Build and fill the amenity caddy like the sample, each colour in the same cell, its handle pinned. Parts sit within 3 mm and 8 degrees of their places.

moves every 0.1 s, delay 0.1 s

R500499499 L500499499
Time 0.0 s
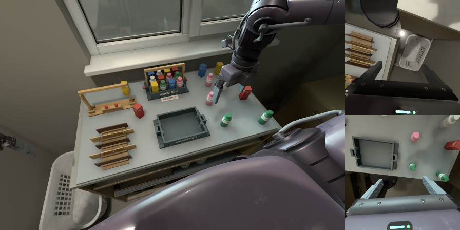C554 R551593339500600500589500546110e602503286 L384600280500600500411500454110e384508208 E472554

E510500
E536500
E567501
E589501
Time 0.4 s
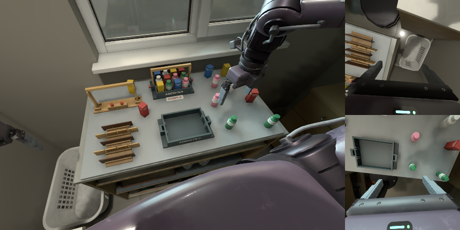C554 R559593334500600500592500539110e606503278 L388600289500600500408500461110e383508218 E477554

E592501
E572501
hold
hold
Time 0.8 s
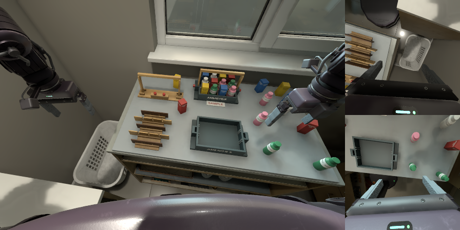C555 R592593306500600500600500503110e616503237 L416600325500600500400500496110e386508260 E498554

R500500498
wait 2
R500499499
hold
R500498499 L500498499
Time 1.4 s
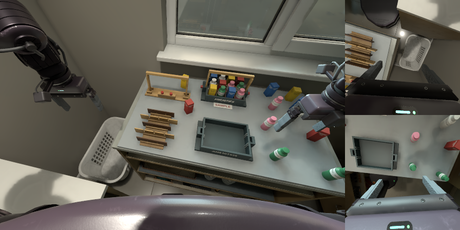C555 R595593303500600500600500500110e616503233 L420600328500600500400500500110e387508264 E500554

R500493499e500493502 L500493499e501493502
R500485499e500485502 L500486499e501485502
R500479498e499480502 L500479498e501480501
R500474498e498478501 L500474498e501478500
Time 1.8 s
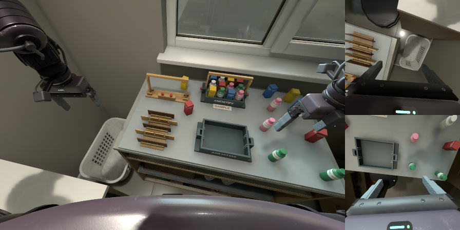C555 R595592303500600500600500500110e616504233 L420599328500600500400500500110e387509264 E500554

R500476498e499478502 L500476499e501479501
R500479499e500479503 L499479499e501479502
R500480499e500479503 L499480499e501479502
R500479499e500479502 L500479499e501479502
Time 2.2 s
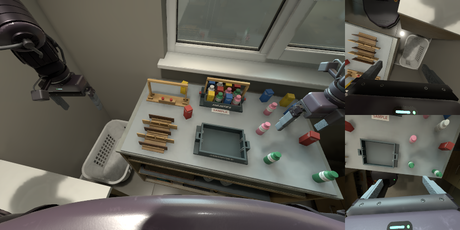C555 R595591303500600500600500500110e616504232 L420598328500600500400500500110e387509264 E500554

R500479499e500479502 L500479499e501479502
R499480498e500479503 L500480498e501480502
R499483498e501480503 L500483498e501480503
R500489499e502485504 L500489499e501485504
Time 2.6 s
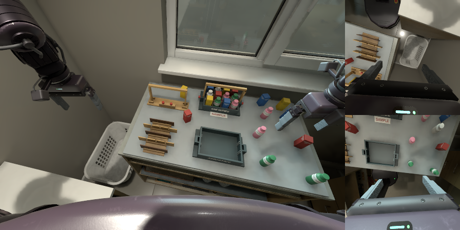C555 R595591303500600500600500500110e616504232 L420598328500600500400500500110e387509264 E500554

hold
R500499499
hold
hold
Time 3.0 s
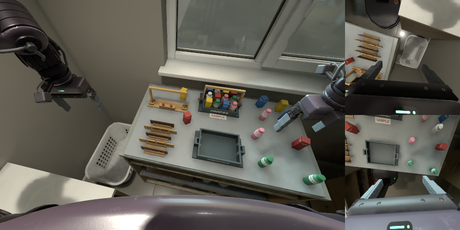C555 R595593303500600500600500500110e616503233 L420600328500600500400500500110e387508264 E500554

hold
B500499498
B501497488
B503493472
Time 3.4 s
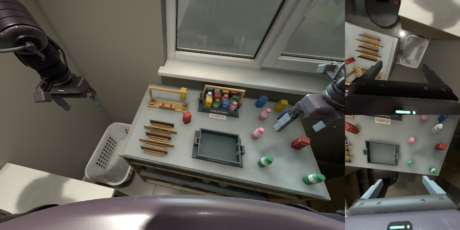C555 R595592303500600500600500500110e616503233 L420600328500600500400500500110e387508264 E500554

B505489456
B506486445
L504498499 B506484437
B506483432
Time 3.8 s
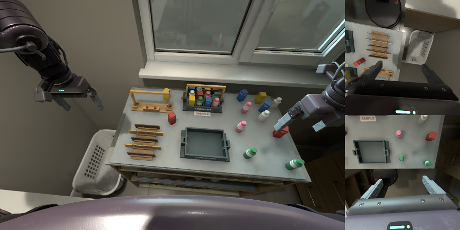C555 R595593303500600500600500500110e615503235 L420600328500600500400500500110e386508261 E500554

B506483433
B506484437
B505486445
B504489456
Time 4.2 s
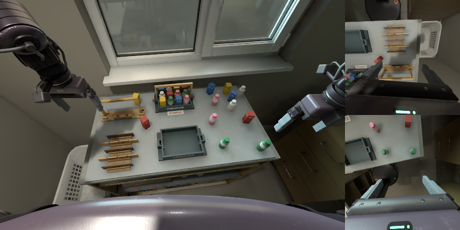C555 R595593302499600500600501500110e614503234 L420599328500600500400500500110e385508261 E500554

B503493471
B502497487
hold
hold
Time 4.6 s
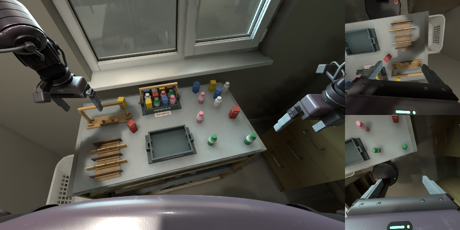C555 R594593303499600500600501500110e615503232 L419600328499600500400499500110e386508264 E500554

hold
hold
hold
hold
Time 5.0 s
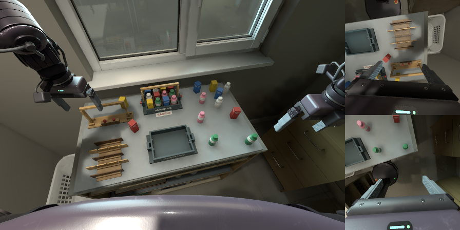C555 R595592303500600500600500500110e616503233 L420600328500600500400500500110e387508264 E500554

hold
hold
hold
hold
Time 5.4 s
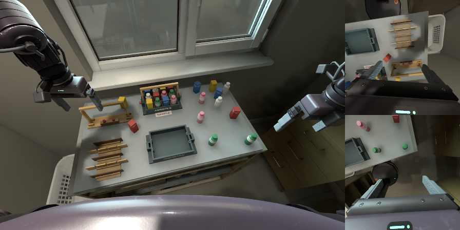C555 R595593303500600500600500500110e616503233 L420600328500600500400500500110e387508264 E500554

L499499499
L496499499
L493498498501499500500
L489497497
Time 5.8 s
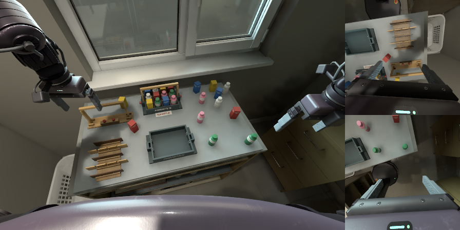C555 R595593303500600500600500500110e616503233 L418599328500600500400500500110e387508264 E500554

L486497496501499501500e499497493
L484497496502498501500e499496491
L482496495e496498489
L480496494502499500500e495500488
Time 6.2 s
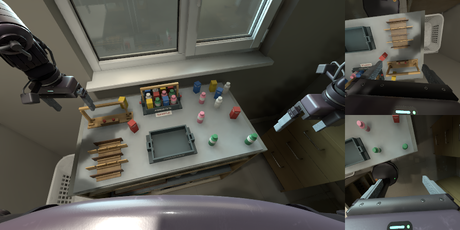C555 R595592303500600500600500500110e616503233 L412598327499600502400499498110e385508260 E500554

L478497493502498501500e494501486
L477498492502498500500e494503485
L476498491502498500500e494503483
L476500489502498500500e493505482
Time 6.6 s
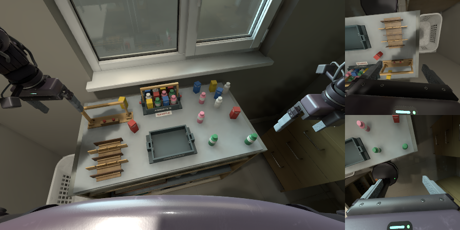C555 R595593303500600500600500500110e616503233 L403597324499600505400499495110e382509252 E500554

L478502487502499499500e492506482
L479503486502499498500e492508482
L481505486502499498500e492510482
L484508486501500497500
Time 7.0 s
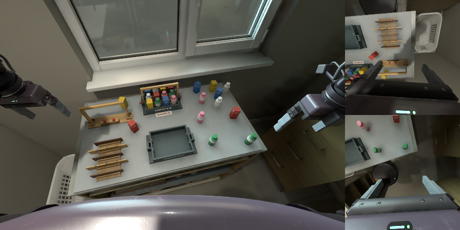C555 R595593303500600500600500500110e616503233 L393599319501600508400502493110e378512243 E500554

L488511486501501497500
L491513487502502496500
L495514487502503496500e492521486
L500516488501505495500e491524489
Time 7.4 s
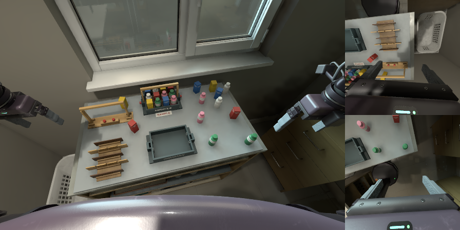C555 R595593303500600500600500500110e616503233 L388604314508599511400508496110e375519235 E500554

L505518490501506495500e492524492
L509519492501507495500e493524495
L514520494501509495500e493526497
L517519496502510495500e494528500
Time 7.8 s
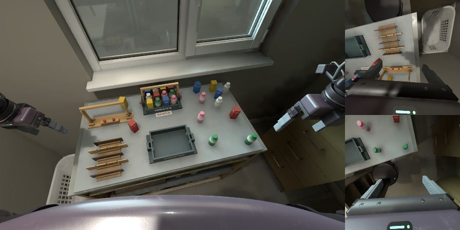C555 R595592303500600500600500500110e616503233 L391613311517598511402516506110e371529231 E500554

L521518498502511495500e495525503
L524517500502512495500e496524507
L526516501502514496500e496524510
L527513503502515497500e497521514
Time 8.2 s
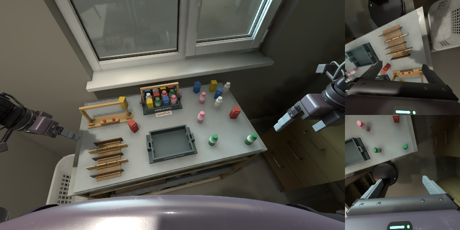C555 R595592303500600500600500500110e616503233 L400621310526596510406523524110e369539231 E500554

L527512503502515497500e499517516
L527511503503516498500
L526508503503517500500
L524507502503517501500e501512519
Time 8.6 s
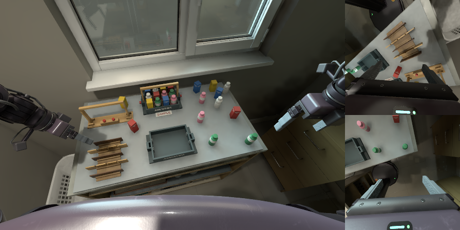C555 R595592303500600500600500500110e616503233 L412626312531595506416525548110e368547237 E500554

L522506503503517501500e501510519
Re500498503 L520504503503517502500e502501521
Re498500502 L516503503503516503500e503497521
L515501503503519505500e503494523
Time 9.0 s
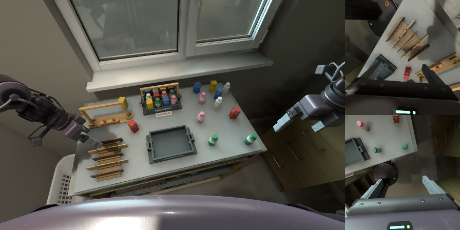C555 R595593303500600500600500500110e616503233 L420629314531595503428521566110e369551245 E500554

L513500502503520506500e504492524
L508500503503518506500e504492521
L504500502502514506500e504491517
L500499501502512506500e504490514
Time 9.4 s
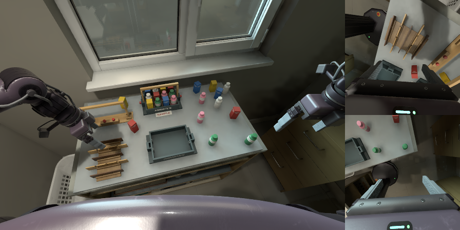C555 R595593303500600500600500500110e616503233 L425630315523597499448513584110e370548254 E500554

L498498501502512506500e503489512
L497497501502511506500e506488513
L495497502502510506500
L494497501501509506500e504489510
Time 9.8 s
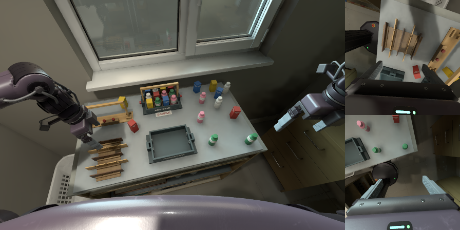C555 R595592303500600500600500500110e616503233 L424628316514599499463506593110e372543259 E500554

L493497501501508506500e504487509
L493496502501507505500e504487507
L494497500501505504500e504492506
L494497500501504504500e503493505
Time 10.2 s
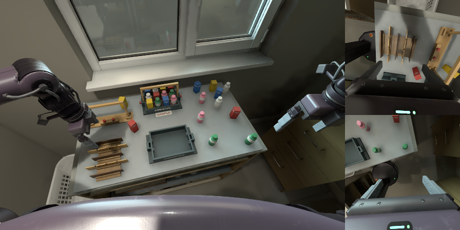C555 R595592303500600500600500500110e616503233 L421627317505600499473502596110e374538262 E500554

L495497499501504504500e503494505
L496497500500503503500e502494504
L497498500500502502500e502496504
L498499499e501497502
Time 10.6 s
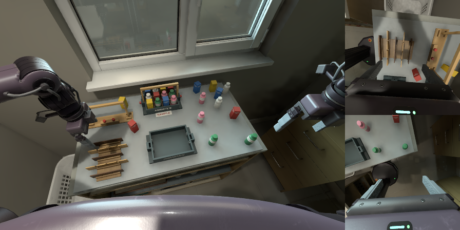C555 R595593303500600500600500500110e616503233 L419627318500600500478500598110e375536263 E500554

L499499499
hold
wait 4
L500499498
hold
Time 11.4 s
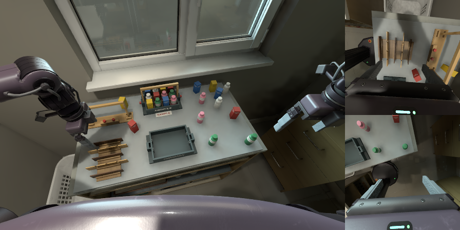C555 R595593303500600500600500500110e616503233 L418627318500600500479500598110e375536263 E500554

hold
hold
L500513499500500500460
L500528499500500500460
L500540499500500500460e501515509
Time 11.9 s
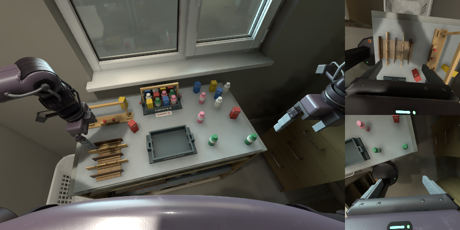C555 R595593303500600500600500500110e616503233 L418631318500600500479500598110e375537265 E500554

L500547499e501524510
L500549498501500500460e502527510
L500545499501500500460
L500535499501500500460
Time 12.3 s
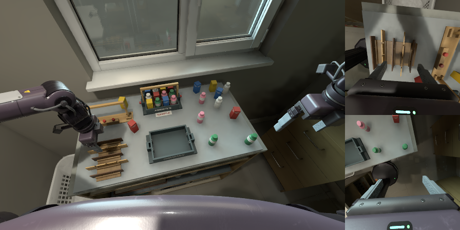C555 R595592303500600500600500500110e616503233 L418649317500600500479500598077e376545268 E500554

L500523499500500500461
L500511498
hold
L500499499501500499500
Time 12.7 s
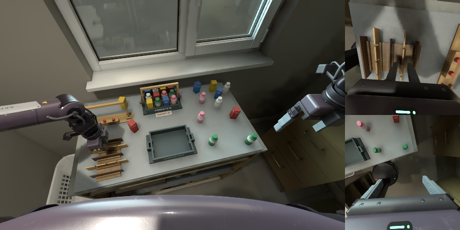C555 R595592303500600500600500500110e616503232 L418660317499600499479501598024e378549272 E500554

hold
hold
L501508499
L501517500e505512507
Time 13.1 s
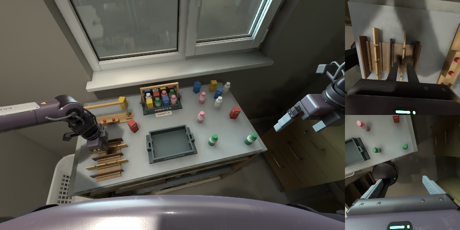C555 R595592303500600500600500500110e616503233 L418660317500600500479500598024e377549271 E500554

L501520499500500501500e505515507
L501517499e504510506
L500509499e503503505
L500502499e502501503
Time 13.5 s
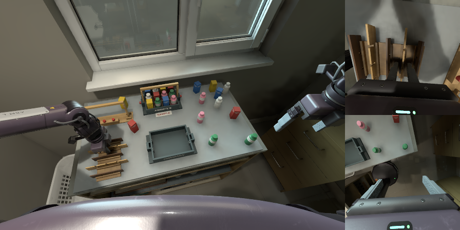C555 R595593303500600500600500500110e616503233 L419668317500600500479500598024e379554273 E500554

hold
hold
L500500499500500500476
hold
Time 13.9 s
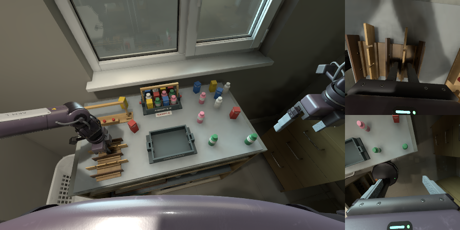C555 R595593303500600500600500500110e616503233 L419669318500600500479500598024e379554274 E500554

hold
hold
hold
hold
L499497499
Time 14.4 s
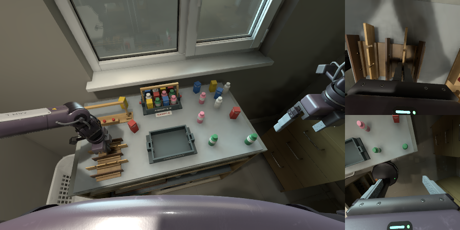C555 R595593303500600500600500500110e616503233 L419669317500600500479500598004e379554274 E500554

L499487499
L502478500
L514479501
L528483503500500499500
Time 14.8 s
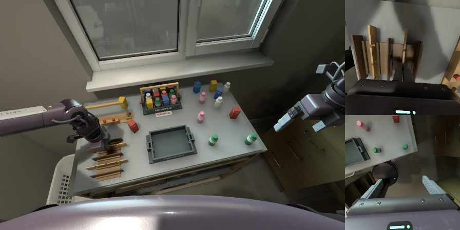C555 R595593303500600500600500500110e616503233 L419664318500600500479500598003e378553272 E500554

L539483507
L546482508e521497530
L550487508e526498534
L552493508500500499500e531500535
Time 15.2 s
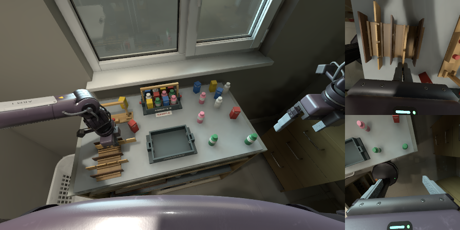C555 R595593303500600500600500500110e616503233 L435657321500600500479500598003e384551280 E500554

L552496508
L551497509501500498500
L551498508
L551498508
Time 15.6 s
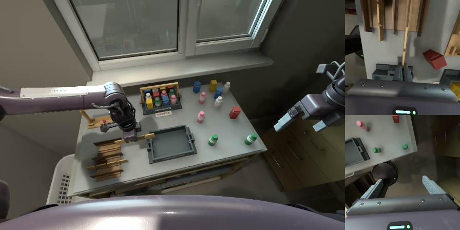C555 R595592303500600500600500500110e615503232 L458654325502600501479500598003e397552294 E500554

L551498509500500499500e544505524
L551499509e543503520
L550498508501500498500e544504517
L545499507
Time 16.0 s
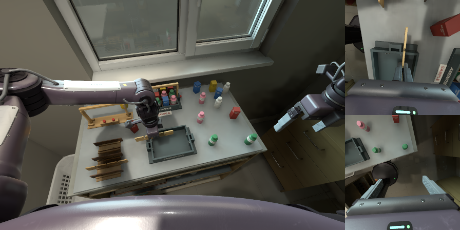C555 R595593302500600500600500500110e615503232 L481654329503600500479500598003e416555305 E500554

L531503505
L517507502
L506505500
hold
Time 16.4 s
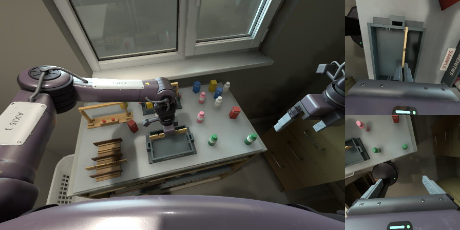C555 R594592302499600500600501500110e615503232 L496655331504600501479500598003e428557308 E500554

hold
hold
hold
hold
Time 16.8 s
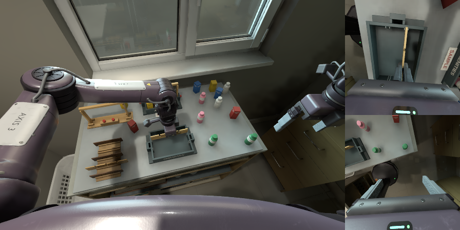C555 R595592302500600500600500500110e615503232 L496656331504600501479500598003e429557308 E500554

hold
L498499500
hold
hold
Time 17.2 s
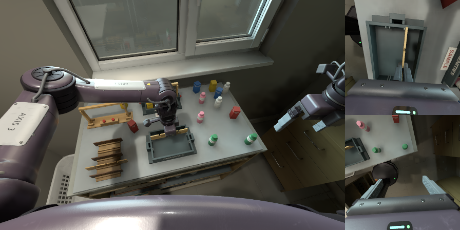C555 R595592302499600500600501500110e615503232 L496656332504600501479500598003e429557308 E500554

hold
L500503499
L500506499499500500500
L499507499
L498506500
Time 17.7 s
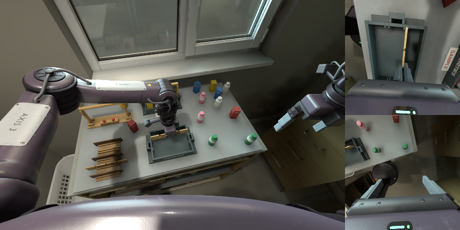C555 R595592302500600500600500500110e615503232 L496657332504600500479500598003e430558308 E500554

L497504499
L496501498
L497501498500500502500
L498503498500500504500
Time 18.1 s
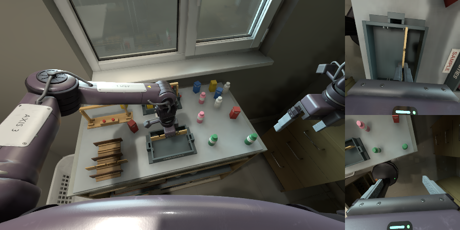C555 R595592302499600500600501500110e615503232 L495659332504600500479501598003e429559308 E500554

L499507499500500504500
L500510499
L500512499
L499512499500500500500
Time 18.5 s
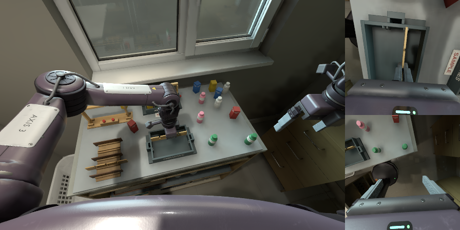C555 R594592302499600500600501500110e615503232 L495662332499600500479500598003e433561308 E500554

L499511499
L499508499
L499504499
hold
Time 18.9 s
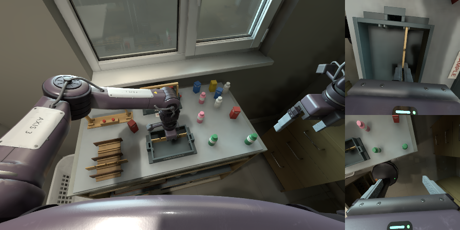C555 R595592302500600500600500500110e615503232 L496667332499600500479500598003e435564308 E500554

hold
hold
L499500499500500500521
hold
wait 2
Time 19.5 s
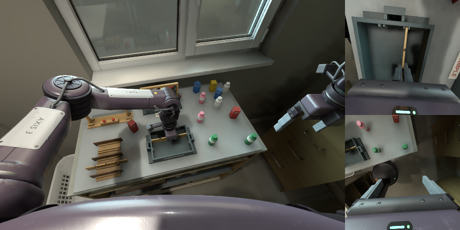C555 R595592303499600500600501500110e615503232 L496667332499600500479500598003e435564308 E500554

hold
hold
L500490499
L499474499
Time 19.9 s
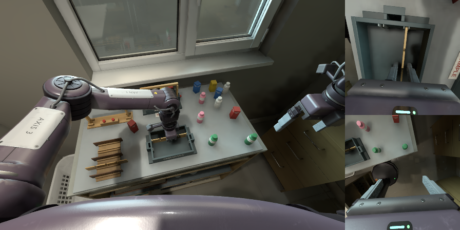C555 R595592302499600500600501500110e615503232 L496667332499600500479500598024e435564308 E500554

L490470495e486482501
L475483488e475485498
L463494482
L455499479
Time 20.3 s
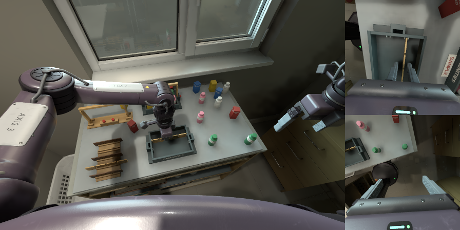C555 R594593302499600500600501500110e615503232 L489658328499600500479500598024e428557308 E500554

L453499478
L453500478
L454500478
L453500477e459493475
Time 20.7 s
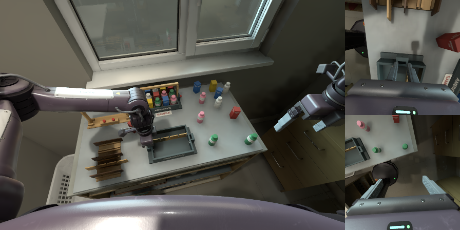C555 R595592302500600500600500500110e616503232 L469658319500600500479500598024e408556301 E500554

L453501477e461492472
L453502478
L453502478
L454502478
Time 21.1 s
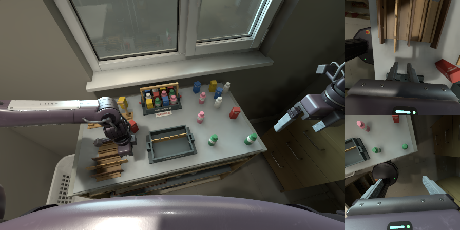C555 R595593303499600500600501500110e616503232 L448659310499600500479500598024e390554288 E500554

L455502478
L457502480
L463502482
L473501487500500500500
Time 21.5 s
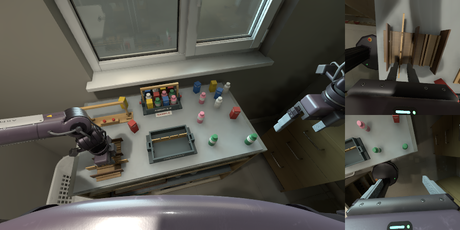C555 R595593303500600500600500500110e616503233 L429660301500600500479500598024e377553269 E500554

L484500492
hold
hold
hold
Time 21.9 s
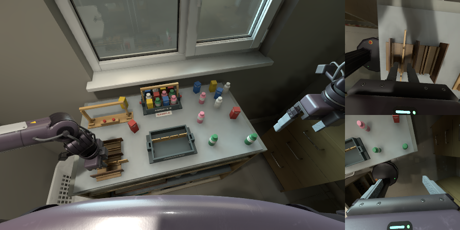C555 R595593303500600500600500500110e616503233 L423660298500600500479500598024e373552260 E500554

L500500499
L500505499
L499513498
L499519498
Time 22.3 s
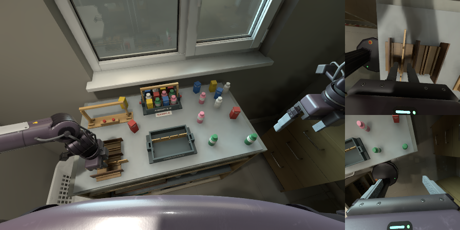C555 R595593303500600500600500500110e616503233 L423662298500600500479500598024e373552261 E500554

L500519499
L500514499
hold
L500500499
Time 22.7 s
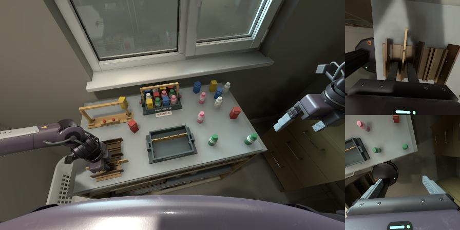C555 R595593303500600500600500500110e616503233 L423669298500600499479500598024e374555263 E500554

hold
hold
L500500499500500499476
hold
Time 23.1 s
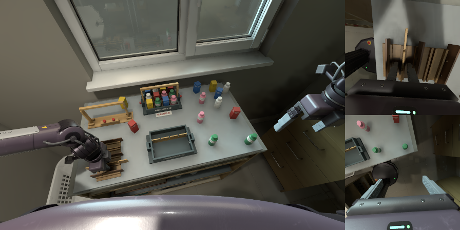C555 R595593303500600500600500500110e616503233 L423669298500600500479500598024e374555264 E500554

L500499499500500500500
L500499499
hold
hold
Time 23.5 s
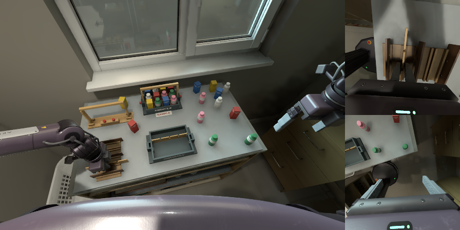C555 R595593303500600500600500500110e616503233 L423669298500600500479501598005e374555263 E500554

hold
hold
L500493499
L500482499
L507478502
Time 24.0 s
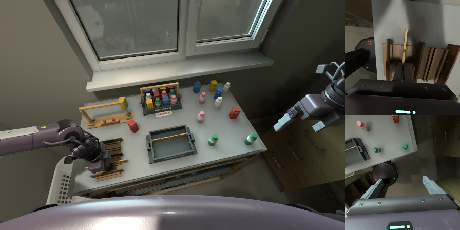C555 R595593303500600500600500500110e616503233 L423668298500600500479501598003e374555263 E500554

L521483505
L534487509
L543486512500500499500e520499539
L548485513e525496543
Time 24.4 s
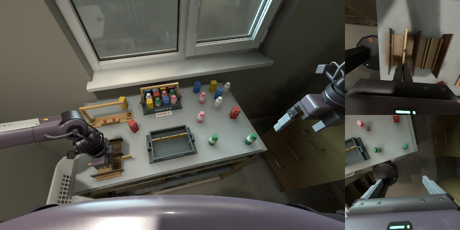C554 R595593303500600500600500500110e616503233 L431660301500600500479500598003e376554268 E500554

L549487513
L550491513500500499500
L550496513
L550498514501500499500
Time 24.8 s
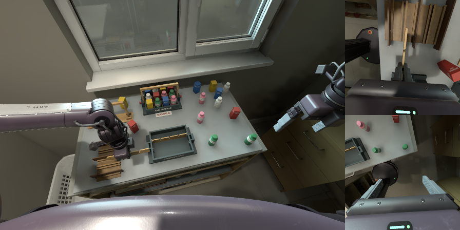C555 R595593303500600500600500500110e616503233 L453655307501600500479501598003e389554286 E500554

L550498514501500499500e542504532
L549498514e543503528
L550497514500501498500e544505523
L549498513e543504519
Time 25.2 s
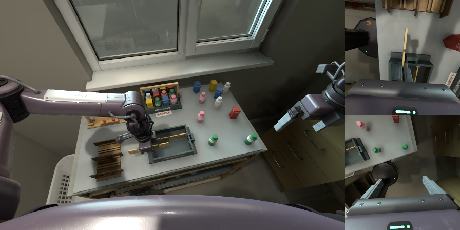C555 R595592303500600500600500500110e615503232 L475654313502600500479500598003e407555301 E500554

L546498513501500499500
L537501510
L523506506501500499500
L511506503
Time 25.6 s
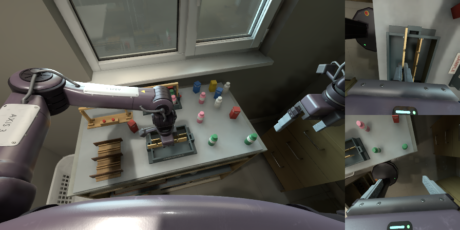C555 R595593302500600500600500500110e615503232 L495654319503600500479500598003e425558307 E500554

L502503500
hold
hold
hold
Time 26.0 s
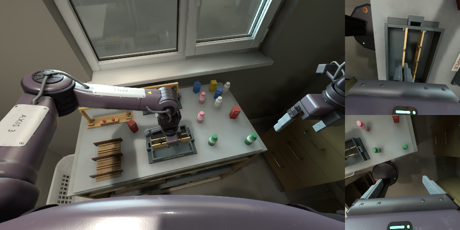C555 R594592302500600500600500500110e615503232 L498656320504600501479500598003e428559308 E500554

L500502499
L500505499
L499506499
L498505499
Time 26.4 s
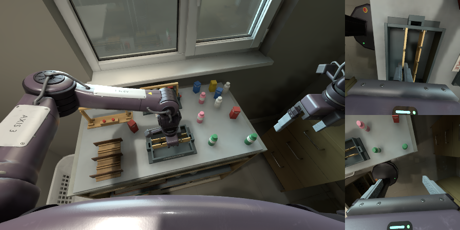C555 R595593302499600500600501500110e615503232 L498657320504600501479500598003e428560308 E500554

L497503499
L496502498
L497502498499500502500
L498504499499500504500
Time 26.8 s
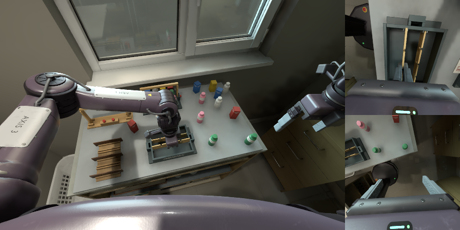C555 R595592302500600500600500500110e615503232 L498659320504600501479500598003e428561308 E500554

L499507499
L500510499500500502500
L500511499
L499511499
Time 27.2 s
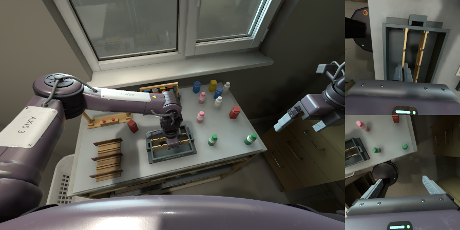C555 R594593302499600500600501500110e615503232 L498662320500600500479500598003e432562308 E500554

L499511499
L499509499
L499504499
hold
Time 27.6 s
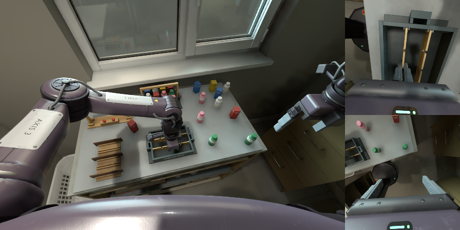C555 R595592302500600500600500500110e615503232 L498667320500600500479500598003e433565308 E500554

hold
L500500499500500500521
hold
hold
L499500499
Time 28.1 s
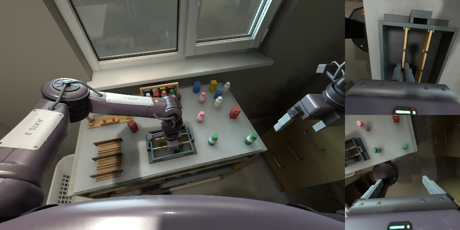C555 R595592303500600500600500500110e615503232 L498667320500600500479500598016e433565308 E500554

hold
hold
L499490499
L499474499e498484503
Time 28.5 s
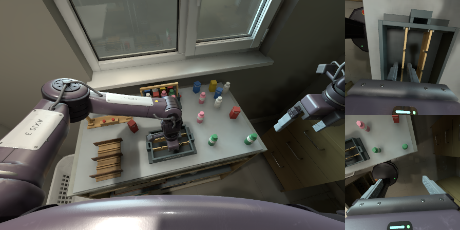C555 R595592302499600500600501500110e615503232 L498666320500600500479500598024e433565308 E500554

L490471498
L473483495
L459494492
L452498492
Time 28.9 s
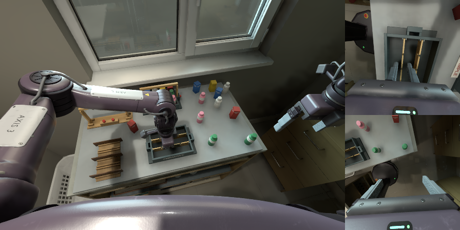C555 R594593302499600500600501500110e615503232 L490658319499600500479500598024e426559307 E500554

L450500492
L451500491e459492482
L451500491e461492479
L451500491e460492475
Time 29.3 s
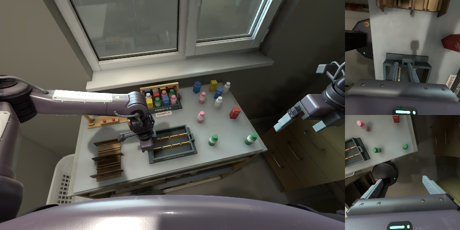C555 R595592302500600500600500500110e616503232 L469658315500600500479500598024e407557300 E500554

L451501491e462494472
L451501491e466495470
L451502491e466494467
L451502492e469495465
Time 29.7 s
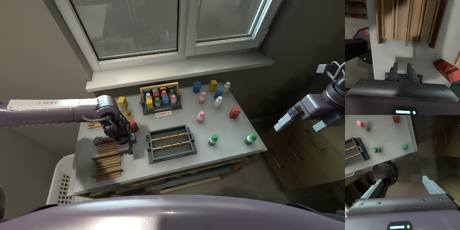C555 R595592303499600500600501500110e616503232 L448658312500600500479500598024e390554288 E500554

L451501492e473496464
L454501492e477496465
L462502493e483498471
L472502494e490499480
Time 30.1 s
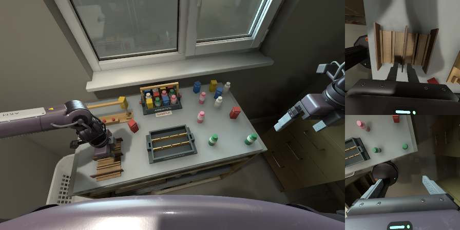C555 R595592303500600500600500500110e616503233 L427659309500600500479500598024e378552272 E500554

L483501496e495499489
hold
hold
hold
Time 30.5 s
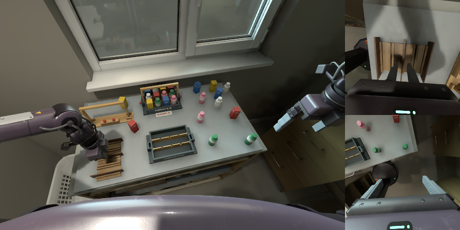C555 R595593303500600500600500500110e616503233 L421660308500600500479500598024e375552265 E500554

L500500499
L500505499
L500513499
L499518499
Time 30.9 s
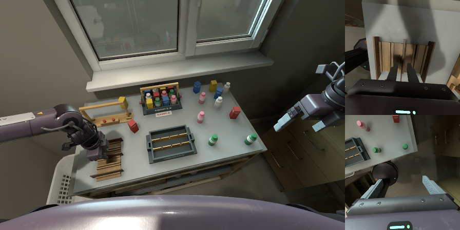C555 R595593303500600500600500500110e616503233 L421662308500600500479500598024e375552266 E500554

L500519500
L500514499
hold
L500500499
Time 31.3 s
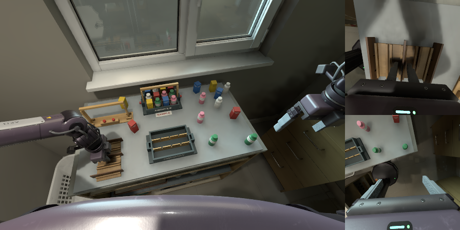C555 R595593303500600500600500500110e616503233 L421669307500600500479500598024e376555268 E500554

hold
hold
L500499500500500500476
hold
hold
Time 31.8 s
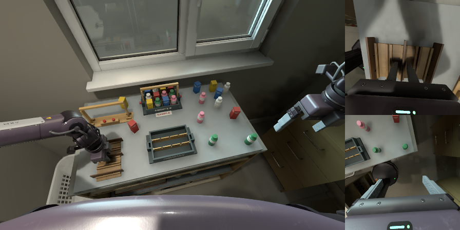C555 R595593303500600500600500500110e616503233 L421669308500600500479500598024e376555268 E500554

hold
hold
hold
L500494499
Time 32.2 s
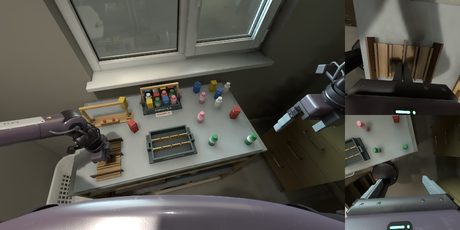C555 R595593303500600500600500500110e616503233 L421669308500600500479500598003e376555268 E500554

L500482499
L505479500500503499500
L511488501500508499500
L519494504500513500500e508496518
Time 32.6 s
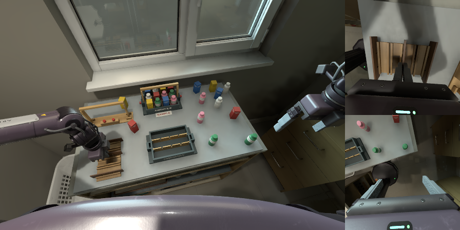C555 R595593303500600500600500500110e616503233 L422663308500600500481500598003e375553266 E500554

L524495506500516500500
L526494506499518500500
L527494505499518499500
L527494505500518499500
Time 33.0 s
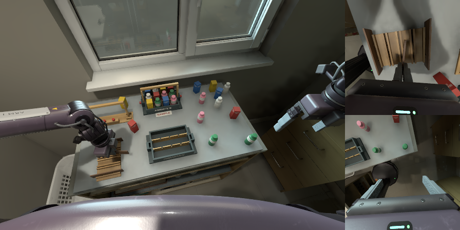C555 R595593303500600500600500500110e616503233 L431661310500600499504501600003e380552275 E500554

L526493505500519499500
L526493505500519499500
L526494505500518499500
L526494506500518499500e521495522
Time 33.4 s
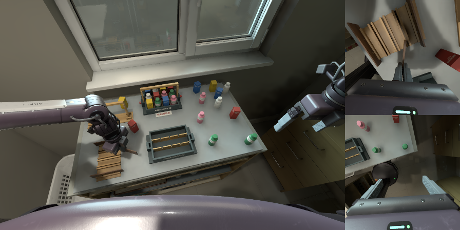C555 R595593303500600500600500500110e616503233 L443658313502600498533501595003e386551284 E500554

L527494506500518499500
L527494505499518499500
L526495505499518499500
L525496505500518499500
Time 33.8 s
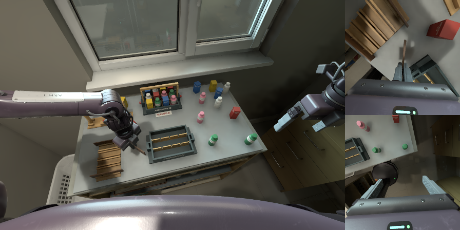C555 R595593303500600500600500500110e616503232 L455656316502600497558501582003e395550292 E500554

L526496505500519499500
L526497506500519499500
L526497506500518499500
L526498505500518499500
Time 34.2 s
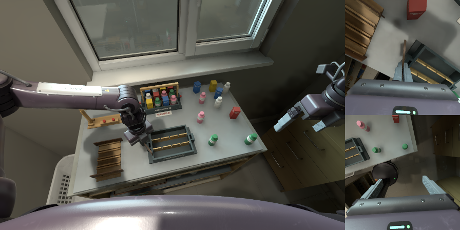C555 R595593303500600500600500500110e616503232 L467654319502600496579501562003e405549300 E500554

L525498505500518499500
L525498505500518499500e527495512
L524498505500518499500
L520501504500515500500
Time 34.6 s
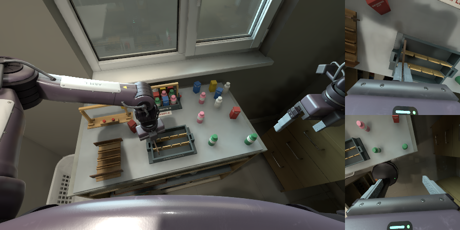C555 R595593302500600500600500500110e615503232 L479654321502600495593500537003e416548305 E500554

L513506503500509499500
L506508501500505499500
hold
hold
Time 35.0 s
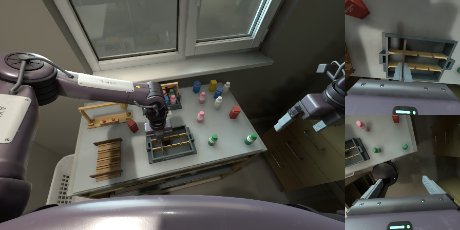C555 R595592302499600500600501500110e615503232 L485656323501600494598500522003e423549307 E500554

hold
hold
L499502498
L499505497501500501500
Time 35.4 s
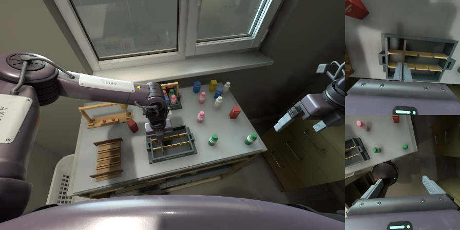C555 R595592302500600500600500500110e615503232 L485656323502600494598500521003e424549308 E500554

L499506498
L499506499500500500500
L498504501
L499502502
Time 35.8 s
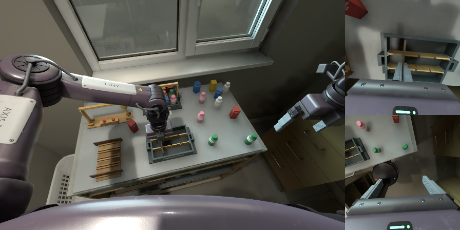C555 R595592302499600500600501500110e615503232 L485658323500600495598501521003e424550308 E500554

L499502501502500500500
L499504500505500501500
L499507499
L499510498502500500500
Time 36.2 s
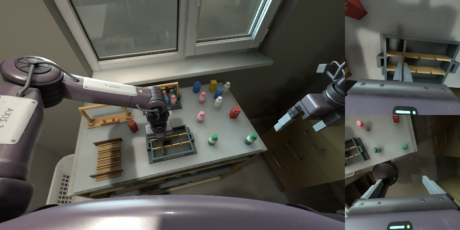C555 R595592303499600500600501500110e615503232 L485660324500600498598500521003e425551308 E500554

L499512498502500500500
L499512498
L500511498
L499508499
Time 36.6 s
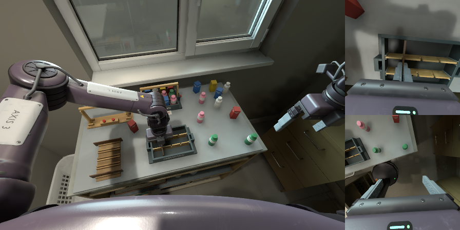C555 R595592303500600500600500500110e615503232 L485665323500600500598500521003e426554308 E500554

L499504499
hold
hold
L499500499500500500521
hold
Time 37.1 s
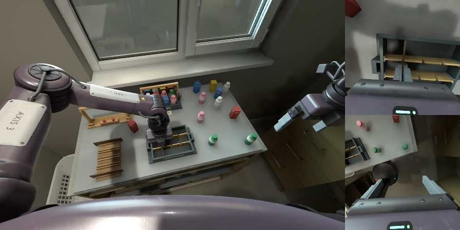C555 R595592303500600500600500500110e615503232 L485667323500600500598500521003e426555308 E500554

hold
hold
hold
L499500499
hold
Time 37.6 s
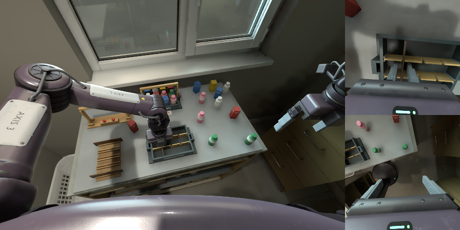C555 R595592302499600500600501500110e615503232 L485667323500600500598500521024e426555308 E500554

hold
L499490499
L499474499
L495471496500497500500
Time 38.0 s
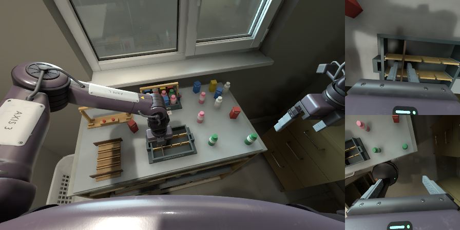C555 R595592302499600500600501500110e615503232 L485664323499600500598500521024e426554308 E500554

L486483491500491500500
L479494487500485500500e480496494
L476499486500483500500
L475500486500482500500
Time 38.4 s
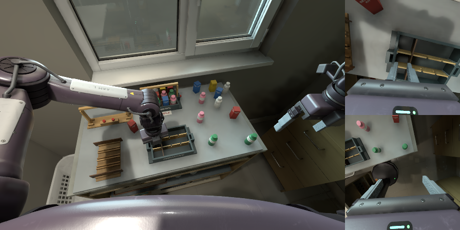C555 R595592302499600500600501500110e615503232 L478658319500600500592500540024e416550305 E500554

L475500485500482500500
L475499484499482500500
L475500484499482500500
L475500485500482500500
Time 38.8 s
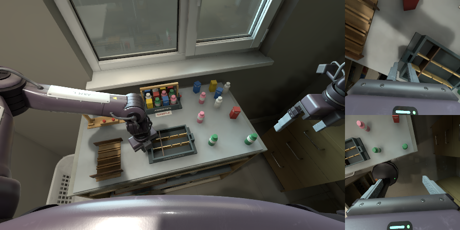C555 R595592302499600500600501500110e615503232 L468658313500600500579500561024e407551301 E500554

L475500485500482500500
L475500485500482500500
L475501485500482500500e478498483
L475501485500482500500
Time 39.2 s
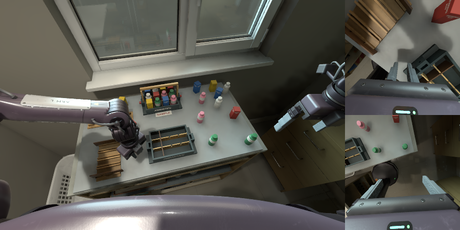C555 R595592303499600500600501500110e616503232 L457658307500600500559500581024e396552294 E500554

L475501486500482500500
L475501485500482500500
L475501485500482500500
L475501485500482500500
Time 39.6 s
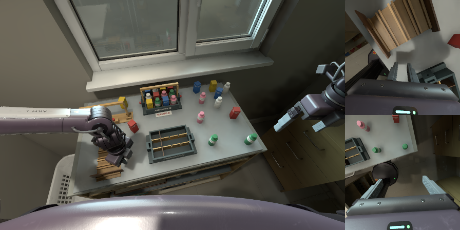C555 R595593303499600500600501500110e616503233 L447659300500600500534500594024e386552284 E500554

L475501484500482500500
L475502485500482500500
L476502485500482500500
L476501485500482500500
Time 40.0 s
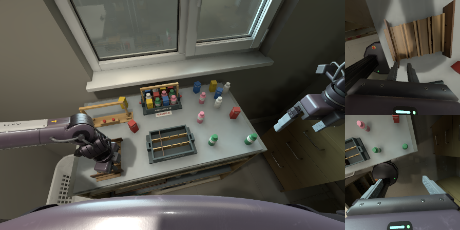C555 R595593303500600500600500500110e616503233 L436660294500600500506500600024e377552271 E500554

L477500486500483500500
L481500488500486500500
L486501491500490500500
L491501494500494501500
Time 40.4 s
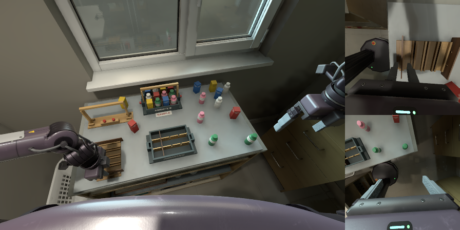C555 R595593303500600500600500500110e616503233 L427660289501600500483500598024e372552257 E500554

hold
hold
L500499500500500500500
hold
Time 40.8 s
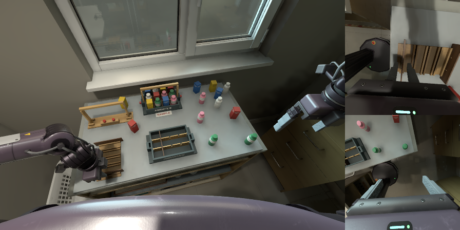C555 R595593303500600500600500500110e616503233 L425660288500600500479500598024e371552255 E500554

L500504499
L500513499
L500519500
L501519500
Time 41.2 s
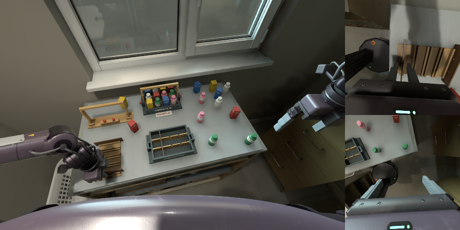C555 R595593303500600500600500500110e616503233 L425664288500600500479500598024e371553256 E500554

L501513500
L500505499
hold
hold
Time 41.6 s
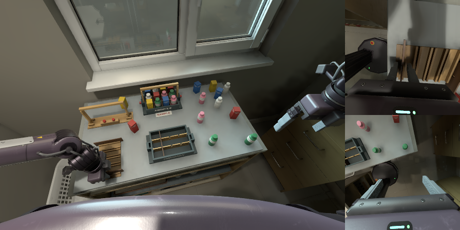C555 R595593303500600500600500500110e616503233 L425669288500600500479500598024e372555259 E500554

hold
L500500500500500500476
hold
hold
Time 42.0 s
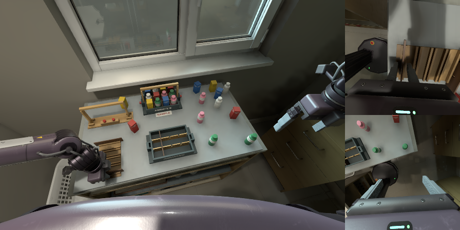C555 R595593303500600500600500500110e616503233 L425669289500600500479500598024e372555259 E500554

hold
L500499498
hold
L500493499
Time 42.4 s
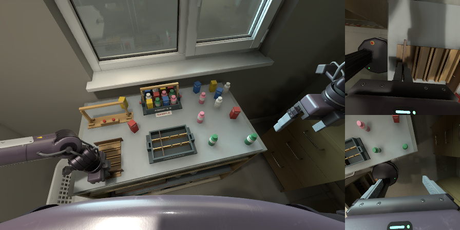C555 R595593303500600500600500500110e616503233 L425669288500600500479500598003e372555259 E500554

L500482499
L504480502500503500500
L513487505500508499500
L521493510500513499500
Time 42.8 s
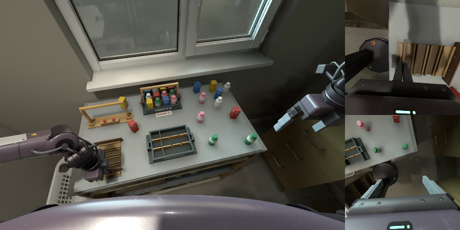C554 R595593303500600500600500500110e616503233 L427663289500600500482500598003e372554257 E500554

L527494514500516500500
L530493515499518500500
L530493515499519499500
L529493514500519499500
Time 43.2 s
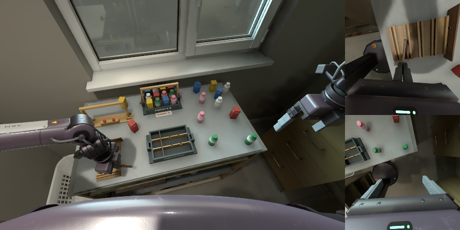C555 R595593303500600500600500500110e616503233 L439660295501600499508501600003e377554270 E500554

L529493513500518499500
L530493514500518499500
L529493514500518499500e525497529
L529493515500518499500e527494528
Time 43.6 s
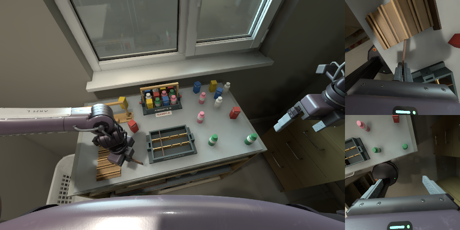C555 R595593303500600500600500500110e616503233 L452657302502600498536501593003e386554284 E500554

L530494515500519499500e528496526
L530495514500519499500
L529496514500518499500
L528496514500518499500
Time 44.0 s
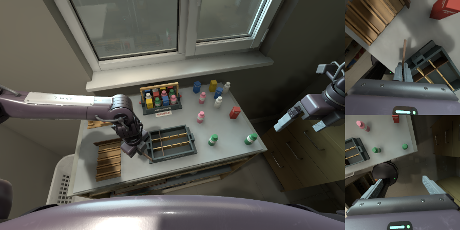C555 R595593303500600500600500500110e615503232 L465655309502600497561501579003e398552295 E500554

L528497514500518499500
L529498514500518499500
L529498514500518499500
L528498514500519499500
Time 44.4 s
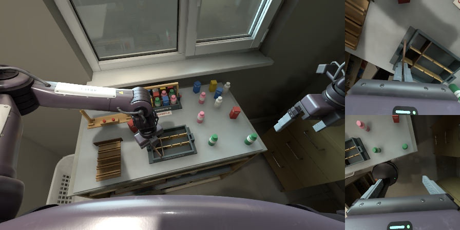C555 R595593303500600500600500500110e615503232 L478654315502600496581501559003e411552303 E500554

L528499514500519499500
L528499514500518499500
L527499514500517499500
L522501511500514499500e530496507
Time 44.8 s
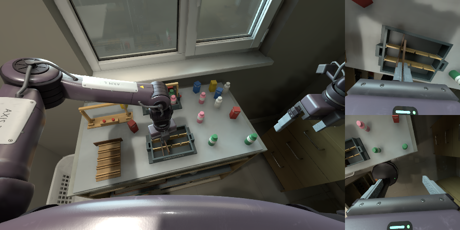C555 R595593302500600500600500500110e615503232 L491653322502600494594500534003e424552308 E500554

L514506507500509499500e521501504
L507507504501505500500e514503502
Le505503500
hold
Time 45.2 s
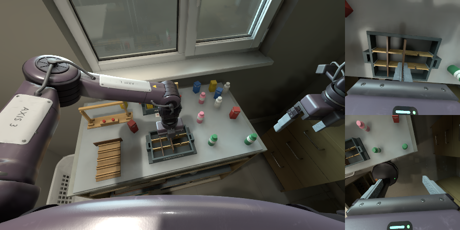C555 R594593302499600500600501500110e615503232 L497656325501600495598500521003e434552309 E500554

hold
hold
L499503498
L499506498
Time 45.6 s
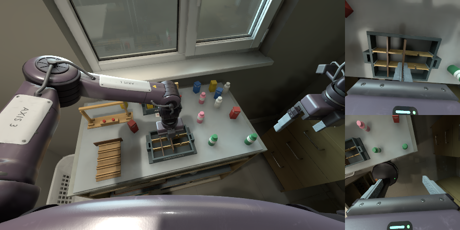C555 R595593302500600500600500500110e615503232 L497656325501600495598500522003e434552309 E500554

L499507499
L499506500
L498503501
L498501502
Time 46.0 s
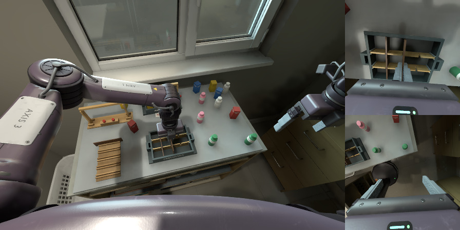C555 R595593302500600500600500500110e615503232 L497659325501600495598500521003e434554309 E500554

L498502501502500500500
L499504500505500501500
L499507499504500501500
L499509498502500500500
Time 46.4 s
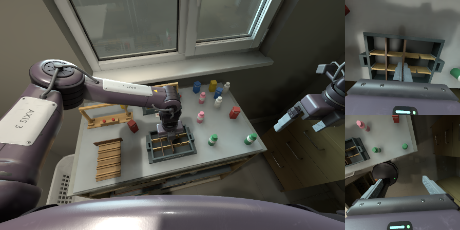C555 R595593303499600500600501500110e615503233 L497661326500600499598500521003e435554310 E500554

L499511498501500500500
L499512498
L500511498
L500509498
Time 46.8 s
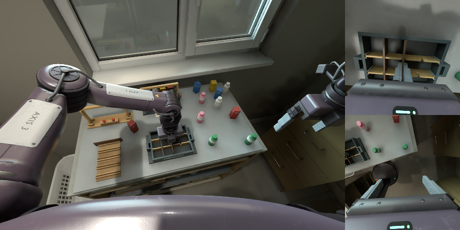C555 R595593302500600500600500500110e615503232 L497666325500600500598500521003e436557309 E500554

L499504499
hold
hold
L499500499500500500521
hold
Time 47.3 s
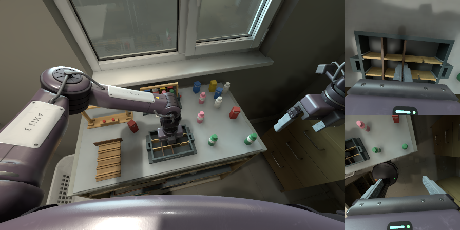C555 R595593303500600500600500500110e615503232 L497668326500600500598500521003e436558309 E500554

hold
hold
hold
hold
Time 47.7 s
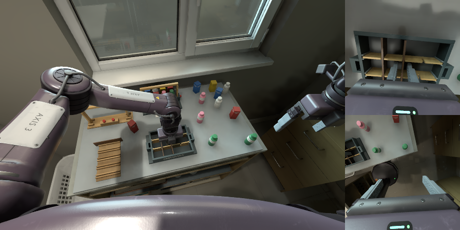C555 R595593302499600500600501500110e615503232 L497668325500600500598500521024e436559309 E500554

L499496499
L499482499
L497470499500499500500
L487476499500494500500
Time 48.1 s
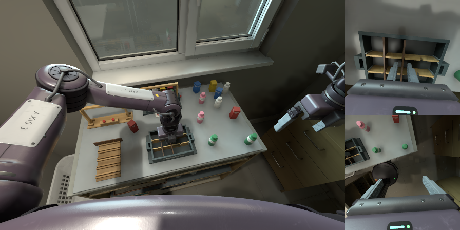C555 R595593302499600500600501500110e615503232 L497663325500600500598500522024e435557309 E500554

L477489500500488500500e481492498
L470497500500484500500
L467499500500482500500
L466500500500482500500
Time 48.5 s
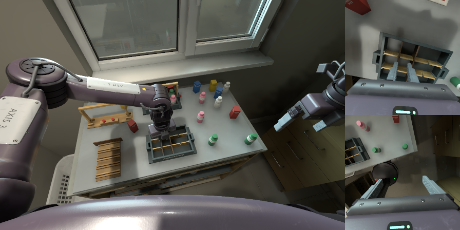C555 R594592302499600500600501500110e615503232 L487657326500600500592500540024e426552308 E500554

L467500499500482500500
L467500499500482500500
L467500499500482500500
L467500500500482500500
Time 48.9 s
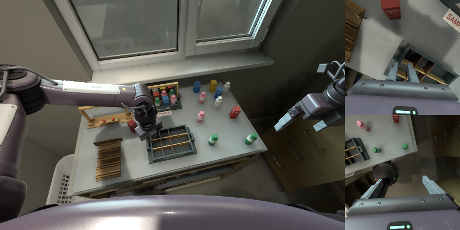C555 R595592302499600500600501500110e615503232 L472658326500600500577500564024e413553304 E500554

L467500500500482500500
L467500500500482500500e477497486
L467500500500482500500
L467501500500482500500
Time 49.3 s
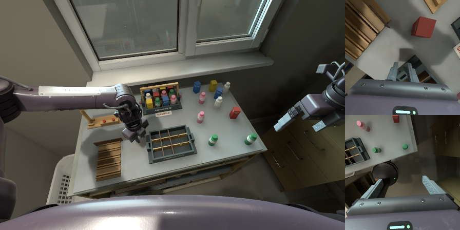C555 R595593303499600500600501500110e616504232 L458659326500600500556500583024e402554297 E500554

L467501499500482500500
L467501499500482500500
L467501499500482500500
L467501500500482500500
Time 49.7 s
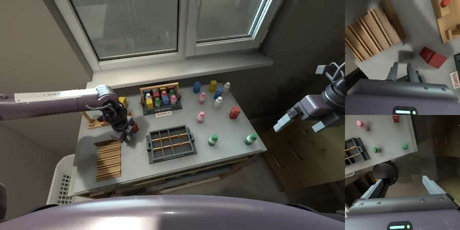C555 R595593302499600500600501500110e616503233 L444659326500600500531500595024e392554290 E500554

L467501500500482500500
L467501500500482500500
L468501500500482500500e490497488
L469501500500483500500
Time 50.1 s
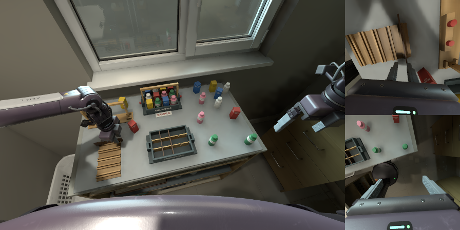C555 R595593303500600500600500500110e616503233 L429660327501600500503500600024e385554282 E500554

L471500500500484500500
L477500499500487500500
L484500499500492500500
L492500499500496501500
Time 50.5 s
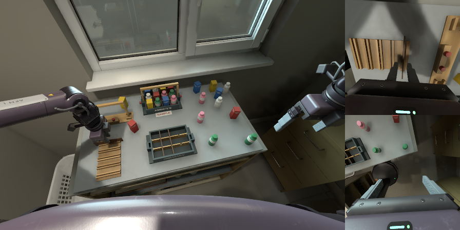C555 R595592303500600500600500500110e616503232 L418660327501600500481500598024e380553276 E500554

hold
L501499499500500500500
hold
L500501499
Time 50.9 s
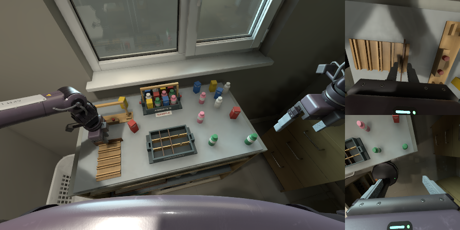C555 R595593303500600500600500500110e616503232 L417660327500600500479500598024e380553275 E500554

L500509499
L500517499
L500519499
L500517499
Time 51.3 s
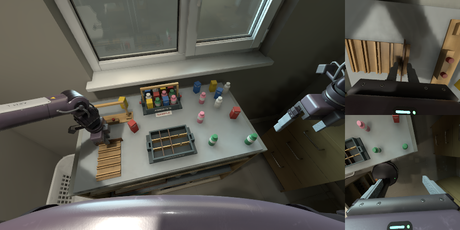C555 R595592303500600500600500500110e616503233 L417665327500600500479500598024e381554276 E500554

L500509499
hold
hold
hold
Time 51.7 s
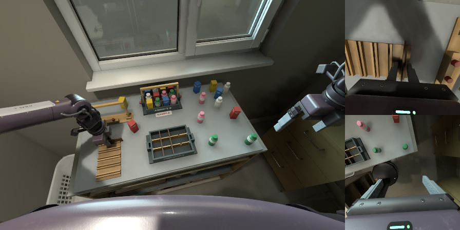C555 R595592303500600500600500500110e616503232 L417669327500600500479500598024e382556277 E500554

L500500500500500500476
L500500500
hold
hold
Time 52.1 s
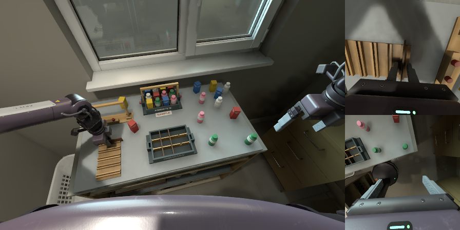C555 R595593303500600500600500500110e616503232 L417669327500600500479500598017e382557277 E500554

hold
hold
L500497499
L500487499
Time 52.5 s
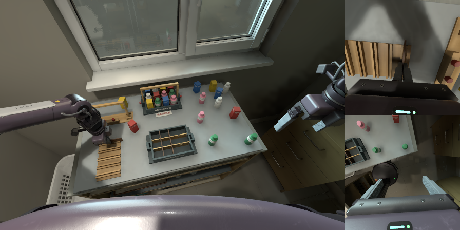C555 R595592303500600500600500500110e616503232 L417669327500600500479500598003e382557277 E500554

L502479499501501500500
L511481499500505500500
L521488499499510500500
L531490500500515500500e511496516
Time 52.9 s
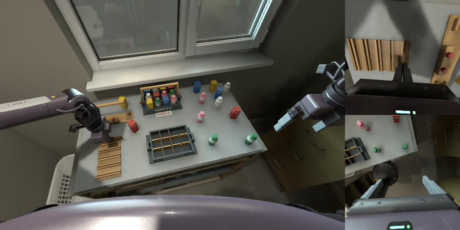C555 R595592303500600500600500500110e616503233 L420662327500600500484500599003e381554276 E500554

L537490500500518499500e514496519
L539489500499519499500e516495521
L538489499499519499500
L538489498500518499500
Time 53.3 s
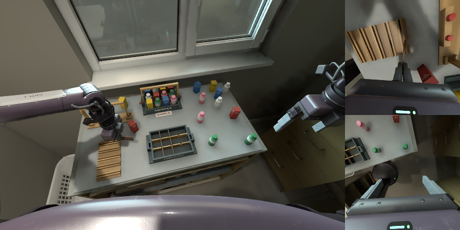C555 R595593302500600500600500500110e616503233 L436657327501600499512501599003e386552283 E500554

L538492499500518499500
L537495499500518499500
L537497499500519499500
L538499499500519499500e530498523
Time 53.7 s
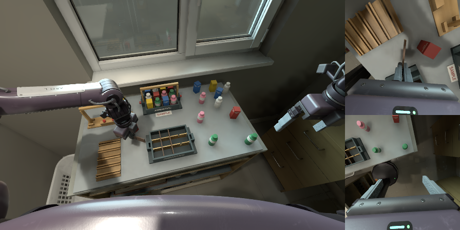C555 R595592303500600500600500500110e616503232 L453654327502600498539501592003e394552292 E500554

L538499500500518499500e530498521
L537498500500518499500
L537497499500518499500
L537497499500518499500
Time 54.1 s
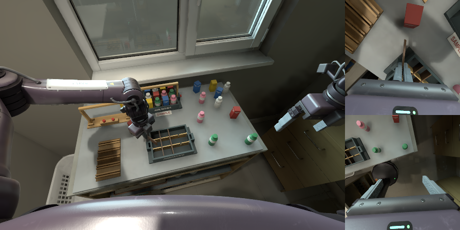C555 R595592302500600500600500500110e615503232 L470653328502600497564501577003e407551301 E500554

L537499499500519499500
L537499499500519499500
L537499499500518499500
L537499499500518499500
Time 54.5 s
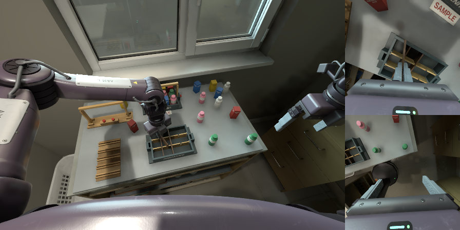C555 R595592302500600500600500500110e615503232 L487653328502600496583501556003e421551307 E500554

L537499500500518499500e540497508
L536499499500518499500
L533499499500517499500
L523504499500512500500
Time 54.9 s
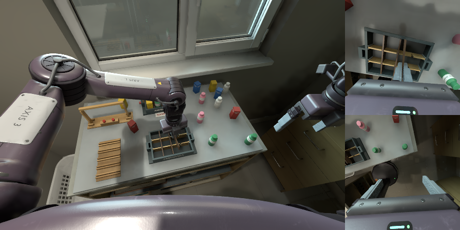C555 R595593302500600500600500500110e615503232 L503654328502600495595500530003e437551310 E500554

L513507499500507500500
L505505499500503499500
hold
hold
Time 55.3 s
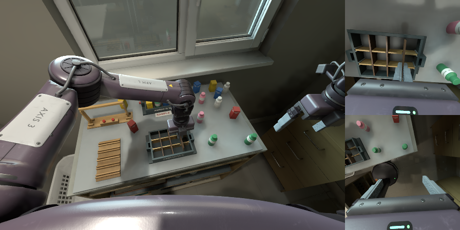C555 R594593302499600500600500500110e615503232 L509656328502600494598500521003e445552310 E500554

hold
L499502499
L499505499
L499507499
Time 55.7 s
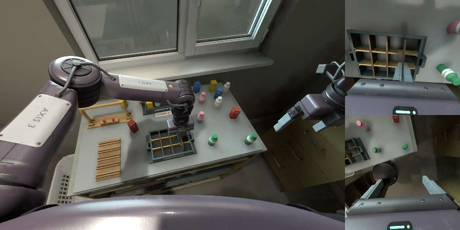C555 R594593302500600500600500500110e615503232 L509657328502600494598500521003e445553310 E500554

L499506500
L498503501
L498502502
L498502501502500501500
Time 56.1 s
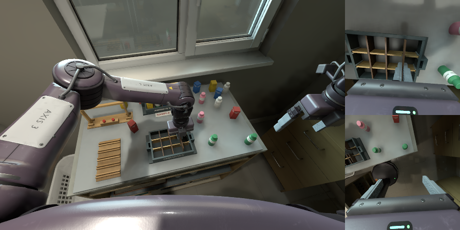C555 R594593302500600500600500500110e615503232 L509659328502600494598499521003e446554310 E500554

L499503500505500501500
L499507499504500501500
L499510498502500501500
L499512498501500500500
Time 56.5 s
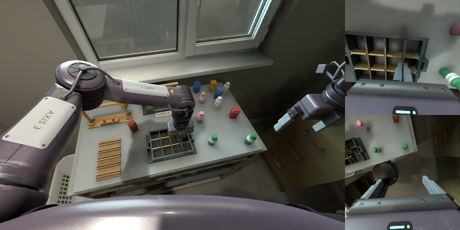C555 R594593303499600500600501500110e615503233 L509662329500600499598500521003e447555310 E500554

L499512498
L499510498
L499508498
L499504499
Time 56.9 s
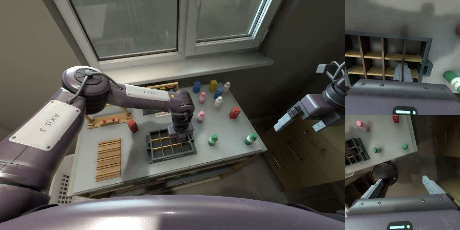C555 R594593302500600500600500500110e615503232 L509667328500600499598500521003e448558309 E500554

hold
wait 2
L499500499500500500540
L499500499500500500540
L499500499500500500540
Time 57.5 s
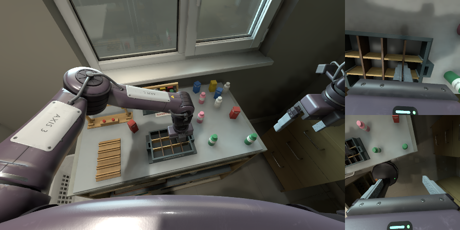C555 R594593303500600500600500500110e615503232 L509667328500600499598500521003e448559309 E500554

L499500499500500500540
L499499499501500500533
L499499499
hold
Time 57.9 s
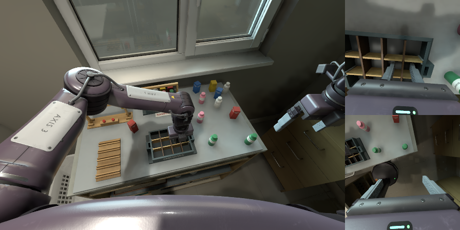C555 R594593302499600500600501500110e615503232 L509668328500600500598500521048e448559309 E500554

hold
L499490499
L499474499
L490470502500497500500
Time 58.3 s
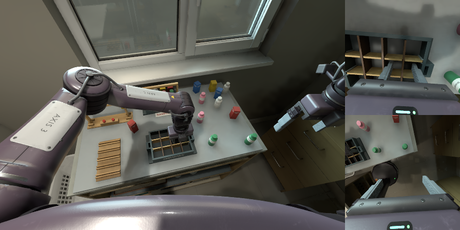C555 R594593302500600500600500500110e615503232 L508666328500600500598500521052e448558309 E500554

L474481506499493500500
L462491511499490500500
L456493514500488500500e466492497
L453493514500487500500e466492496
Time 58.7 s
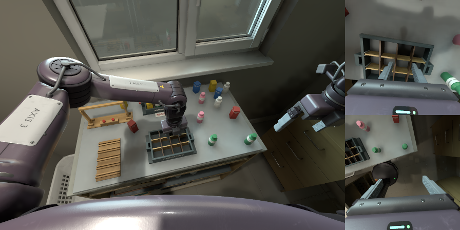C555 R594593302499600500600501500110e615503232 L499657331500600499595500530052e437553310 E500554

L453492513500487500500e466492494
L454492513500487500500
L454492513500487500500
L453492513500487500500
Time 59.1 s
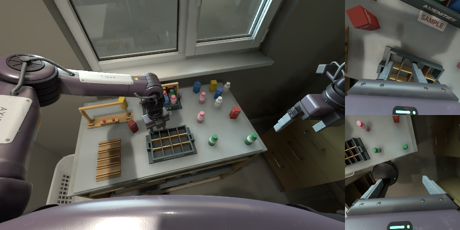C555 R595593302499600500600501500110e615503232 L479654338500600500587500549052e421549307 E500554

L453492514500487500500
L454494514500487500500
L456495513500488500500
L462498510500490500500
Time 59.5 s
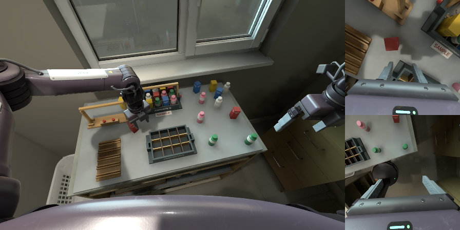C555 R595593302499600500600501500110e616503232 L459651344501600500576500565052e408548301 E500554

L472501507500492501500e492499496
L483502504501495501500e497497499
Le500499500
L499499499500500500500
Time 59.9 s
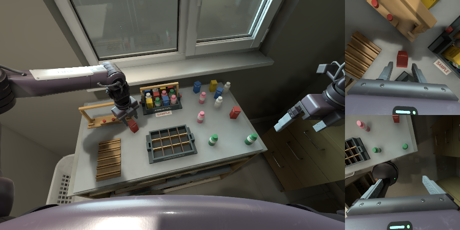C555 R595592302500600500600500500110e616503232 L446651348500600500567500574052e403547298 E500554

hold
hold
L500500499
L500501499
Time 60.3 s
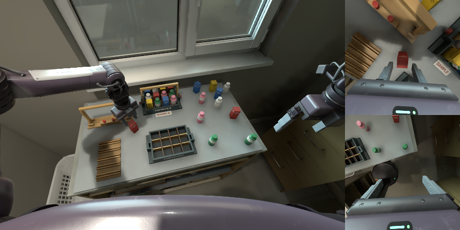C555 R595593302499600500600501500110e616503232 L446651348500600500567500574052e403547298 E500554

L500507499
L500514499500499500500
L499516498
L499514498
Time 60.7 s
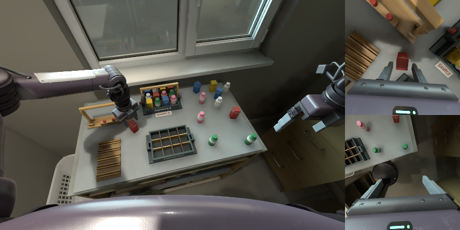C555 R595593302500600500600500500110e616503232 L446656348500600500567500575052e404549299 E500554

L499507499
hold
hold
L500499499500499500480
hold
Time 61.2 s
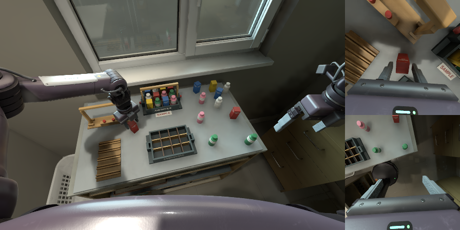C555 R595593302500600500600500500110e616503232 L446658348500600500567500575052e404551299 E500554

hold
hold
hold
hold
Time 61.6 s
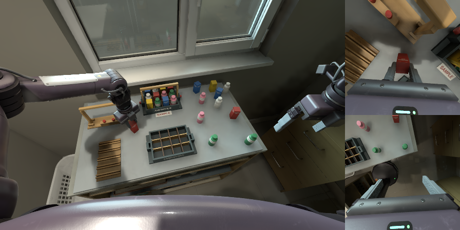C555 R595593302500600500600500500110e616503232 L446658348500600500566500575033e405551299 E500554

hold
L499494498
L501487498500501500500
L510481498500503500500
L522478497500506500500
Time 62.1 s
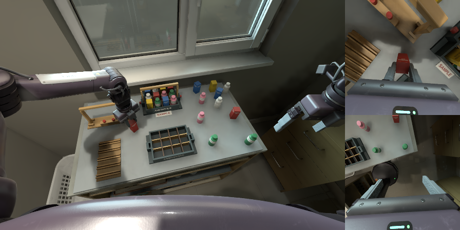C555 R595593302500600500600500500110e616503232 L447655348500600500567500574033e404550299 E500554

L533474496500509500500
L541472495500512500500
L547479494500513500500e528487513
L550488493500514500500
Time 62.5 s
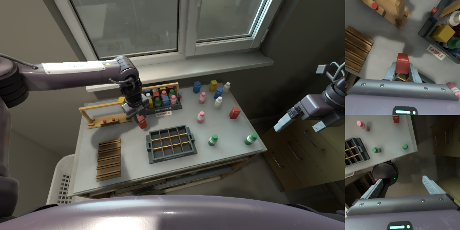C555 R595593302500600500600500500110e616503232 L463644346500600500577500563033e410545302 E500554

L552495494500514500500
L552498494500514499500
L552500493500515499500
L551500493500515500500
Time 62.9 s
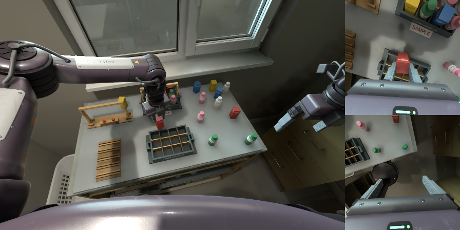C555 R595592302500600500600500500110e615503232 L486642344500600500589500545033e425543308 E500554

L550499493500514500500
L547499494501513499500
L536502495501510499500
L523504496500506500500
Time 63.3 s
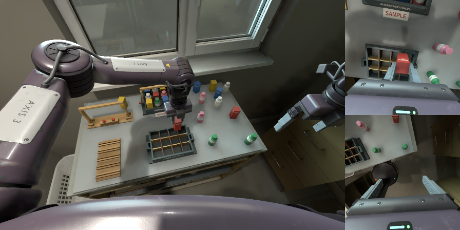C555 R594592302500600500600500500110e615503232 L507642342500600500597500525033e444544310 E500554

L510503498500503500500
hold
hold
hold
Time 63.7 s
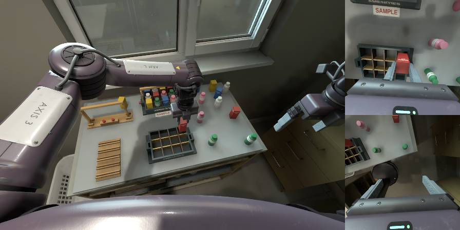C555 R594592302500600500600500500110e615503232 L512643341500600500598500521033e451545309 E500554

hold
hold
L499511498
L499522498
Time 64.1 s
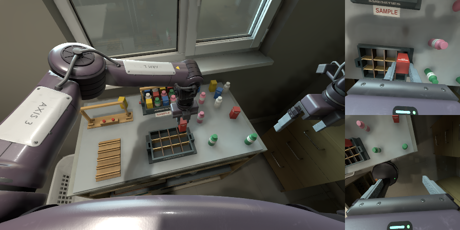C555 R594592302499600500600501500110e615503232 L512644341500600500598500521033e451545309 E500554

L499523499e509512499
L499518499
L499513499
L499509498
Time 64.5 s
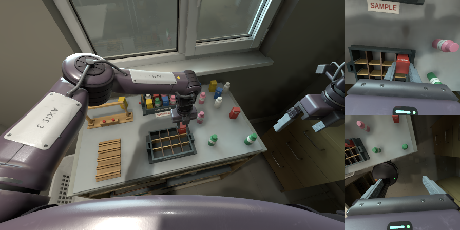C555 R594593302499600500600501500110e615503232 L512654341500600500598500521033e453551309 E500554

L499504499
hold
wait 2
L499500499500500500519
hold
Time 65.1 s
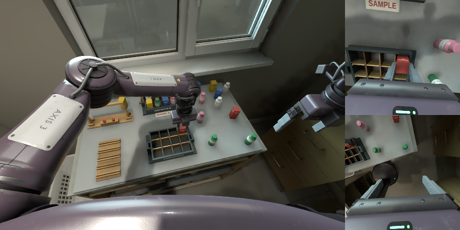C555 R594593302499600500600501500110e615503232 L512656341500600500598500521033e454552309 E500554

hold
hold
hold
hold
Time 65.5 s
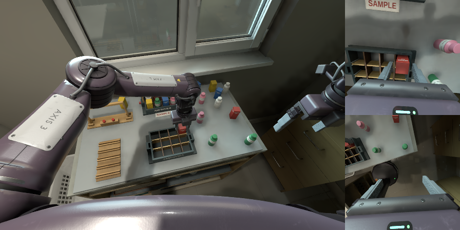C555 R594593302499600500600501500110e615503232 L512656341500600500598500521052e454552309 E500554

L499491498
L499479499
L490475504501500500500
L475481512502502500500
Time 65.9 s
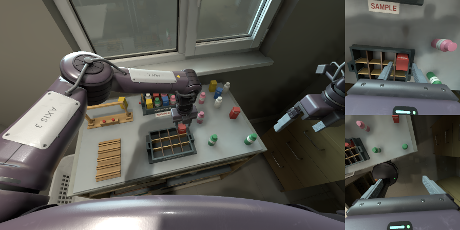C555 R594593302499600500600501500110e615503232 L512650341500600500598500521052e453550309 E500554

L463487519503503500500
L456490523503503500500
L453491524504504500500
L453491524504504500500
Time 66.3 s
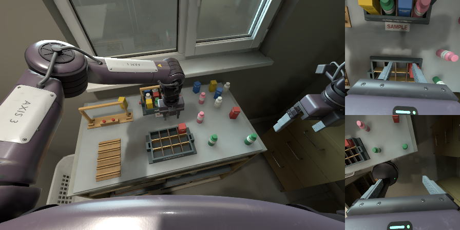C555 R594593302500600500600500500110e615503232 L495645350500600504599499517052e441544310 E500554

L454490524504503500500e475489496
L454491524504503501500e478489495
L454491524504504501500
L454490525504504500500
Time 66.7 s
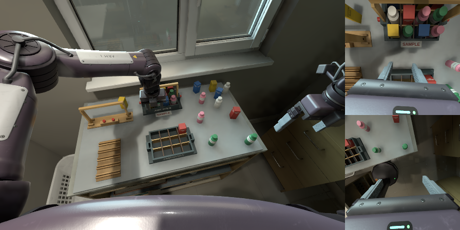C555 R595593302499600500600501500110e615503232 L475641362499599511599499511052e428539308 E500554

L454490525504503500500
L453491524504503501500
L454492524504504500500
L454493525504503500500
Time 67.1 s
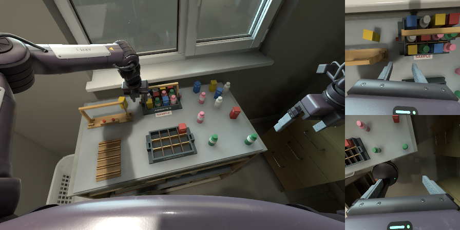C555 R595592302500600500600500500110e616503232 L455637373500599516600499506052e419537305 E500554

L456502524505503500500e490511498
L458516522504503501500e493522500
L461526519504503501500e499528502
L464527518503503500500e503527504
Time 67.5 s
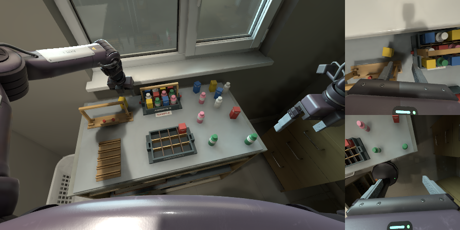C555 R595593302500600500600500500110e616503232 L436641384500598522600500501052e413541304 E500554

L469523516503502500500
L478517511503501500500
L488509506502501500500
L495503500
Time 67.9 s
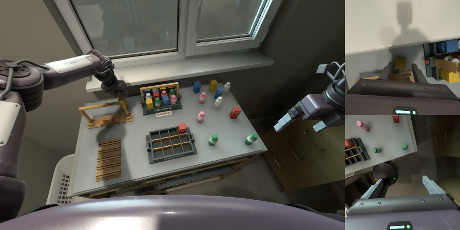C555 R595592302500600500600500500110e616503232 L425650391501597525600499498052e415550304 E500554

L499500498
hold
hold
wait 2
L500499498
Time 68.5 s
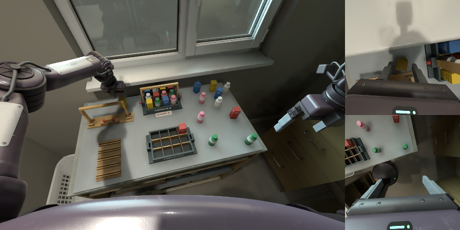C555 R595593302500600500600500500110e616503232 L424651391501597526600500497052e415551304 E500554

hold
L500499498
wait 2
L499503497500503500500
L498509496500506500500
L498516497e506517500
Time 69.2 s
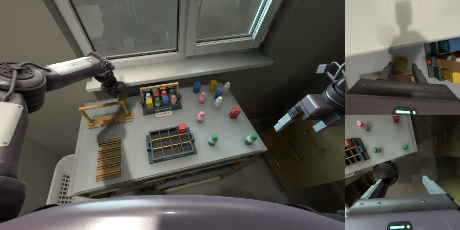C555 R595593302500600500600500500110e616503232 L424652391502597525600500494052e415552304 E500554

L500519499
L500513498
hold
hold
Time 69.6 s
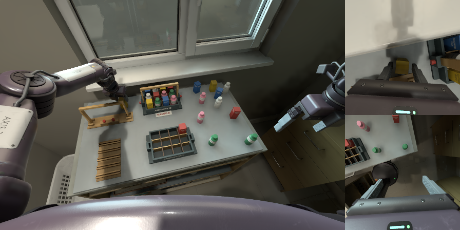C555 R595593302500600500600500500110e616503232 L424658390502597525600500492052e417557304 E500554

hold
L499499498
hold
L500500498500500500479
hold
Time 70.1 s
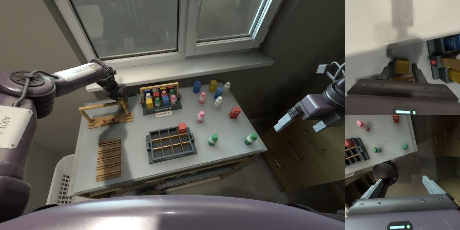C555 R595593302500600500600500500110e616503232 L424658391502597525600500492052e416557304 E500554

hold
L499499498
hold
hold
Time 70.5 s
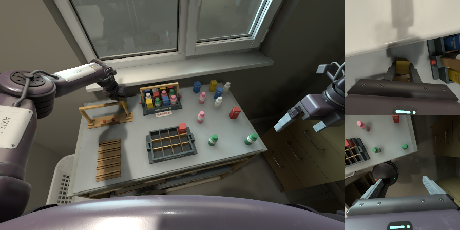C555 R595593302500600500600500500110e616503232 L424658390502597525600500492034e416557304 E500554

L499496498
L500490498
L501481498
L502470496
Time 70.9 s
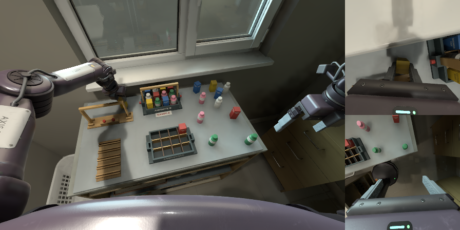C555 R595593302500600500600500500110e616503232 L424657390502597525600500492033e416556304 E500554

L504461492
L506453489500499500500
L508449487
L509447486500499500500
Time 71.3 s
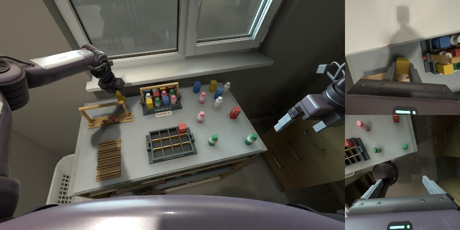C555 R595593302500600500600500500110e616503232 L426640388502597526600500493033e409545301 E500554

L511453482500498500500
L516462476500497500500
L522476468499497500500
L528489461499496500500
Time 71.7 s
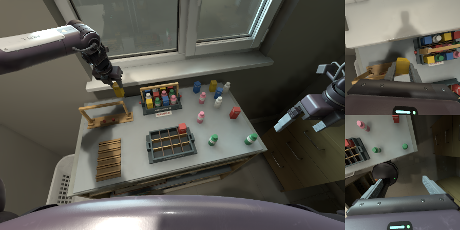C555 R595593302500600500600500500110e616503232 L431620380501596526600500496033e401534295 E500554

L530500457500495500500e491496492
L530506456500495500500e494499495
L530511457500496500500e498502499
L530516458499496500500
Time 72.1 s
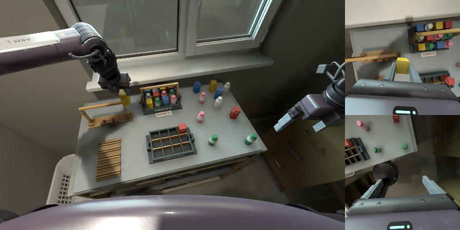C555 R595593302500600500600500500110e616503232 L444619362499596526600500502033e396532291 E500554

L529518459499496499500
L529518459500496499500
L529518458500496500500
L529518458500496500500
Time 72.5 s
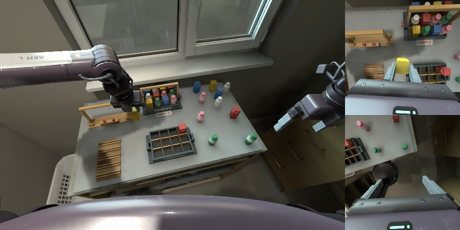C555 R595593303500600500600500500110e616503232 L457626344498596526600500509033e398535293 E500554

L529518458500495500500e522507516
L530518458499495500500e527507518
L529518460499496500500e529511518
L528518461500496500500e536505518
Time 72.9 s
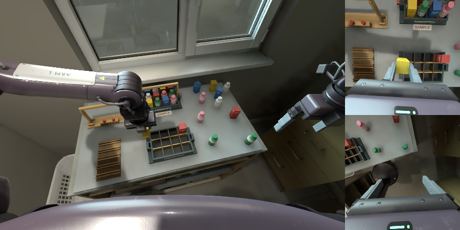C555 R595592303500600500600500500110e615503232 L471635326496597526599500516033e407538300 E500554

L523516465500497500500e536498515
L516513475500497500500e526502510
L508509486e516507506
L502504494e505504502
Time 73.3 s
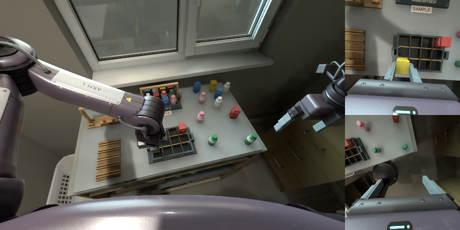C555 R595593303499600500600501500110e615503232 L481642312494596526598500520033e421540307 E500554

L499501498e500501500
hold
hold
hold
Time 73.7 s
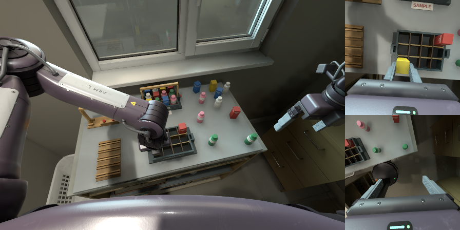C555 R595592303500600500600500500110e615503232 L482643310494597525598500521033e423541307 E500554

L500511499
L500522498
L499522498
L499517499
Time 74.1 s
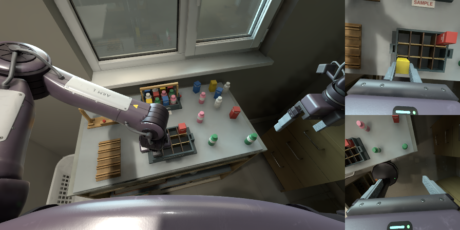C555 R595592303499600500600501500110e615503233 L482648310494597525598501521033e424544308 E500554

L499513499
L499509499
hold
L499501499
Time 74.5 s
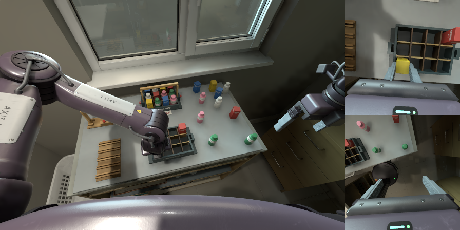C555 R595592303500600500600500500110e615503232 L482654310494597525598500521033e425548308 E500554

hold
hold
L499499499
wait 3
L499499500
hold
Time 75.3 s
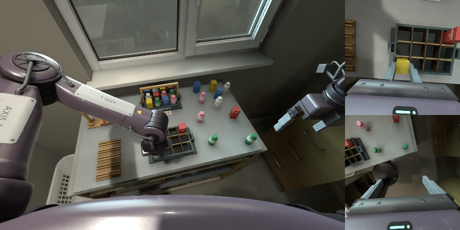C555 R595592303500600500600500500110e615503232 L482655310494597525598500521033e425549308 E500554

L499499499
hold
L499499499500500500510
hold
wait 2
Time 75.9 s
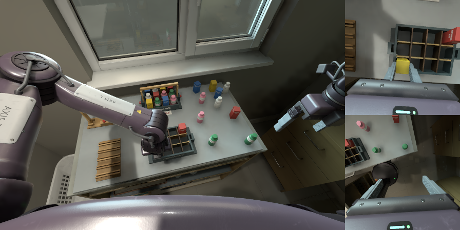C555 R595592303500600500600500500110e615503232 L482654311494597525598500521034e425549308 E500554

hold
hold
L499492499
L499479499
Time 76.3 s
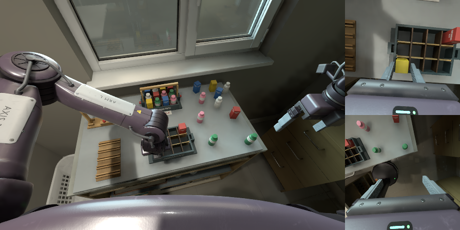C555 R595592303500600500600500500110e615503232 L482654310494597525598500521043e425548308 E500554

L489476499
L474484500e472483490
L460492502
L454495503
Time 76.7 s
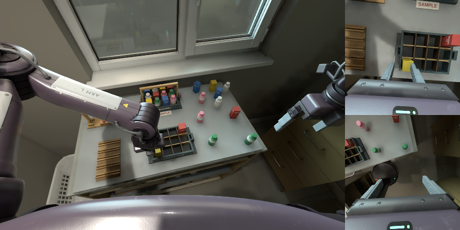C555 R594592303499600500600501500110e615503232 L474646311494597525598500521043e418542306 E500554

L451495502
L451495502
L453495503e449505458
L453496503e452508452
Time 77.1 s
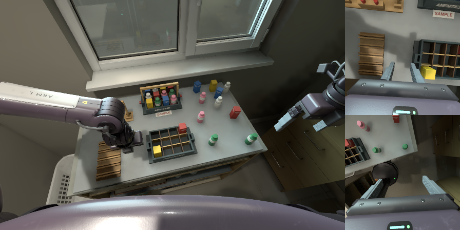C555 R595592303500600500600500500110e616503232 L454644313495597525598500521043e396539293 E500554

L451496503e457512447
L452495502
L452495502
L456496502
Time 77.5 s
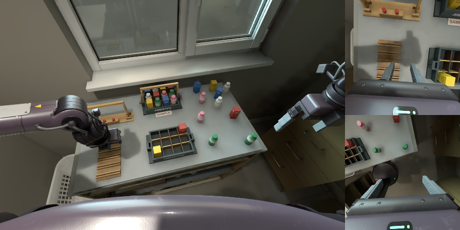C555 R595592303499600500600501500110e616503233 L433642314495597525598500521043e377544270 E500554

L464496502
L474497502
L484498501
hold
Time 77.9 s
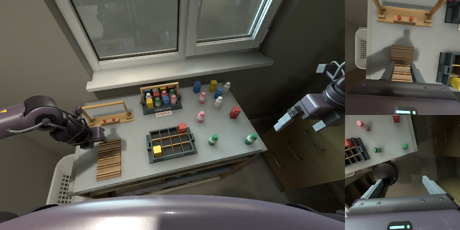C555 R595592303500600500600500500110e616503233 L419641316495597525598500521043e371547253 E500554

L499499499
hold
L500499499
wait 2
L501500500
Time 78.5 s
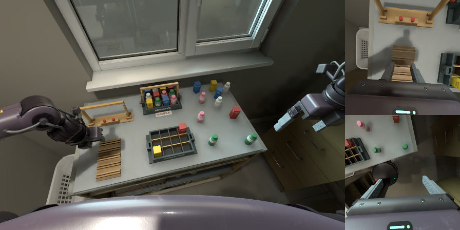C555 R595592303500600500600500500110e616503233 L418641316494597525598500521043e370547251 E500554

hold
hold
hold
hold
R501500499500501501500
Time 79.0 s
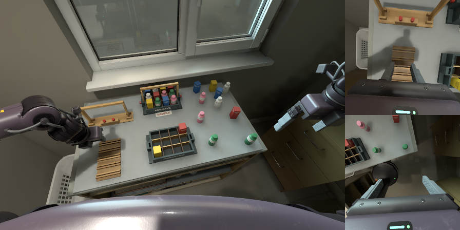C555 R595592303500600500600500500110e616503233 L418641316494597525598500521043e370547252 E500554

R501501499501502502500
R502503499502503503500
R503504498502504504500
R503506499502505505500e510515495
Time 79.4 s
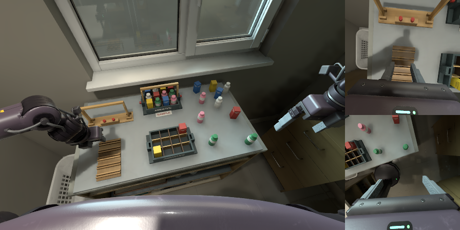C555 R595593303496600501600504496110e617505231 L418641316494597525598500521043e370547252 E500554

R502508500502506506500e512519495
R500510500502506507500e512521494
R498512501502506508500e513524494
R495514502502506509500e513527496
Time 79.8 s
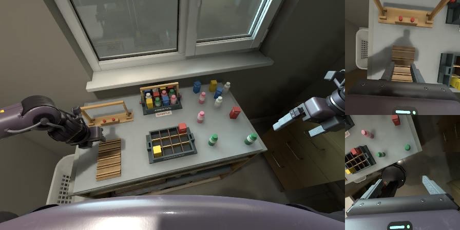C555 R596598303486599505598514487110e622513228 L418641316494597525598500521043e370547252 E500554

R491516503502506510500e512529498
R486518504502505511500e512534500
R481519506501504511500e512537505
R476519508500502511500e510537512
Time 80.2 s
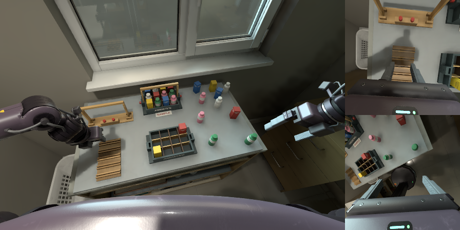C555 R591605306471595510593530480110e627526226 L418641316494597525598500521043e370547252 E500554

R471519509500500511500e508537515
R467519510500499510500e505536520
R462517511499497509500e503532526
R459515511499495507500
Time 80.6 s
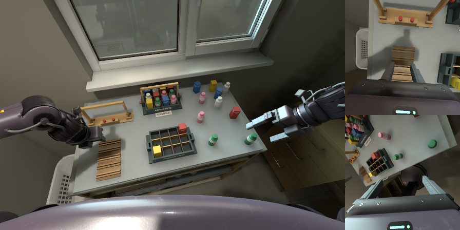C555 R577614311456589509587545480110e631542232 L418641316494597525598500521043e370547252 E500554

R458514509498494505500e498526533
R459512508499493503500e496520536 Le499503500
R461510508499491501500e493511539
R464509506499490498500e490505541
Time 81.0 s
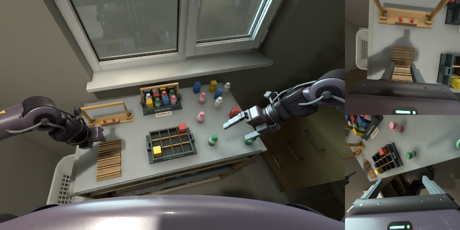C555 R559621315449586501586550488110e630553246 L418642316494597525598500521043e370548252 E500554

R468508505500490496500e488500540
R474508504500491494500e486496539
R480507504501491492500e485489538
R487507504502491491500e485484533 Le500498503
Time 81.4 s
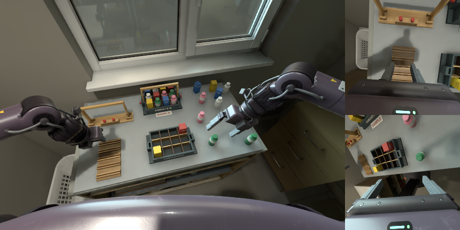C555 R546624318456590493590544501110e625553264 L418641316494597525598500521043e370549251 E500554

R493506505502492489500e484482531
R499505505502493488500e482480528 Le500498503
R504503506503494488500e482479523
R507502508504495488500e484476519
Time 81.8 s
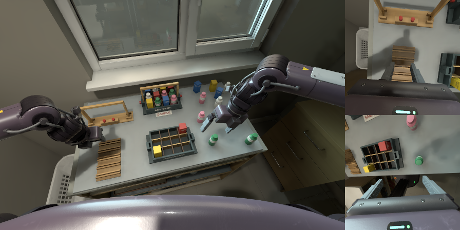C555 R544627320473596492595528513110e618545277 L418641315494597525598500521043e370549251 E500554

R510501508504496489500e485479515
R512499509504497490500e486480512
R513498508503498490500e486482511
R512497507503499492500e488484508
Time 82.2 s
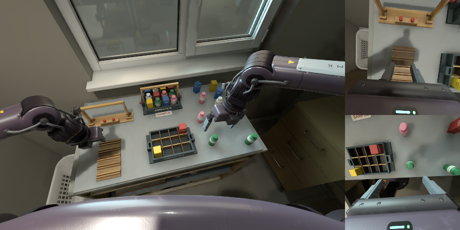C555 R548627325490599497598510519110e612535284 L418641315494597525598500521043e370548251 E500554

R510497506502499494500e490488506
R508498504502499495500e492492505
R506498502e495495503
R503498500501500499500
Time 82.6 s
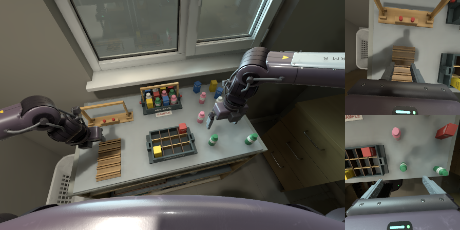C555 R552626327499600500598501521110e608530286 L418641315494597525598500521043e370548251 E500554

R501500499500500499500
hold
hold
hold
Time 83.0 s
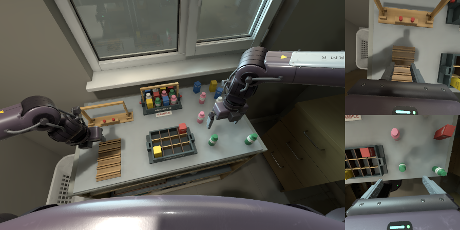C555 R553627328500600500598500521110e607529286 L418641315494597525598500521043e370548251 E500554

hold
R501499498
R502499497
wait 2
R500502499500500500460
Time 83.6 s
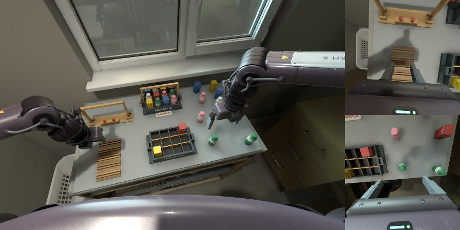C555 R553626327500600500598500521110e607529286 L418641315494597525598500521043e370548251 E500554

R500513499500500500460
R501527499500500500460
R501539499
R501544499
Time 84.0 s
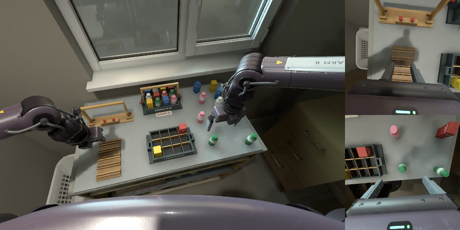C555 R553633327500600499598500521110e607532288 L418641315494597525598500521043e370548251 E500554

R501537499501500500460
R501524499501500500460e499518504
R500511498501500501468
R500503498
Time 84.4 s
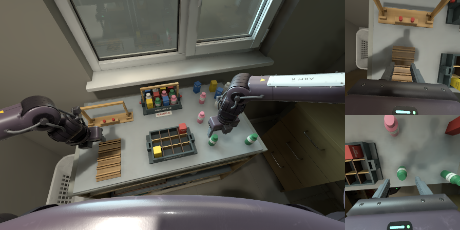C555 R553648327501600500598500521070e605541291 L418641315494597525598500521043e370548251 E500554

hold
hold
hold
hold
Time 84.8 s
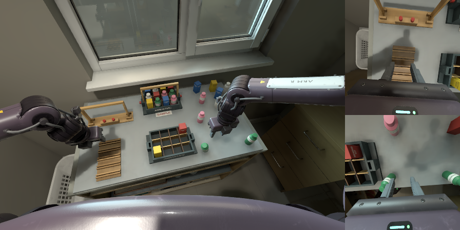C555 R553649327500600500598500521042e605542291 L418641315494597525598500521043e370548251 E500554

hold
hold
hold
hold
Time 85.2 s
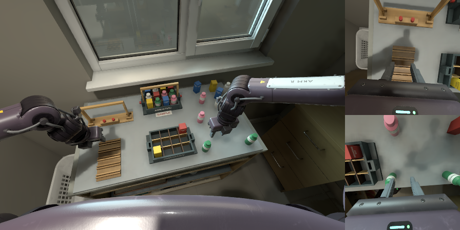C555 R553649327500600500598500521042e605542291 L418641315494597525598500521043e370548251 E500554

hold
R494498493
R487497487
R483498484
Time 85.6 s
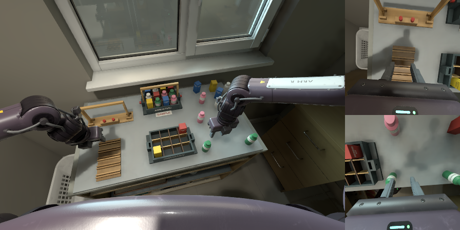C555 R552649326500600500598500521042e605541291 L418641315494597525598500521043e370548251 E500554

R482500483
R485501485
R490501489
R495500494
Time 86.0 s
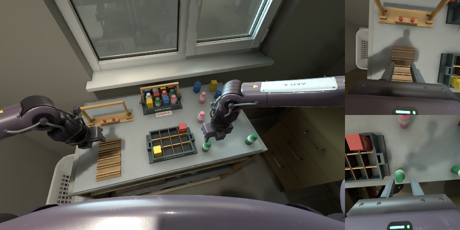C555 R544649320500600500598500521042e603542293 L418641315494597525598500521043e370548251 E500554

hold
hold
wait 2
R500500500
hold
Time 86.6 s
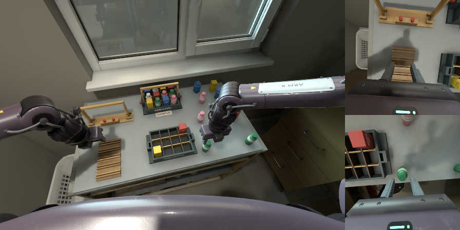C555 R543649319500600500598500521042e602543294 L418641315494597525598500521043e370548251 E500554

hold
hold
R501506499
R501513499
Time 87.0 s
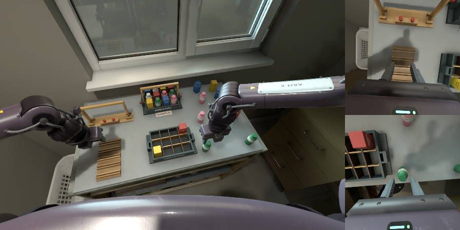C555 R543650319500600500598500521042e602543294 L418641315494597525598500521043e370548251 E500554

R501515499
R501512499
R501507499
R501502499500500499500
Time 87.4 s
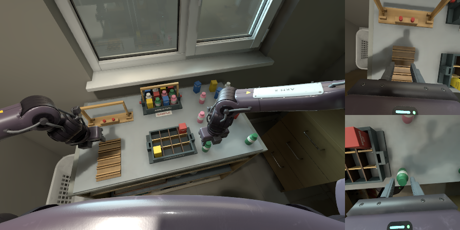C555 R543656319500600500598500521042e601546295 L418641315494597525598500521043e370548251 E500554

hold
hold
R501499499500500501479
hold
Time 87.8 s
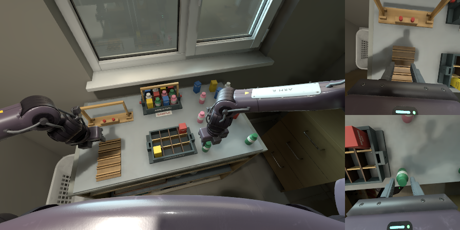C555 R543656319501600500598499521042e601546295 L418641315494597525598500521043e370548251 E500554

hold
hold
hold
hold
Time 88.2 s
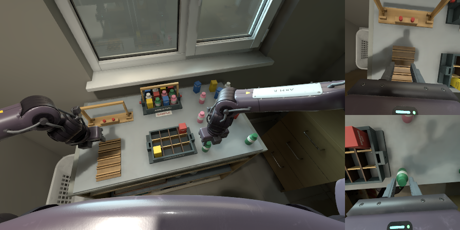C555 R543656319500600500598500521028e601546295 L418641315494597525598500521043e370548251 E500554

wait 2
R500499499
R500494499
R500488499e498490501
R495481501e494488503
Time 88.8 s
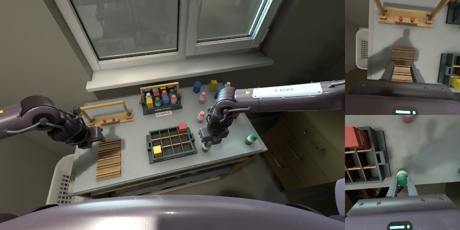C555 R543655319500600500598500521023e601546295 L418641315494597525598500521043e370548251 E500554

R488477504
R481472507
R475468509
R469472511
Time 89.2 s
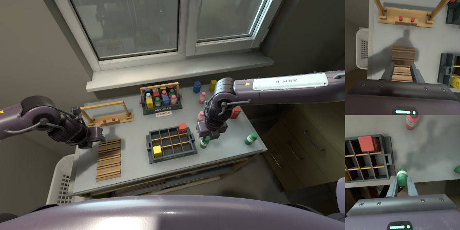C555 R538645321500600500598500521023e598541296 L418641315494597525598500521043e370548251 E500554

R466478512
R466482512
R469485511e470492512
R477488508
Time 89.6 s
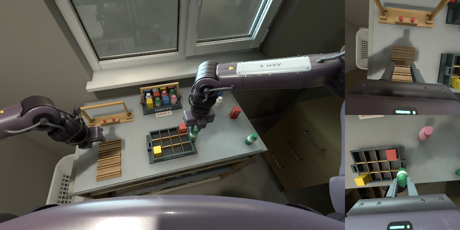C555 R523635327500600500598500521023e587537302 L418641315494597525598500521043e370548251 E500554

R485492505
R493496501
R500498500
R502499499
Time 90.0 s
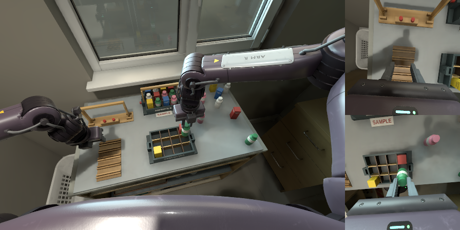C555 R516631329500600500598500521023e580535305 L418641315494597525598500521043e371548251 E500554

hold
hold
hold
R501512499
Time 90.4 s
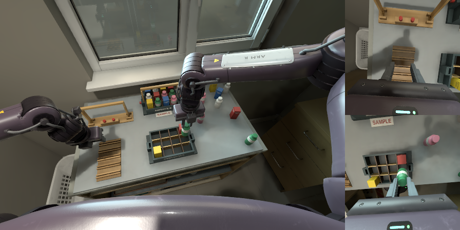C555 R515631329500600500598500521023e580535305 L418641315494597525598500521043e370548251 E500554

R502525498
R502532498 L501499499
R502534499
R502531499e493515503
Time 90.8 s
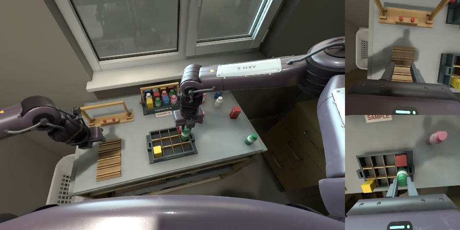C555 R516643329500600500598500521023e579541306 L418641315494597525598500521043e370548251 E500554

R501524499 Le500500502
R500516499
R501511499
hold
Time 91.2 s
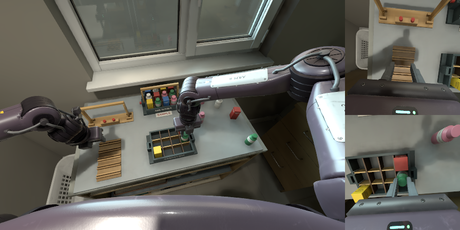C555 R516653329500600500598500521023e576546307 L418642315494597525598500521043e371548251 E500554

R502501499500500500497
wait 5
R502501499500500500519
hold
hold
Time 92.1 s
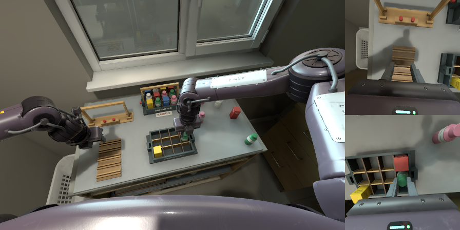C555 R516653330500600500598500521023e576547307 L418641315494597525598500521043e371548251 E500554

hold
hold
hold
R501492499
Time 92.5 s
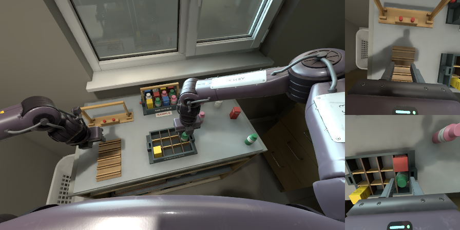C555 R516654329500600500598500521042e576547307 L418641315494597525598500521043e370548251 E500554

R501479499
R506477506500497500500
R515486517500491500500
R523495528500487500500
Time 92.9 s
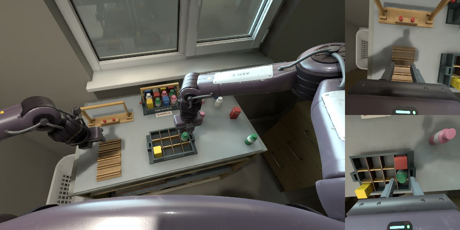C555 R517647331500600500597500523042e578543306 L418641315494597525598500521043e371548251 E500554

R527500534500485500500
R529503536500484500500
R529504535500483500500
R528505534501483500500
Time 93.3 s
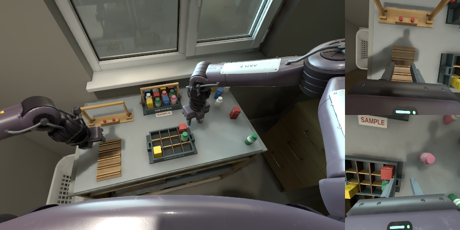C555 R528647345500600499590500544042e580541305 L418641315494597525598500521043e370548251 E500554

R527505533501484500500
R523504528500487500500
R516502519500491500500
R509501511501494500500
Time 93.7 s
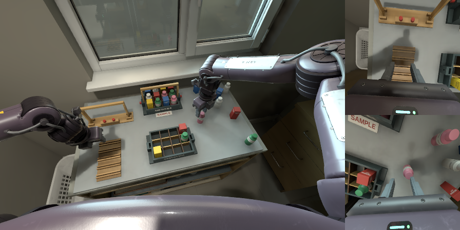C555 R539649360500600499577500564042e577543306 L418641315494597525598500521043e370548251 E500554

R505500504
hold
hold
hold
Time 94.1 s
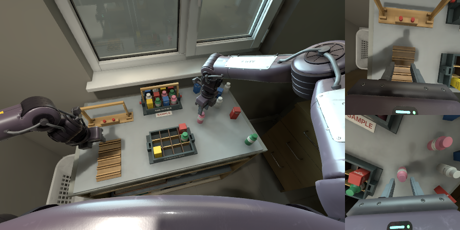C555 R541650363500600500574500568042e576543307 L418641315494597525598500521043e370549250 E500554

R501507499
R501514498
R501515497
R500512498
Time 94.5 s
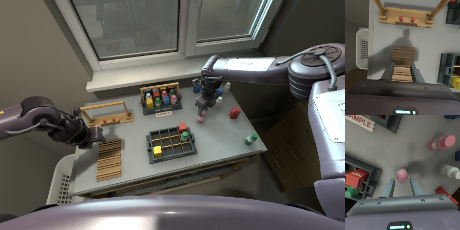C555 R541653363500600500574500568042e576545307 L418641315494597525598500521043e370548251 E500554

R501507499
R501502498
hold
hold
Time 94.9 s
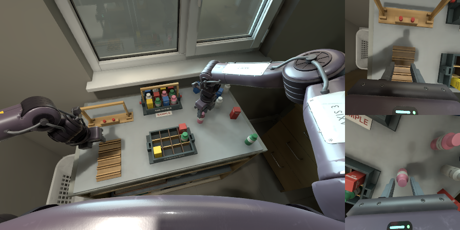C555 R541657363500600500574500568042e575548307 L418641315494597525598500521043e370548250 E500554

hold
hold
R501499499500500500479
hold
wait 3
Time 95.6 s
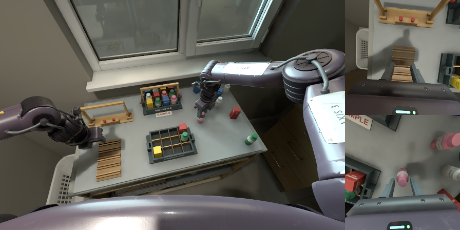C555 R541656363500600500574500568040e575548307 L418641315494597525598500521043e370548250 E500554

hold
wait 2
R501497499
R501491499
R498484493
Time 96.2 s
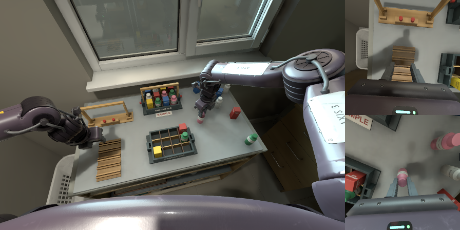C555 R541656363500600500574500568023e575547307 L418641315494597525598500521043e370548250 E500554

R493480482
R488476471
R483472464
R482469461
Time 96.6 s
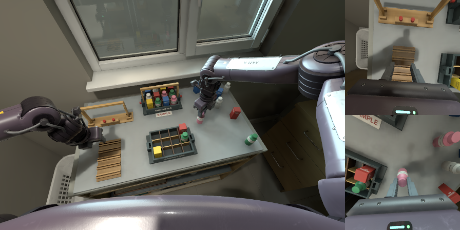C555 R538648356500600500574500568023e580542305 L418641315494597525598500521043e370548250 E500554

R482468461
R481469461
R480471460e503484495
R480477458e500487497
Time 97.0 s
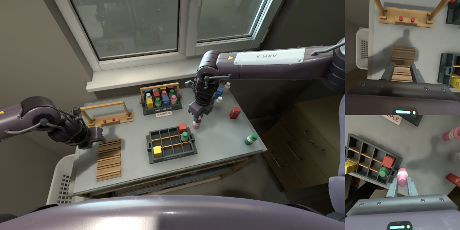C555 R529634339500600501574499568023e586534302 L418641315494597525598500521043e370549251 E500554

R480488457e497495500
R483498462e494501503
R487505473e493504504
R493506484
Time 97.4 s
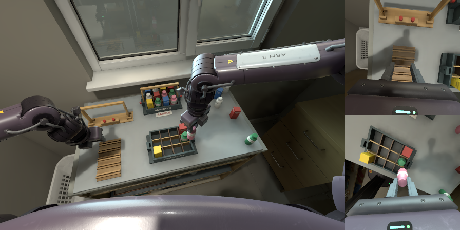C555 R520628322501600501574499568023e586531302 L418641315494597525598500521043e370548251 E500554

R498503493
hold
hold
hold
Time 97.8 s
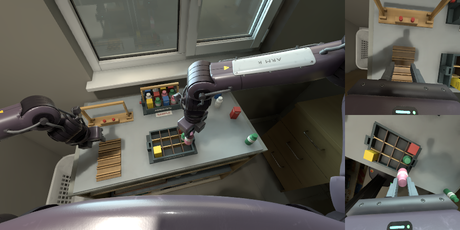C555 R518630318500600500574500568023e584532302 L418641315494597525598500521043e370548251 E500554

R501513499
R501527498
R501534498
R501536499e492519506
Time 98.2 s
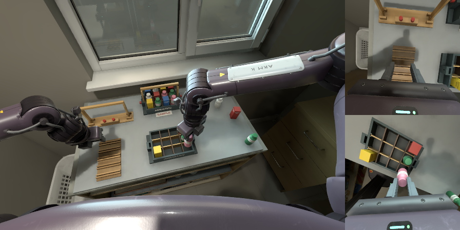C555 R518638318500600500574500568023e583535304 L418641315494597525598500521043e370548251 E500554

R502533499e492517505
R501527499e493515504
R501519499
R501512499
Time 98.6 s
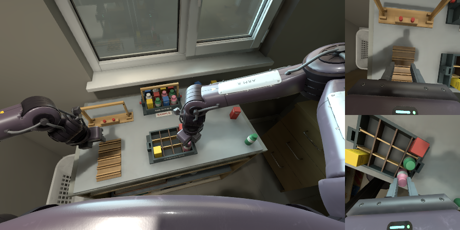C555 R518652318500600500574500568023e580543305 L418641315494597525598500521043e370549251 E500554

R501505499
R501502499500500500497
hold
hold
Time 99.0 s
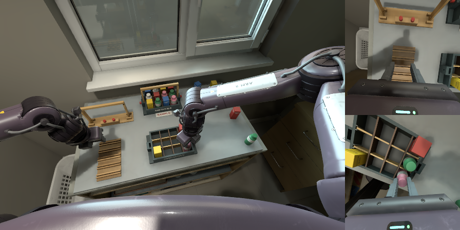C555 R518654318501600500574500568023e580545306 L418641315494597525598500521043e370549251 E500554

hold
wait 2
R501502499500500501519
hold
hold
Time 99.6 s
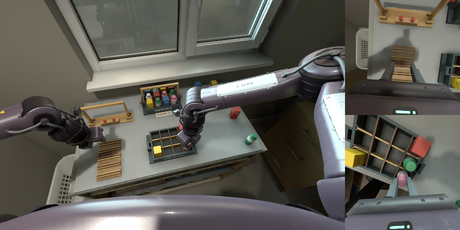C555 R518654318500600500574500568023e580545306 L418642316494597525598500521043e371549251 E500554

hold
hold
hold
R501491498
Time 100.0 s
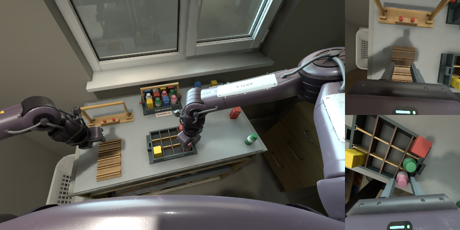C555 R518654318500600500574500568042e580546306 L418641315494597525598500521043e371548251 E500554

R501478499
R510476501
R528486502
R543495504e533492484
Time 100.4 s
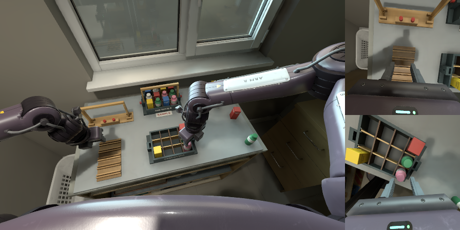C555 R522647318500600500574500568042e584542305 L418641315495597525598500521043e371548251 E500554

R552500506e536493480
R554501506e537496477
R553502506e536503475
R553502506e534509473
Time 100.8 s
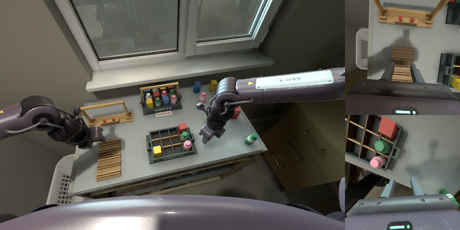C555 R543647321499600500574501568042e599539295 L418641315494597525598500521043e370549251 E500554

R554503506e534513470
R554502506e528513471
R554503505e523506473
R553502506
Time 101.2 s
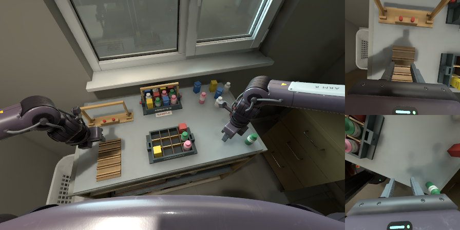C555 R567648324499600500574501568042e614543282 L418641315494597525598500521043e370548251 E500554

R552502506
R552503506e513509479
R550502506e509508483 Le500501502
R542501504
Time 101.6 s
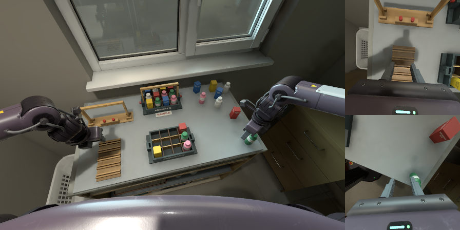C555 R590649327499600500574501568042e622545271 L418641315494597525598500521043e370548251 E500554

R531500503
R519500502
hold
R500499499
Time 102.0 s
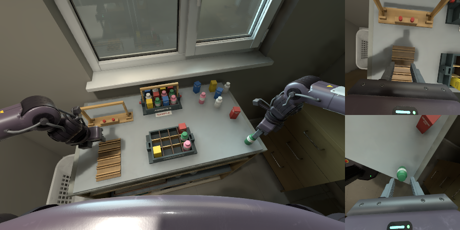C555 R602650329499600500574501568042e624546266 L418641315494597525598500521043e370548251 E500554

hold
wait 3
R499499499
hold
R499499499
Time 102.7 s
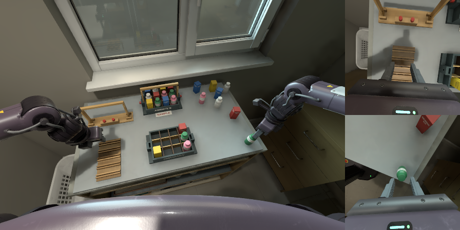C555 R602650329500600500574500568042e624546266 L418641315494597525598500521043e370548251 E500554

hold
hold
R499507499
R499513499
R499514498
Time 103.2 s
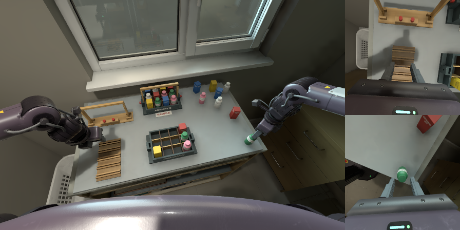C555 R602652329500600500574500568042e624547267 L418641315494597525598500521043e370548251 E500554

R500512498
R500507499
hold
hold
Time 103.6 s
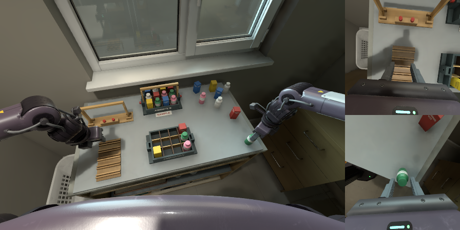C555 R601656328500600500574500568042e623548268 L418641315494597525598500521043e370548251 E500554

R499499499500501499479
hold
R500499499500500500500
hold
hold
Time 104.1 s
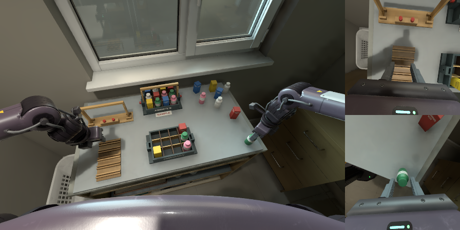C555 R601656328500600500574500567042e623548268 L418641315494597525598500521043e370548251 E500554

hold
R500498499
R500493499
R497488498
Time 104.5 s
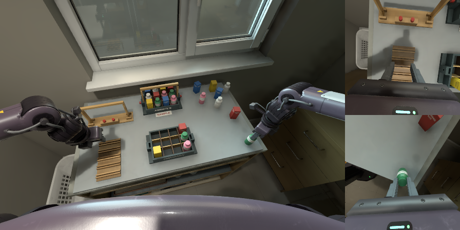C555 R602656328500600500574500567023e623548268 L418641315494597525598500521043e370548251 E500554

R486487497
R473488495
R461486493e496494509
R454484493e493492514
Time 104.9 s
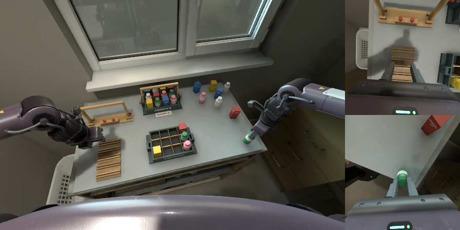C555 R595651328500600500574500567023e623547268 L418641315494597525598500521043e370548251 E500554

R452484493e491492517
R452485491
R452484491
R453483492
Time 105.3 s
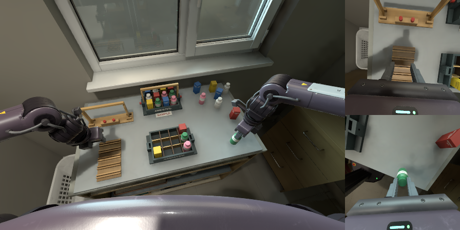C555 R575645324500600500574500567023e620545275 L418642315494597525598500521043e370548251 E500554

R453484492e480493525
R452484492e476492527
R452483492e475490526
R452483492e471483526
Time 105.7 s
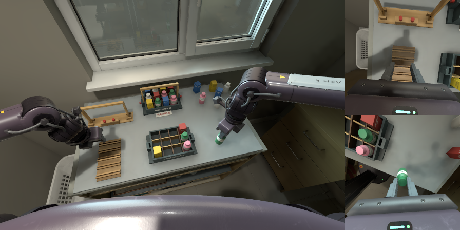C555 R554637321501600500574500567023e611542285 L418641315494597525598500521043e370548251 E500554

R453484491e465482526
R453485491e462481524
R452488492e461484522
R452492492e459493521
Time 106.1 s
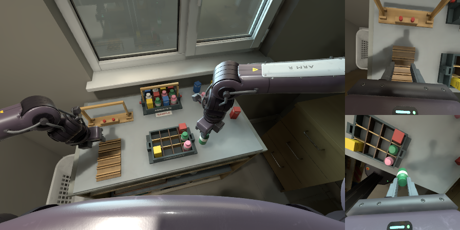C555 R532630318501600500574500567023e597534296 L418641315494597525598500521043e370548251 E500554

R452496492e458500519
R452500492e456503517
R454503491e457506514
R458506492e460508511
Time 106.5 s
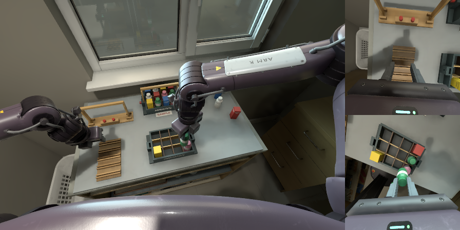C555 R510629315501600500574500567023e578532305 L418641315494597525598500521043e370548251 E500554

R468506494e468507507
R478504495e479505504
R490502497e488502501
Re496500500
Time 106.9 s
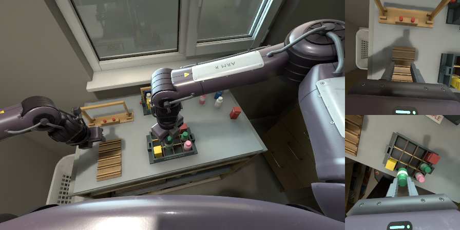C555 R495632312501600499574500567023e564535308 L418641315494597525598500521043e371548251 E500554

hold
hold
hold
hold
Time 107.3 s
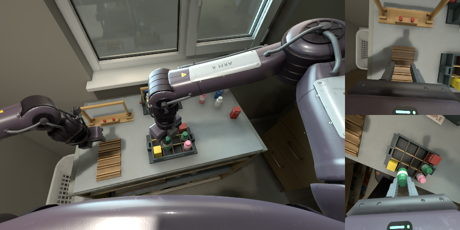C555 R494631312500600500574500567023e563535308 L418641315494597525598500521043e371548251 E500554

R502499499
hold
hold
hold
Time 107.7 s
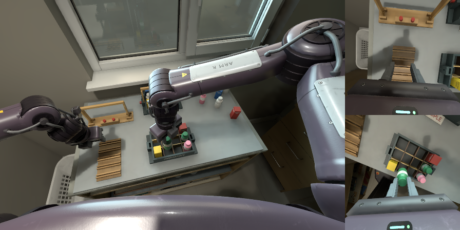C555 R495631313500600500574500567023e563535308 L418641315494597525598500521043e371548251 E500554

hold
R502512498
R502524498
R501532498
R501534499
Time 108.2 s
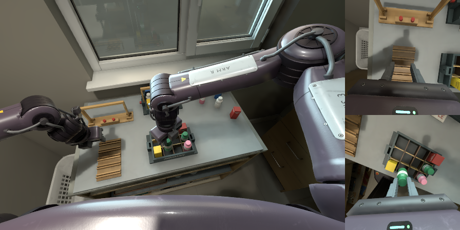C555 R495637312500600500574500567023e563538309 L418641315494597525598500521043e371548251 E500554

R501530499
R501523499
R501516499
R502510498e496504500
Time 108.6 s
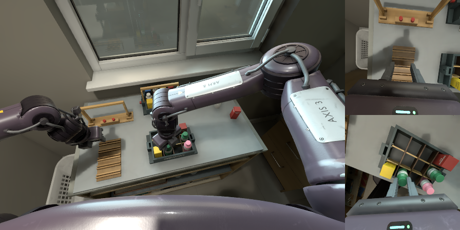C555 R495650312501600500574500567023e560546309 L418641315494597525598500521043e371548251 E500554

R501505499
hold
hold
hold
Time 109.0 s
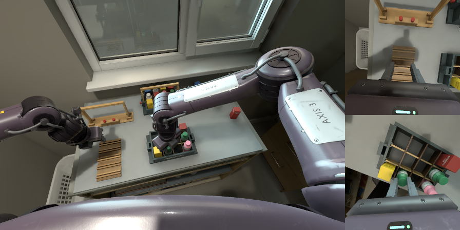C555 R495653312500600500574500567023e559548310 L418641315494597525598500521043e371548251 E500554

R501501499500500500509
hold
hold
hold
hold
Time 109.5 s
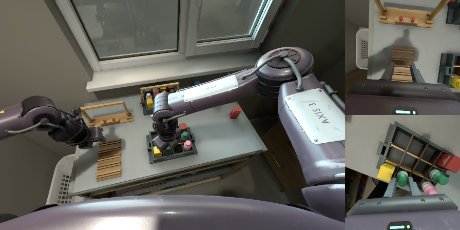C555 R495654312501600500574500567032e559548310 L418641315494597525598500521043e371548251 E500554

hold
R501492499
R501479499
R501476499
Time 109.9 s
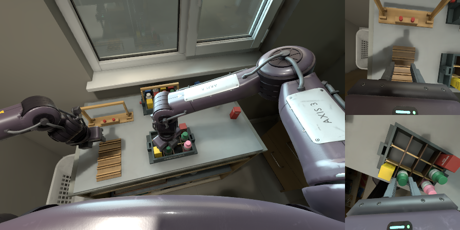C555 R495651312501600500574500567032e560547310 L418641315494597525598500521043e371548251 E500554

R501482499
R501490499
hold
hold
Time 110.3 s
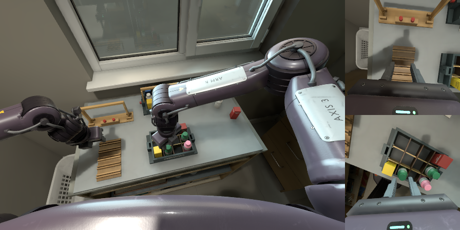C555 R495645312501600500574500567032e561543309 L418641315494597525598500521043e371548251 E500554

hold
B500499504
B500495515
B500489530
B500484545
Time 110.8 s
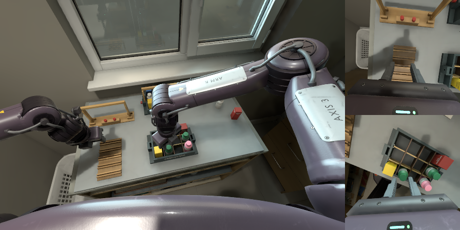C555 R495645312501600500574500567032e562543309 L418641315494597525598500521043e371548251 E500554

B500480556
B500478563
B500477567
B500477567
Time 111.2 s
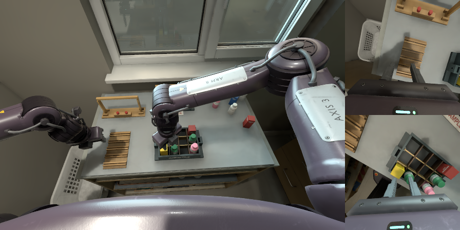C555 R495645312501600500574500567032e562543309 L418641315494597525598500521043e371548251 E500554

B500478563
B500481554
B500486543
B500491529
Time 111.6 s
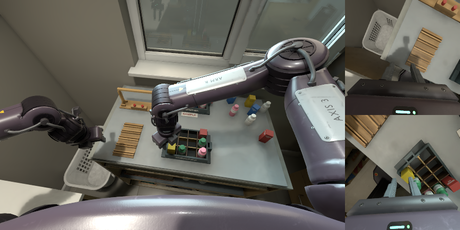C555 R495645312501600500574500567032e561543310 L418641315494597525598500521043e371548251 E500554

B500496513
hold
hold
hold
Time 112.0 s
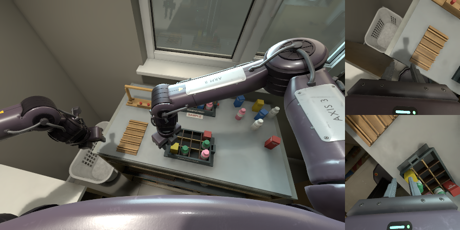C555 R495645312501600500574500567032e561543310 L418641315495597525598500521043e371548251 E500554

hold
R514500505500500500510
R527500513500499500500
R539501519
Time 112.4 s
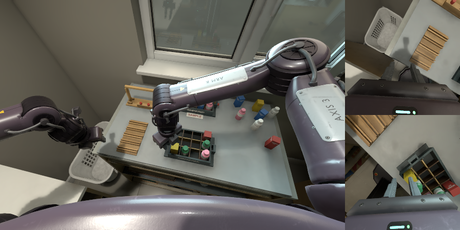C555 R497645313501600500574500567032e563543309 L418641315494597525598500521043e371548251 E500554

R546502523500499500500
R548502524e535492491
R548501524500499500500
R547501524500498500500
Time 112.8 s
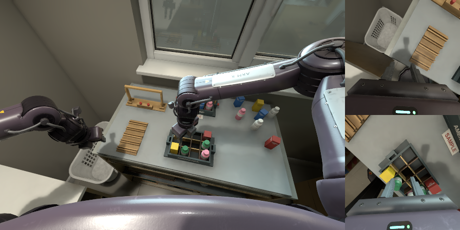C555 R516646323501600499573500568042e578541306 L418641315494597525598500521043e370548251 E500554

R548501525
R548502525501499500500e523497489
R548502524501499500500e518495490
R548501524500499500500
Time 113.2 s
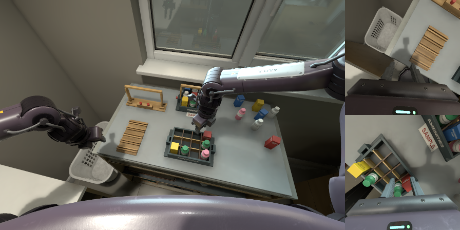C555 R537647334500600499571500570042e591539301 L418641315494597525598500521043e370548251 E500554

R548501524500499500500
R548501524
R548502524501499500500e511510494
R548502525501498500500e510514495
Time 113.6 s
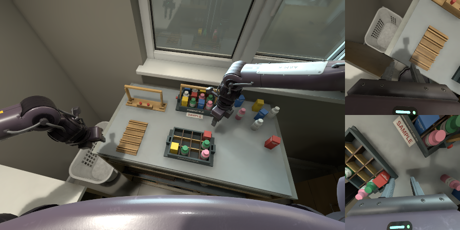C555 R558647346500600499570500571042e598539296 L418641315494597525598500521043e370548251 E500554

R548502524e505513498
R547501524500499499500
R547501524500499499500
R545502523500499500500e491516508
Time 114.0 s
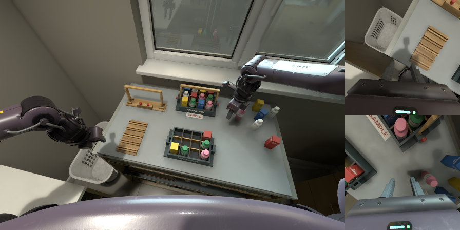C555 R579648357500600500569500573042e601543295 L418641315494597525598500521043e370548251 E500554

R542501521501499500500
R533502516
R523501511500499499500
R511500504e487510507
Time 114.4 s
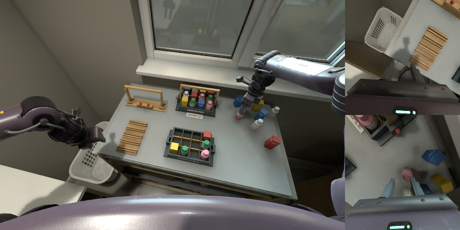C555 R597650366500600500568500573042e597549297 L418641315494597525598500521043e370548250 E500554

R503499500e494507503
R500499498501500500500
hold
R500499499
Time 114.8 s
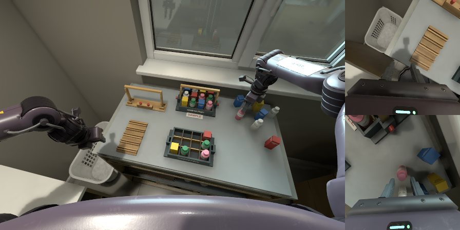C555 R600650368500600500567500574042e595551298 L418641315494597525598500521043e370548250 E500554

hold
hold
hold
hold
R499499497
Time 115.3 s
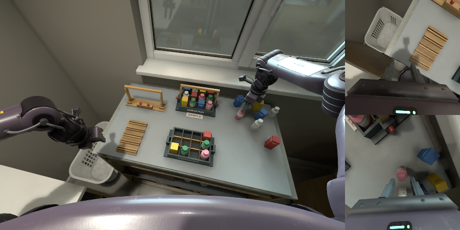C555 R600650368500600500567500574042e595551298 L418641315494597525598500521043e370548250 E500554

hold
hold
hold
R500506498
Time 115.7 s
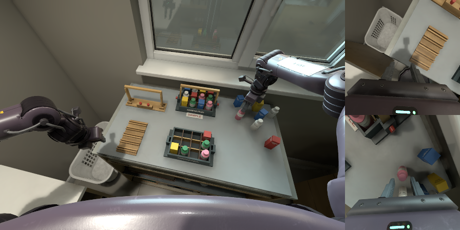C555 R599650368500600500567500574042e595551298 L418641315494597525598500521043e370548251 E500554

R499512499
R499514499
R499511499
R500506498
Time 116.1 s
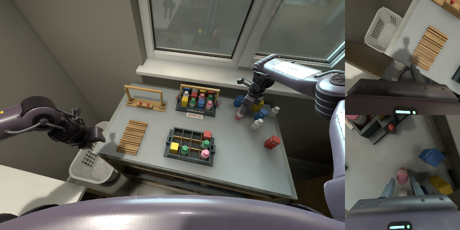C555 R599655368500600500567500574042e594554299 L418641315494597525598500521043e370548250 E500554

hold
hold
R500499498500501500479
hold
hold
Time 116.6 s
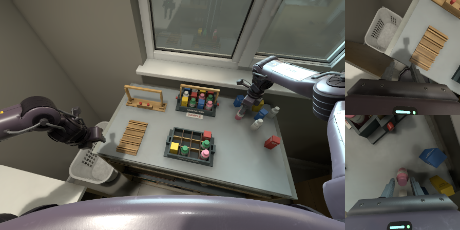C555 R599656368500600500568500574042e593555299 L418641315494597525598500521043e370548251 E500554

hold
hold
hold
R500498498
R500494498
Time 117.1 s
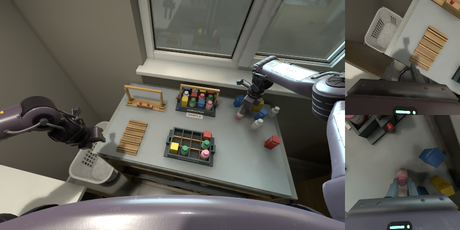C555 R599656368501600500568500574023e593555299 L418641315494597525598500521043e370548250 E500554

R498488497
R489485490
R479485483
R469483477
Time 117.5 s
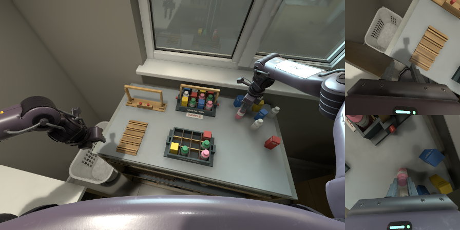C555 R597652367500600500568500574023e596552297 L418641315494597525598500521043e370548250 E500554

R463480474
R462479473
R462479472e509488492
R461480472e505488495
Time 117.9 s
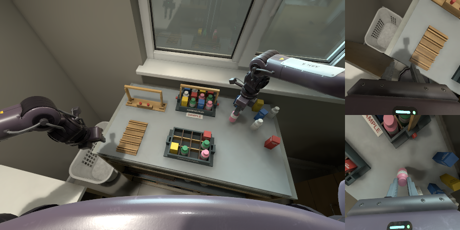C555 R582644357501600500568499573023e605546292 L418641315494597525598500521043e370548251 E500554

R461480472
R461479473e499489500
R462480473500500501500e494485503
R461483472e493486504
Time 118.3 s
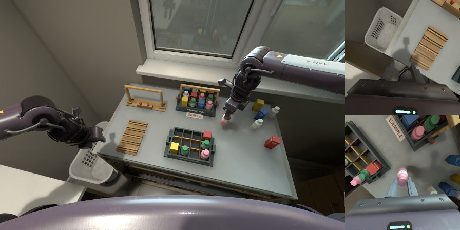C555 R564635345501600500568499573023e607541289 L418641315494597525598500521043e370548251 E500554

R460486472e487485508
R459490471e485487510
R459493471e485494511
R461496472e482493512
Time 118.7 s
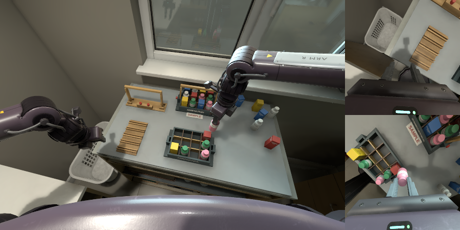C555 R547629333500600500568499573023e603534292 L418641315494597525598500521043e370548251 E500554

R464499474e477489513
R472502480e481494511
R483505486
R492503492 L501499499
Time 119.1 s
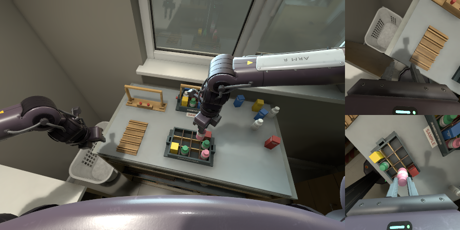C555 R531629322501600500568499573023e595531297 L418641315494597525598500521043e371548251 E500554

hold
hold
hold
hold
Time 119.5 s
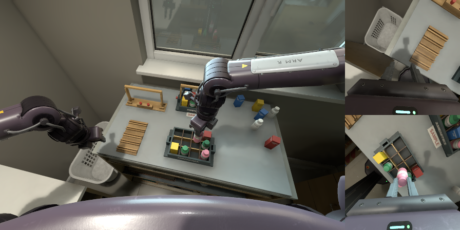C555 R529630320500600500568500573023e593532298 L418641315494597525598500521043e370548251 E500554

hold
R501500500
R502500500
hold
hold
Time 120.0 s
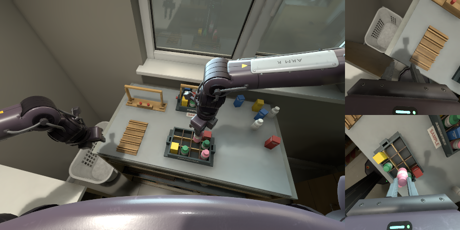C555 R529630321500600500568500574023e593532298 L418641315494597525598500521043e370548251 E500554

hold
R501512499
R502526499
R502534498
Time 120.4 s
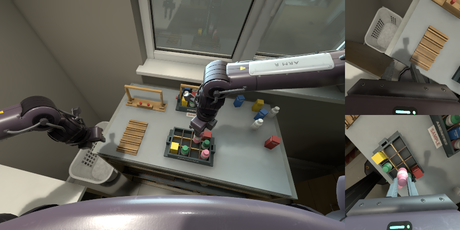C555 R529634321500600500568500573023e593533299 L418641315494597525598500521043e370548251 E500554

R501536499e493518507
R501533498e493516506
R501526499e493513505
R501518499e496511503
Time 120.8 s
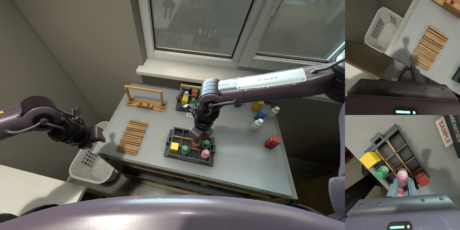C555 R529649320500600500568500573023e590541301 L418641315494597525598500521043e370548251 E500554

R501511498
R501505499
hold
hold
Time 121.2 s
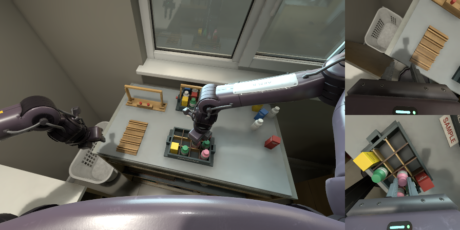C555 R529653321500600500568500574023e589544302 L418641315494597525598500521043e370548251 E500554

R501501499500500500519
hold
hold
hold
hold
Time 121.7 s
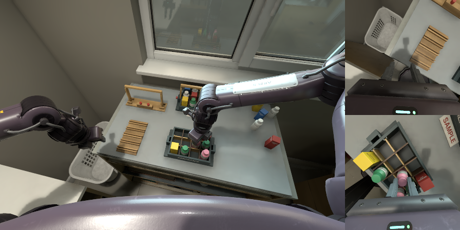C555 R529653321500600500568500574031e589544302 L418641315494597525598500521043e370548251 E500554

hold
R501497499
R501486499
R503476500
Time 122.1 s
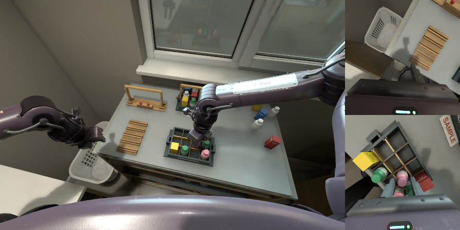C555 R529652320500600500568500574042e589544302 L418641315494597525598500521043e370548251 E500554

R518481505
R533492510
R544497514e524493484
R549499515e523494483
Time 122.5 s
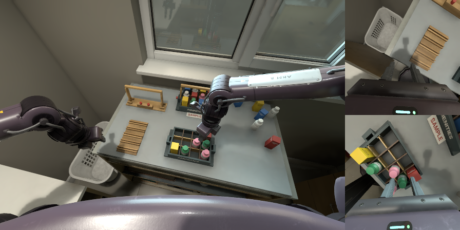C555 R539646324500600500568500574042e596540298 L418641315495597525598500521043e371548251 E500554

R549501516e523497482
R549502515e522502482
R548501515e520509483
R549502515
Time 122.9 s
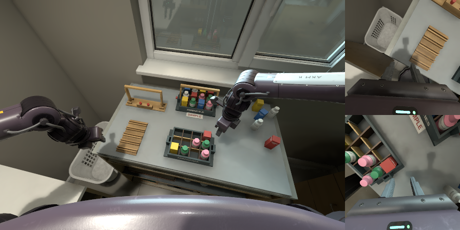C555 R560647331500600500568500574042e607539289 L418641315494597525598500521043e370548251 E500554

R550503516
R549502516
R548502515e507508492
R548502515e506509494
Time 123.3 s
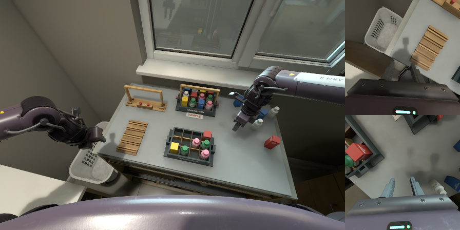C555 R582648339500600500568500574042e613542282 L418641315494597525598500521043e370548251 E500554

R548502515e501504499
R548502516e497503504
R546501515e496510505
R542501514e495510507
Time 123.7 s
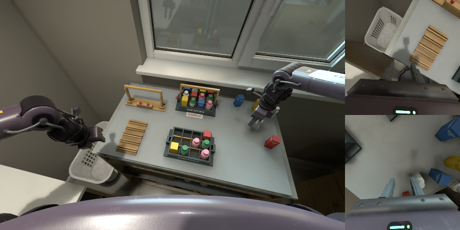C555 R603649346500600500568500574042e615544281 L418641315494597525598500521043e370549251 E500554

R533502510
R522500506
R511499502
hold
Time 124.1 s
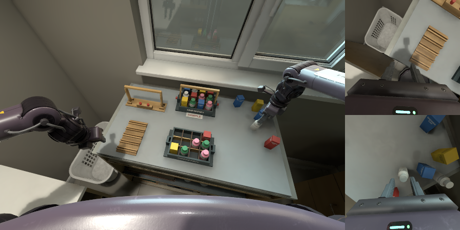C555 R616650350500600500568500574042e613547282 L418641315494597525598500521043e370548251 E500554

hold
R499499499
R500500499
R499507499
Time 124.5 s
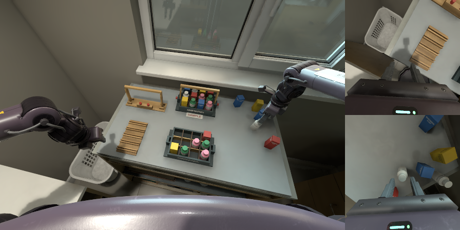C555 R617650350500600500568500574042e614547283 L418641315494597525598500521043e370548251 E500554

R499513499
R499515499
R500512499
R499507499
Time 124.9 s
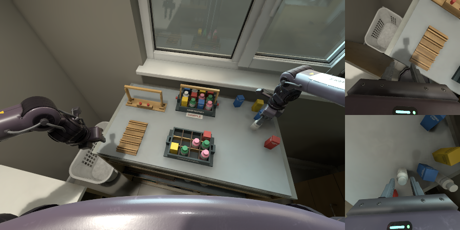C555 R616656350500600500568500574042e612550284 L418641315494597525598500521043e370548251 E500554

hold
hold
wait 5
R500499498500499500479
hold
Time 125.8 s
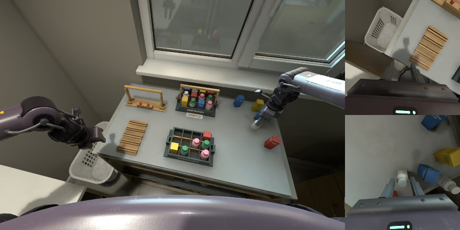C555 R616657351500600500568500574042e612551284 L418641315494597525598500521043e370548251 E500554

R499499499500500500500
R499499499
hold
hold
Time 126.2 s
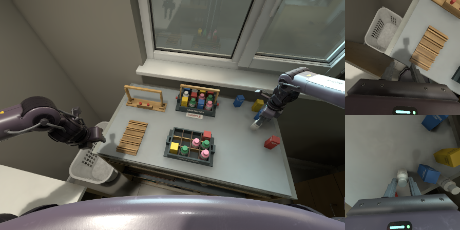C555 R616657351500600500567500574025e612551285 L418641315494597525598500521043e370548251 E500554

R500496498
R500490498
R492486498
R478486496
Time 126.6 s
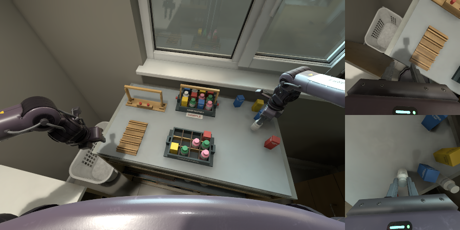C555 R616654350500600500567500574023e613549283 L418641315494597525598500521043e370548251 E500554

R465486493
R456483492e500490500 Le501501503
R451482491
R449481491
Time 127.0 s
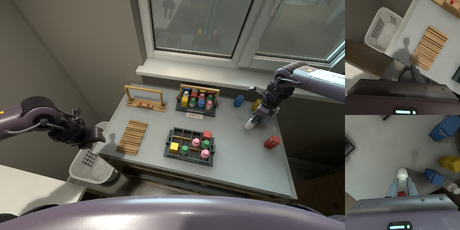C555 R602649348500600500567500574023e614546282 L418641315494597525598500521043e370548251 E500554

R450481491
R451482491
R451482491e487491513
R450482491
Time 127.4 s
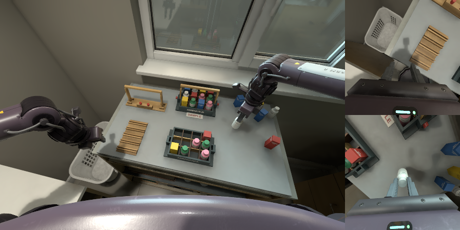C555 R580641345500600500567500574023e613543284 L418641315494597525598500521043e370548251 E500554

R451482491
R451482491e479488518
R451485491e474485520
R449490491e473491520
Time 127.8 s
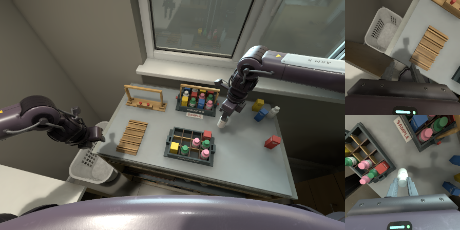C555 R558633341500600500567500574023e606539290 L418641315494597525598500521043e370548251 E500554

R449495490e469491520
R449498491e465492520
R452507491e466501519
R458521491e468513518
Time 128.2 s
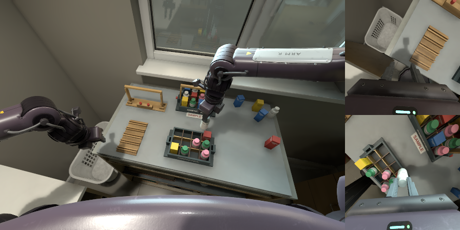C555 R535630338500600500567500574023e592534299 L418641315494597525598500521043e370548251 E500554

R468527494e471517515
R479524496
R489514497
R497505498
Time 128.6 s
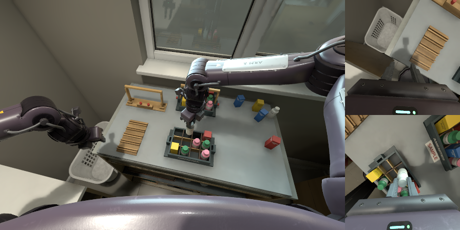C555 R521640335500600500567500574023e581540305 L418641315494597525598500521043e371548251 E500554

hold
hold
hold
hold
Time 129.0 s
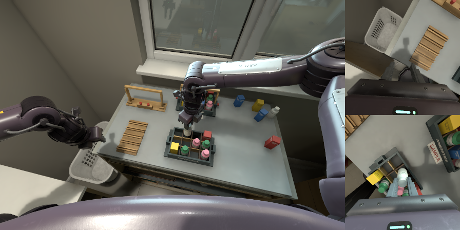C555 R519642335500600500567500574023e580541306 L418641315494597525598500521043e370548251 E500554

hold
R502500499
hold
R502499499
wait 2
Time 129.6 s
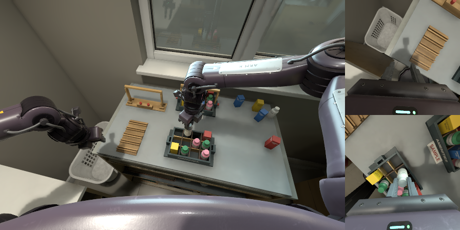C555 R520642335500600500567500574023e580541305 L418641315494597525598500521043e370548251 E500554

R501511499
R501522499
R501523498
R502517499
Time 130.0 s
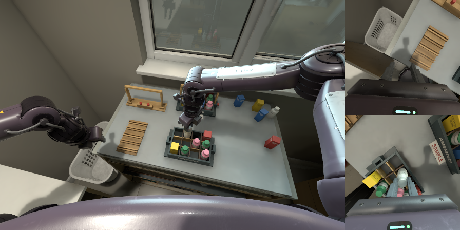C555 R520648335500600500567500574023e579544306 L418641315494597525598500521043e370548251 E500554

R501513499
R501509499
R501504499
hold
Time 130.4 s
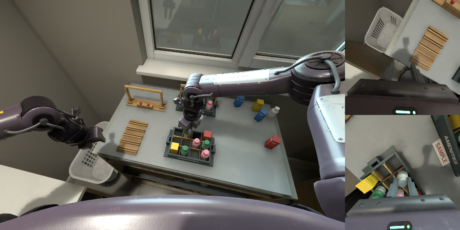C555 R520654335500600500567500574023e578548306 L418641315494597525598500521043e370548251 E500554

hold
R501501499500500500529
hold
hold
hold
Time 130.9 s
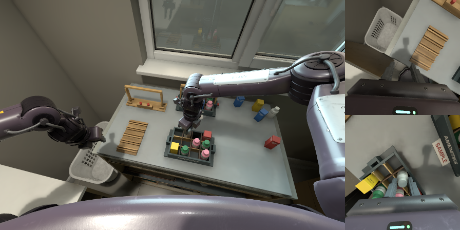C555 R520654335500600500567500574037e578548307 L418641315494597525598500521043e370548251 E500554

R501499498
hold
R501496499
R501485499e501489500
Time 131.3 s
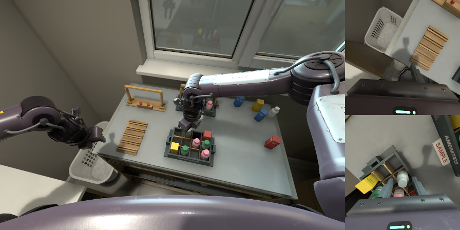C555 R520654335500600500567500574052e578548306 L418641315494597525598500521043e370548251 E500554

R504475501500501501500
R517480510503504502500
R532490518505507502500
R542497525506509503500
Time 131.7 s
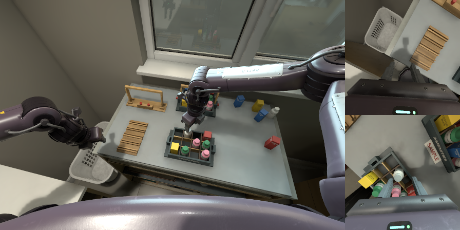C555 R525647338499600503570499571052e583544305 L418642315495597525598500521043e371548251 E500554

R546501529506510504500
R547502529507510504500e527501485
R547501529507511504500e524500485
R546500529507511504500
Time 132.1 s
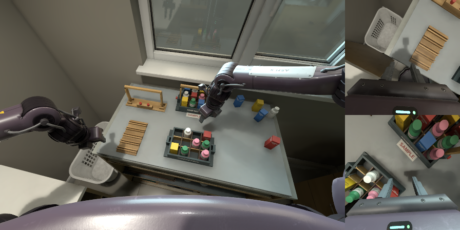C555 R544647351494599513580497559052e596543298 L418641315494597525598500521043e370548251 E500554

R547501529508511503500
R547502529508511503500
R547501529507510504500
R547501528507510504500e509504492
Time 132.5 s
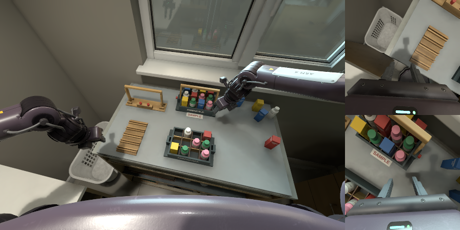C555 R568647366492596526590496543052e607546290 L418641315494597525598500521043e370548251 E500554

R547501529507511504500
R546500529508511504500
R546501528508511503500
R546501528507510503500
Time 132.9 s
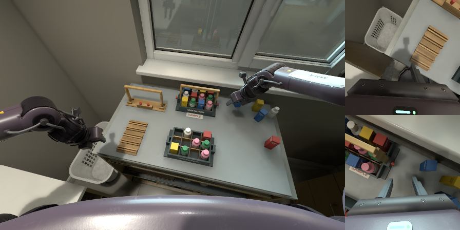C555 R586648378491593537596498529052e609549287 L418641315494597525598500521043e370548251 E500554

R543501526506509503500
R532500520505507503500
R522499513504505502500
R511498506503503500500
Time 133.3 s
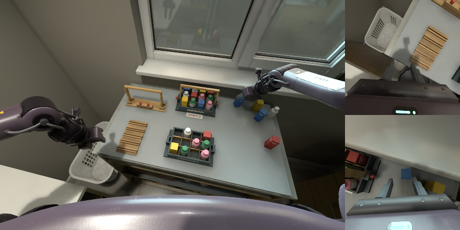C555 R602649388492589545599500517052e608553288 L418641315494597525598500521043e370548250 E500554

hold
hold
R500499499
hold
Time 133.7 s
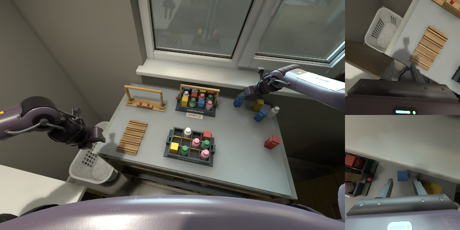C555 R604649390493588547599500515052e608554288 L418641315494597525598500521043e370548251 E500554

hold
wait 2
R499499498
R498499497
hold
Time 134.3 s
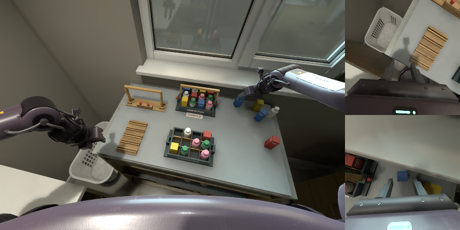C555 R604649390493588547599500515052e608554288 L418641315494597525598500521043e370548251 E500554

hold
hold
R500508504500501500500
R499517509500502500500
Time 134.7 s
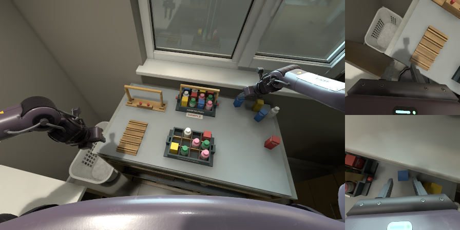C555 R604649390493588547599500515052e608554288 L418641315494597525598500521043e370548251 E500554

R498520511500502500500
R499517510500502500500
R499510504
hold
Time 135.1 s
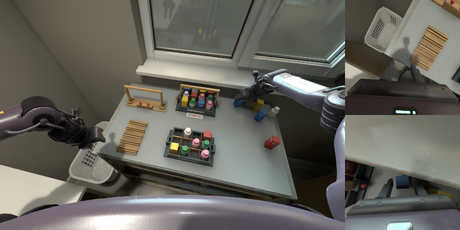C555 R603658394494589546599500512052e600561293 L418641315494597525598500521043e370548250 E500554

hold
hold
hold
hold
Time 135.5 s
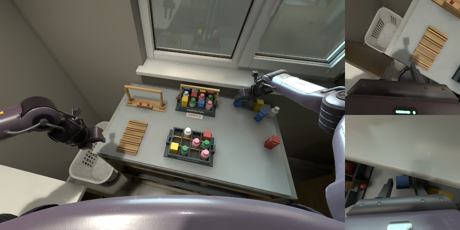C555 R603658395494588547599500512052e600562294 L418641315494597525598500521043e370548251 E500554

R500500499
hold
hold
hold
R500499499500500500479
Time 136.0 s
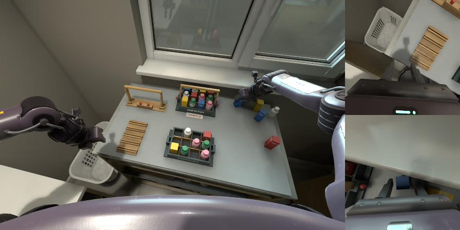C555 R603658395494588546599500512052e600562294 L418641315494597525598500521043e370548250 E500554

R500499499
hold
hold
hold
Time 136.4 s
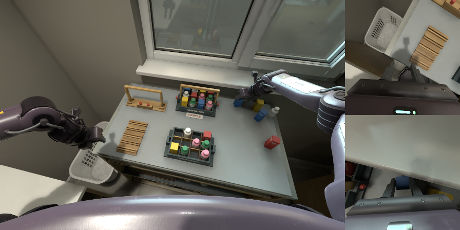C555 R603658395494588546599500512034e599562294 L418641315494597525598500521043e370548250 E500554

hold
R500495498
R500490498e500493502
R494485495500498500500e505488499
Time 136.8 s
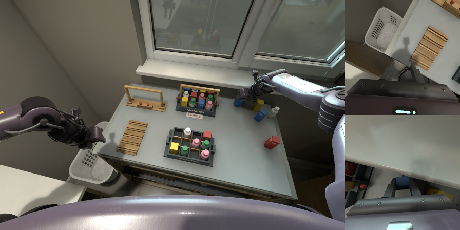C555 R603657395494588546599500512033e600562294 L418641315494597525598500521043e370548250 E500554

R484481490500494500500e511486493
R474478484501491500500e516482489
R465475479500487500500e515480488
R460474476500485501500e514481489
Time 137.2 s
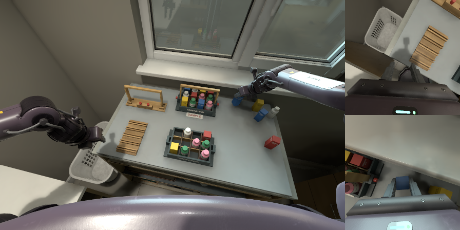C555 R595649390490588546597500522033e606554290 L418641315494597525598500521043e370548250 E500554

R458474476500485501500
R459474475499485500500
R459473476500485500500
R459475475500485500500
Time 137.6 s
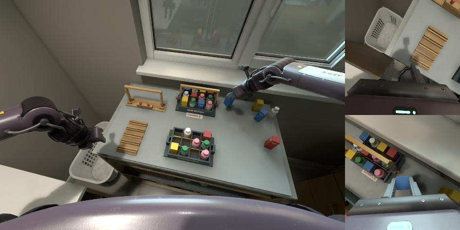C555 R577637380479588542590500544033e612546284 L418642315494597525598500521043e370548251 E500554

R457479474500484500500e501487497
R456486473499484500500
R454493473499483500500
R453498472500483501500
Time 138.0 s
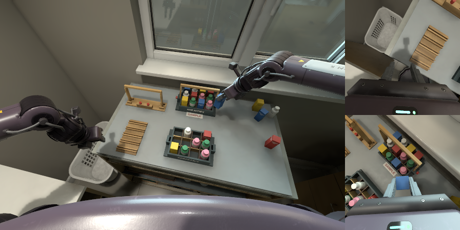C555 R557629368470588536577500564033e614540282 L418640315494597525598500521043e370548251 E500554

R454501471500483501500
R455500471500483500500e490497511
R454499471500483500500e488495513
R454499471500483500500e485497515
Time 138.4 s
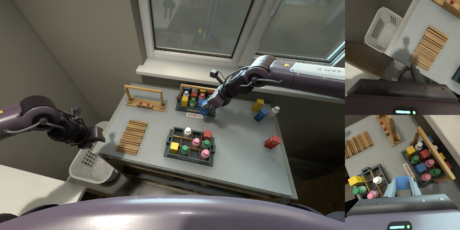C555 R537629356462588527557500582033e611540285 L418641315494597525598500521043e370549251 E500554

R454499471500483500500e483498516
R455499472500483501500e482498516
R458499473500484501500
R465501477500486500500
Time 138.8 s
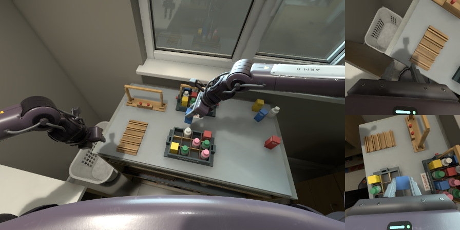C555 R517629344456588516534500594033e605539291 L418641315494597525598500521043e370548251 E500554

R475503483500490500500
R486504489500494501500
hold
R501500498
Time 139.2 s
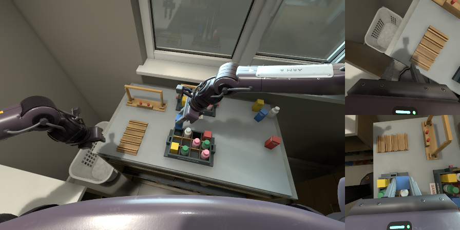C555 R507631338454588510521500598033e599539296 L418641315494597525598500521043e371548251 E500554

hold
hold
hold
R501512499
R501526499
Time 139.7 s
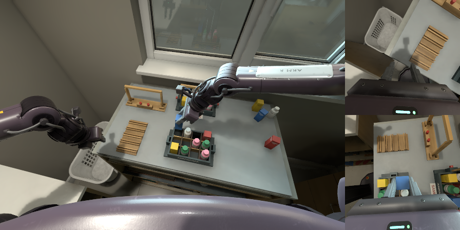C555 R507631338454588510521500598033e599540296 L418641315494597525598500521043e370548251 E500554

R501535499e489515508
R502537499e489517507
R501533499500500500500
R501528499
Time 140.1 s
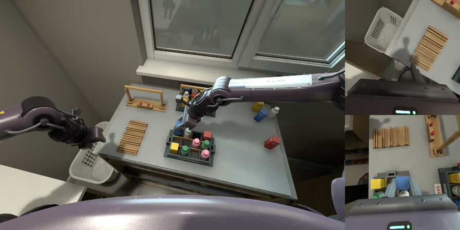C555 R507646338454588510521500598033e596547298 L418642315494597525598500521043e370548251 E500554

R501519499
R501512498
R502505499
hold
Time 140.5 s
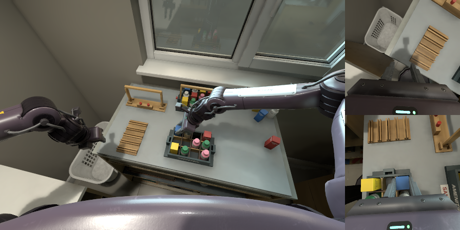C555 R507655338454588509521500598033e594552299 L418642315494597525598500521043e370548251 E500554

hold
hold
hold
R501500499500500500510
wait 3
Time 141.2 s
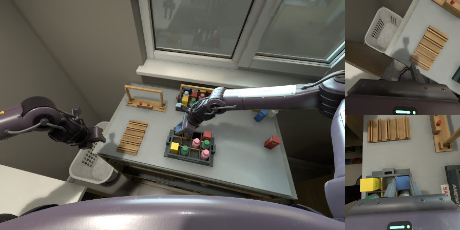C555 R507655338454588509521500598033e594553299 L418642315494597525598500521043e370548251 E500554

hold
hold
R501491499
R501476499
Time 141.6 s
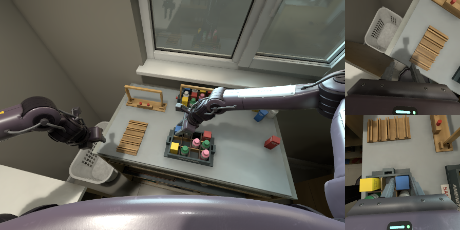C555 R507655338454588509521501598043e594553299 L418642315494597525598500521043e370548251 E500554

R510471501501499498500
R526479504502495495500e507478495
R541489508502492492500
R549496511503490490500
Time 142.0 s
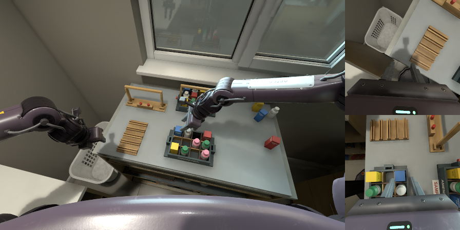C555 R514646339458590509516497599043e598545297 L418642315494597525598500521043e370548251 E500554

R553500511503490490500
R553501511503490490500e510496492
R554502511504490489500e510499492
R553502512504490489500e509502493
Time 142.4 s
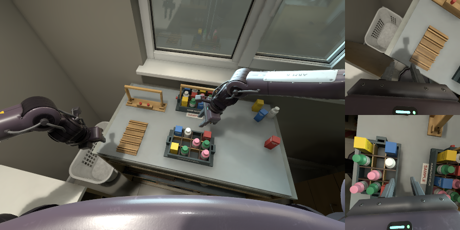C555 R537645344471595508500492600043e603540293 L418641315494597525598500521043e370548251 E500554

R553502511503490489500e509502493
R553502511503490490500e507503494
R553502512504490489500e507502494
R553501512504490489500e506503495
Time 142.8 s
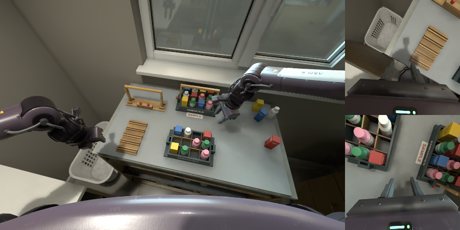C555 R561646350485598510482488598043e607541289 L418641315494597525598500521043e370548251 E500554

R553501511503490489500e506504495
R553501512503490489500e506506495
R553502512504489489500e504505496
R553502512504489490500e503504497
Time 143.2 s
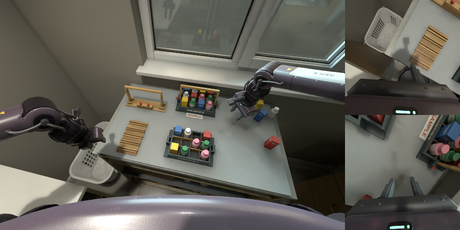C555 R584648356500599514465487593043e611543286 L418642315494597525598500521043e370548251 E500554

R552500513504490490500e505507495
R552500512504490489500e503509498
R552501511503490489500e503508497
R552500512504490489500e502509499
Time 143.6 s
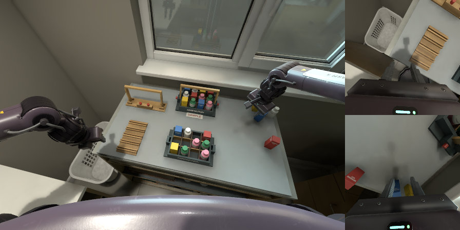C555 R608648362513597520449489585043e613545283 L418641315494597525598500521043e370549251 E500554

R552500513504490489500e503510498
R551500512504490490500e500509500
R550500512503490490500e498509501
R548499512503490490500e498511502 Le501498503
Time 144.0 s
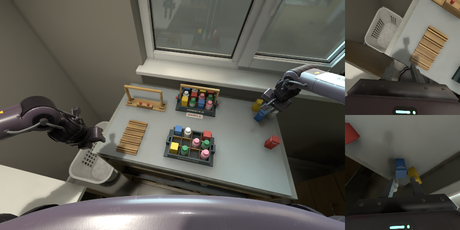C555 R631648367524593528435494576043e615548281 L418641315494597525598500521043e370548251 E500554

R541499510503492491500
R530499506503494493500
R517499503502496496500
hold
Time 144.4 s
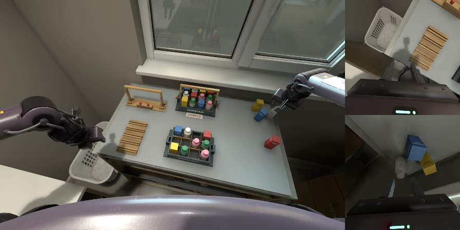C555 R647649372531589534426500568043e614552282 L418641315494597525598500521043e370548251 E500554

R500499499
hold
hold
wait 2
R498498498
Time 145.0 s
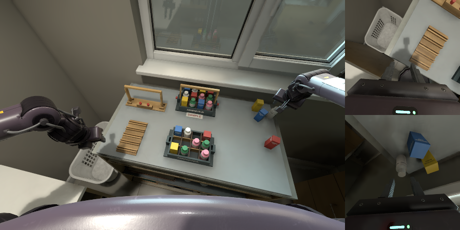C555 R648649372531588535426500567043e614552282 L418641315494597525598500521043e370548251 E500554

hold
hold
hold
R500507498
R500514498
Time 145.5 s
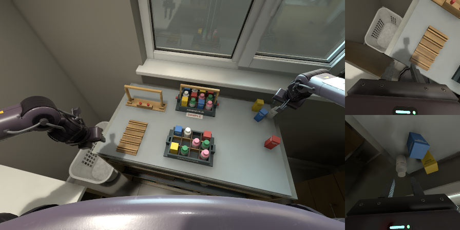C555 R648648372531588535426500567043e614552281 L418641315494597525598500521043e370548251 E500554

R500516498
R499513499
R500507498
hold
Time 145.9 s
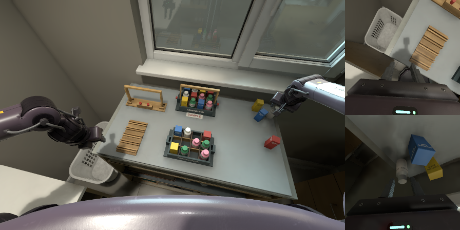C555 R648655372531588535426500567043e613556283 L418641315494597525598500521043e370548251 E500554

R499498499
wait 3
R500499499500500500478
hold
R499499498
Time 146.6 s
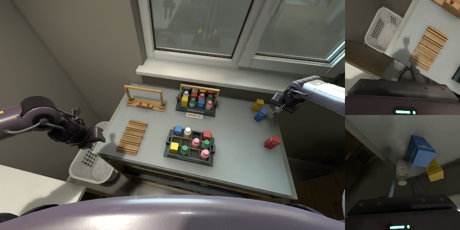C555 R648656372531588535426500567043e612556283 L418641315494597525598500521043e370548251 E500554

hold
hold
hold
R500495499
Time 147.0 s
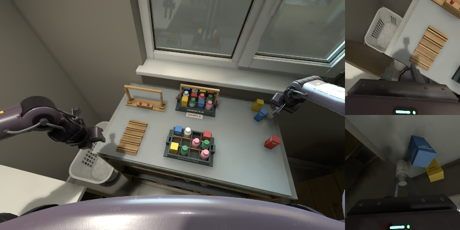C555 R648656372531588535426500567023e613556283 L418641315494597525598500521043e370548251 E500554

R499490499
R497481498
R494472496
R490461495
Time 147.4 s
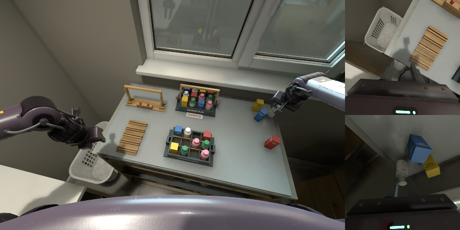C555 R647650371531588535426500567023e614554282 L418641315494597525598500521043e370548250 E500554

R485454494
R476458491
R464470487
R455483485e503490494
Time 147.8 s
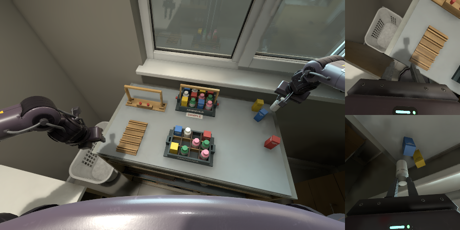C555 R638633369531588535426500567023e619545275 L418641315494597525598500521043e370548251 E500554

R451492484e500492499
R449497483
R449498483
R448498482
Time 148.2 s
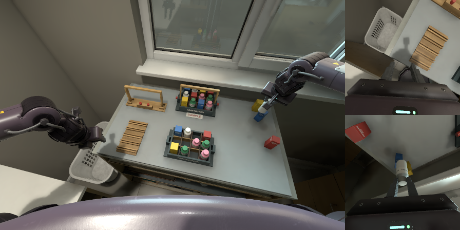C555 R617630362532588535426500567023e621542272 L418641315494597525598500521043e370548251 E500554

R448497482
R449497483
R449497484e485494520
R449498483
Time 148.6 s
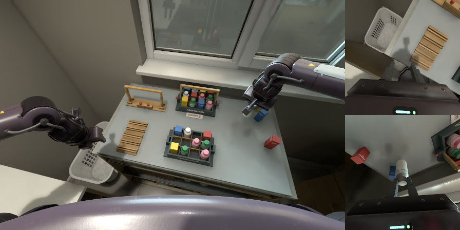C555 R594629355532588535426500567023e618542276 L418641315494597525598500521043e370548251 E500554

R449497483
R449497482e472487528
R449497482e465475529
R450497483500500500500e458473529
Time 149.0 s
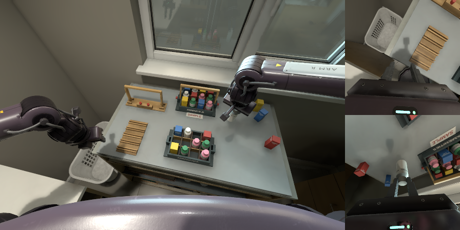C555 R571628347532588535426500567023e609538287 L418641315494597525598500521043e370548251 E500554

R450498483e453477527
R450497483e449476523
R450497482e446478519
R450497482e444482515
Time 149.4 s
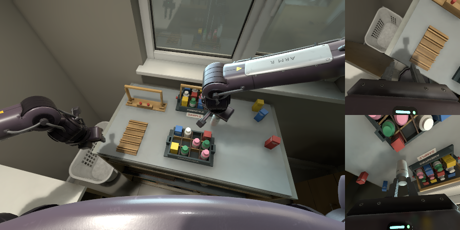C555 R549627340532588535426500567023e589526299 L418641315494597525598500521043e370548251 E500554

R450497482e443484510
R450498483e443487505
R450499483e442489500
R451500483e443490495
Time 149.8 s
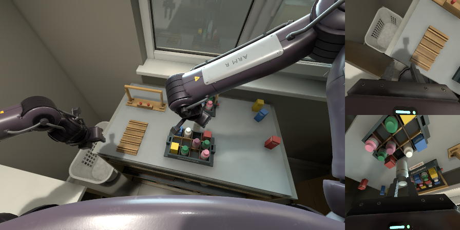C555 R526626333532588535426500567023e564519303 L418641315494597525598500521043e371548251 E500554

R454502484e448495493
R464507486e461505496
R477512491
R489511495
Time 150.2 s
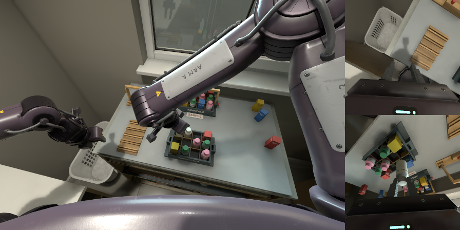C555 R508628327532588535426500567023e542517301 L418641315495597525598500521043e371548251 E500554

R498505498
R501501499
hold
hold
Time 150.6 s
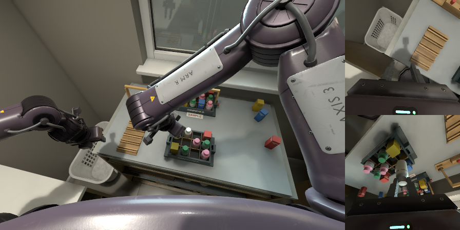C555 R506631326532588535426500567023e538520301 L418641315494597525598500521043e371548251 E500554

hold
hold
R503499500
hold
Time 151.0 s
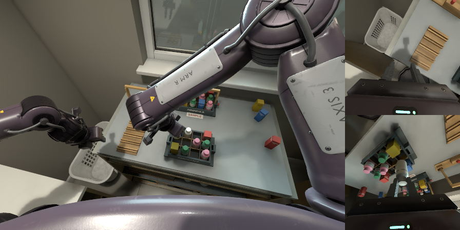C555 R506631326532588535426500567023e538520302 L418641315494597525598500521043e371548251 E500554

hold
hold
R502512498
R502525498
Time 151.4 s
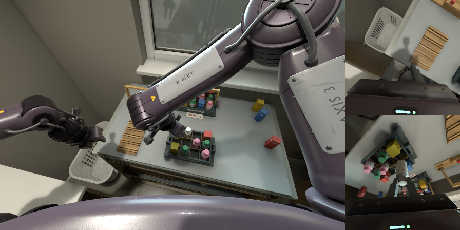C555 R506631327532588535426500567023e539520302 L418641315494597525598500521043e371548251 E500554

R501532499
R501534500e495534509
R501531499e498533508
R501525499e498527505
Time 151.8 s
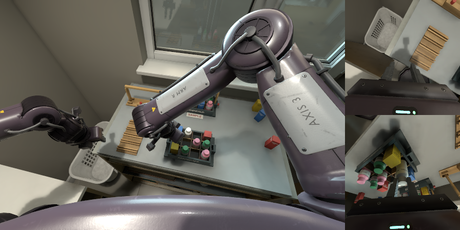C555 R507646327532588534426500567023e536531305 L418641315494597525598500521043e371548251 E500554

R501518498e501522504
R501511498e502516503
R501505499e500508501
R501502499500500500497e499503500
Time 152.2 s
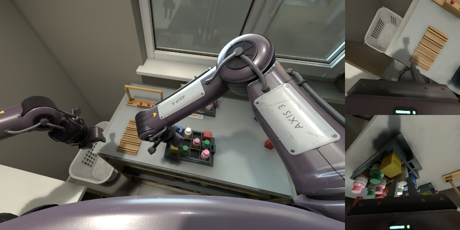C555 R507653327532588535426500567023e536540307 L418641315494597525598500521043e371548251 E500554

Re499503500
hold
hold
hold
hold
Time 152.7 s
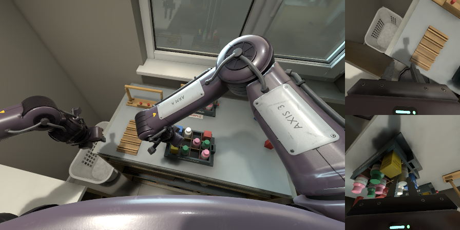C555 R507653327532588535426500567023e536541307 L418641316494597525598500521043e371548252 E500554

hold
R501501499500500501529
hold
hold
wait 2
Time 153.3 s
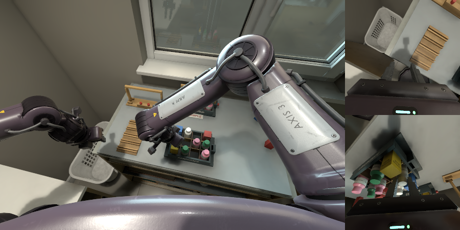C555 R507653327532588535426500567034e537540307 L418641315494597525598500521043e371548252 E500554

hold
R501499499
hold
R501491499
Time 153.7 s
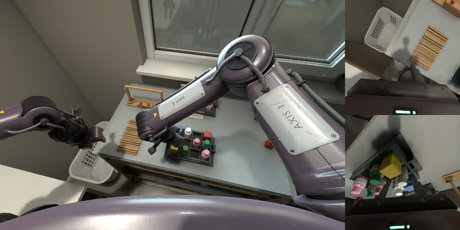C555 R507654327532588535426500567052e537541307 L418641315494597525598500521043e371548251 E500554

R501477499
R511474499499499501500
R529484499497498502500
R544494499496498503500
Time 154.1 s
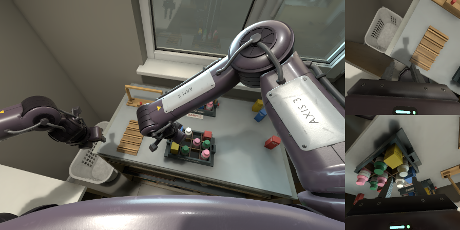C555 R510645327530589534425500567052e541535307 L419641315495597525598500521043e371548251 E500554

R552499499496497503500e551485500
R554500498495497503500e560494497
R553500498494497504500e574507492
R553502497495497504500e579518484
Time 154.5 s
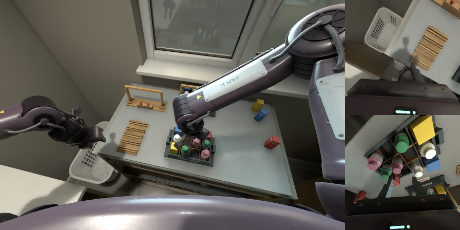C555 R532645326525593529423501563052e565530307 L418641315494597525598500521043e371548251 E500554

R555503497495497503500e575518475
R555503498495497503500e570518466
R555503498495497504500e565520458
R555503498495497504500e557519453
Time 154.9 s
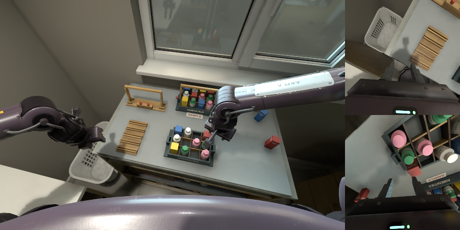C555 R555646325518596522419501559052e598537296 L418641315494597525598500521043e370548251 E500554

R555503498495497503500e545516454
R555503499495497503500e536514454
R555504499495497503500e528513457
R555504498495497503500e520508463
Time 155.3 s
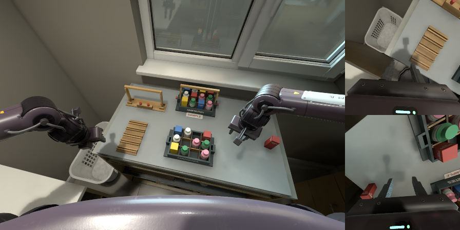C555 R579648325512598515417501555052e619544275 L418641315494597525598500521043e370548251 E500554

R554503498495497503500e514504470
R553502498495497503500e509501477
R553503497495497503500
R552503498495497503500
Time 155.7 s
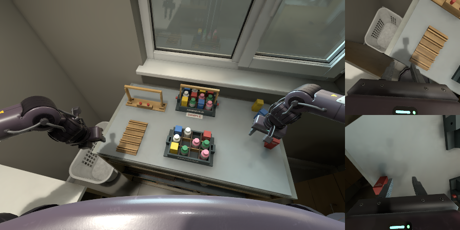C555 R603650325506600508414501551052e627547260 L418641316494597525598500521043e370548251 E500554

R551503498495497503500
R543501499496498503500
R532501499497498502500
R518500499
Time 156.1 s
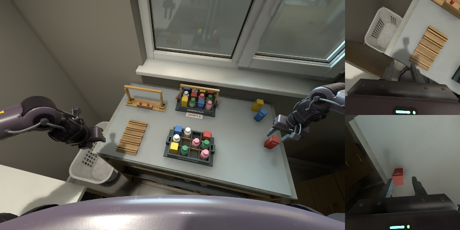C555 R624651324500600501412500548052e627548257 L418641316494597525598500521043e370548251 E500554

R507499498
hold
R499499499500500500500
hold
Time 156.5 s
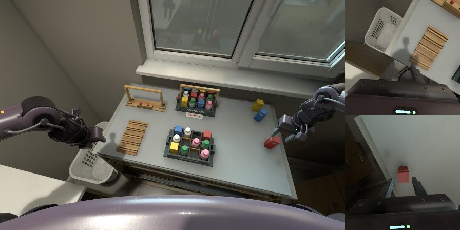C555 R628651324500600500412500547052e627548258 L418641315494597525598500521043e370548251 E500554

hold
hold
R499499499
R498499499
R497499499
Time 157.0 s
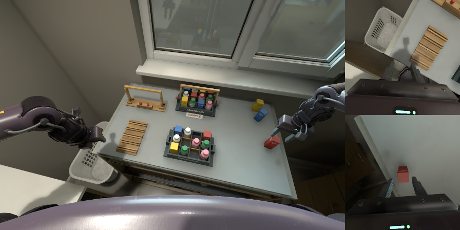C555 R627651324500600500412500547052e627548258 L418641315494597525598500521043e370548251 E500554

R498499499
hold
hold
R499507498
R499514498500501500500
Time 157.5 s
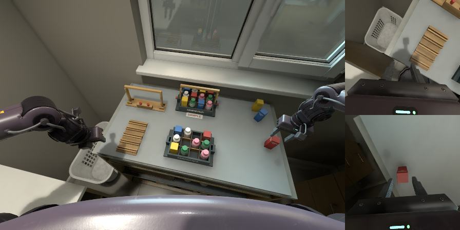C555 R627651324500600500412500547052e627548258 L418641315494597525598500521043e370548251 E500554

R499516498
R499513499
R499507499
hold
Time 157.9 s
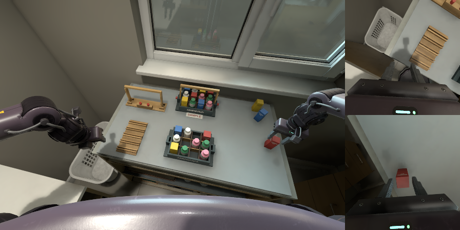C555 R627658324500600500412500548052e626549260 L418641315494597525598500521043e370548251 E500554

hold
hold
hold
R500499499500500500479
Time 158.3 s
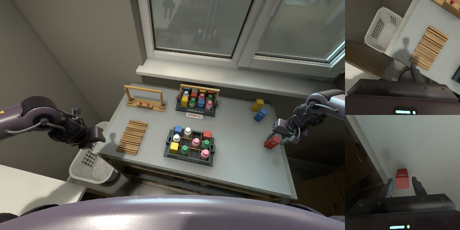C555 R627658324500600500412500548052e626550260 L418641315494597525598500521043e370548251 E500554

hold
hold
hold
hold
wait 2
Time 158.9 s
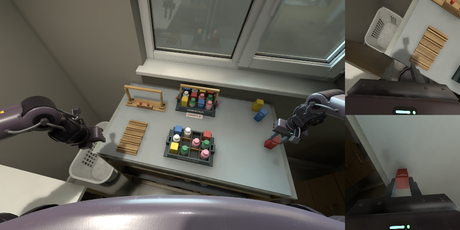C555 R627658324500600500412500548033e626550260 L418641315494597525598500521043e370548251 E500554

hold
R499496499
R499491499
R493487499
R481485498500499500500
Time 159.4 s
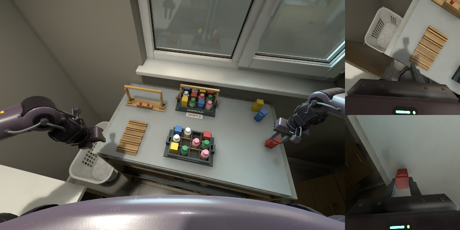C555 R626656324500600500412500548033e627549260 L418641315494597525598500521043e370548251 E500554

R468484498500498500500
R457483499500497500500
R452483499500496500500
R450484500500496500500
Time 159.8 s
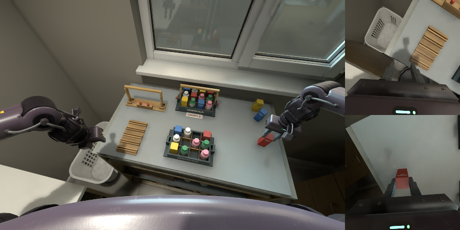C555 R611649324500600500411500545033e627548259 L418641315494597525598500521043e370548251 E500554

R450484499500496500500
R450484498500496500500
R451484498500497500500e490492522
R451484498500497500500
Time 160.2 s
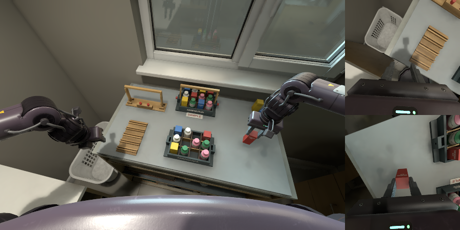C555 R589642324500600500408500539033e625547264 L418641315494597525598500521043e370548251 E500554

R451483499500496501500
R451484499500496501500
R450484499500496500500e479487531
R451484498500496500500e474480532
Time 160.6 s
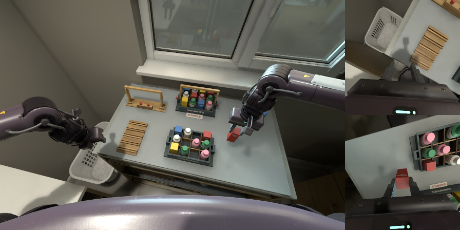C555 R567636324500600500406500534033e620544274 L418642315494597525598500521043e370548251 E500554

R450485499500496500500e468477533
R450489499500496500500e466483532
R450494499500496500500e466491530
R449498498500496501500e462497529
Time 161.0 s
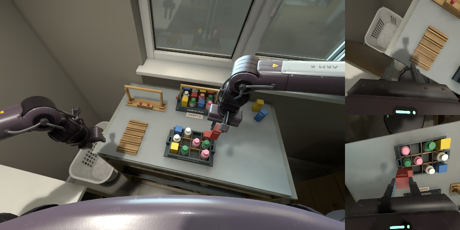C555 R545630324501600500404501528033e607535288 L418641315494597525598500521043e370548251 E500554

R450499498500497501500
R452499499500497501500
R460501498500497501500e463493517
R472504498500497500500e469492512
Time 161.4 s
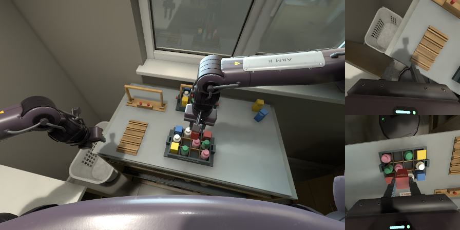C555 R523630323500600500403500523033e590534300 L418641315494597525598500521043e370548251 E500554

R485504499e481497507
R495502499
hold
hold
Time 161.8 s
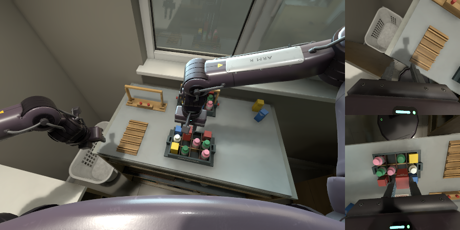C555 R517631323501600500402501521033e582532303 L418641315494597525598500521043e371548251 E500554

hold
hold
hold
R502500499
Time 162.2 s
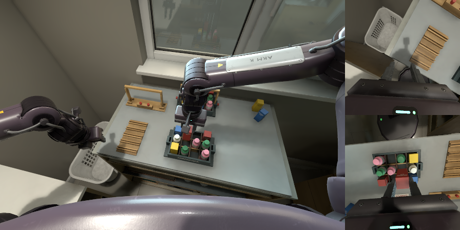C555 R517631323501600500402501521033e581532303 L418641315494597525598500521043e370548251 E500554

R503500499
hold
hold
R501499499
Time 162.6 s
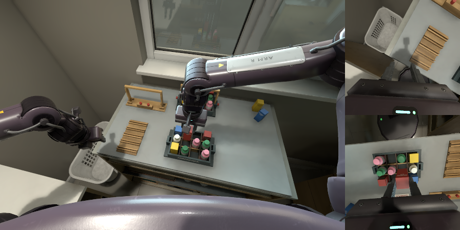C555 R517631323500600500402500521033e582532303 L418641315494597525598500521043e370548251 E500554

R501501499
R501512499
R501525498
R501534498
R501537499
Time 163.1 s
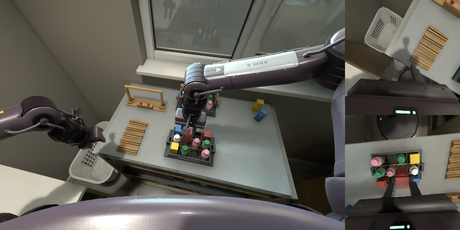C555 R517637323501600500402501521033e581535304 L418641315494597525598500521043e371548251 E500554

R501534499
R501527498
R501519498
R501512499
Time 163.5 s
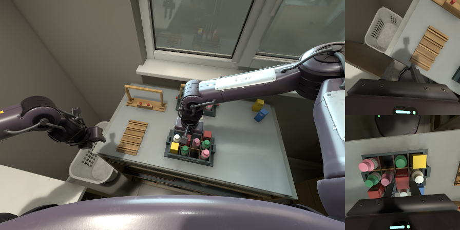C555 R517652323501600500402501521033e578544306 L418641315494597525598500521043e371548251 E500554

R501505499
R501501499
hold
hold
R501500499500500500505
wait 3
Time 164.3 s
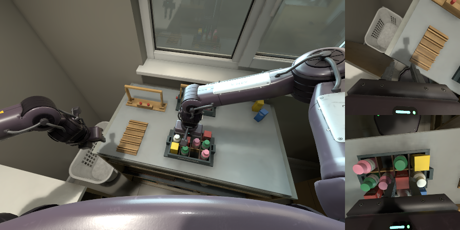C555 R517655323501600500402501521033e578546307 L418641315494597525598500521043e371548251 E500554

hold
hold
R501492499
R501479499e502486499
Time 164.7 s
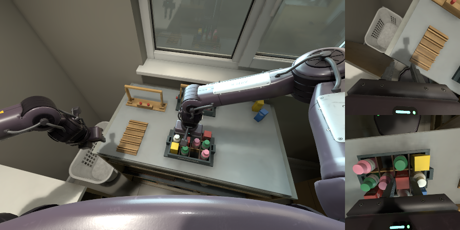C555 R517655323501600500402501521038e578546307 L418641315494597525598500521043e371548251 E500554

R507473503e508481496 Le501500501
R518475508502500500500e515483493
R530484514503501500500e522488490
R540492521504501499500
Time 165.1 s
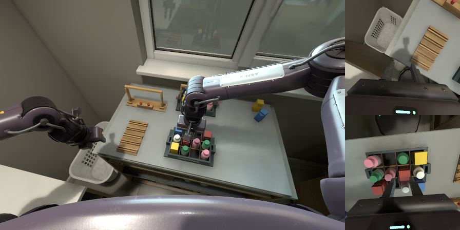C555 R521646325501600501402500521038e582539305 L418641315495597525598500521043e371548251 E500554

R547498524504501499500
R548500525504501499500
R547500524505500499500
R547500524505500499500e525508485
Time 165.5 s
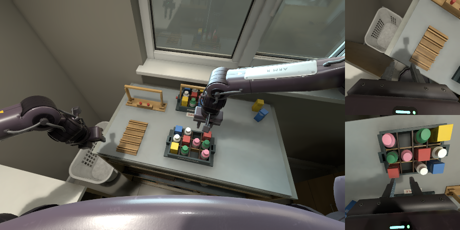C555 R539644335502600507403500523038e594537298 L418641315494597525598500521043e370548251 E500554

R547500524504501498500
R548501524504501498500e520510486
R547500525505501499500e518509486
R548501524505501499500e515506487
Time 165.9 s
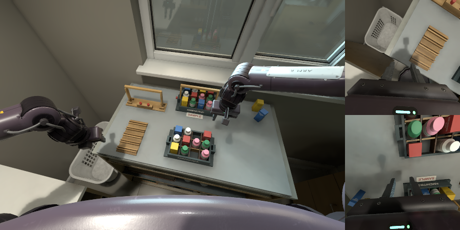C555 R560644347504599514403501524038e605540292 L418641315494597525598500521043e370548251 E500554

R547500524505501499500
R546499524505501499500
R546500524505501499500e508509493
R547500524505501498500e505510496
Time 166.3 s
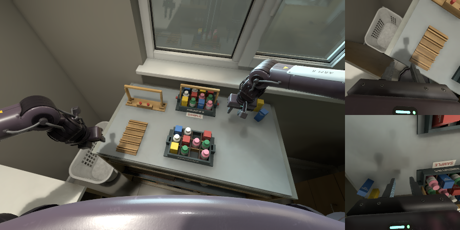C555 R581644358505598521403500525038e610542286 L418641315494597525598500521043e370548251 E500554

R547500524505501498500
R546500524505501499500
R546500524505501499500
R546499524505501499500
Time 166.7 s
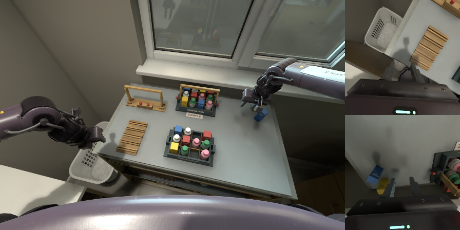C555 R602645369508596527404500526038e612545284 L418641315494597525598500521043e370548251 E500554

R545499523505501499500
R543499522504501499500
R536499519504501498500
R526499514
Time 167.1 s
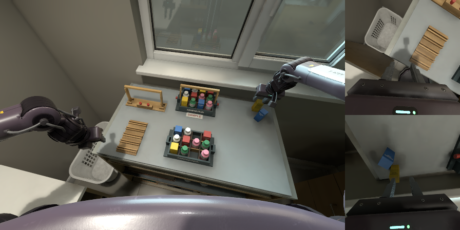C555 R622645380509594533404500528038e609549288 L418641315494597525598500521043e370548251 E500554

R516499507502500499500
R506498502
hold
hold
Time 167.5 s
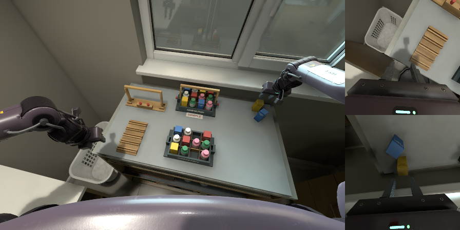C555 R630645384511593536404500528038e606552290 L418641315494597525598500521043e370548250 E500554

hold
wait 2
R499500498
hold
R499499498
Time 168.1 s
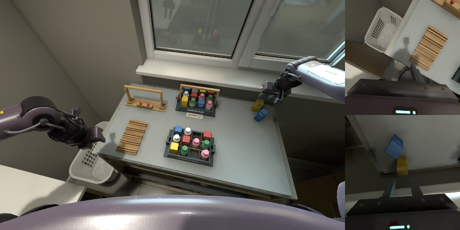C555 R630645384511593536404500528038e606552290 L418641315494597525598500521043e370548250 E500554

hold
hold
R499506498500500500514
R499514498
R499518498
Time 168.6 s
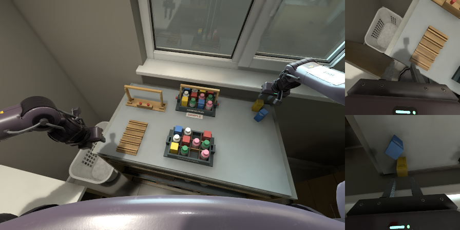C555 R630648384511593536404500528038e606553291 L418641315494597525598500521043e370548251 E500554

R500517498
R500515499
R500513498
R499507498
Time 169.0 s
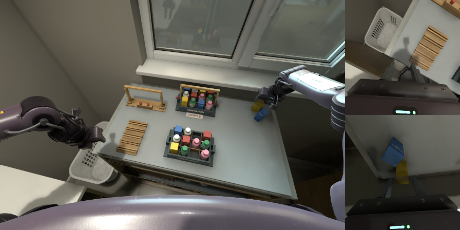C555 R630655384511593536404500528052e603558292 L418641315494597525598500521043e370548250 E500554

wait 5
R500498498
hold
hold
hold
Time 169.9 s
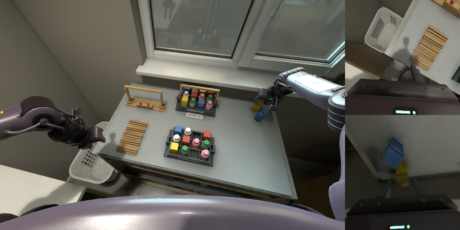C555 R630656384511593536404500528052e602559293 L418641315494597525598500521043e370548250 E500554

R500499498500500500479
hold
hold
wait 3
R499495498
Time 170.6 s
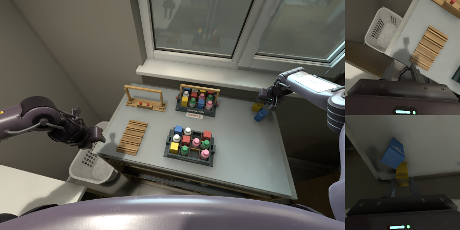C555 R630657384511593536404500528033e602559293 L418641315494597525598500521043e370548250 E500554

R499490498
R498481497
R495472496500502500500
R493462494500504500500
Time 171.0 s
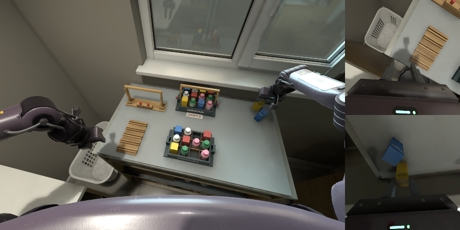C555 R629653384511593536404500528033e604556291 L418641315494597525598500521043e370548250 E500554

R490454493500505500500
R482459489500508500500e511474489
R470474483500513500500e507482492
R462488479500516500500e504491495
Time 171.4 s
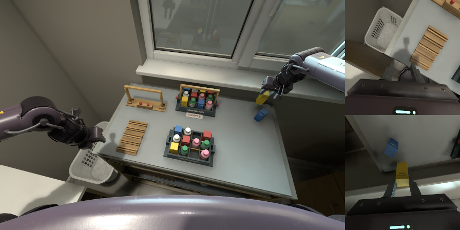C555 R624635381514593535407500536033e611545286 L418642315494597525598500521043e370548251 E500554

R459495478500518500500e499496501
R459497478500518500500
R459497478500518501500
R460498477499518501500
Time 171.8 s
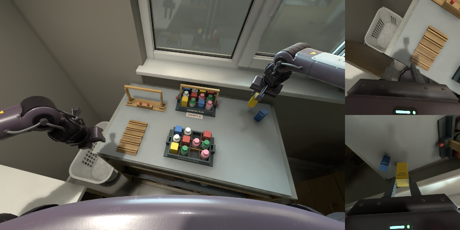C555 R607632372523592531419500559033e612542284 L418641315494597525598500521043e370548251 E500554

R460498477499518500500
R459498477500518500500
R459498477500518500500e478494519
R459499477500519500500e471485522
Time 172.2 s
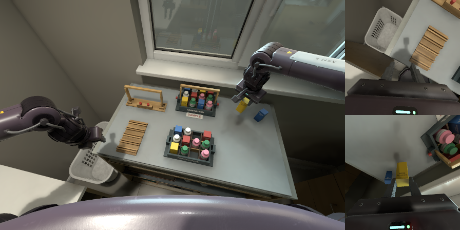C555 R589631363530593523439500579033e608542289 L418641315494597525598500521043e370548251 E500554

R459498477500519500500e466480522
R459498476499519501500e462479521
R459497477500518501500e461480518
R459497477500518500500e459482516
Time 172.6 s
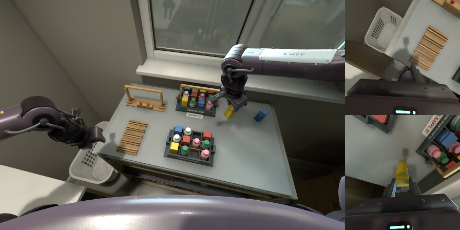C555 R571630353535593514463500593033e594534298 L418641315494597525598500521043e370548251 E500554

R460498476500519500500e456484514
R460498477500519500500e457484510
R459498477500518501500e458489508
R460499477500518501500e461493506
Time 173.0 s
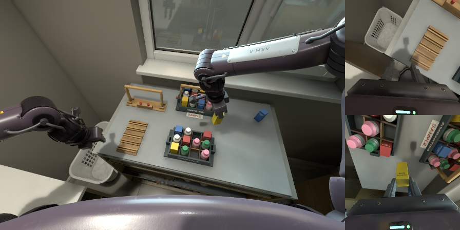C555 R552629343538592504490500600033e576525303 L418641315494597525598500521043e370548251 E500554

R462499478499517500500e463495504
R468500481499515500500e468497502
R477500486500511501500e480501502
R487499491500506501500
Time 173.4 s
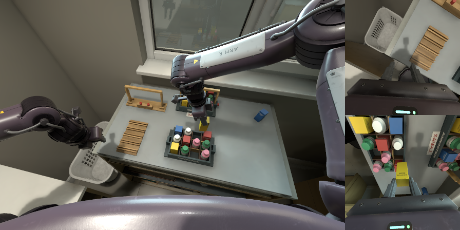C555 R535629334538592494516500599033e561522305 L418641315494597525598500521043e371548251 E500554

R496499496
R500500498
hold
hold
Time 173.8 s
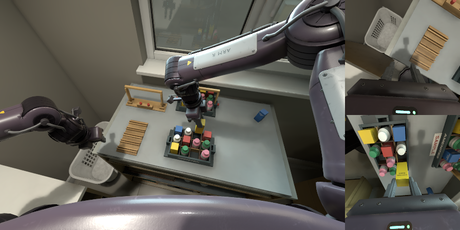C555 R532630332537593492521500598033e559523305 L418642315494597525598500521043e371548251 E500554

hold
hold
R502500500
R503500500
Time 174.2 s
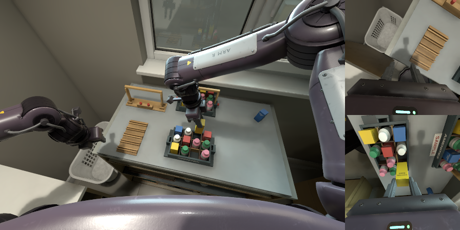C555 R531629332537593492521500598033e559523305 L418642315494597525598500521043e371548251 E500554

hold
hold
hold
R501513499
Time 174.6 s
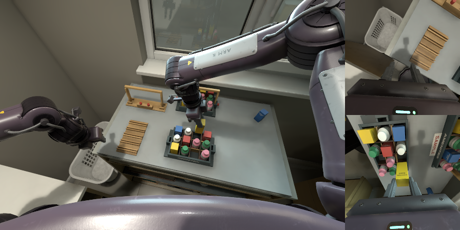C555 R532630332537593492521500598033e559523305 L418642315494597525598500521043e371548251 E500554

R501527499
R501535499
R501537499
R501534499
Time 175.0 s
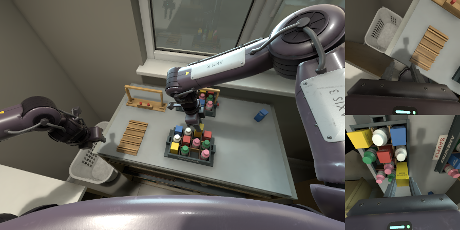C555 R532642332537593492521501598033e557530307 L418642315494597525598500521043e371548251 E500554

R501527499e490519503
R501519498501500500500e491511501
R501512498e494509501
R501505499
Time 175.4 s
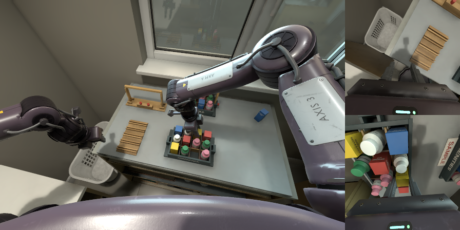C555 R532653332537593492521500598033e554537309 L418641315494597525598500521043e371548251 E500554

hold
R501500499
hold
R501500499500500500507
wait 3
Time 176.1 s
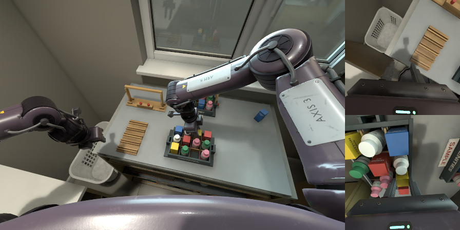C555 R532654332537593492521500598033e553539309 L418641315494597525598500521043e371548251 E500554

hold
hold
R501497499
R501487499
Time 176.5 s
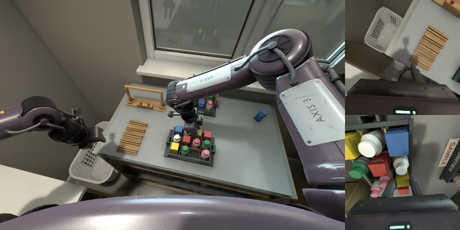C555 R532654332537593492521500598040e553539309 L418641315494597525598500521043e371548251 E500554

R504478500
R517482504500497501500
R532491510500493502500
R543497514500490502500e533497497
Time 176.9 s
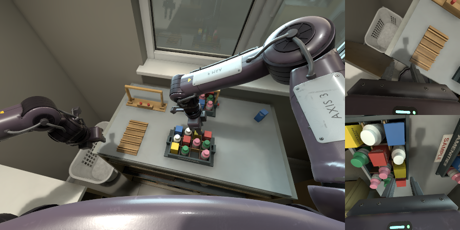C555 R537647334536593493518500598040e558534308 L418642315495597525598500521043e371548251 E500554

R548499516500489502500e536501496
R549499516499489501500e537503494
R548498517500489501500e538506492
R547499516500489502500e541511489
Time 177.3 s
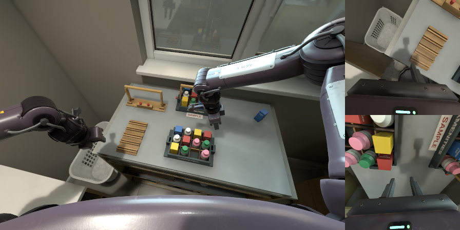C555 R557647341535594498501501600040e574533306 L418641315494597525598500521043e370548251 E500554

R548499516500489502500e539511487
R549499516500489502500e535512486
R549499516500489502500e534515484
R548499516500489501500e532516482
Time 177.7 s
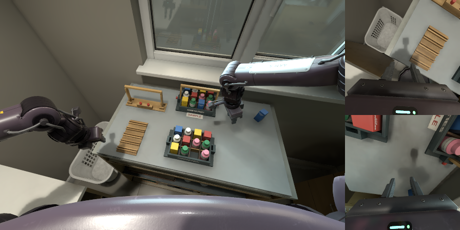C555 R578646349531595504484501599040e592537300 L418641315494597525598500521043e370548251 E500554

R548498516500489501500e526516484
R547499515500489502500e520510486
R547499516500489502500e516508487
R547498517500488501500e511509491
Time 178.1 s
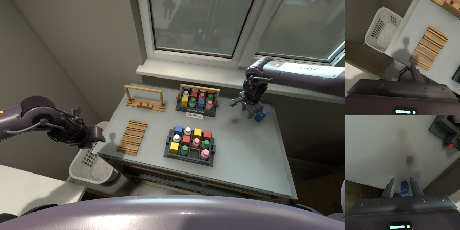C555 R599646357528596508468501595040e604543292 L418641315494597525598500521043e370548250 E500554

R546499516500488501500e508510493
R544499515500489502500e504510497
R541498514500490502500e500509501
R532498510501493501500
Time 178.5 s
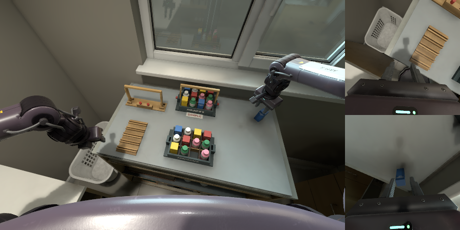C555 R619645364523597512453501588040e608546288 L418641315494597525598500521043e370548250 E500554

R521498506501495500500
R510499502
R502499500500499500500
hold
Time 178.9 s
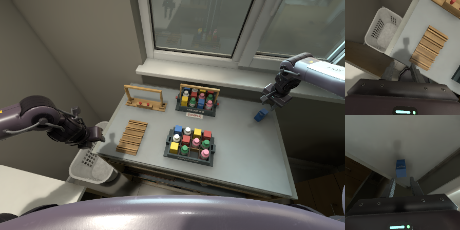C555 R627645367522597514447500585040e608548288 L418641315494597525598500521043e370548250 E500554

hold
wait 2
R499499498
R498499498
hold
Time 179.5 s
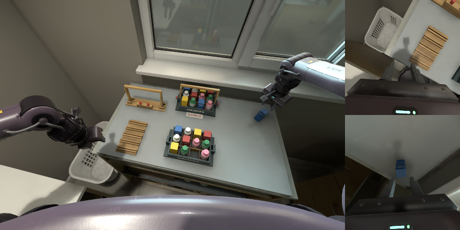C555 R627645367522597514447500585040e608548288 L418641315494597525598500521043e370548250 E500554

hold
hold
R503506498500501500512
R505514497
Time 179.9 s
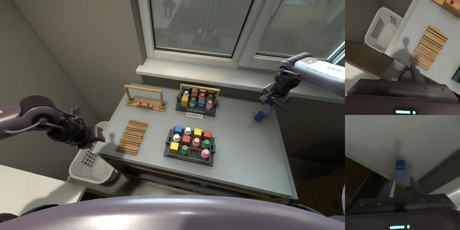C555 R627645367522597514447500585040e608548288 L418641315494597525598500521043e370548250 E500554

R503519497
R501520498
R500519499
R500516499
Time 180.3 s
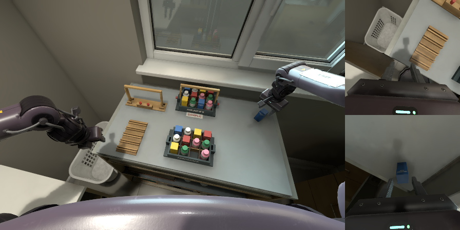C555 R628654366522597513448500585052e606552290 L418641315494597525598500521043e370548250 E500554

R499508498
R499502498
hold
hold
R500498499500500500479
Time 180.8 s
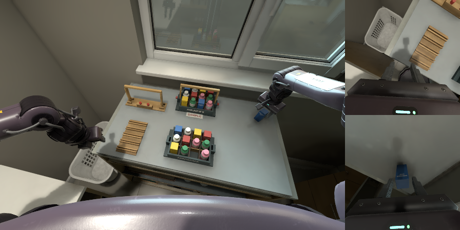C555 R628658366522597514448500585052e605555291 L418641315494597525598500521043e370548250 E500554

hold
hold
R500499498
hold
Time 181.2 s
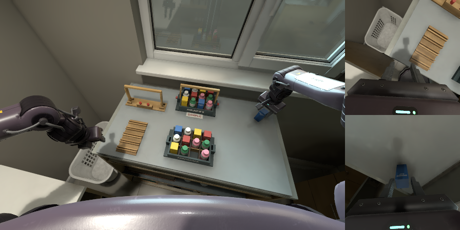C555 R628658366522597513447500585038e605555291 L418641315494597525598500521043e370548250 E500554

hold
R500498498
R499493498
R497488498
R487486492500503500500
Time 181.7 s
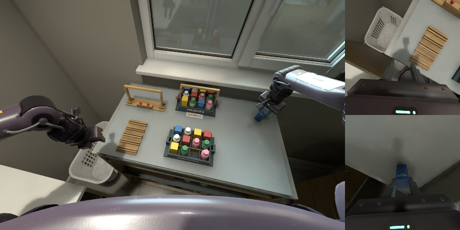C555 R628657366522597513448500585033e606554290 L418641315494597525598500521043e370548250 E500554

R475486485500506500500
R465486478500508500500
R458485474500509500500e508488493
R455485473500509500500
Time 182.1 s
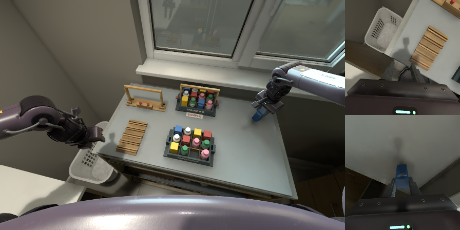C555 R618651361523597512454500589033e610550286 L418641315494597525598500521043e370548250 E500554

R454486474500510500500
R454486473500510500500
R454485473500510500500
R454486473499510500500e490491510
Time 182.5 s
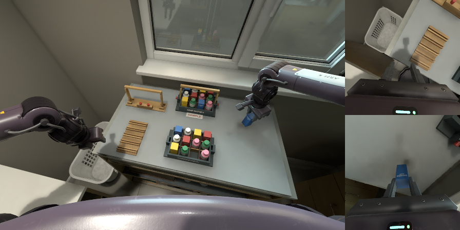C555 R598645349525596509468499595033e613547284 L418642315494597525598500521043e370548251 E500554

R453486474499510501500e484481515
R454486474499510501500e480477517
R455485472499510500500e478478517
R454485472500510500500e473475518
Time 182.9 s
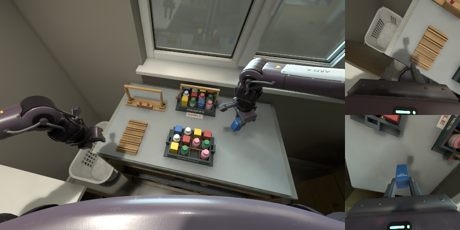C555 R578638338525597505483500598033e608540288 L418641315494597525598500521043e370548251 E500554

R454486472500510500500e468473518
R455486473499510500500e465474517
R455487473499511501500e464477515
R454491473500511501500e462482514
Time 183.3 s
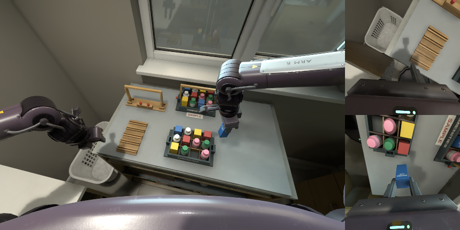C555 R558632326527596501498500600033e595528296 L418641315494597525598500521043e370548251 E500554

R454495473500510500500e459485513
R456497473499510500500e461493512
R458499475499510501500e467501511
R468503480500507501500
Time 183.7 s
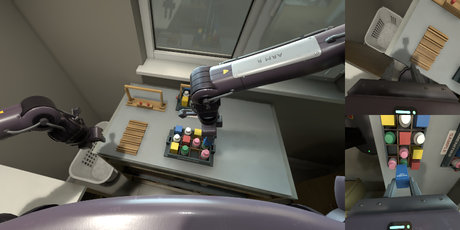C555 R537629315527596497513500599033e578521301 L418641315494597525598500521043e370548251 E500554

R479505486500505501500
R490503493
hold
hold
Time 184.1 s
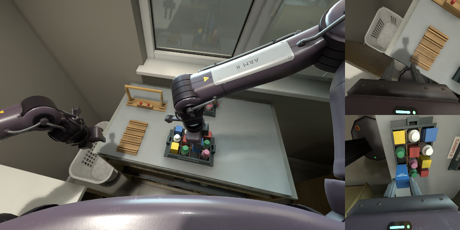C555 R527631309526597494522500598033e571524304 L418641315494597525598500521043e371548251 E500554

hold
R501500499
hold
R502500499
R503500500
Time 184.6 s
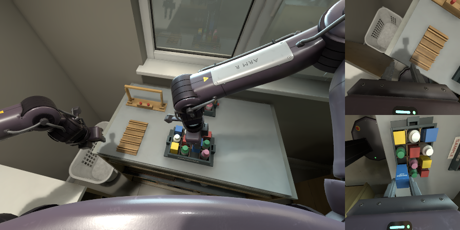C555 R527631309525597494521500598033e571524304 L418641315494597525598500521043e371548251 E500554

hold
hold
hold
R501513499
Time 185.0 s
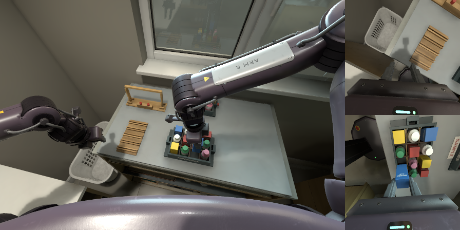C555 R527631309525597494521500598033e571524304 L418641315494597525598500521043e370548251 E500554

R501527499
R501535498
R501536499
R501533499e490521506
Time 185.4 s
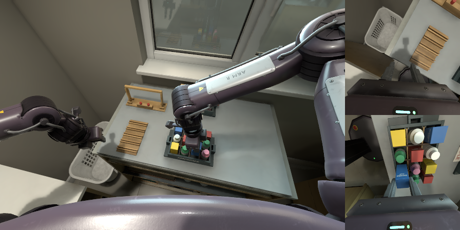C555 R527644309525597494521500598033e569531307 L418641315494597525598500521043e371548251 E500554

R501527498e490516504
R501519498
R501512499
R501505499
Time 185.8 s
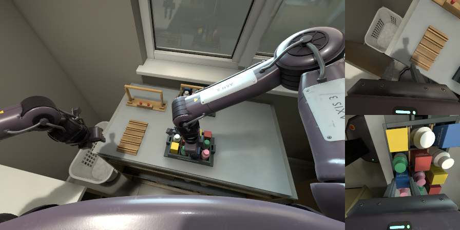C555 R527654309525597494521500598033e565538308 L418641315494597525598500521043e371548251 E500554

hold
hold
R501500499500500500505
hold
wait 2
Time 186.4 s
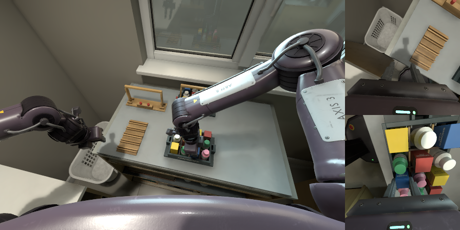C555 R527655309525597494521500598033e565539309 L418641315494597525598500521043e371548251 E500554

hold
hold
R501492499
R501478499
R501472499
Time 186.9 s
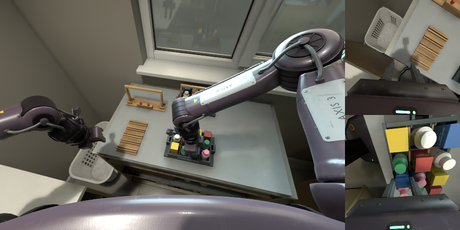C555 R527654309525597494521500598038e565539309 L418641315494597525598500521043e371548251 E500554

R501477499
R501486499
R501494499
hold
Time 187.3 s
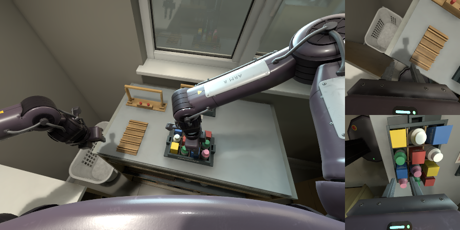C555 R527644309525597495521500598038e568533307 L418641315494597525598500521043e371548251 E500554

hold
hold
R501499499 B500504497
B502513487
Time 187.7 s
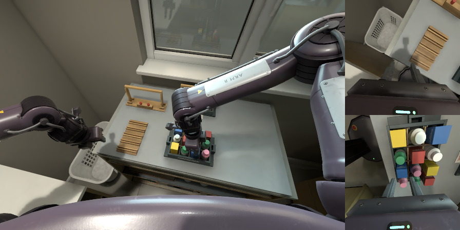C555 R527644309525597494521500598038e568533307 L418641315494597525598500521043e371548251 E500554

B504526474
B505537464
B506544457
B507545456
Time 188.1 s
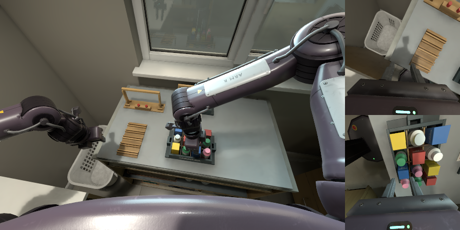C555 R526644309525597494521500598038e566533308 L417641316494597525598501521043e369548251 E500554

B507542459
B505534467
B503521478
B501508491
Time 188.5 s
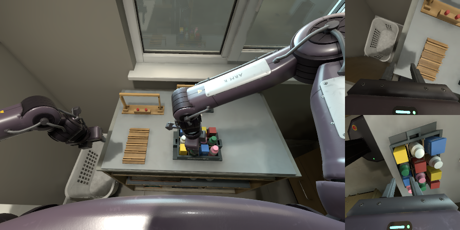C555 R528644309526596494521500598038e570532307 L419642315495597525598500521043e372548251 E500554

hold
hold
hold
hold
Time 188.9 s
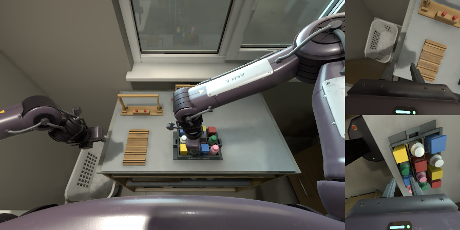C555 R528644309525597494521500598038e568532307 L418641315494597525598501521043e370548251 E500554

hold
hold
hold
hold
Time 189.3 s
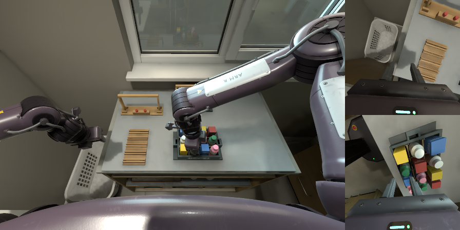C555 R527644309526596494521500598038e568532307 L418641315495597525598500521043e371548251 E500554

R514499501 L506497506500495499489
R527499505 L509497515499490498500
R539499509 L513496523498487498500
R547498511 L516495528497484498500
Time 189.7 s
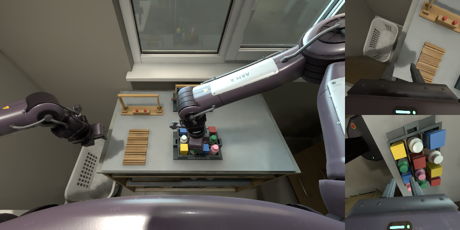C555 R533644310525597494521500598038e573532306 L420641319494597524596499528043e372547257 E500554

R550498510e535491485 L517495529497483498500
R550498509e534493483 L517494528498483497500
R550497509e538504481 L516494528498482497500
R550497509e538506479 L515494528498482497500
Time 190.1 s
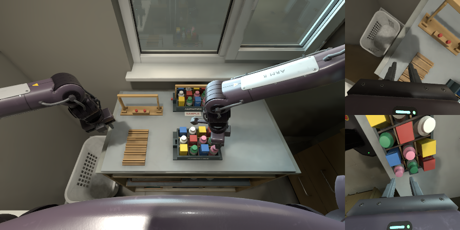C555 R553643315525597494521500598038e589528299 L426639331493598518586497552032e379545273 E500554

R550498510e533504478 L517495529498483497500
R550498511e531508477 L517495529498483498500
R550498511e531514476 L516495529498483498500
R550498510e527513476 L516494529498483497500
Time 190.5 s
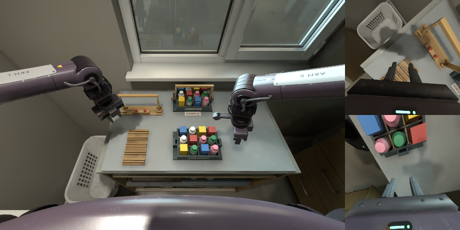C555 R575642320525597494521500598038e606531288 L433637345492599513568496573032e390544287 E500554

R550498509 L516495528498482497500e531497525
R548497510e516508482 L516495528498482497500e535493525
R546497510e514510484 L516494529498483497500e537490523
R544498508 L515495529498483497500e538496521
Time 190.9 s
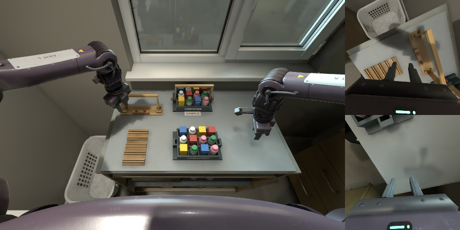C555 R597642325525597494521500598038e616536277 L440635358494600507546497589032e402542297 E500554

R533498506 L515495529498483498500e539503519
R521498504e502505498 L515495528498483498500e543507518
R510498502 L514496527498483497500e549507516
L512496525498484497500e552509515
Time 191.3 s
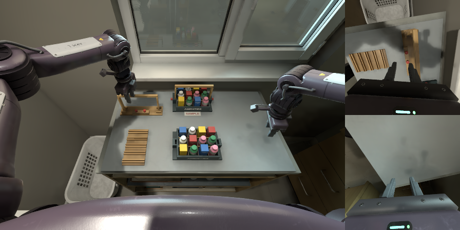C555 R612641328525597494521500598038e620538272 L447633372497600502520499598032e419542305 E500554

L510495520499488498500e551511510
L506497512500492499500e541512504
L502498505
hold
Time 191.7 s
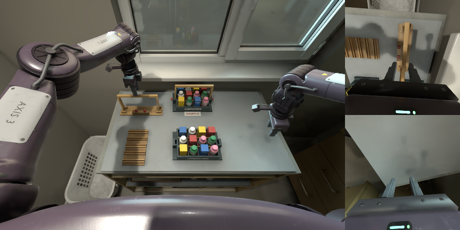C555 R613641328525597494521500598038e620539271 L452632381500600499502501600032e438546309 E500554

hold
hold
hold
R500499499
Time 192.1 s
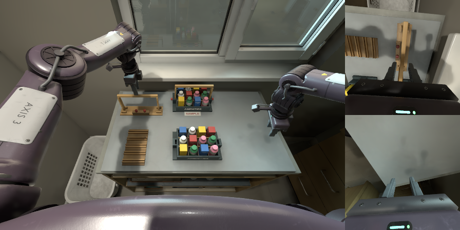C555 R613641328525597494521500598038e620539271 L453631382500600500501500600032e439546309 E500554

L499500495500499500500
R498498499 L498500493
hold
hold
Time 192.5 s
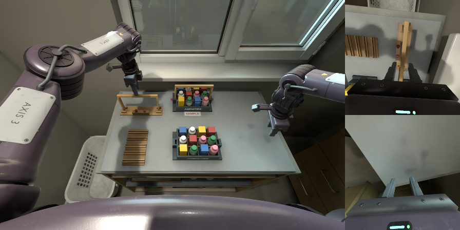C555 R613641328525597494521500598038e620539271 L453632381500600500500500600032e437546309 E500554

hold
hold
L499507497500501500500
L498514498
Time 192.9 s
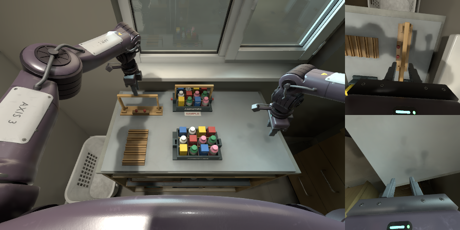C555 R613641328525597494521500598038e620538271 L453631381500600500500500600032e437546309 E500554

L498516498
L498515497
L498514496
L499511496
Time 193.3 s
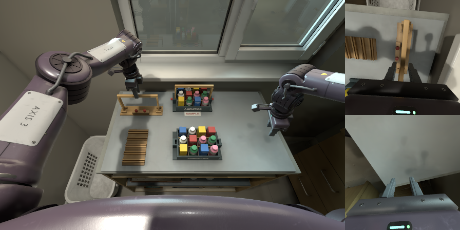C555 R613641328525597494521500598038e620538271 L452638382500600499501501600032e440550309 E500554

L499506496
hold
hold
hold
hold
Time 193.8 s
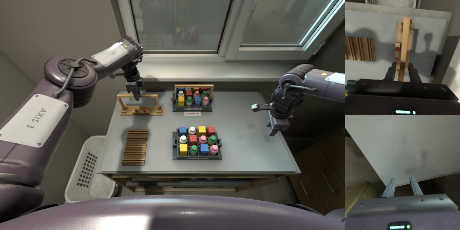C555 R613641328525597494521500598038e620538271 L452642382500600500501500600032e442553309 E500554

hold
hold
L498499495
hold
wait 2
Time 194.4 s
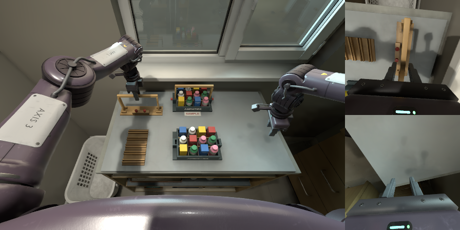C555 R613641328525597494521500598038e620538271 L452642382500600500501500600032e441552309 E500554

L499499496500500500468
hold
hold
hold
hold
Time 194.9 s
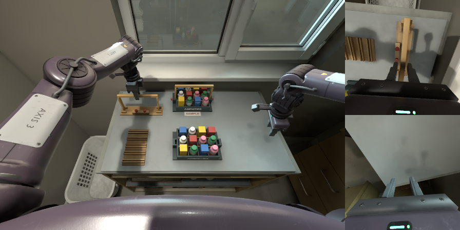C555 R613641328525597494521500598038e620538271 L452642382500600500501500600018e441553309 E500554

hold
L498496496
L498489496
L499484496
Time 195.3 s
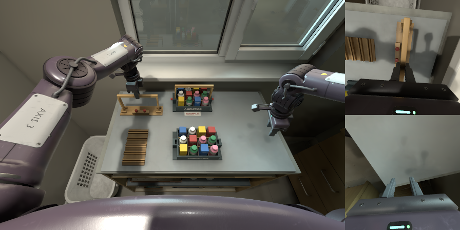C555 R613641328525597494521500598038e620538271 L452641382500600499501501600012e441552309 E500554

L499482495
L504484491
L514486484
L525486477e482482499
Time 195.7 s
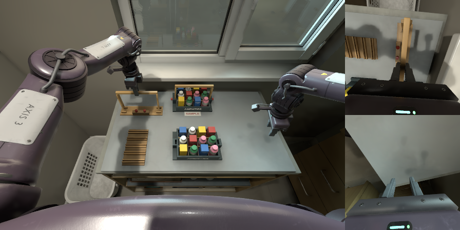C555 R613641328525597494521500598038e620538271 L453634381500600500501500600012e438547309 E500554

L533483473e489478497
L537483469e497479497
R500499498 L538483469e502481497
L538484470e507484498
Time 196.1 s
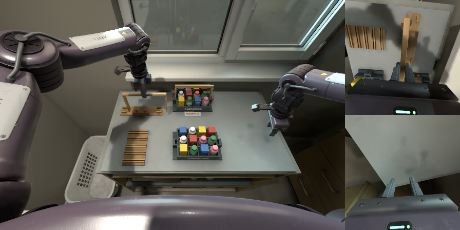C555 R613641328525597494521500598038e620539271 L467628370500600500501500600012e431538308 E500554

L538485470e511487499
L538485470e514484498
L537484470e515485498
L538484469e518487498
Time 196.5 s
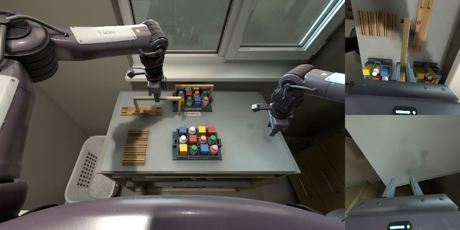C555 R613641328525597494521500598038e620539272 L484621358500600500501500600012e433530307 E500554

L538486469e522486497
L539490470e523491498
L539494470e524499500
L539498469500500499500e527496498
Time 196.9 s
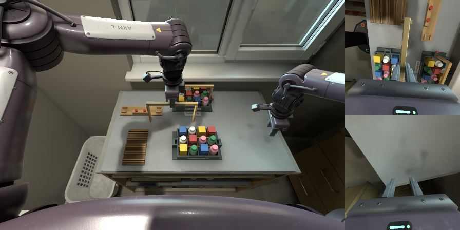C555 R613641328525597494521500598038e620539272 L502616345500600500501500600012e441524306 E500554

L539500469e531494496
L539499469e532498496
L539500469
L532510474
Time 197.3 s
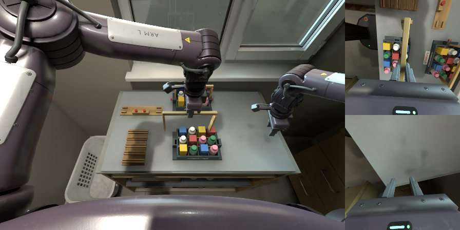C555 R613641328525597494521500598038e619539272 L520615331500600500501500600012e453522304 E500554

L520526483
L509533492
L501527497
L498516499
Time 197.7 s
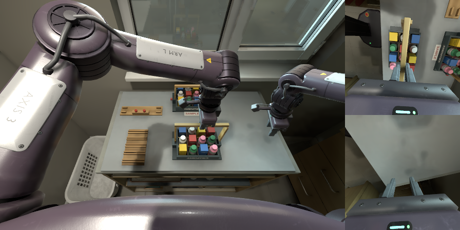C555 R612641328525597494521500598038e619539272 L530625324500600500501500600012e462529305 E500554

L498506498
hold
hold
hold
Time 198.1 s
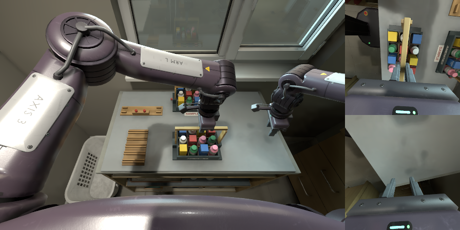C555 R613641328525597494521500598038e619539272 L530630323500600500501500600012e463532305 E500554

hold
L498499500
L498499501
L499499502
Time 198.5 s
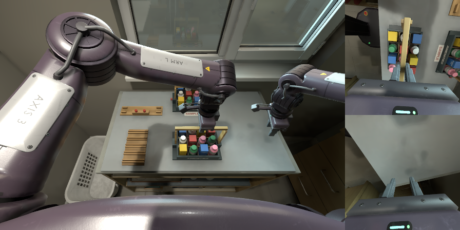C555 R613641328525597494521500598038e619539272 L530630324500600500501500600012e462532305 E500554

hold
hold
hold
L499500499
L500501498
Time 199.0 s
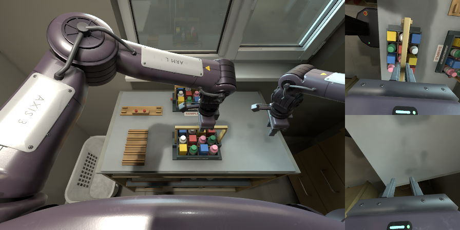C555 R613641328525597494521500598038e619539272 L530630324500600500501500600012e463532305 E500554

L500503498
L499504499
L498505499
L498504499
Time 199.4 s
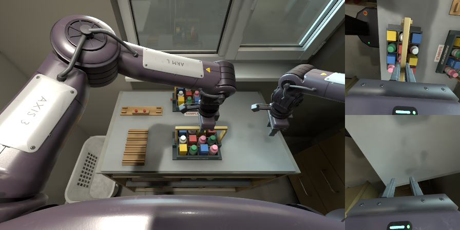C555 R613641328525597494521500598038e619539272 L530631324500600500501500600012e463533305 E500554

L499502498
hold
hold
hold
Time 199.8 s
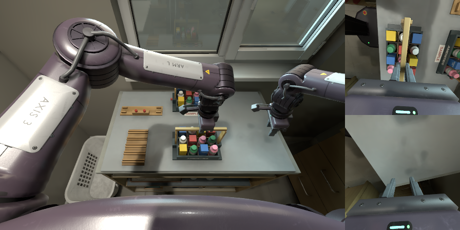C555 R613641328525597494521500598038e619539272 L530633324500600500501500600012e463534305 E500554

hold
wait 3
L499508498
L499517498
L498519499
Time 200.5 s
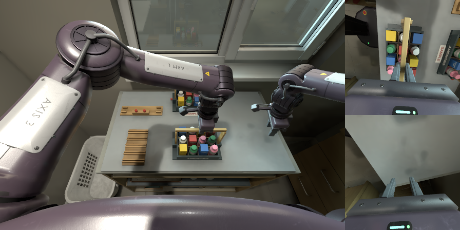C555 R613641328525597494521500598038e619539272 L530635324500600500501500600012e464535305 E500554

L498516500
L499509499
hold
hold
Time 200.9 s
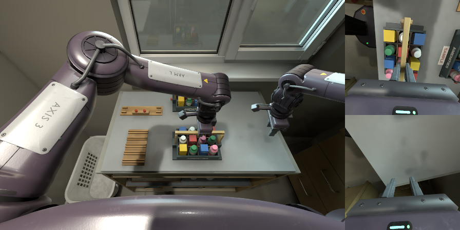C555 R613641328525597494521500598038e619539272 L530641324500600500501500600012e465539306 E500554

hold
L499502498500500500518
hold
hold
hold
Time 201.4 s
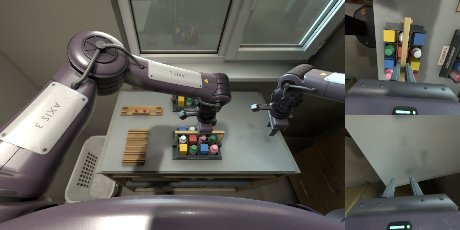C555 R613641328525597494521500598038e619539272 L530641325500600500501500600013e465539306 E500554

hold
hold
L498496499
L498483499
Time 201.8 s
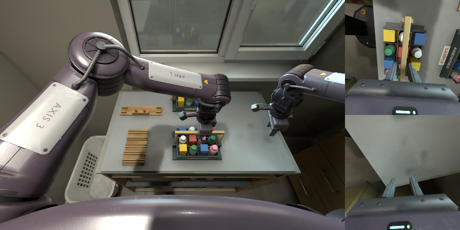C555 R613641328525597494521500598038e619538272 L530641324500600500501500600030e465539306 E500554

L496471500500500501500
L485476507502503504500
L472487514503507508500
L462494520504509511500
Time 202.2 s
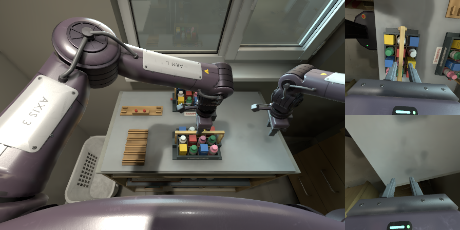C555 R613641328525597494521500598038e619538272 L526632327496600502504498600030e463534305 E500554

L457497524505510512500
L455504524506510513500
L455511524506510513500e506498498
L456515524506510513500
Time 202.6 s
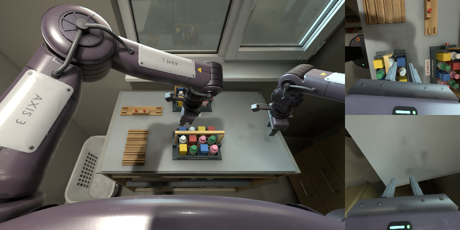C555 R613641328525597494521500598038e619539272 L508633337478597512520493598030e462529305 E500554

L456516525506510513500e503511502
L456517525506510513500e500517504
L456517525506511513500e499517504
L457517525506511513500e496521505
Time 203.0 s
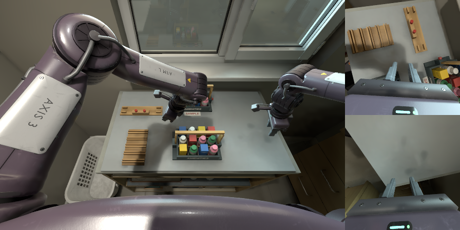C555 R613641328525597494521500598038e619538272 L488640349462589524537490592030e462532305 E500554

L457516524506510513500e491525506
L457516524506510513500e487528506
L457516525506510513500e484533506
L457517525506510513500e485531504
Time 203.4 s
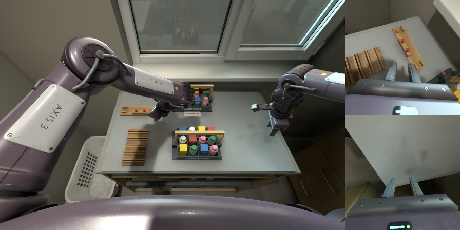C555 R613641328525597494521500598038e619539272 L470648361450578539553492584030e458542308 E500554

L458517524506510512500e484529502
L460515524505510512500e481528501
L463513522505509511500e481529499
L471510516505507509500e485523498
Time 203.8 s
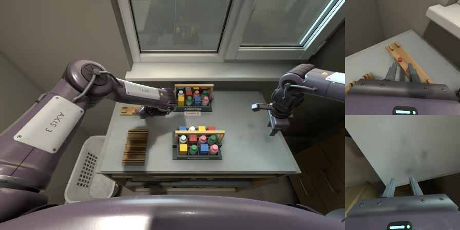C555 R613641328525597494521500598038e620538272 L452655372444564552566498575030e450554309 E500554

L480507510503505506500e490516498
L491503505e495509499
L497500501501501501500
hold
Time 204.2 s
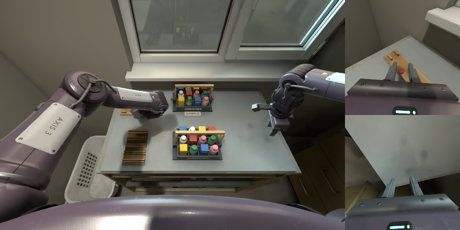C555 R613641328525597494521500598038e620538271 L445657377442558558571500571030e444561308 E500554

L500499498
L499501498500500499500
L499511498499500498500e499510498
L499520498e499518496
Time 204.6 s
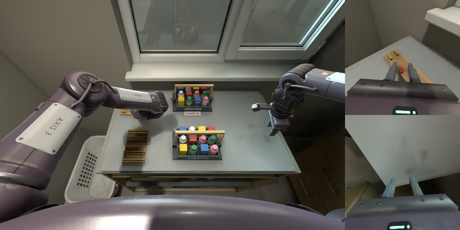C555 R613641328525597494521500598038e620538272 L445659377443558558571500570030e444561309 E500554

L498514499e500515496
hold
L499499499
hold
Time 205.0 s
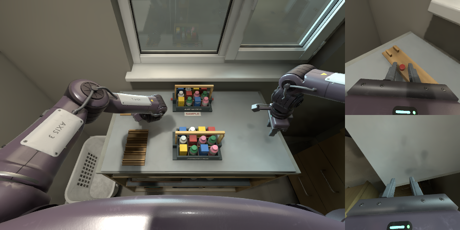C555 R613641328525597494521500598038e620539272 L445664377443559558571500570030e443567307 E500554

L499499499500500500470
hold
hold
hold
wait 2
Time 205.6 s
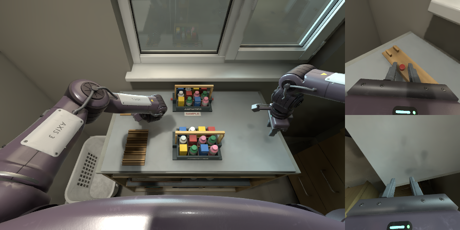C555 R613641328525597494521500598038e620539272 L445664377443559558571500570023e443567307 E500554

hold
hold
L499498498
L499492498e494499500
L499485499e488496501
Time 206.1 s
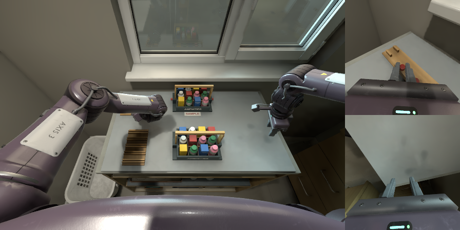C555 R613641328525597494521500598038e620539272 L445664376443559558571500570015e443567307 E500554

L498483499e487495501
L499483498499500499500e487496500
L503486494498498496500
L506490489497496492500
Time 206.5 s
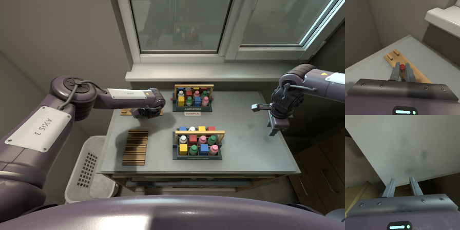C555 R613641328525597494521500598038e620539272 L445657376444560557571500570015e437564308 E500554

L510496483495495488500
L513501480494494485500e487494499
L514505478493493484500e487494499
L514506478493493483500
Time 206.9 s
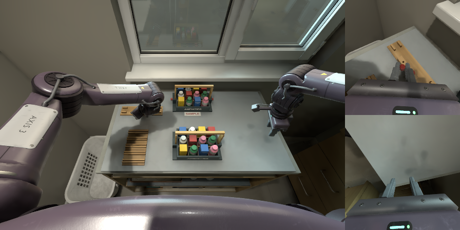C555 R613641328525597494521500598038e620539272 L450656369453574547564492576015e430561308 E500554

L514505479493493483500
L514505479493493484500
L514505478493493484500
L515505478493493483500
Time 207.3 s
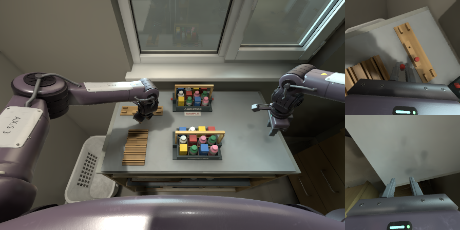C555 R613641328525597494521500598038e620539272 L457658360469589534553486584015e423560306 E500554

L515505479493493483500
L515505479493493484500
L515504479493493484500
L516504479493493484500
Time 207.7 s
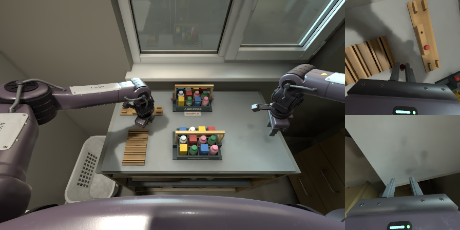C555 R613641328525597494521500598038e620539272 L464661351489597522539484591015e414562302 E500554

L515505479494494483500
L515505479494494483500
L515504479493493484500
L515504479493493484500
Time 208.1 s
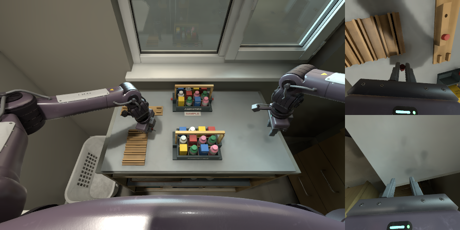C555 R613641328525597494521500598038e620539272 L472663342512599512526485596015e405566297 E500554

L516504480493493484500
L516504480493493483500
L515503479494493483500
L515503480494493484500
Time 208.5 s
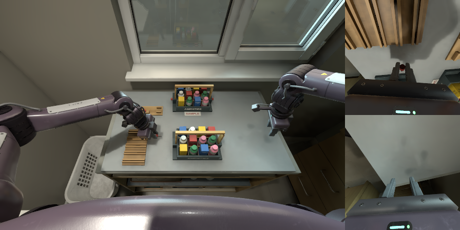C555 R613641328525597494521500598038e620539272 L479665333535593504512491599015e399571291 E500554

L516503480493494484500
L517502482494494485500
L519501488496496490500
L519500494498498495500
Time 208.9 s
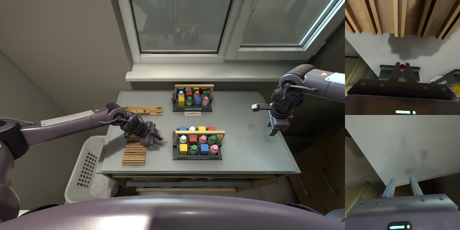C555 R613641328525597494521500598038e620539272 L487667325555583500501499600015e394577284 E500554

L512500497
hold
L500499499
hold
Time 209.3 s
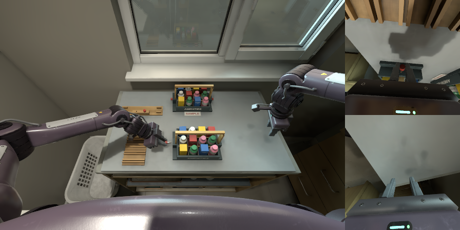C555 R613641328525597494521500598038e620539272 L491667325557582500500500600015e395579284 E500554

hold
L500500498
L502500498
L503500498
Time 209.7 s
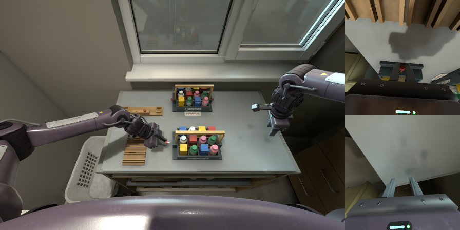C555 R613641328525597494521500598038e620539272 L492667324557582500500500600015e396579284 E500554

L503499499
L503499499
L504499499
hold
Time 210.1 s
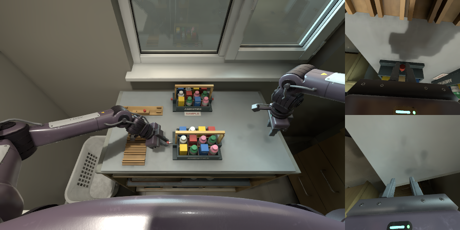C555 R613641328525597494521500598038e620539272 L493667324557582500500500600015e397580285 E500554

hold
hold
L501500499
L503500499
L505500499
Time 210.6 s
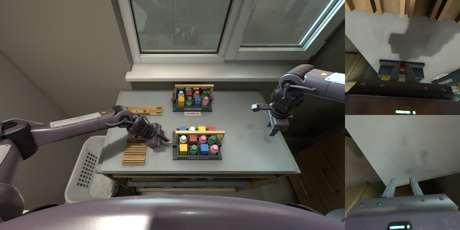C555 R613641328525597494521500598038e620539272 L494667324557582500500500600015e397580285 E500554

L505499500
L504499500
L504499499
L504499499
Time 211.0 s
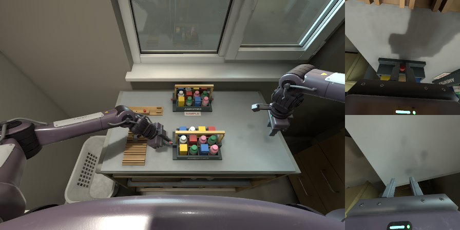C555 R613641328525597494521500598038e620539272 L496667324557582499500500600015e399581286 E500554

L504499499
hold
L502499499
hold
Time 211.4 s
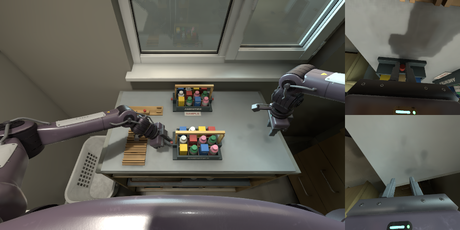C555 R613641328525597494521500598038e620539272 L498667324557582500500500600015e400581287 E500554

hold
R500499499500500500492 L502499499500500499510
hold
hold
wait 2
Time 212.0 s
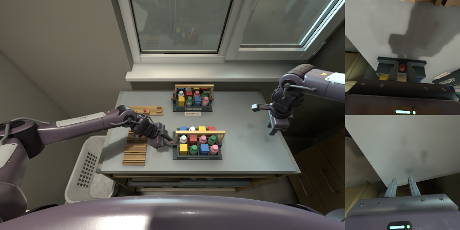C555 R613641328525597494521500598030e620539272 L498667325557582500500500600025e400581287 E500554

hold
R494500500501498499500 L497497498
R483500504502494498500 L490493498
R472500508504489497500 L477490496
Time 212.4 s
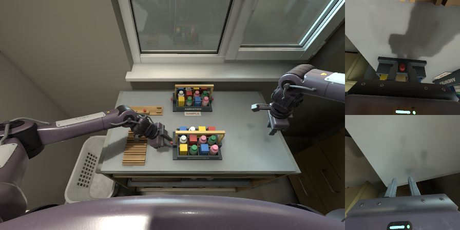C555 R612641328526597495520500598030e620538272 L498666324557582499500500600025e399581286 E500554

R463499512505485496500 L464488490
R458499513505484495500 L456486483e469481477
R456500513505484496500 L452485480e468478473
R457501513505483496500 L451485480e470478469
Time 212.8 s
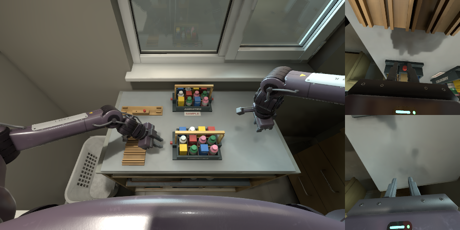C555 R598642334531595507500493600030e615538279 L484661320558582500500500600025e388575279 E500554

R458501513506483496500 L451485480
R458501513506483496500 L451484481
R458501513505483496500 L451485481
R458500514505483496500e471499523 L451485481
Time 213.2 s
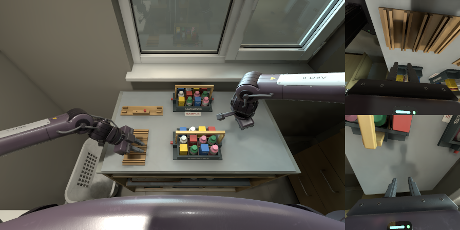C555 R579642340533591523473486595030e606537289 L462655312558582500500500600025e376565263 E500554

R457500514506483496500e469499522 L451485480
R457500514506484495500e467501521 L451484480
R458500513506484495500e467503519 L452484480
R458501513505483496500e470503515 L453485481
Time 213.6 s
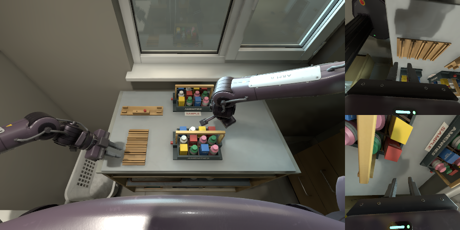C555 R560643347532587539449481584030e593537299 L440648304558582500500500600025e370554245 E500554

R458502513505483496500e473510513 L455485482
R458502513506483496500e477516511 L462487484
R458504513506483496500e474513510 L472491488
R458505513505484496500e469509510 L484494493
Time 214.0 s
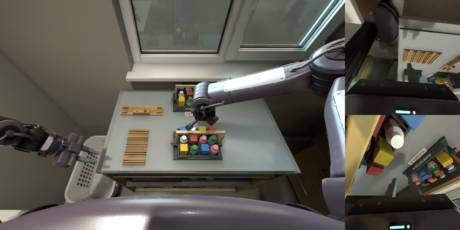C555 R541644353525581553428479566030e581541305 L420642297558581500500500600025e369546232 E500554

R457506513505484496500e468506507 L494497497
R457506512506483496500
R457506512506483496500
R457506512505483496500e478514504
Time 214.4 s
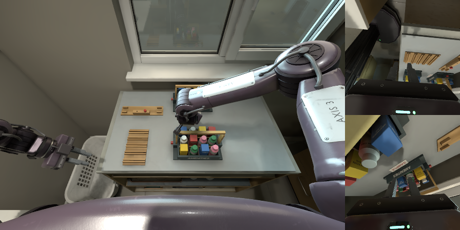C555 R521647360516575565412481543030e567545309 L416640295558581500500500600025e369545229 E500554

R457507511505483496500e478514503
R457508511506483497500e478513501
R456507512506483496500e479515501
R456508511505483496500e481517499
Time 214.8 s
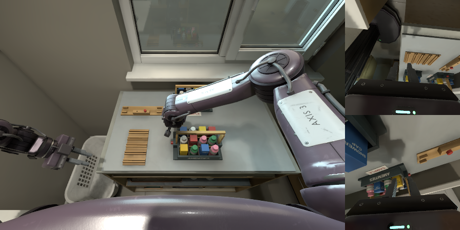C555 R501650365502568573403484518030e557550310 L416641295558582499500501600025e369545229 E500554

R456508511505483496500e480518497
R457507512506483496500e482520496
R457508511506483496500e484523495
R458509510505483497500e484523494
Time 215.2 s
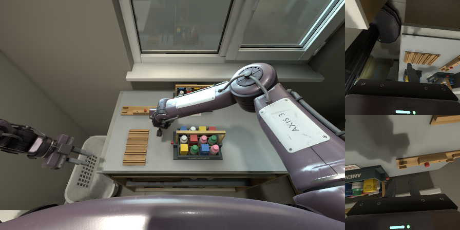C555 R481654371488563577401491491030e549558309 L416640295558582499500501600025e370545229 E500554

R459509509505484497500e481523492
R466506508504486497500e481521492
R475503505503490498500e488517492
R486501503502494499500e493512494
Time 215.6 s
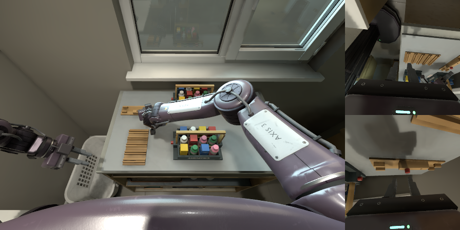C555 R463658376473558577405498468030e541567306 L416640295558582499500501600025e370545229 E500554

R496501501
hold
hold
hold
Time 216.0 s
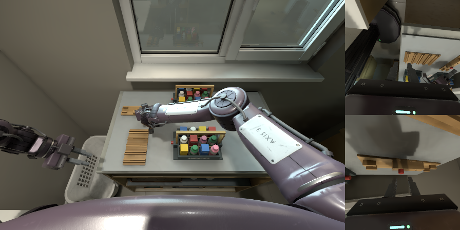C555 R459659377470557576407500463030e539570304 L416640295558582499500501600025e369545229 E500554

hold
hold
R503499498 L503499499
hold
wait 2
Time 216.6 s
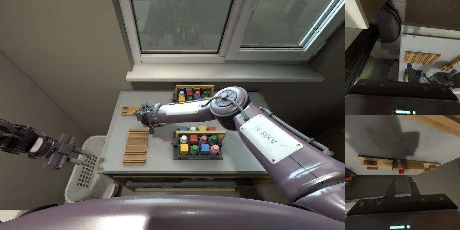C555 R459659377470557576407500463030e540570304 L417640295558582499500501600025e370545229 E500554

R501510500499499499500e496512495
R501519500e494520491
R501514499499499499500e494515493
R501504499
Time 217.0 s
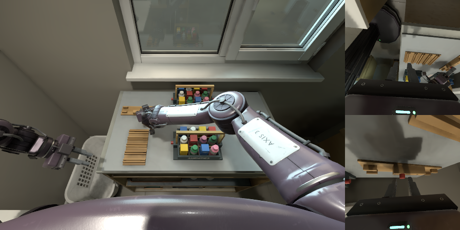C555 R459664377469559575407500462030e539575302 L417640295558582499500501600025e370545229 E500554

hold
hold
R501499498500500500470
hold
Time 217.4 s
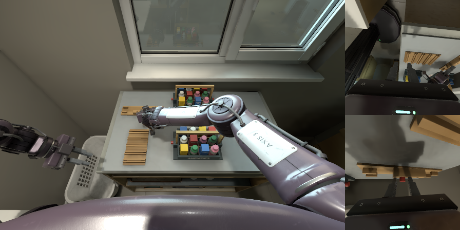C555 R459664377469559575408501462030e539575303 L417640295558582499500501600025e369545229 E500554

hold
hold
hold
hold
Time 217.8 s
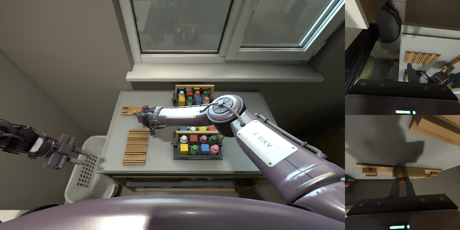C555 R459664377469559575408501462015e539575302 L417640295558582499500501600025e370545229 E500554

R501496499
R501489499e506500502
R501483500e510498503
R502481500
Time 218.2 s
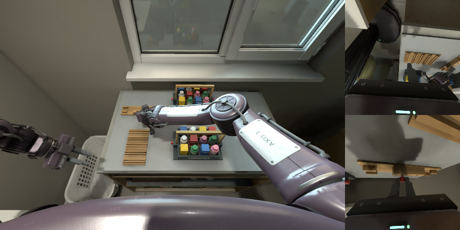C555 R459661377469559575408501462014e540575303 L417640295558582499500501600025e370545229 E500554

R506482497499502502500
R514486494496505503500
R522488491493507505500
R529490487490510507500
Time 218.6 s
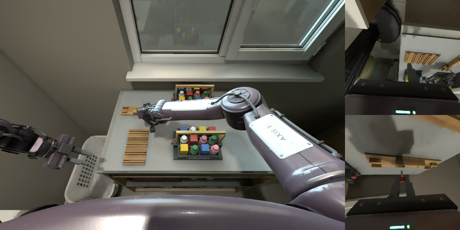C555 R463655376471561574406496466014e547571306 L417640295558581499500501600025e370545229 E500554

R534491485489511508500
R535491485488512508500
R534492486488512507500
R533493485488512507500
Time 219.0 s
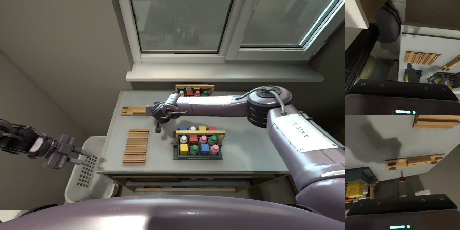C555 R477651370475570567403480485014e563570306 L416640295558582499500501600025e369545229 E500554

R534493484488512508500
R534492485489512508500
R534492485489512508500e527501491
R534492484488512508500e526498491
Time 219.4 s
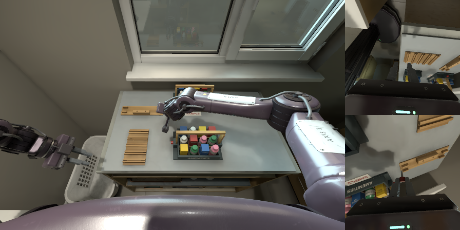C555 R492648363478578558405468507014e578572303 L416640295558582499500501600025e369545229 E500554

R534492484488512507500
R533492485488512507500
R532492485488512508500
R533492484488511508500
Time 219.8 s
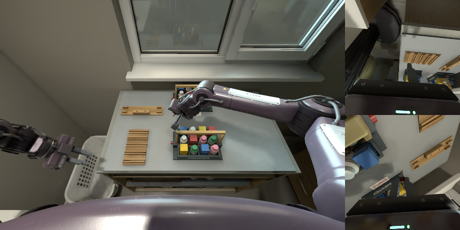C555 R506644357478585547413461530014e591571298 L416640295558582499500501600025e369545229 E500554

R533492484488511508500
R533492484488512508500
R533492484488512507500
R533491484489512507500
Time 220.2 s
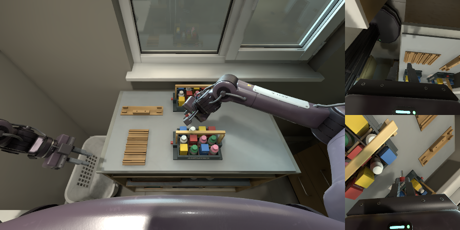C555 R520640350475590536426458553014e602570290 L416640295558582499500501600025e369545229 E500554

R532491485489511508500
R532491485488511508500
R532491485488512508500
R532491484488512508500
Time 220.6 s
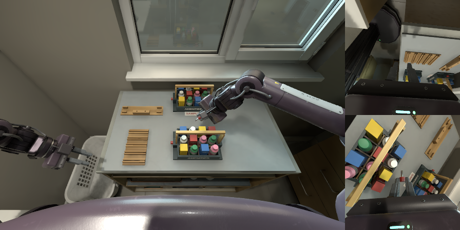C555 R535636344469592525442461572014e612567281 L416640295558582499500501600025e369545229 E500554

R532491484489511508500
R532490485489511507500
R532491485488512507500e514488480
R532492484488512508500
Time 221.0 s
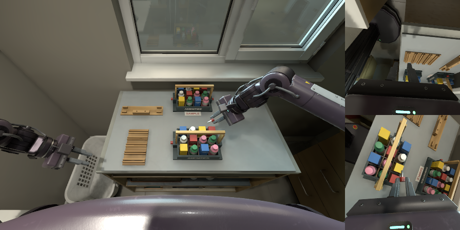C555 R548632337462591515461470587014e620563271 L416640295558582499500501600025e369545230 E500554

R532495485489512508500
R532499485488512508500
R531503485488511508500
R531505485489511508500
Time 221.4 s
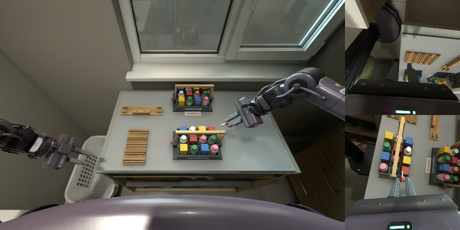C555 R562631331453588506481483597014e626559261 L416640295558582499500501600025e369545230 E500554

R528515487490510506500
R521532490492508505500
R514545493495505504500
R509550495497504502500
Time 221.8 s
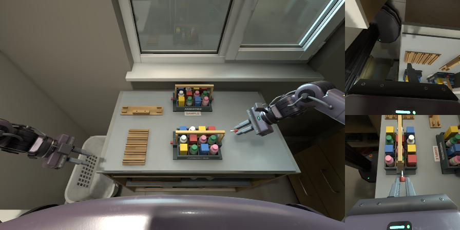C555 R573641326445583501496496600014e628559255 L416640295558582500500500600025e369545230 E500554

R506550496498503501500
R505548496498502501500
R499538497499502501500
R489521498
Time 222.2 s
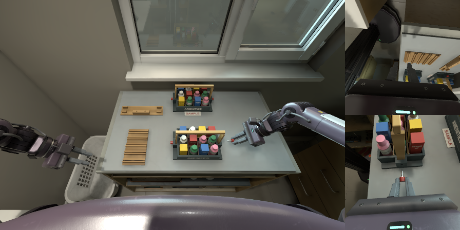C555 R575663324443582500500500600014e625567259 L416640295558582499500501600025e369545230 E500554

R487508498
hold
hold
R500499500
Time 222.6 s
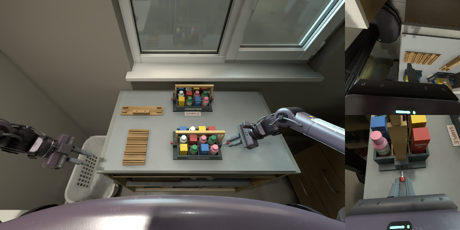C555 R572667324443582501500499600014e624570260 L416640295558582499500501600025e369545230 E500554

hold
R500498500
R499497500
R496497500
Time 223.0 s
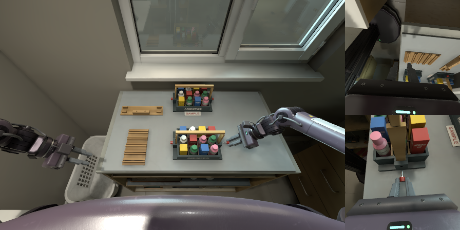C555 R571667324443582501500499600014e623570260 L416640295558582499500501600025e369545230 E500554

R493498499
R492499499
R493500499
R495499499
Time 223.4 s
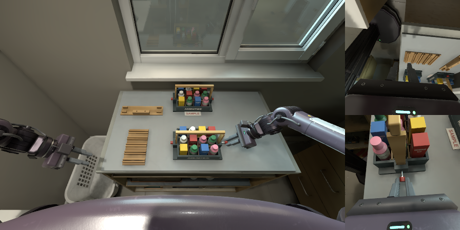C555 R569666325443582501500499600014e623570261 L416640295558582499500501600025e369545230 E500554

R498499499
hold
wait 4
R499500500
hold
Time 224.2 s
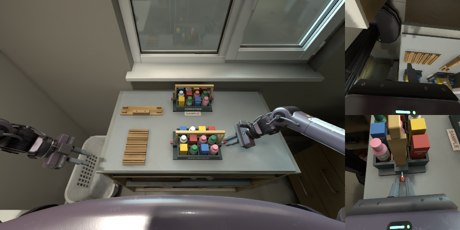C555 R568666325443582501500499600014e623570261 L416640295558582499500501600025e369545230 E500554

hold
R500499500500501500500
hold
R500499500500500500500
R498499500
R496498499
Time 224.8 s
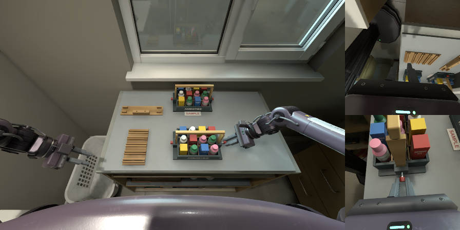C555 R567666325443582500500500600014e623571261 L416640295558582499500501600025e369545230 E500554

R494498499e500497502
R494499499
R495499499
R494499499
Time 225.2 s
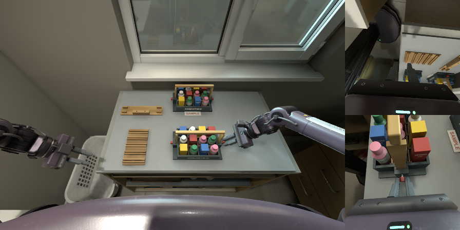C555 R565666325443582500500500600014e623570262 L416640295558582499500501600025e369545230 E500554

R494499499
R495499499
hold
R496499499
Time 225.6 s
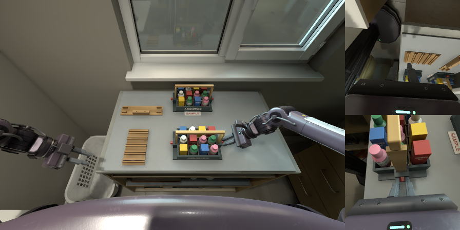C555 R564666325443582500501500600014e622570262 L416640295558582499500501600025e368545230 E500554

hold
hold
R496499499500500501516
hold
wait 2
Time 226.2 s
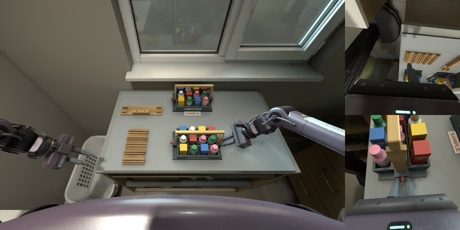C555 R563666325443582500501500600023e622570262 L416640295558582499500501600025e368545230 E500554

hold
hold
R501497499
R508493499
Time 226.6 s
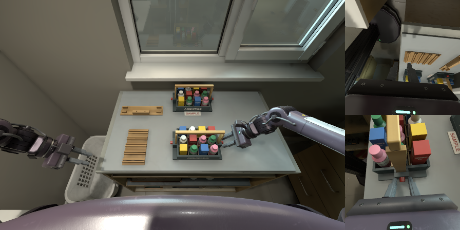C555 R563666325443582500501500600030e622570262 L416640295558582499500501600025e368545230 E500554

R517486499
R522476498
R524470498
R524468498
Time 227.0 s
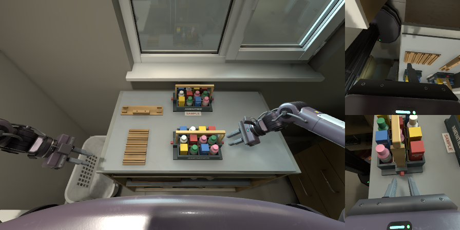C555 R571658324443582500501500600030e625567259 L416640295558582499500501600025e369545229 E500554

R520472499
R514478499
R508487499
R504494499
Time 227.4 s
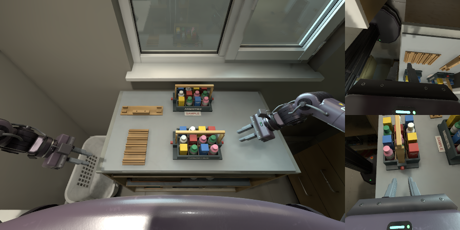C555 R579647324443582500501500600030e627561255 L416640295558582499500501600025e369545230 E500554

R501499499
hold
hold
hold
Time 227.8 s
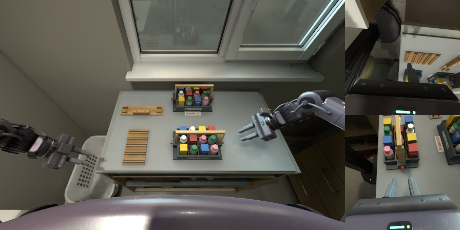C555 R579646324442582500501500600030e627560255 L416640295558582499500501600025e369545230 E500554

hold
hold
hold
hold
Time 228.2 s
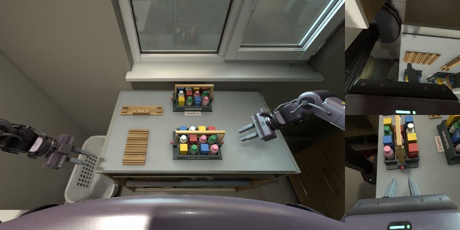C555 R579647324443582500501500600030e627560255 L416640295558582499500501600025e369545230 E500554

done
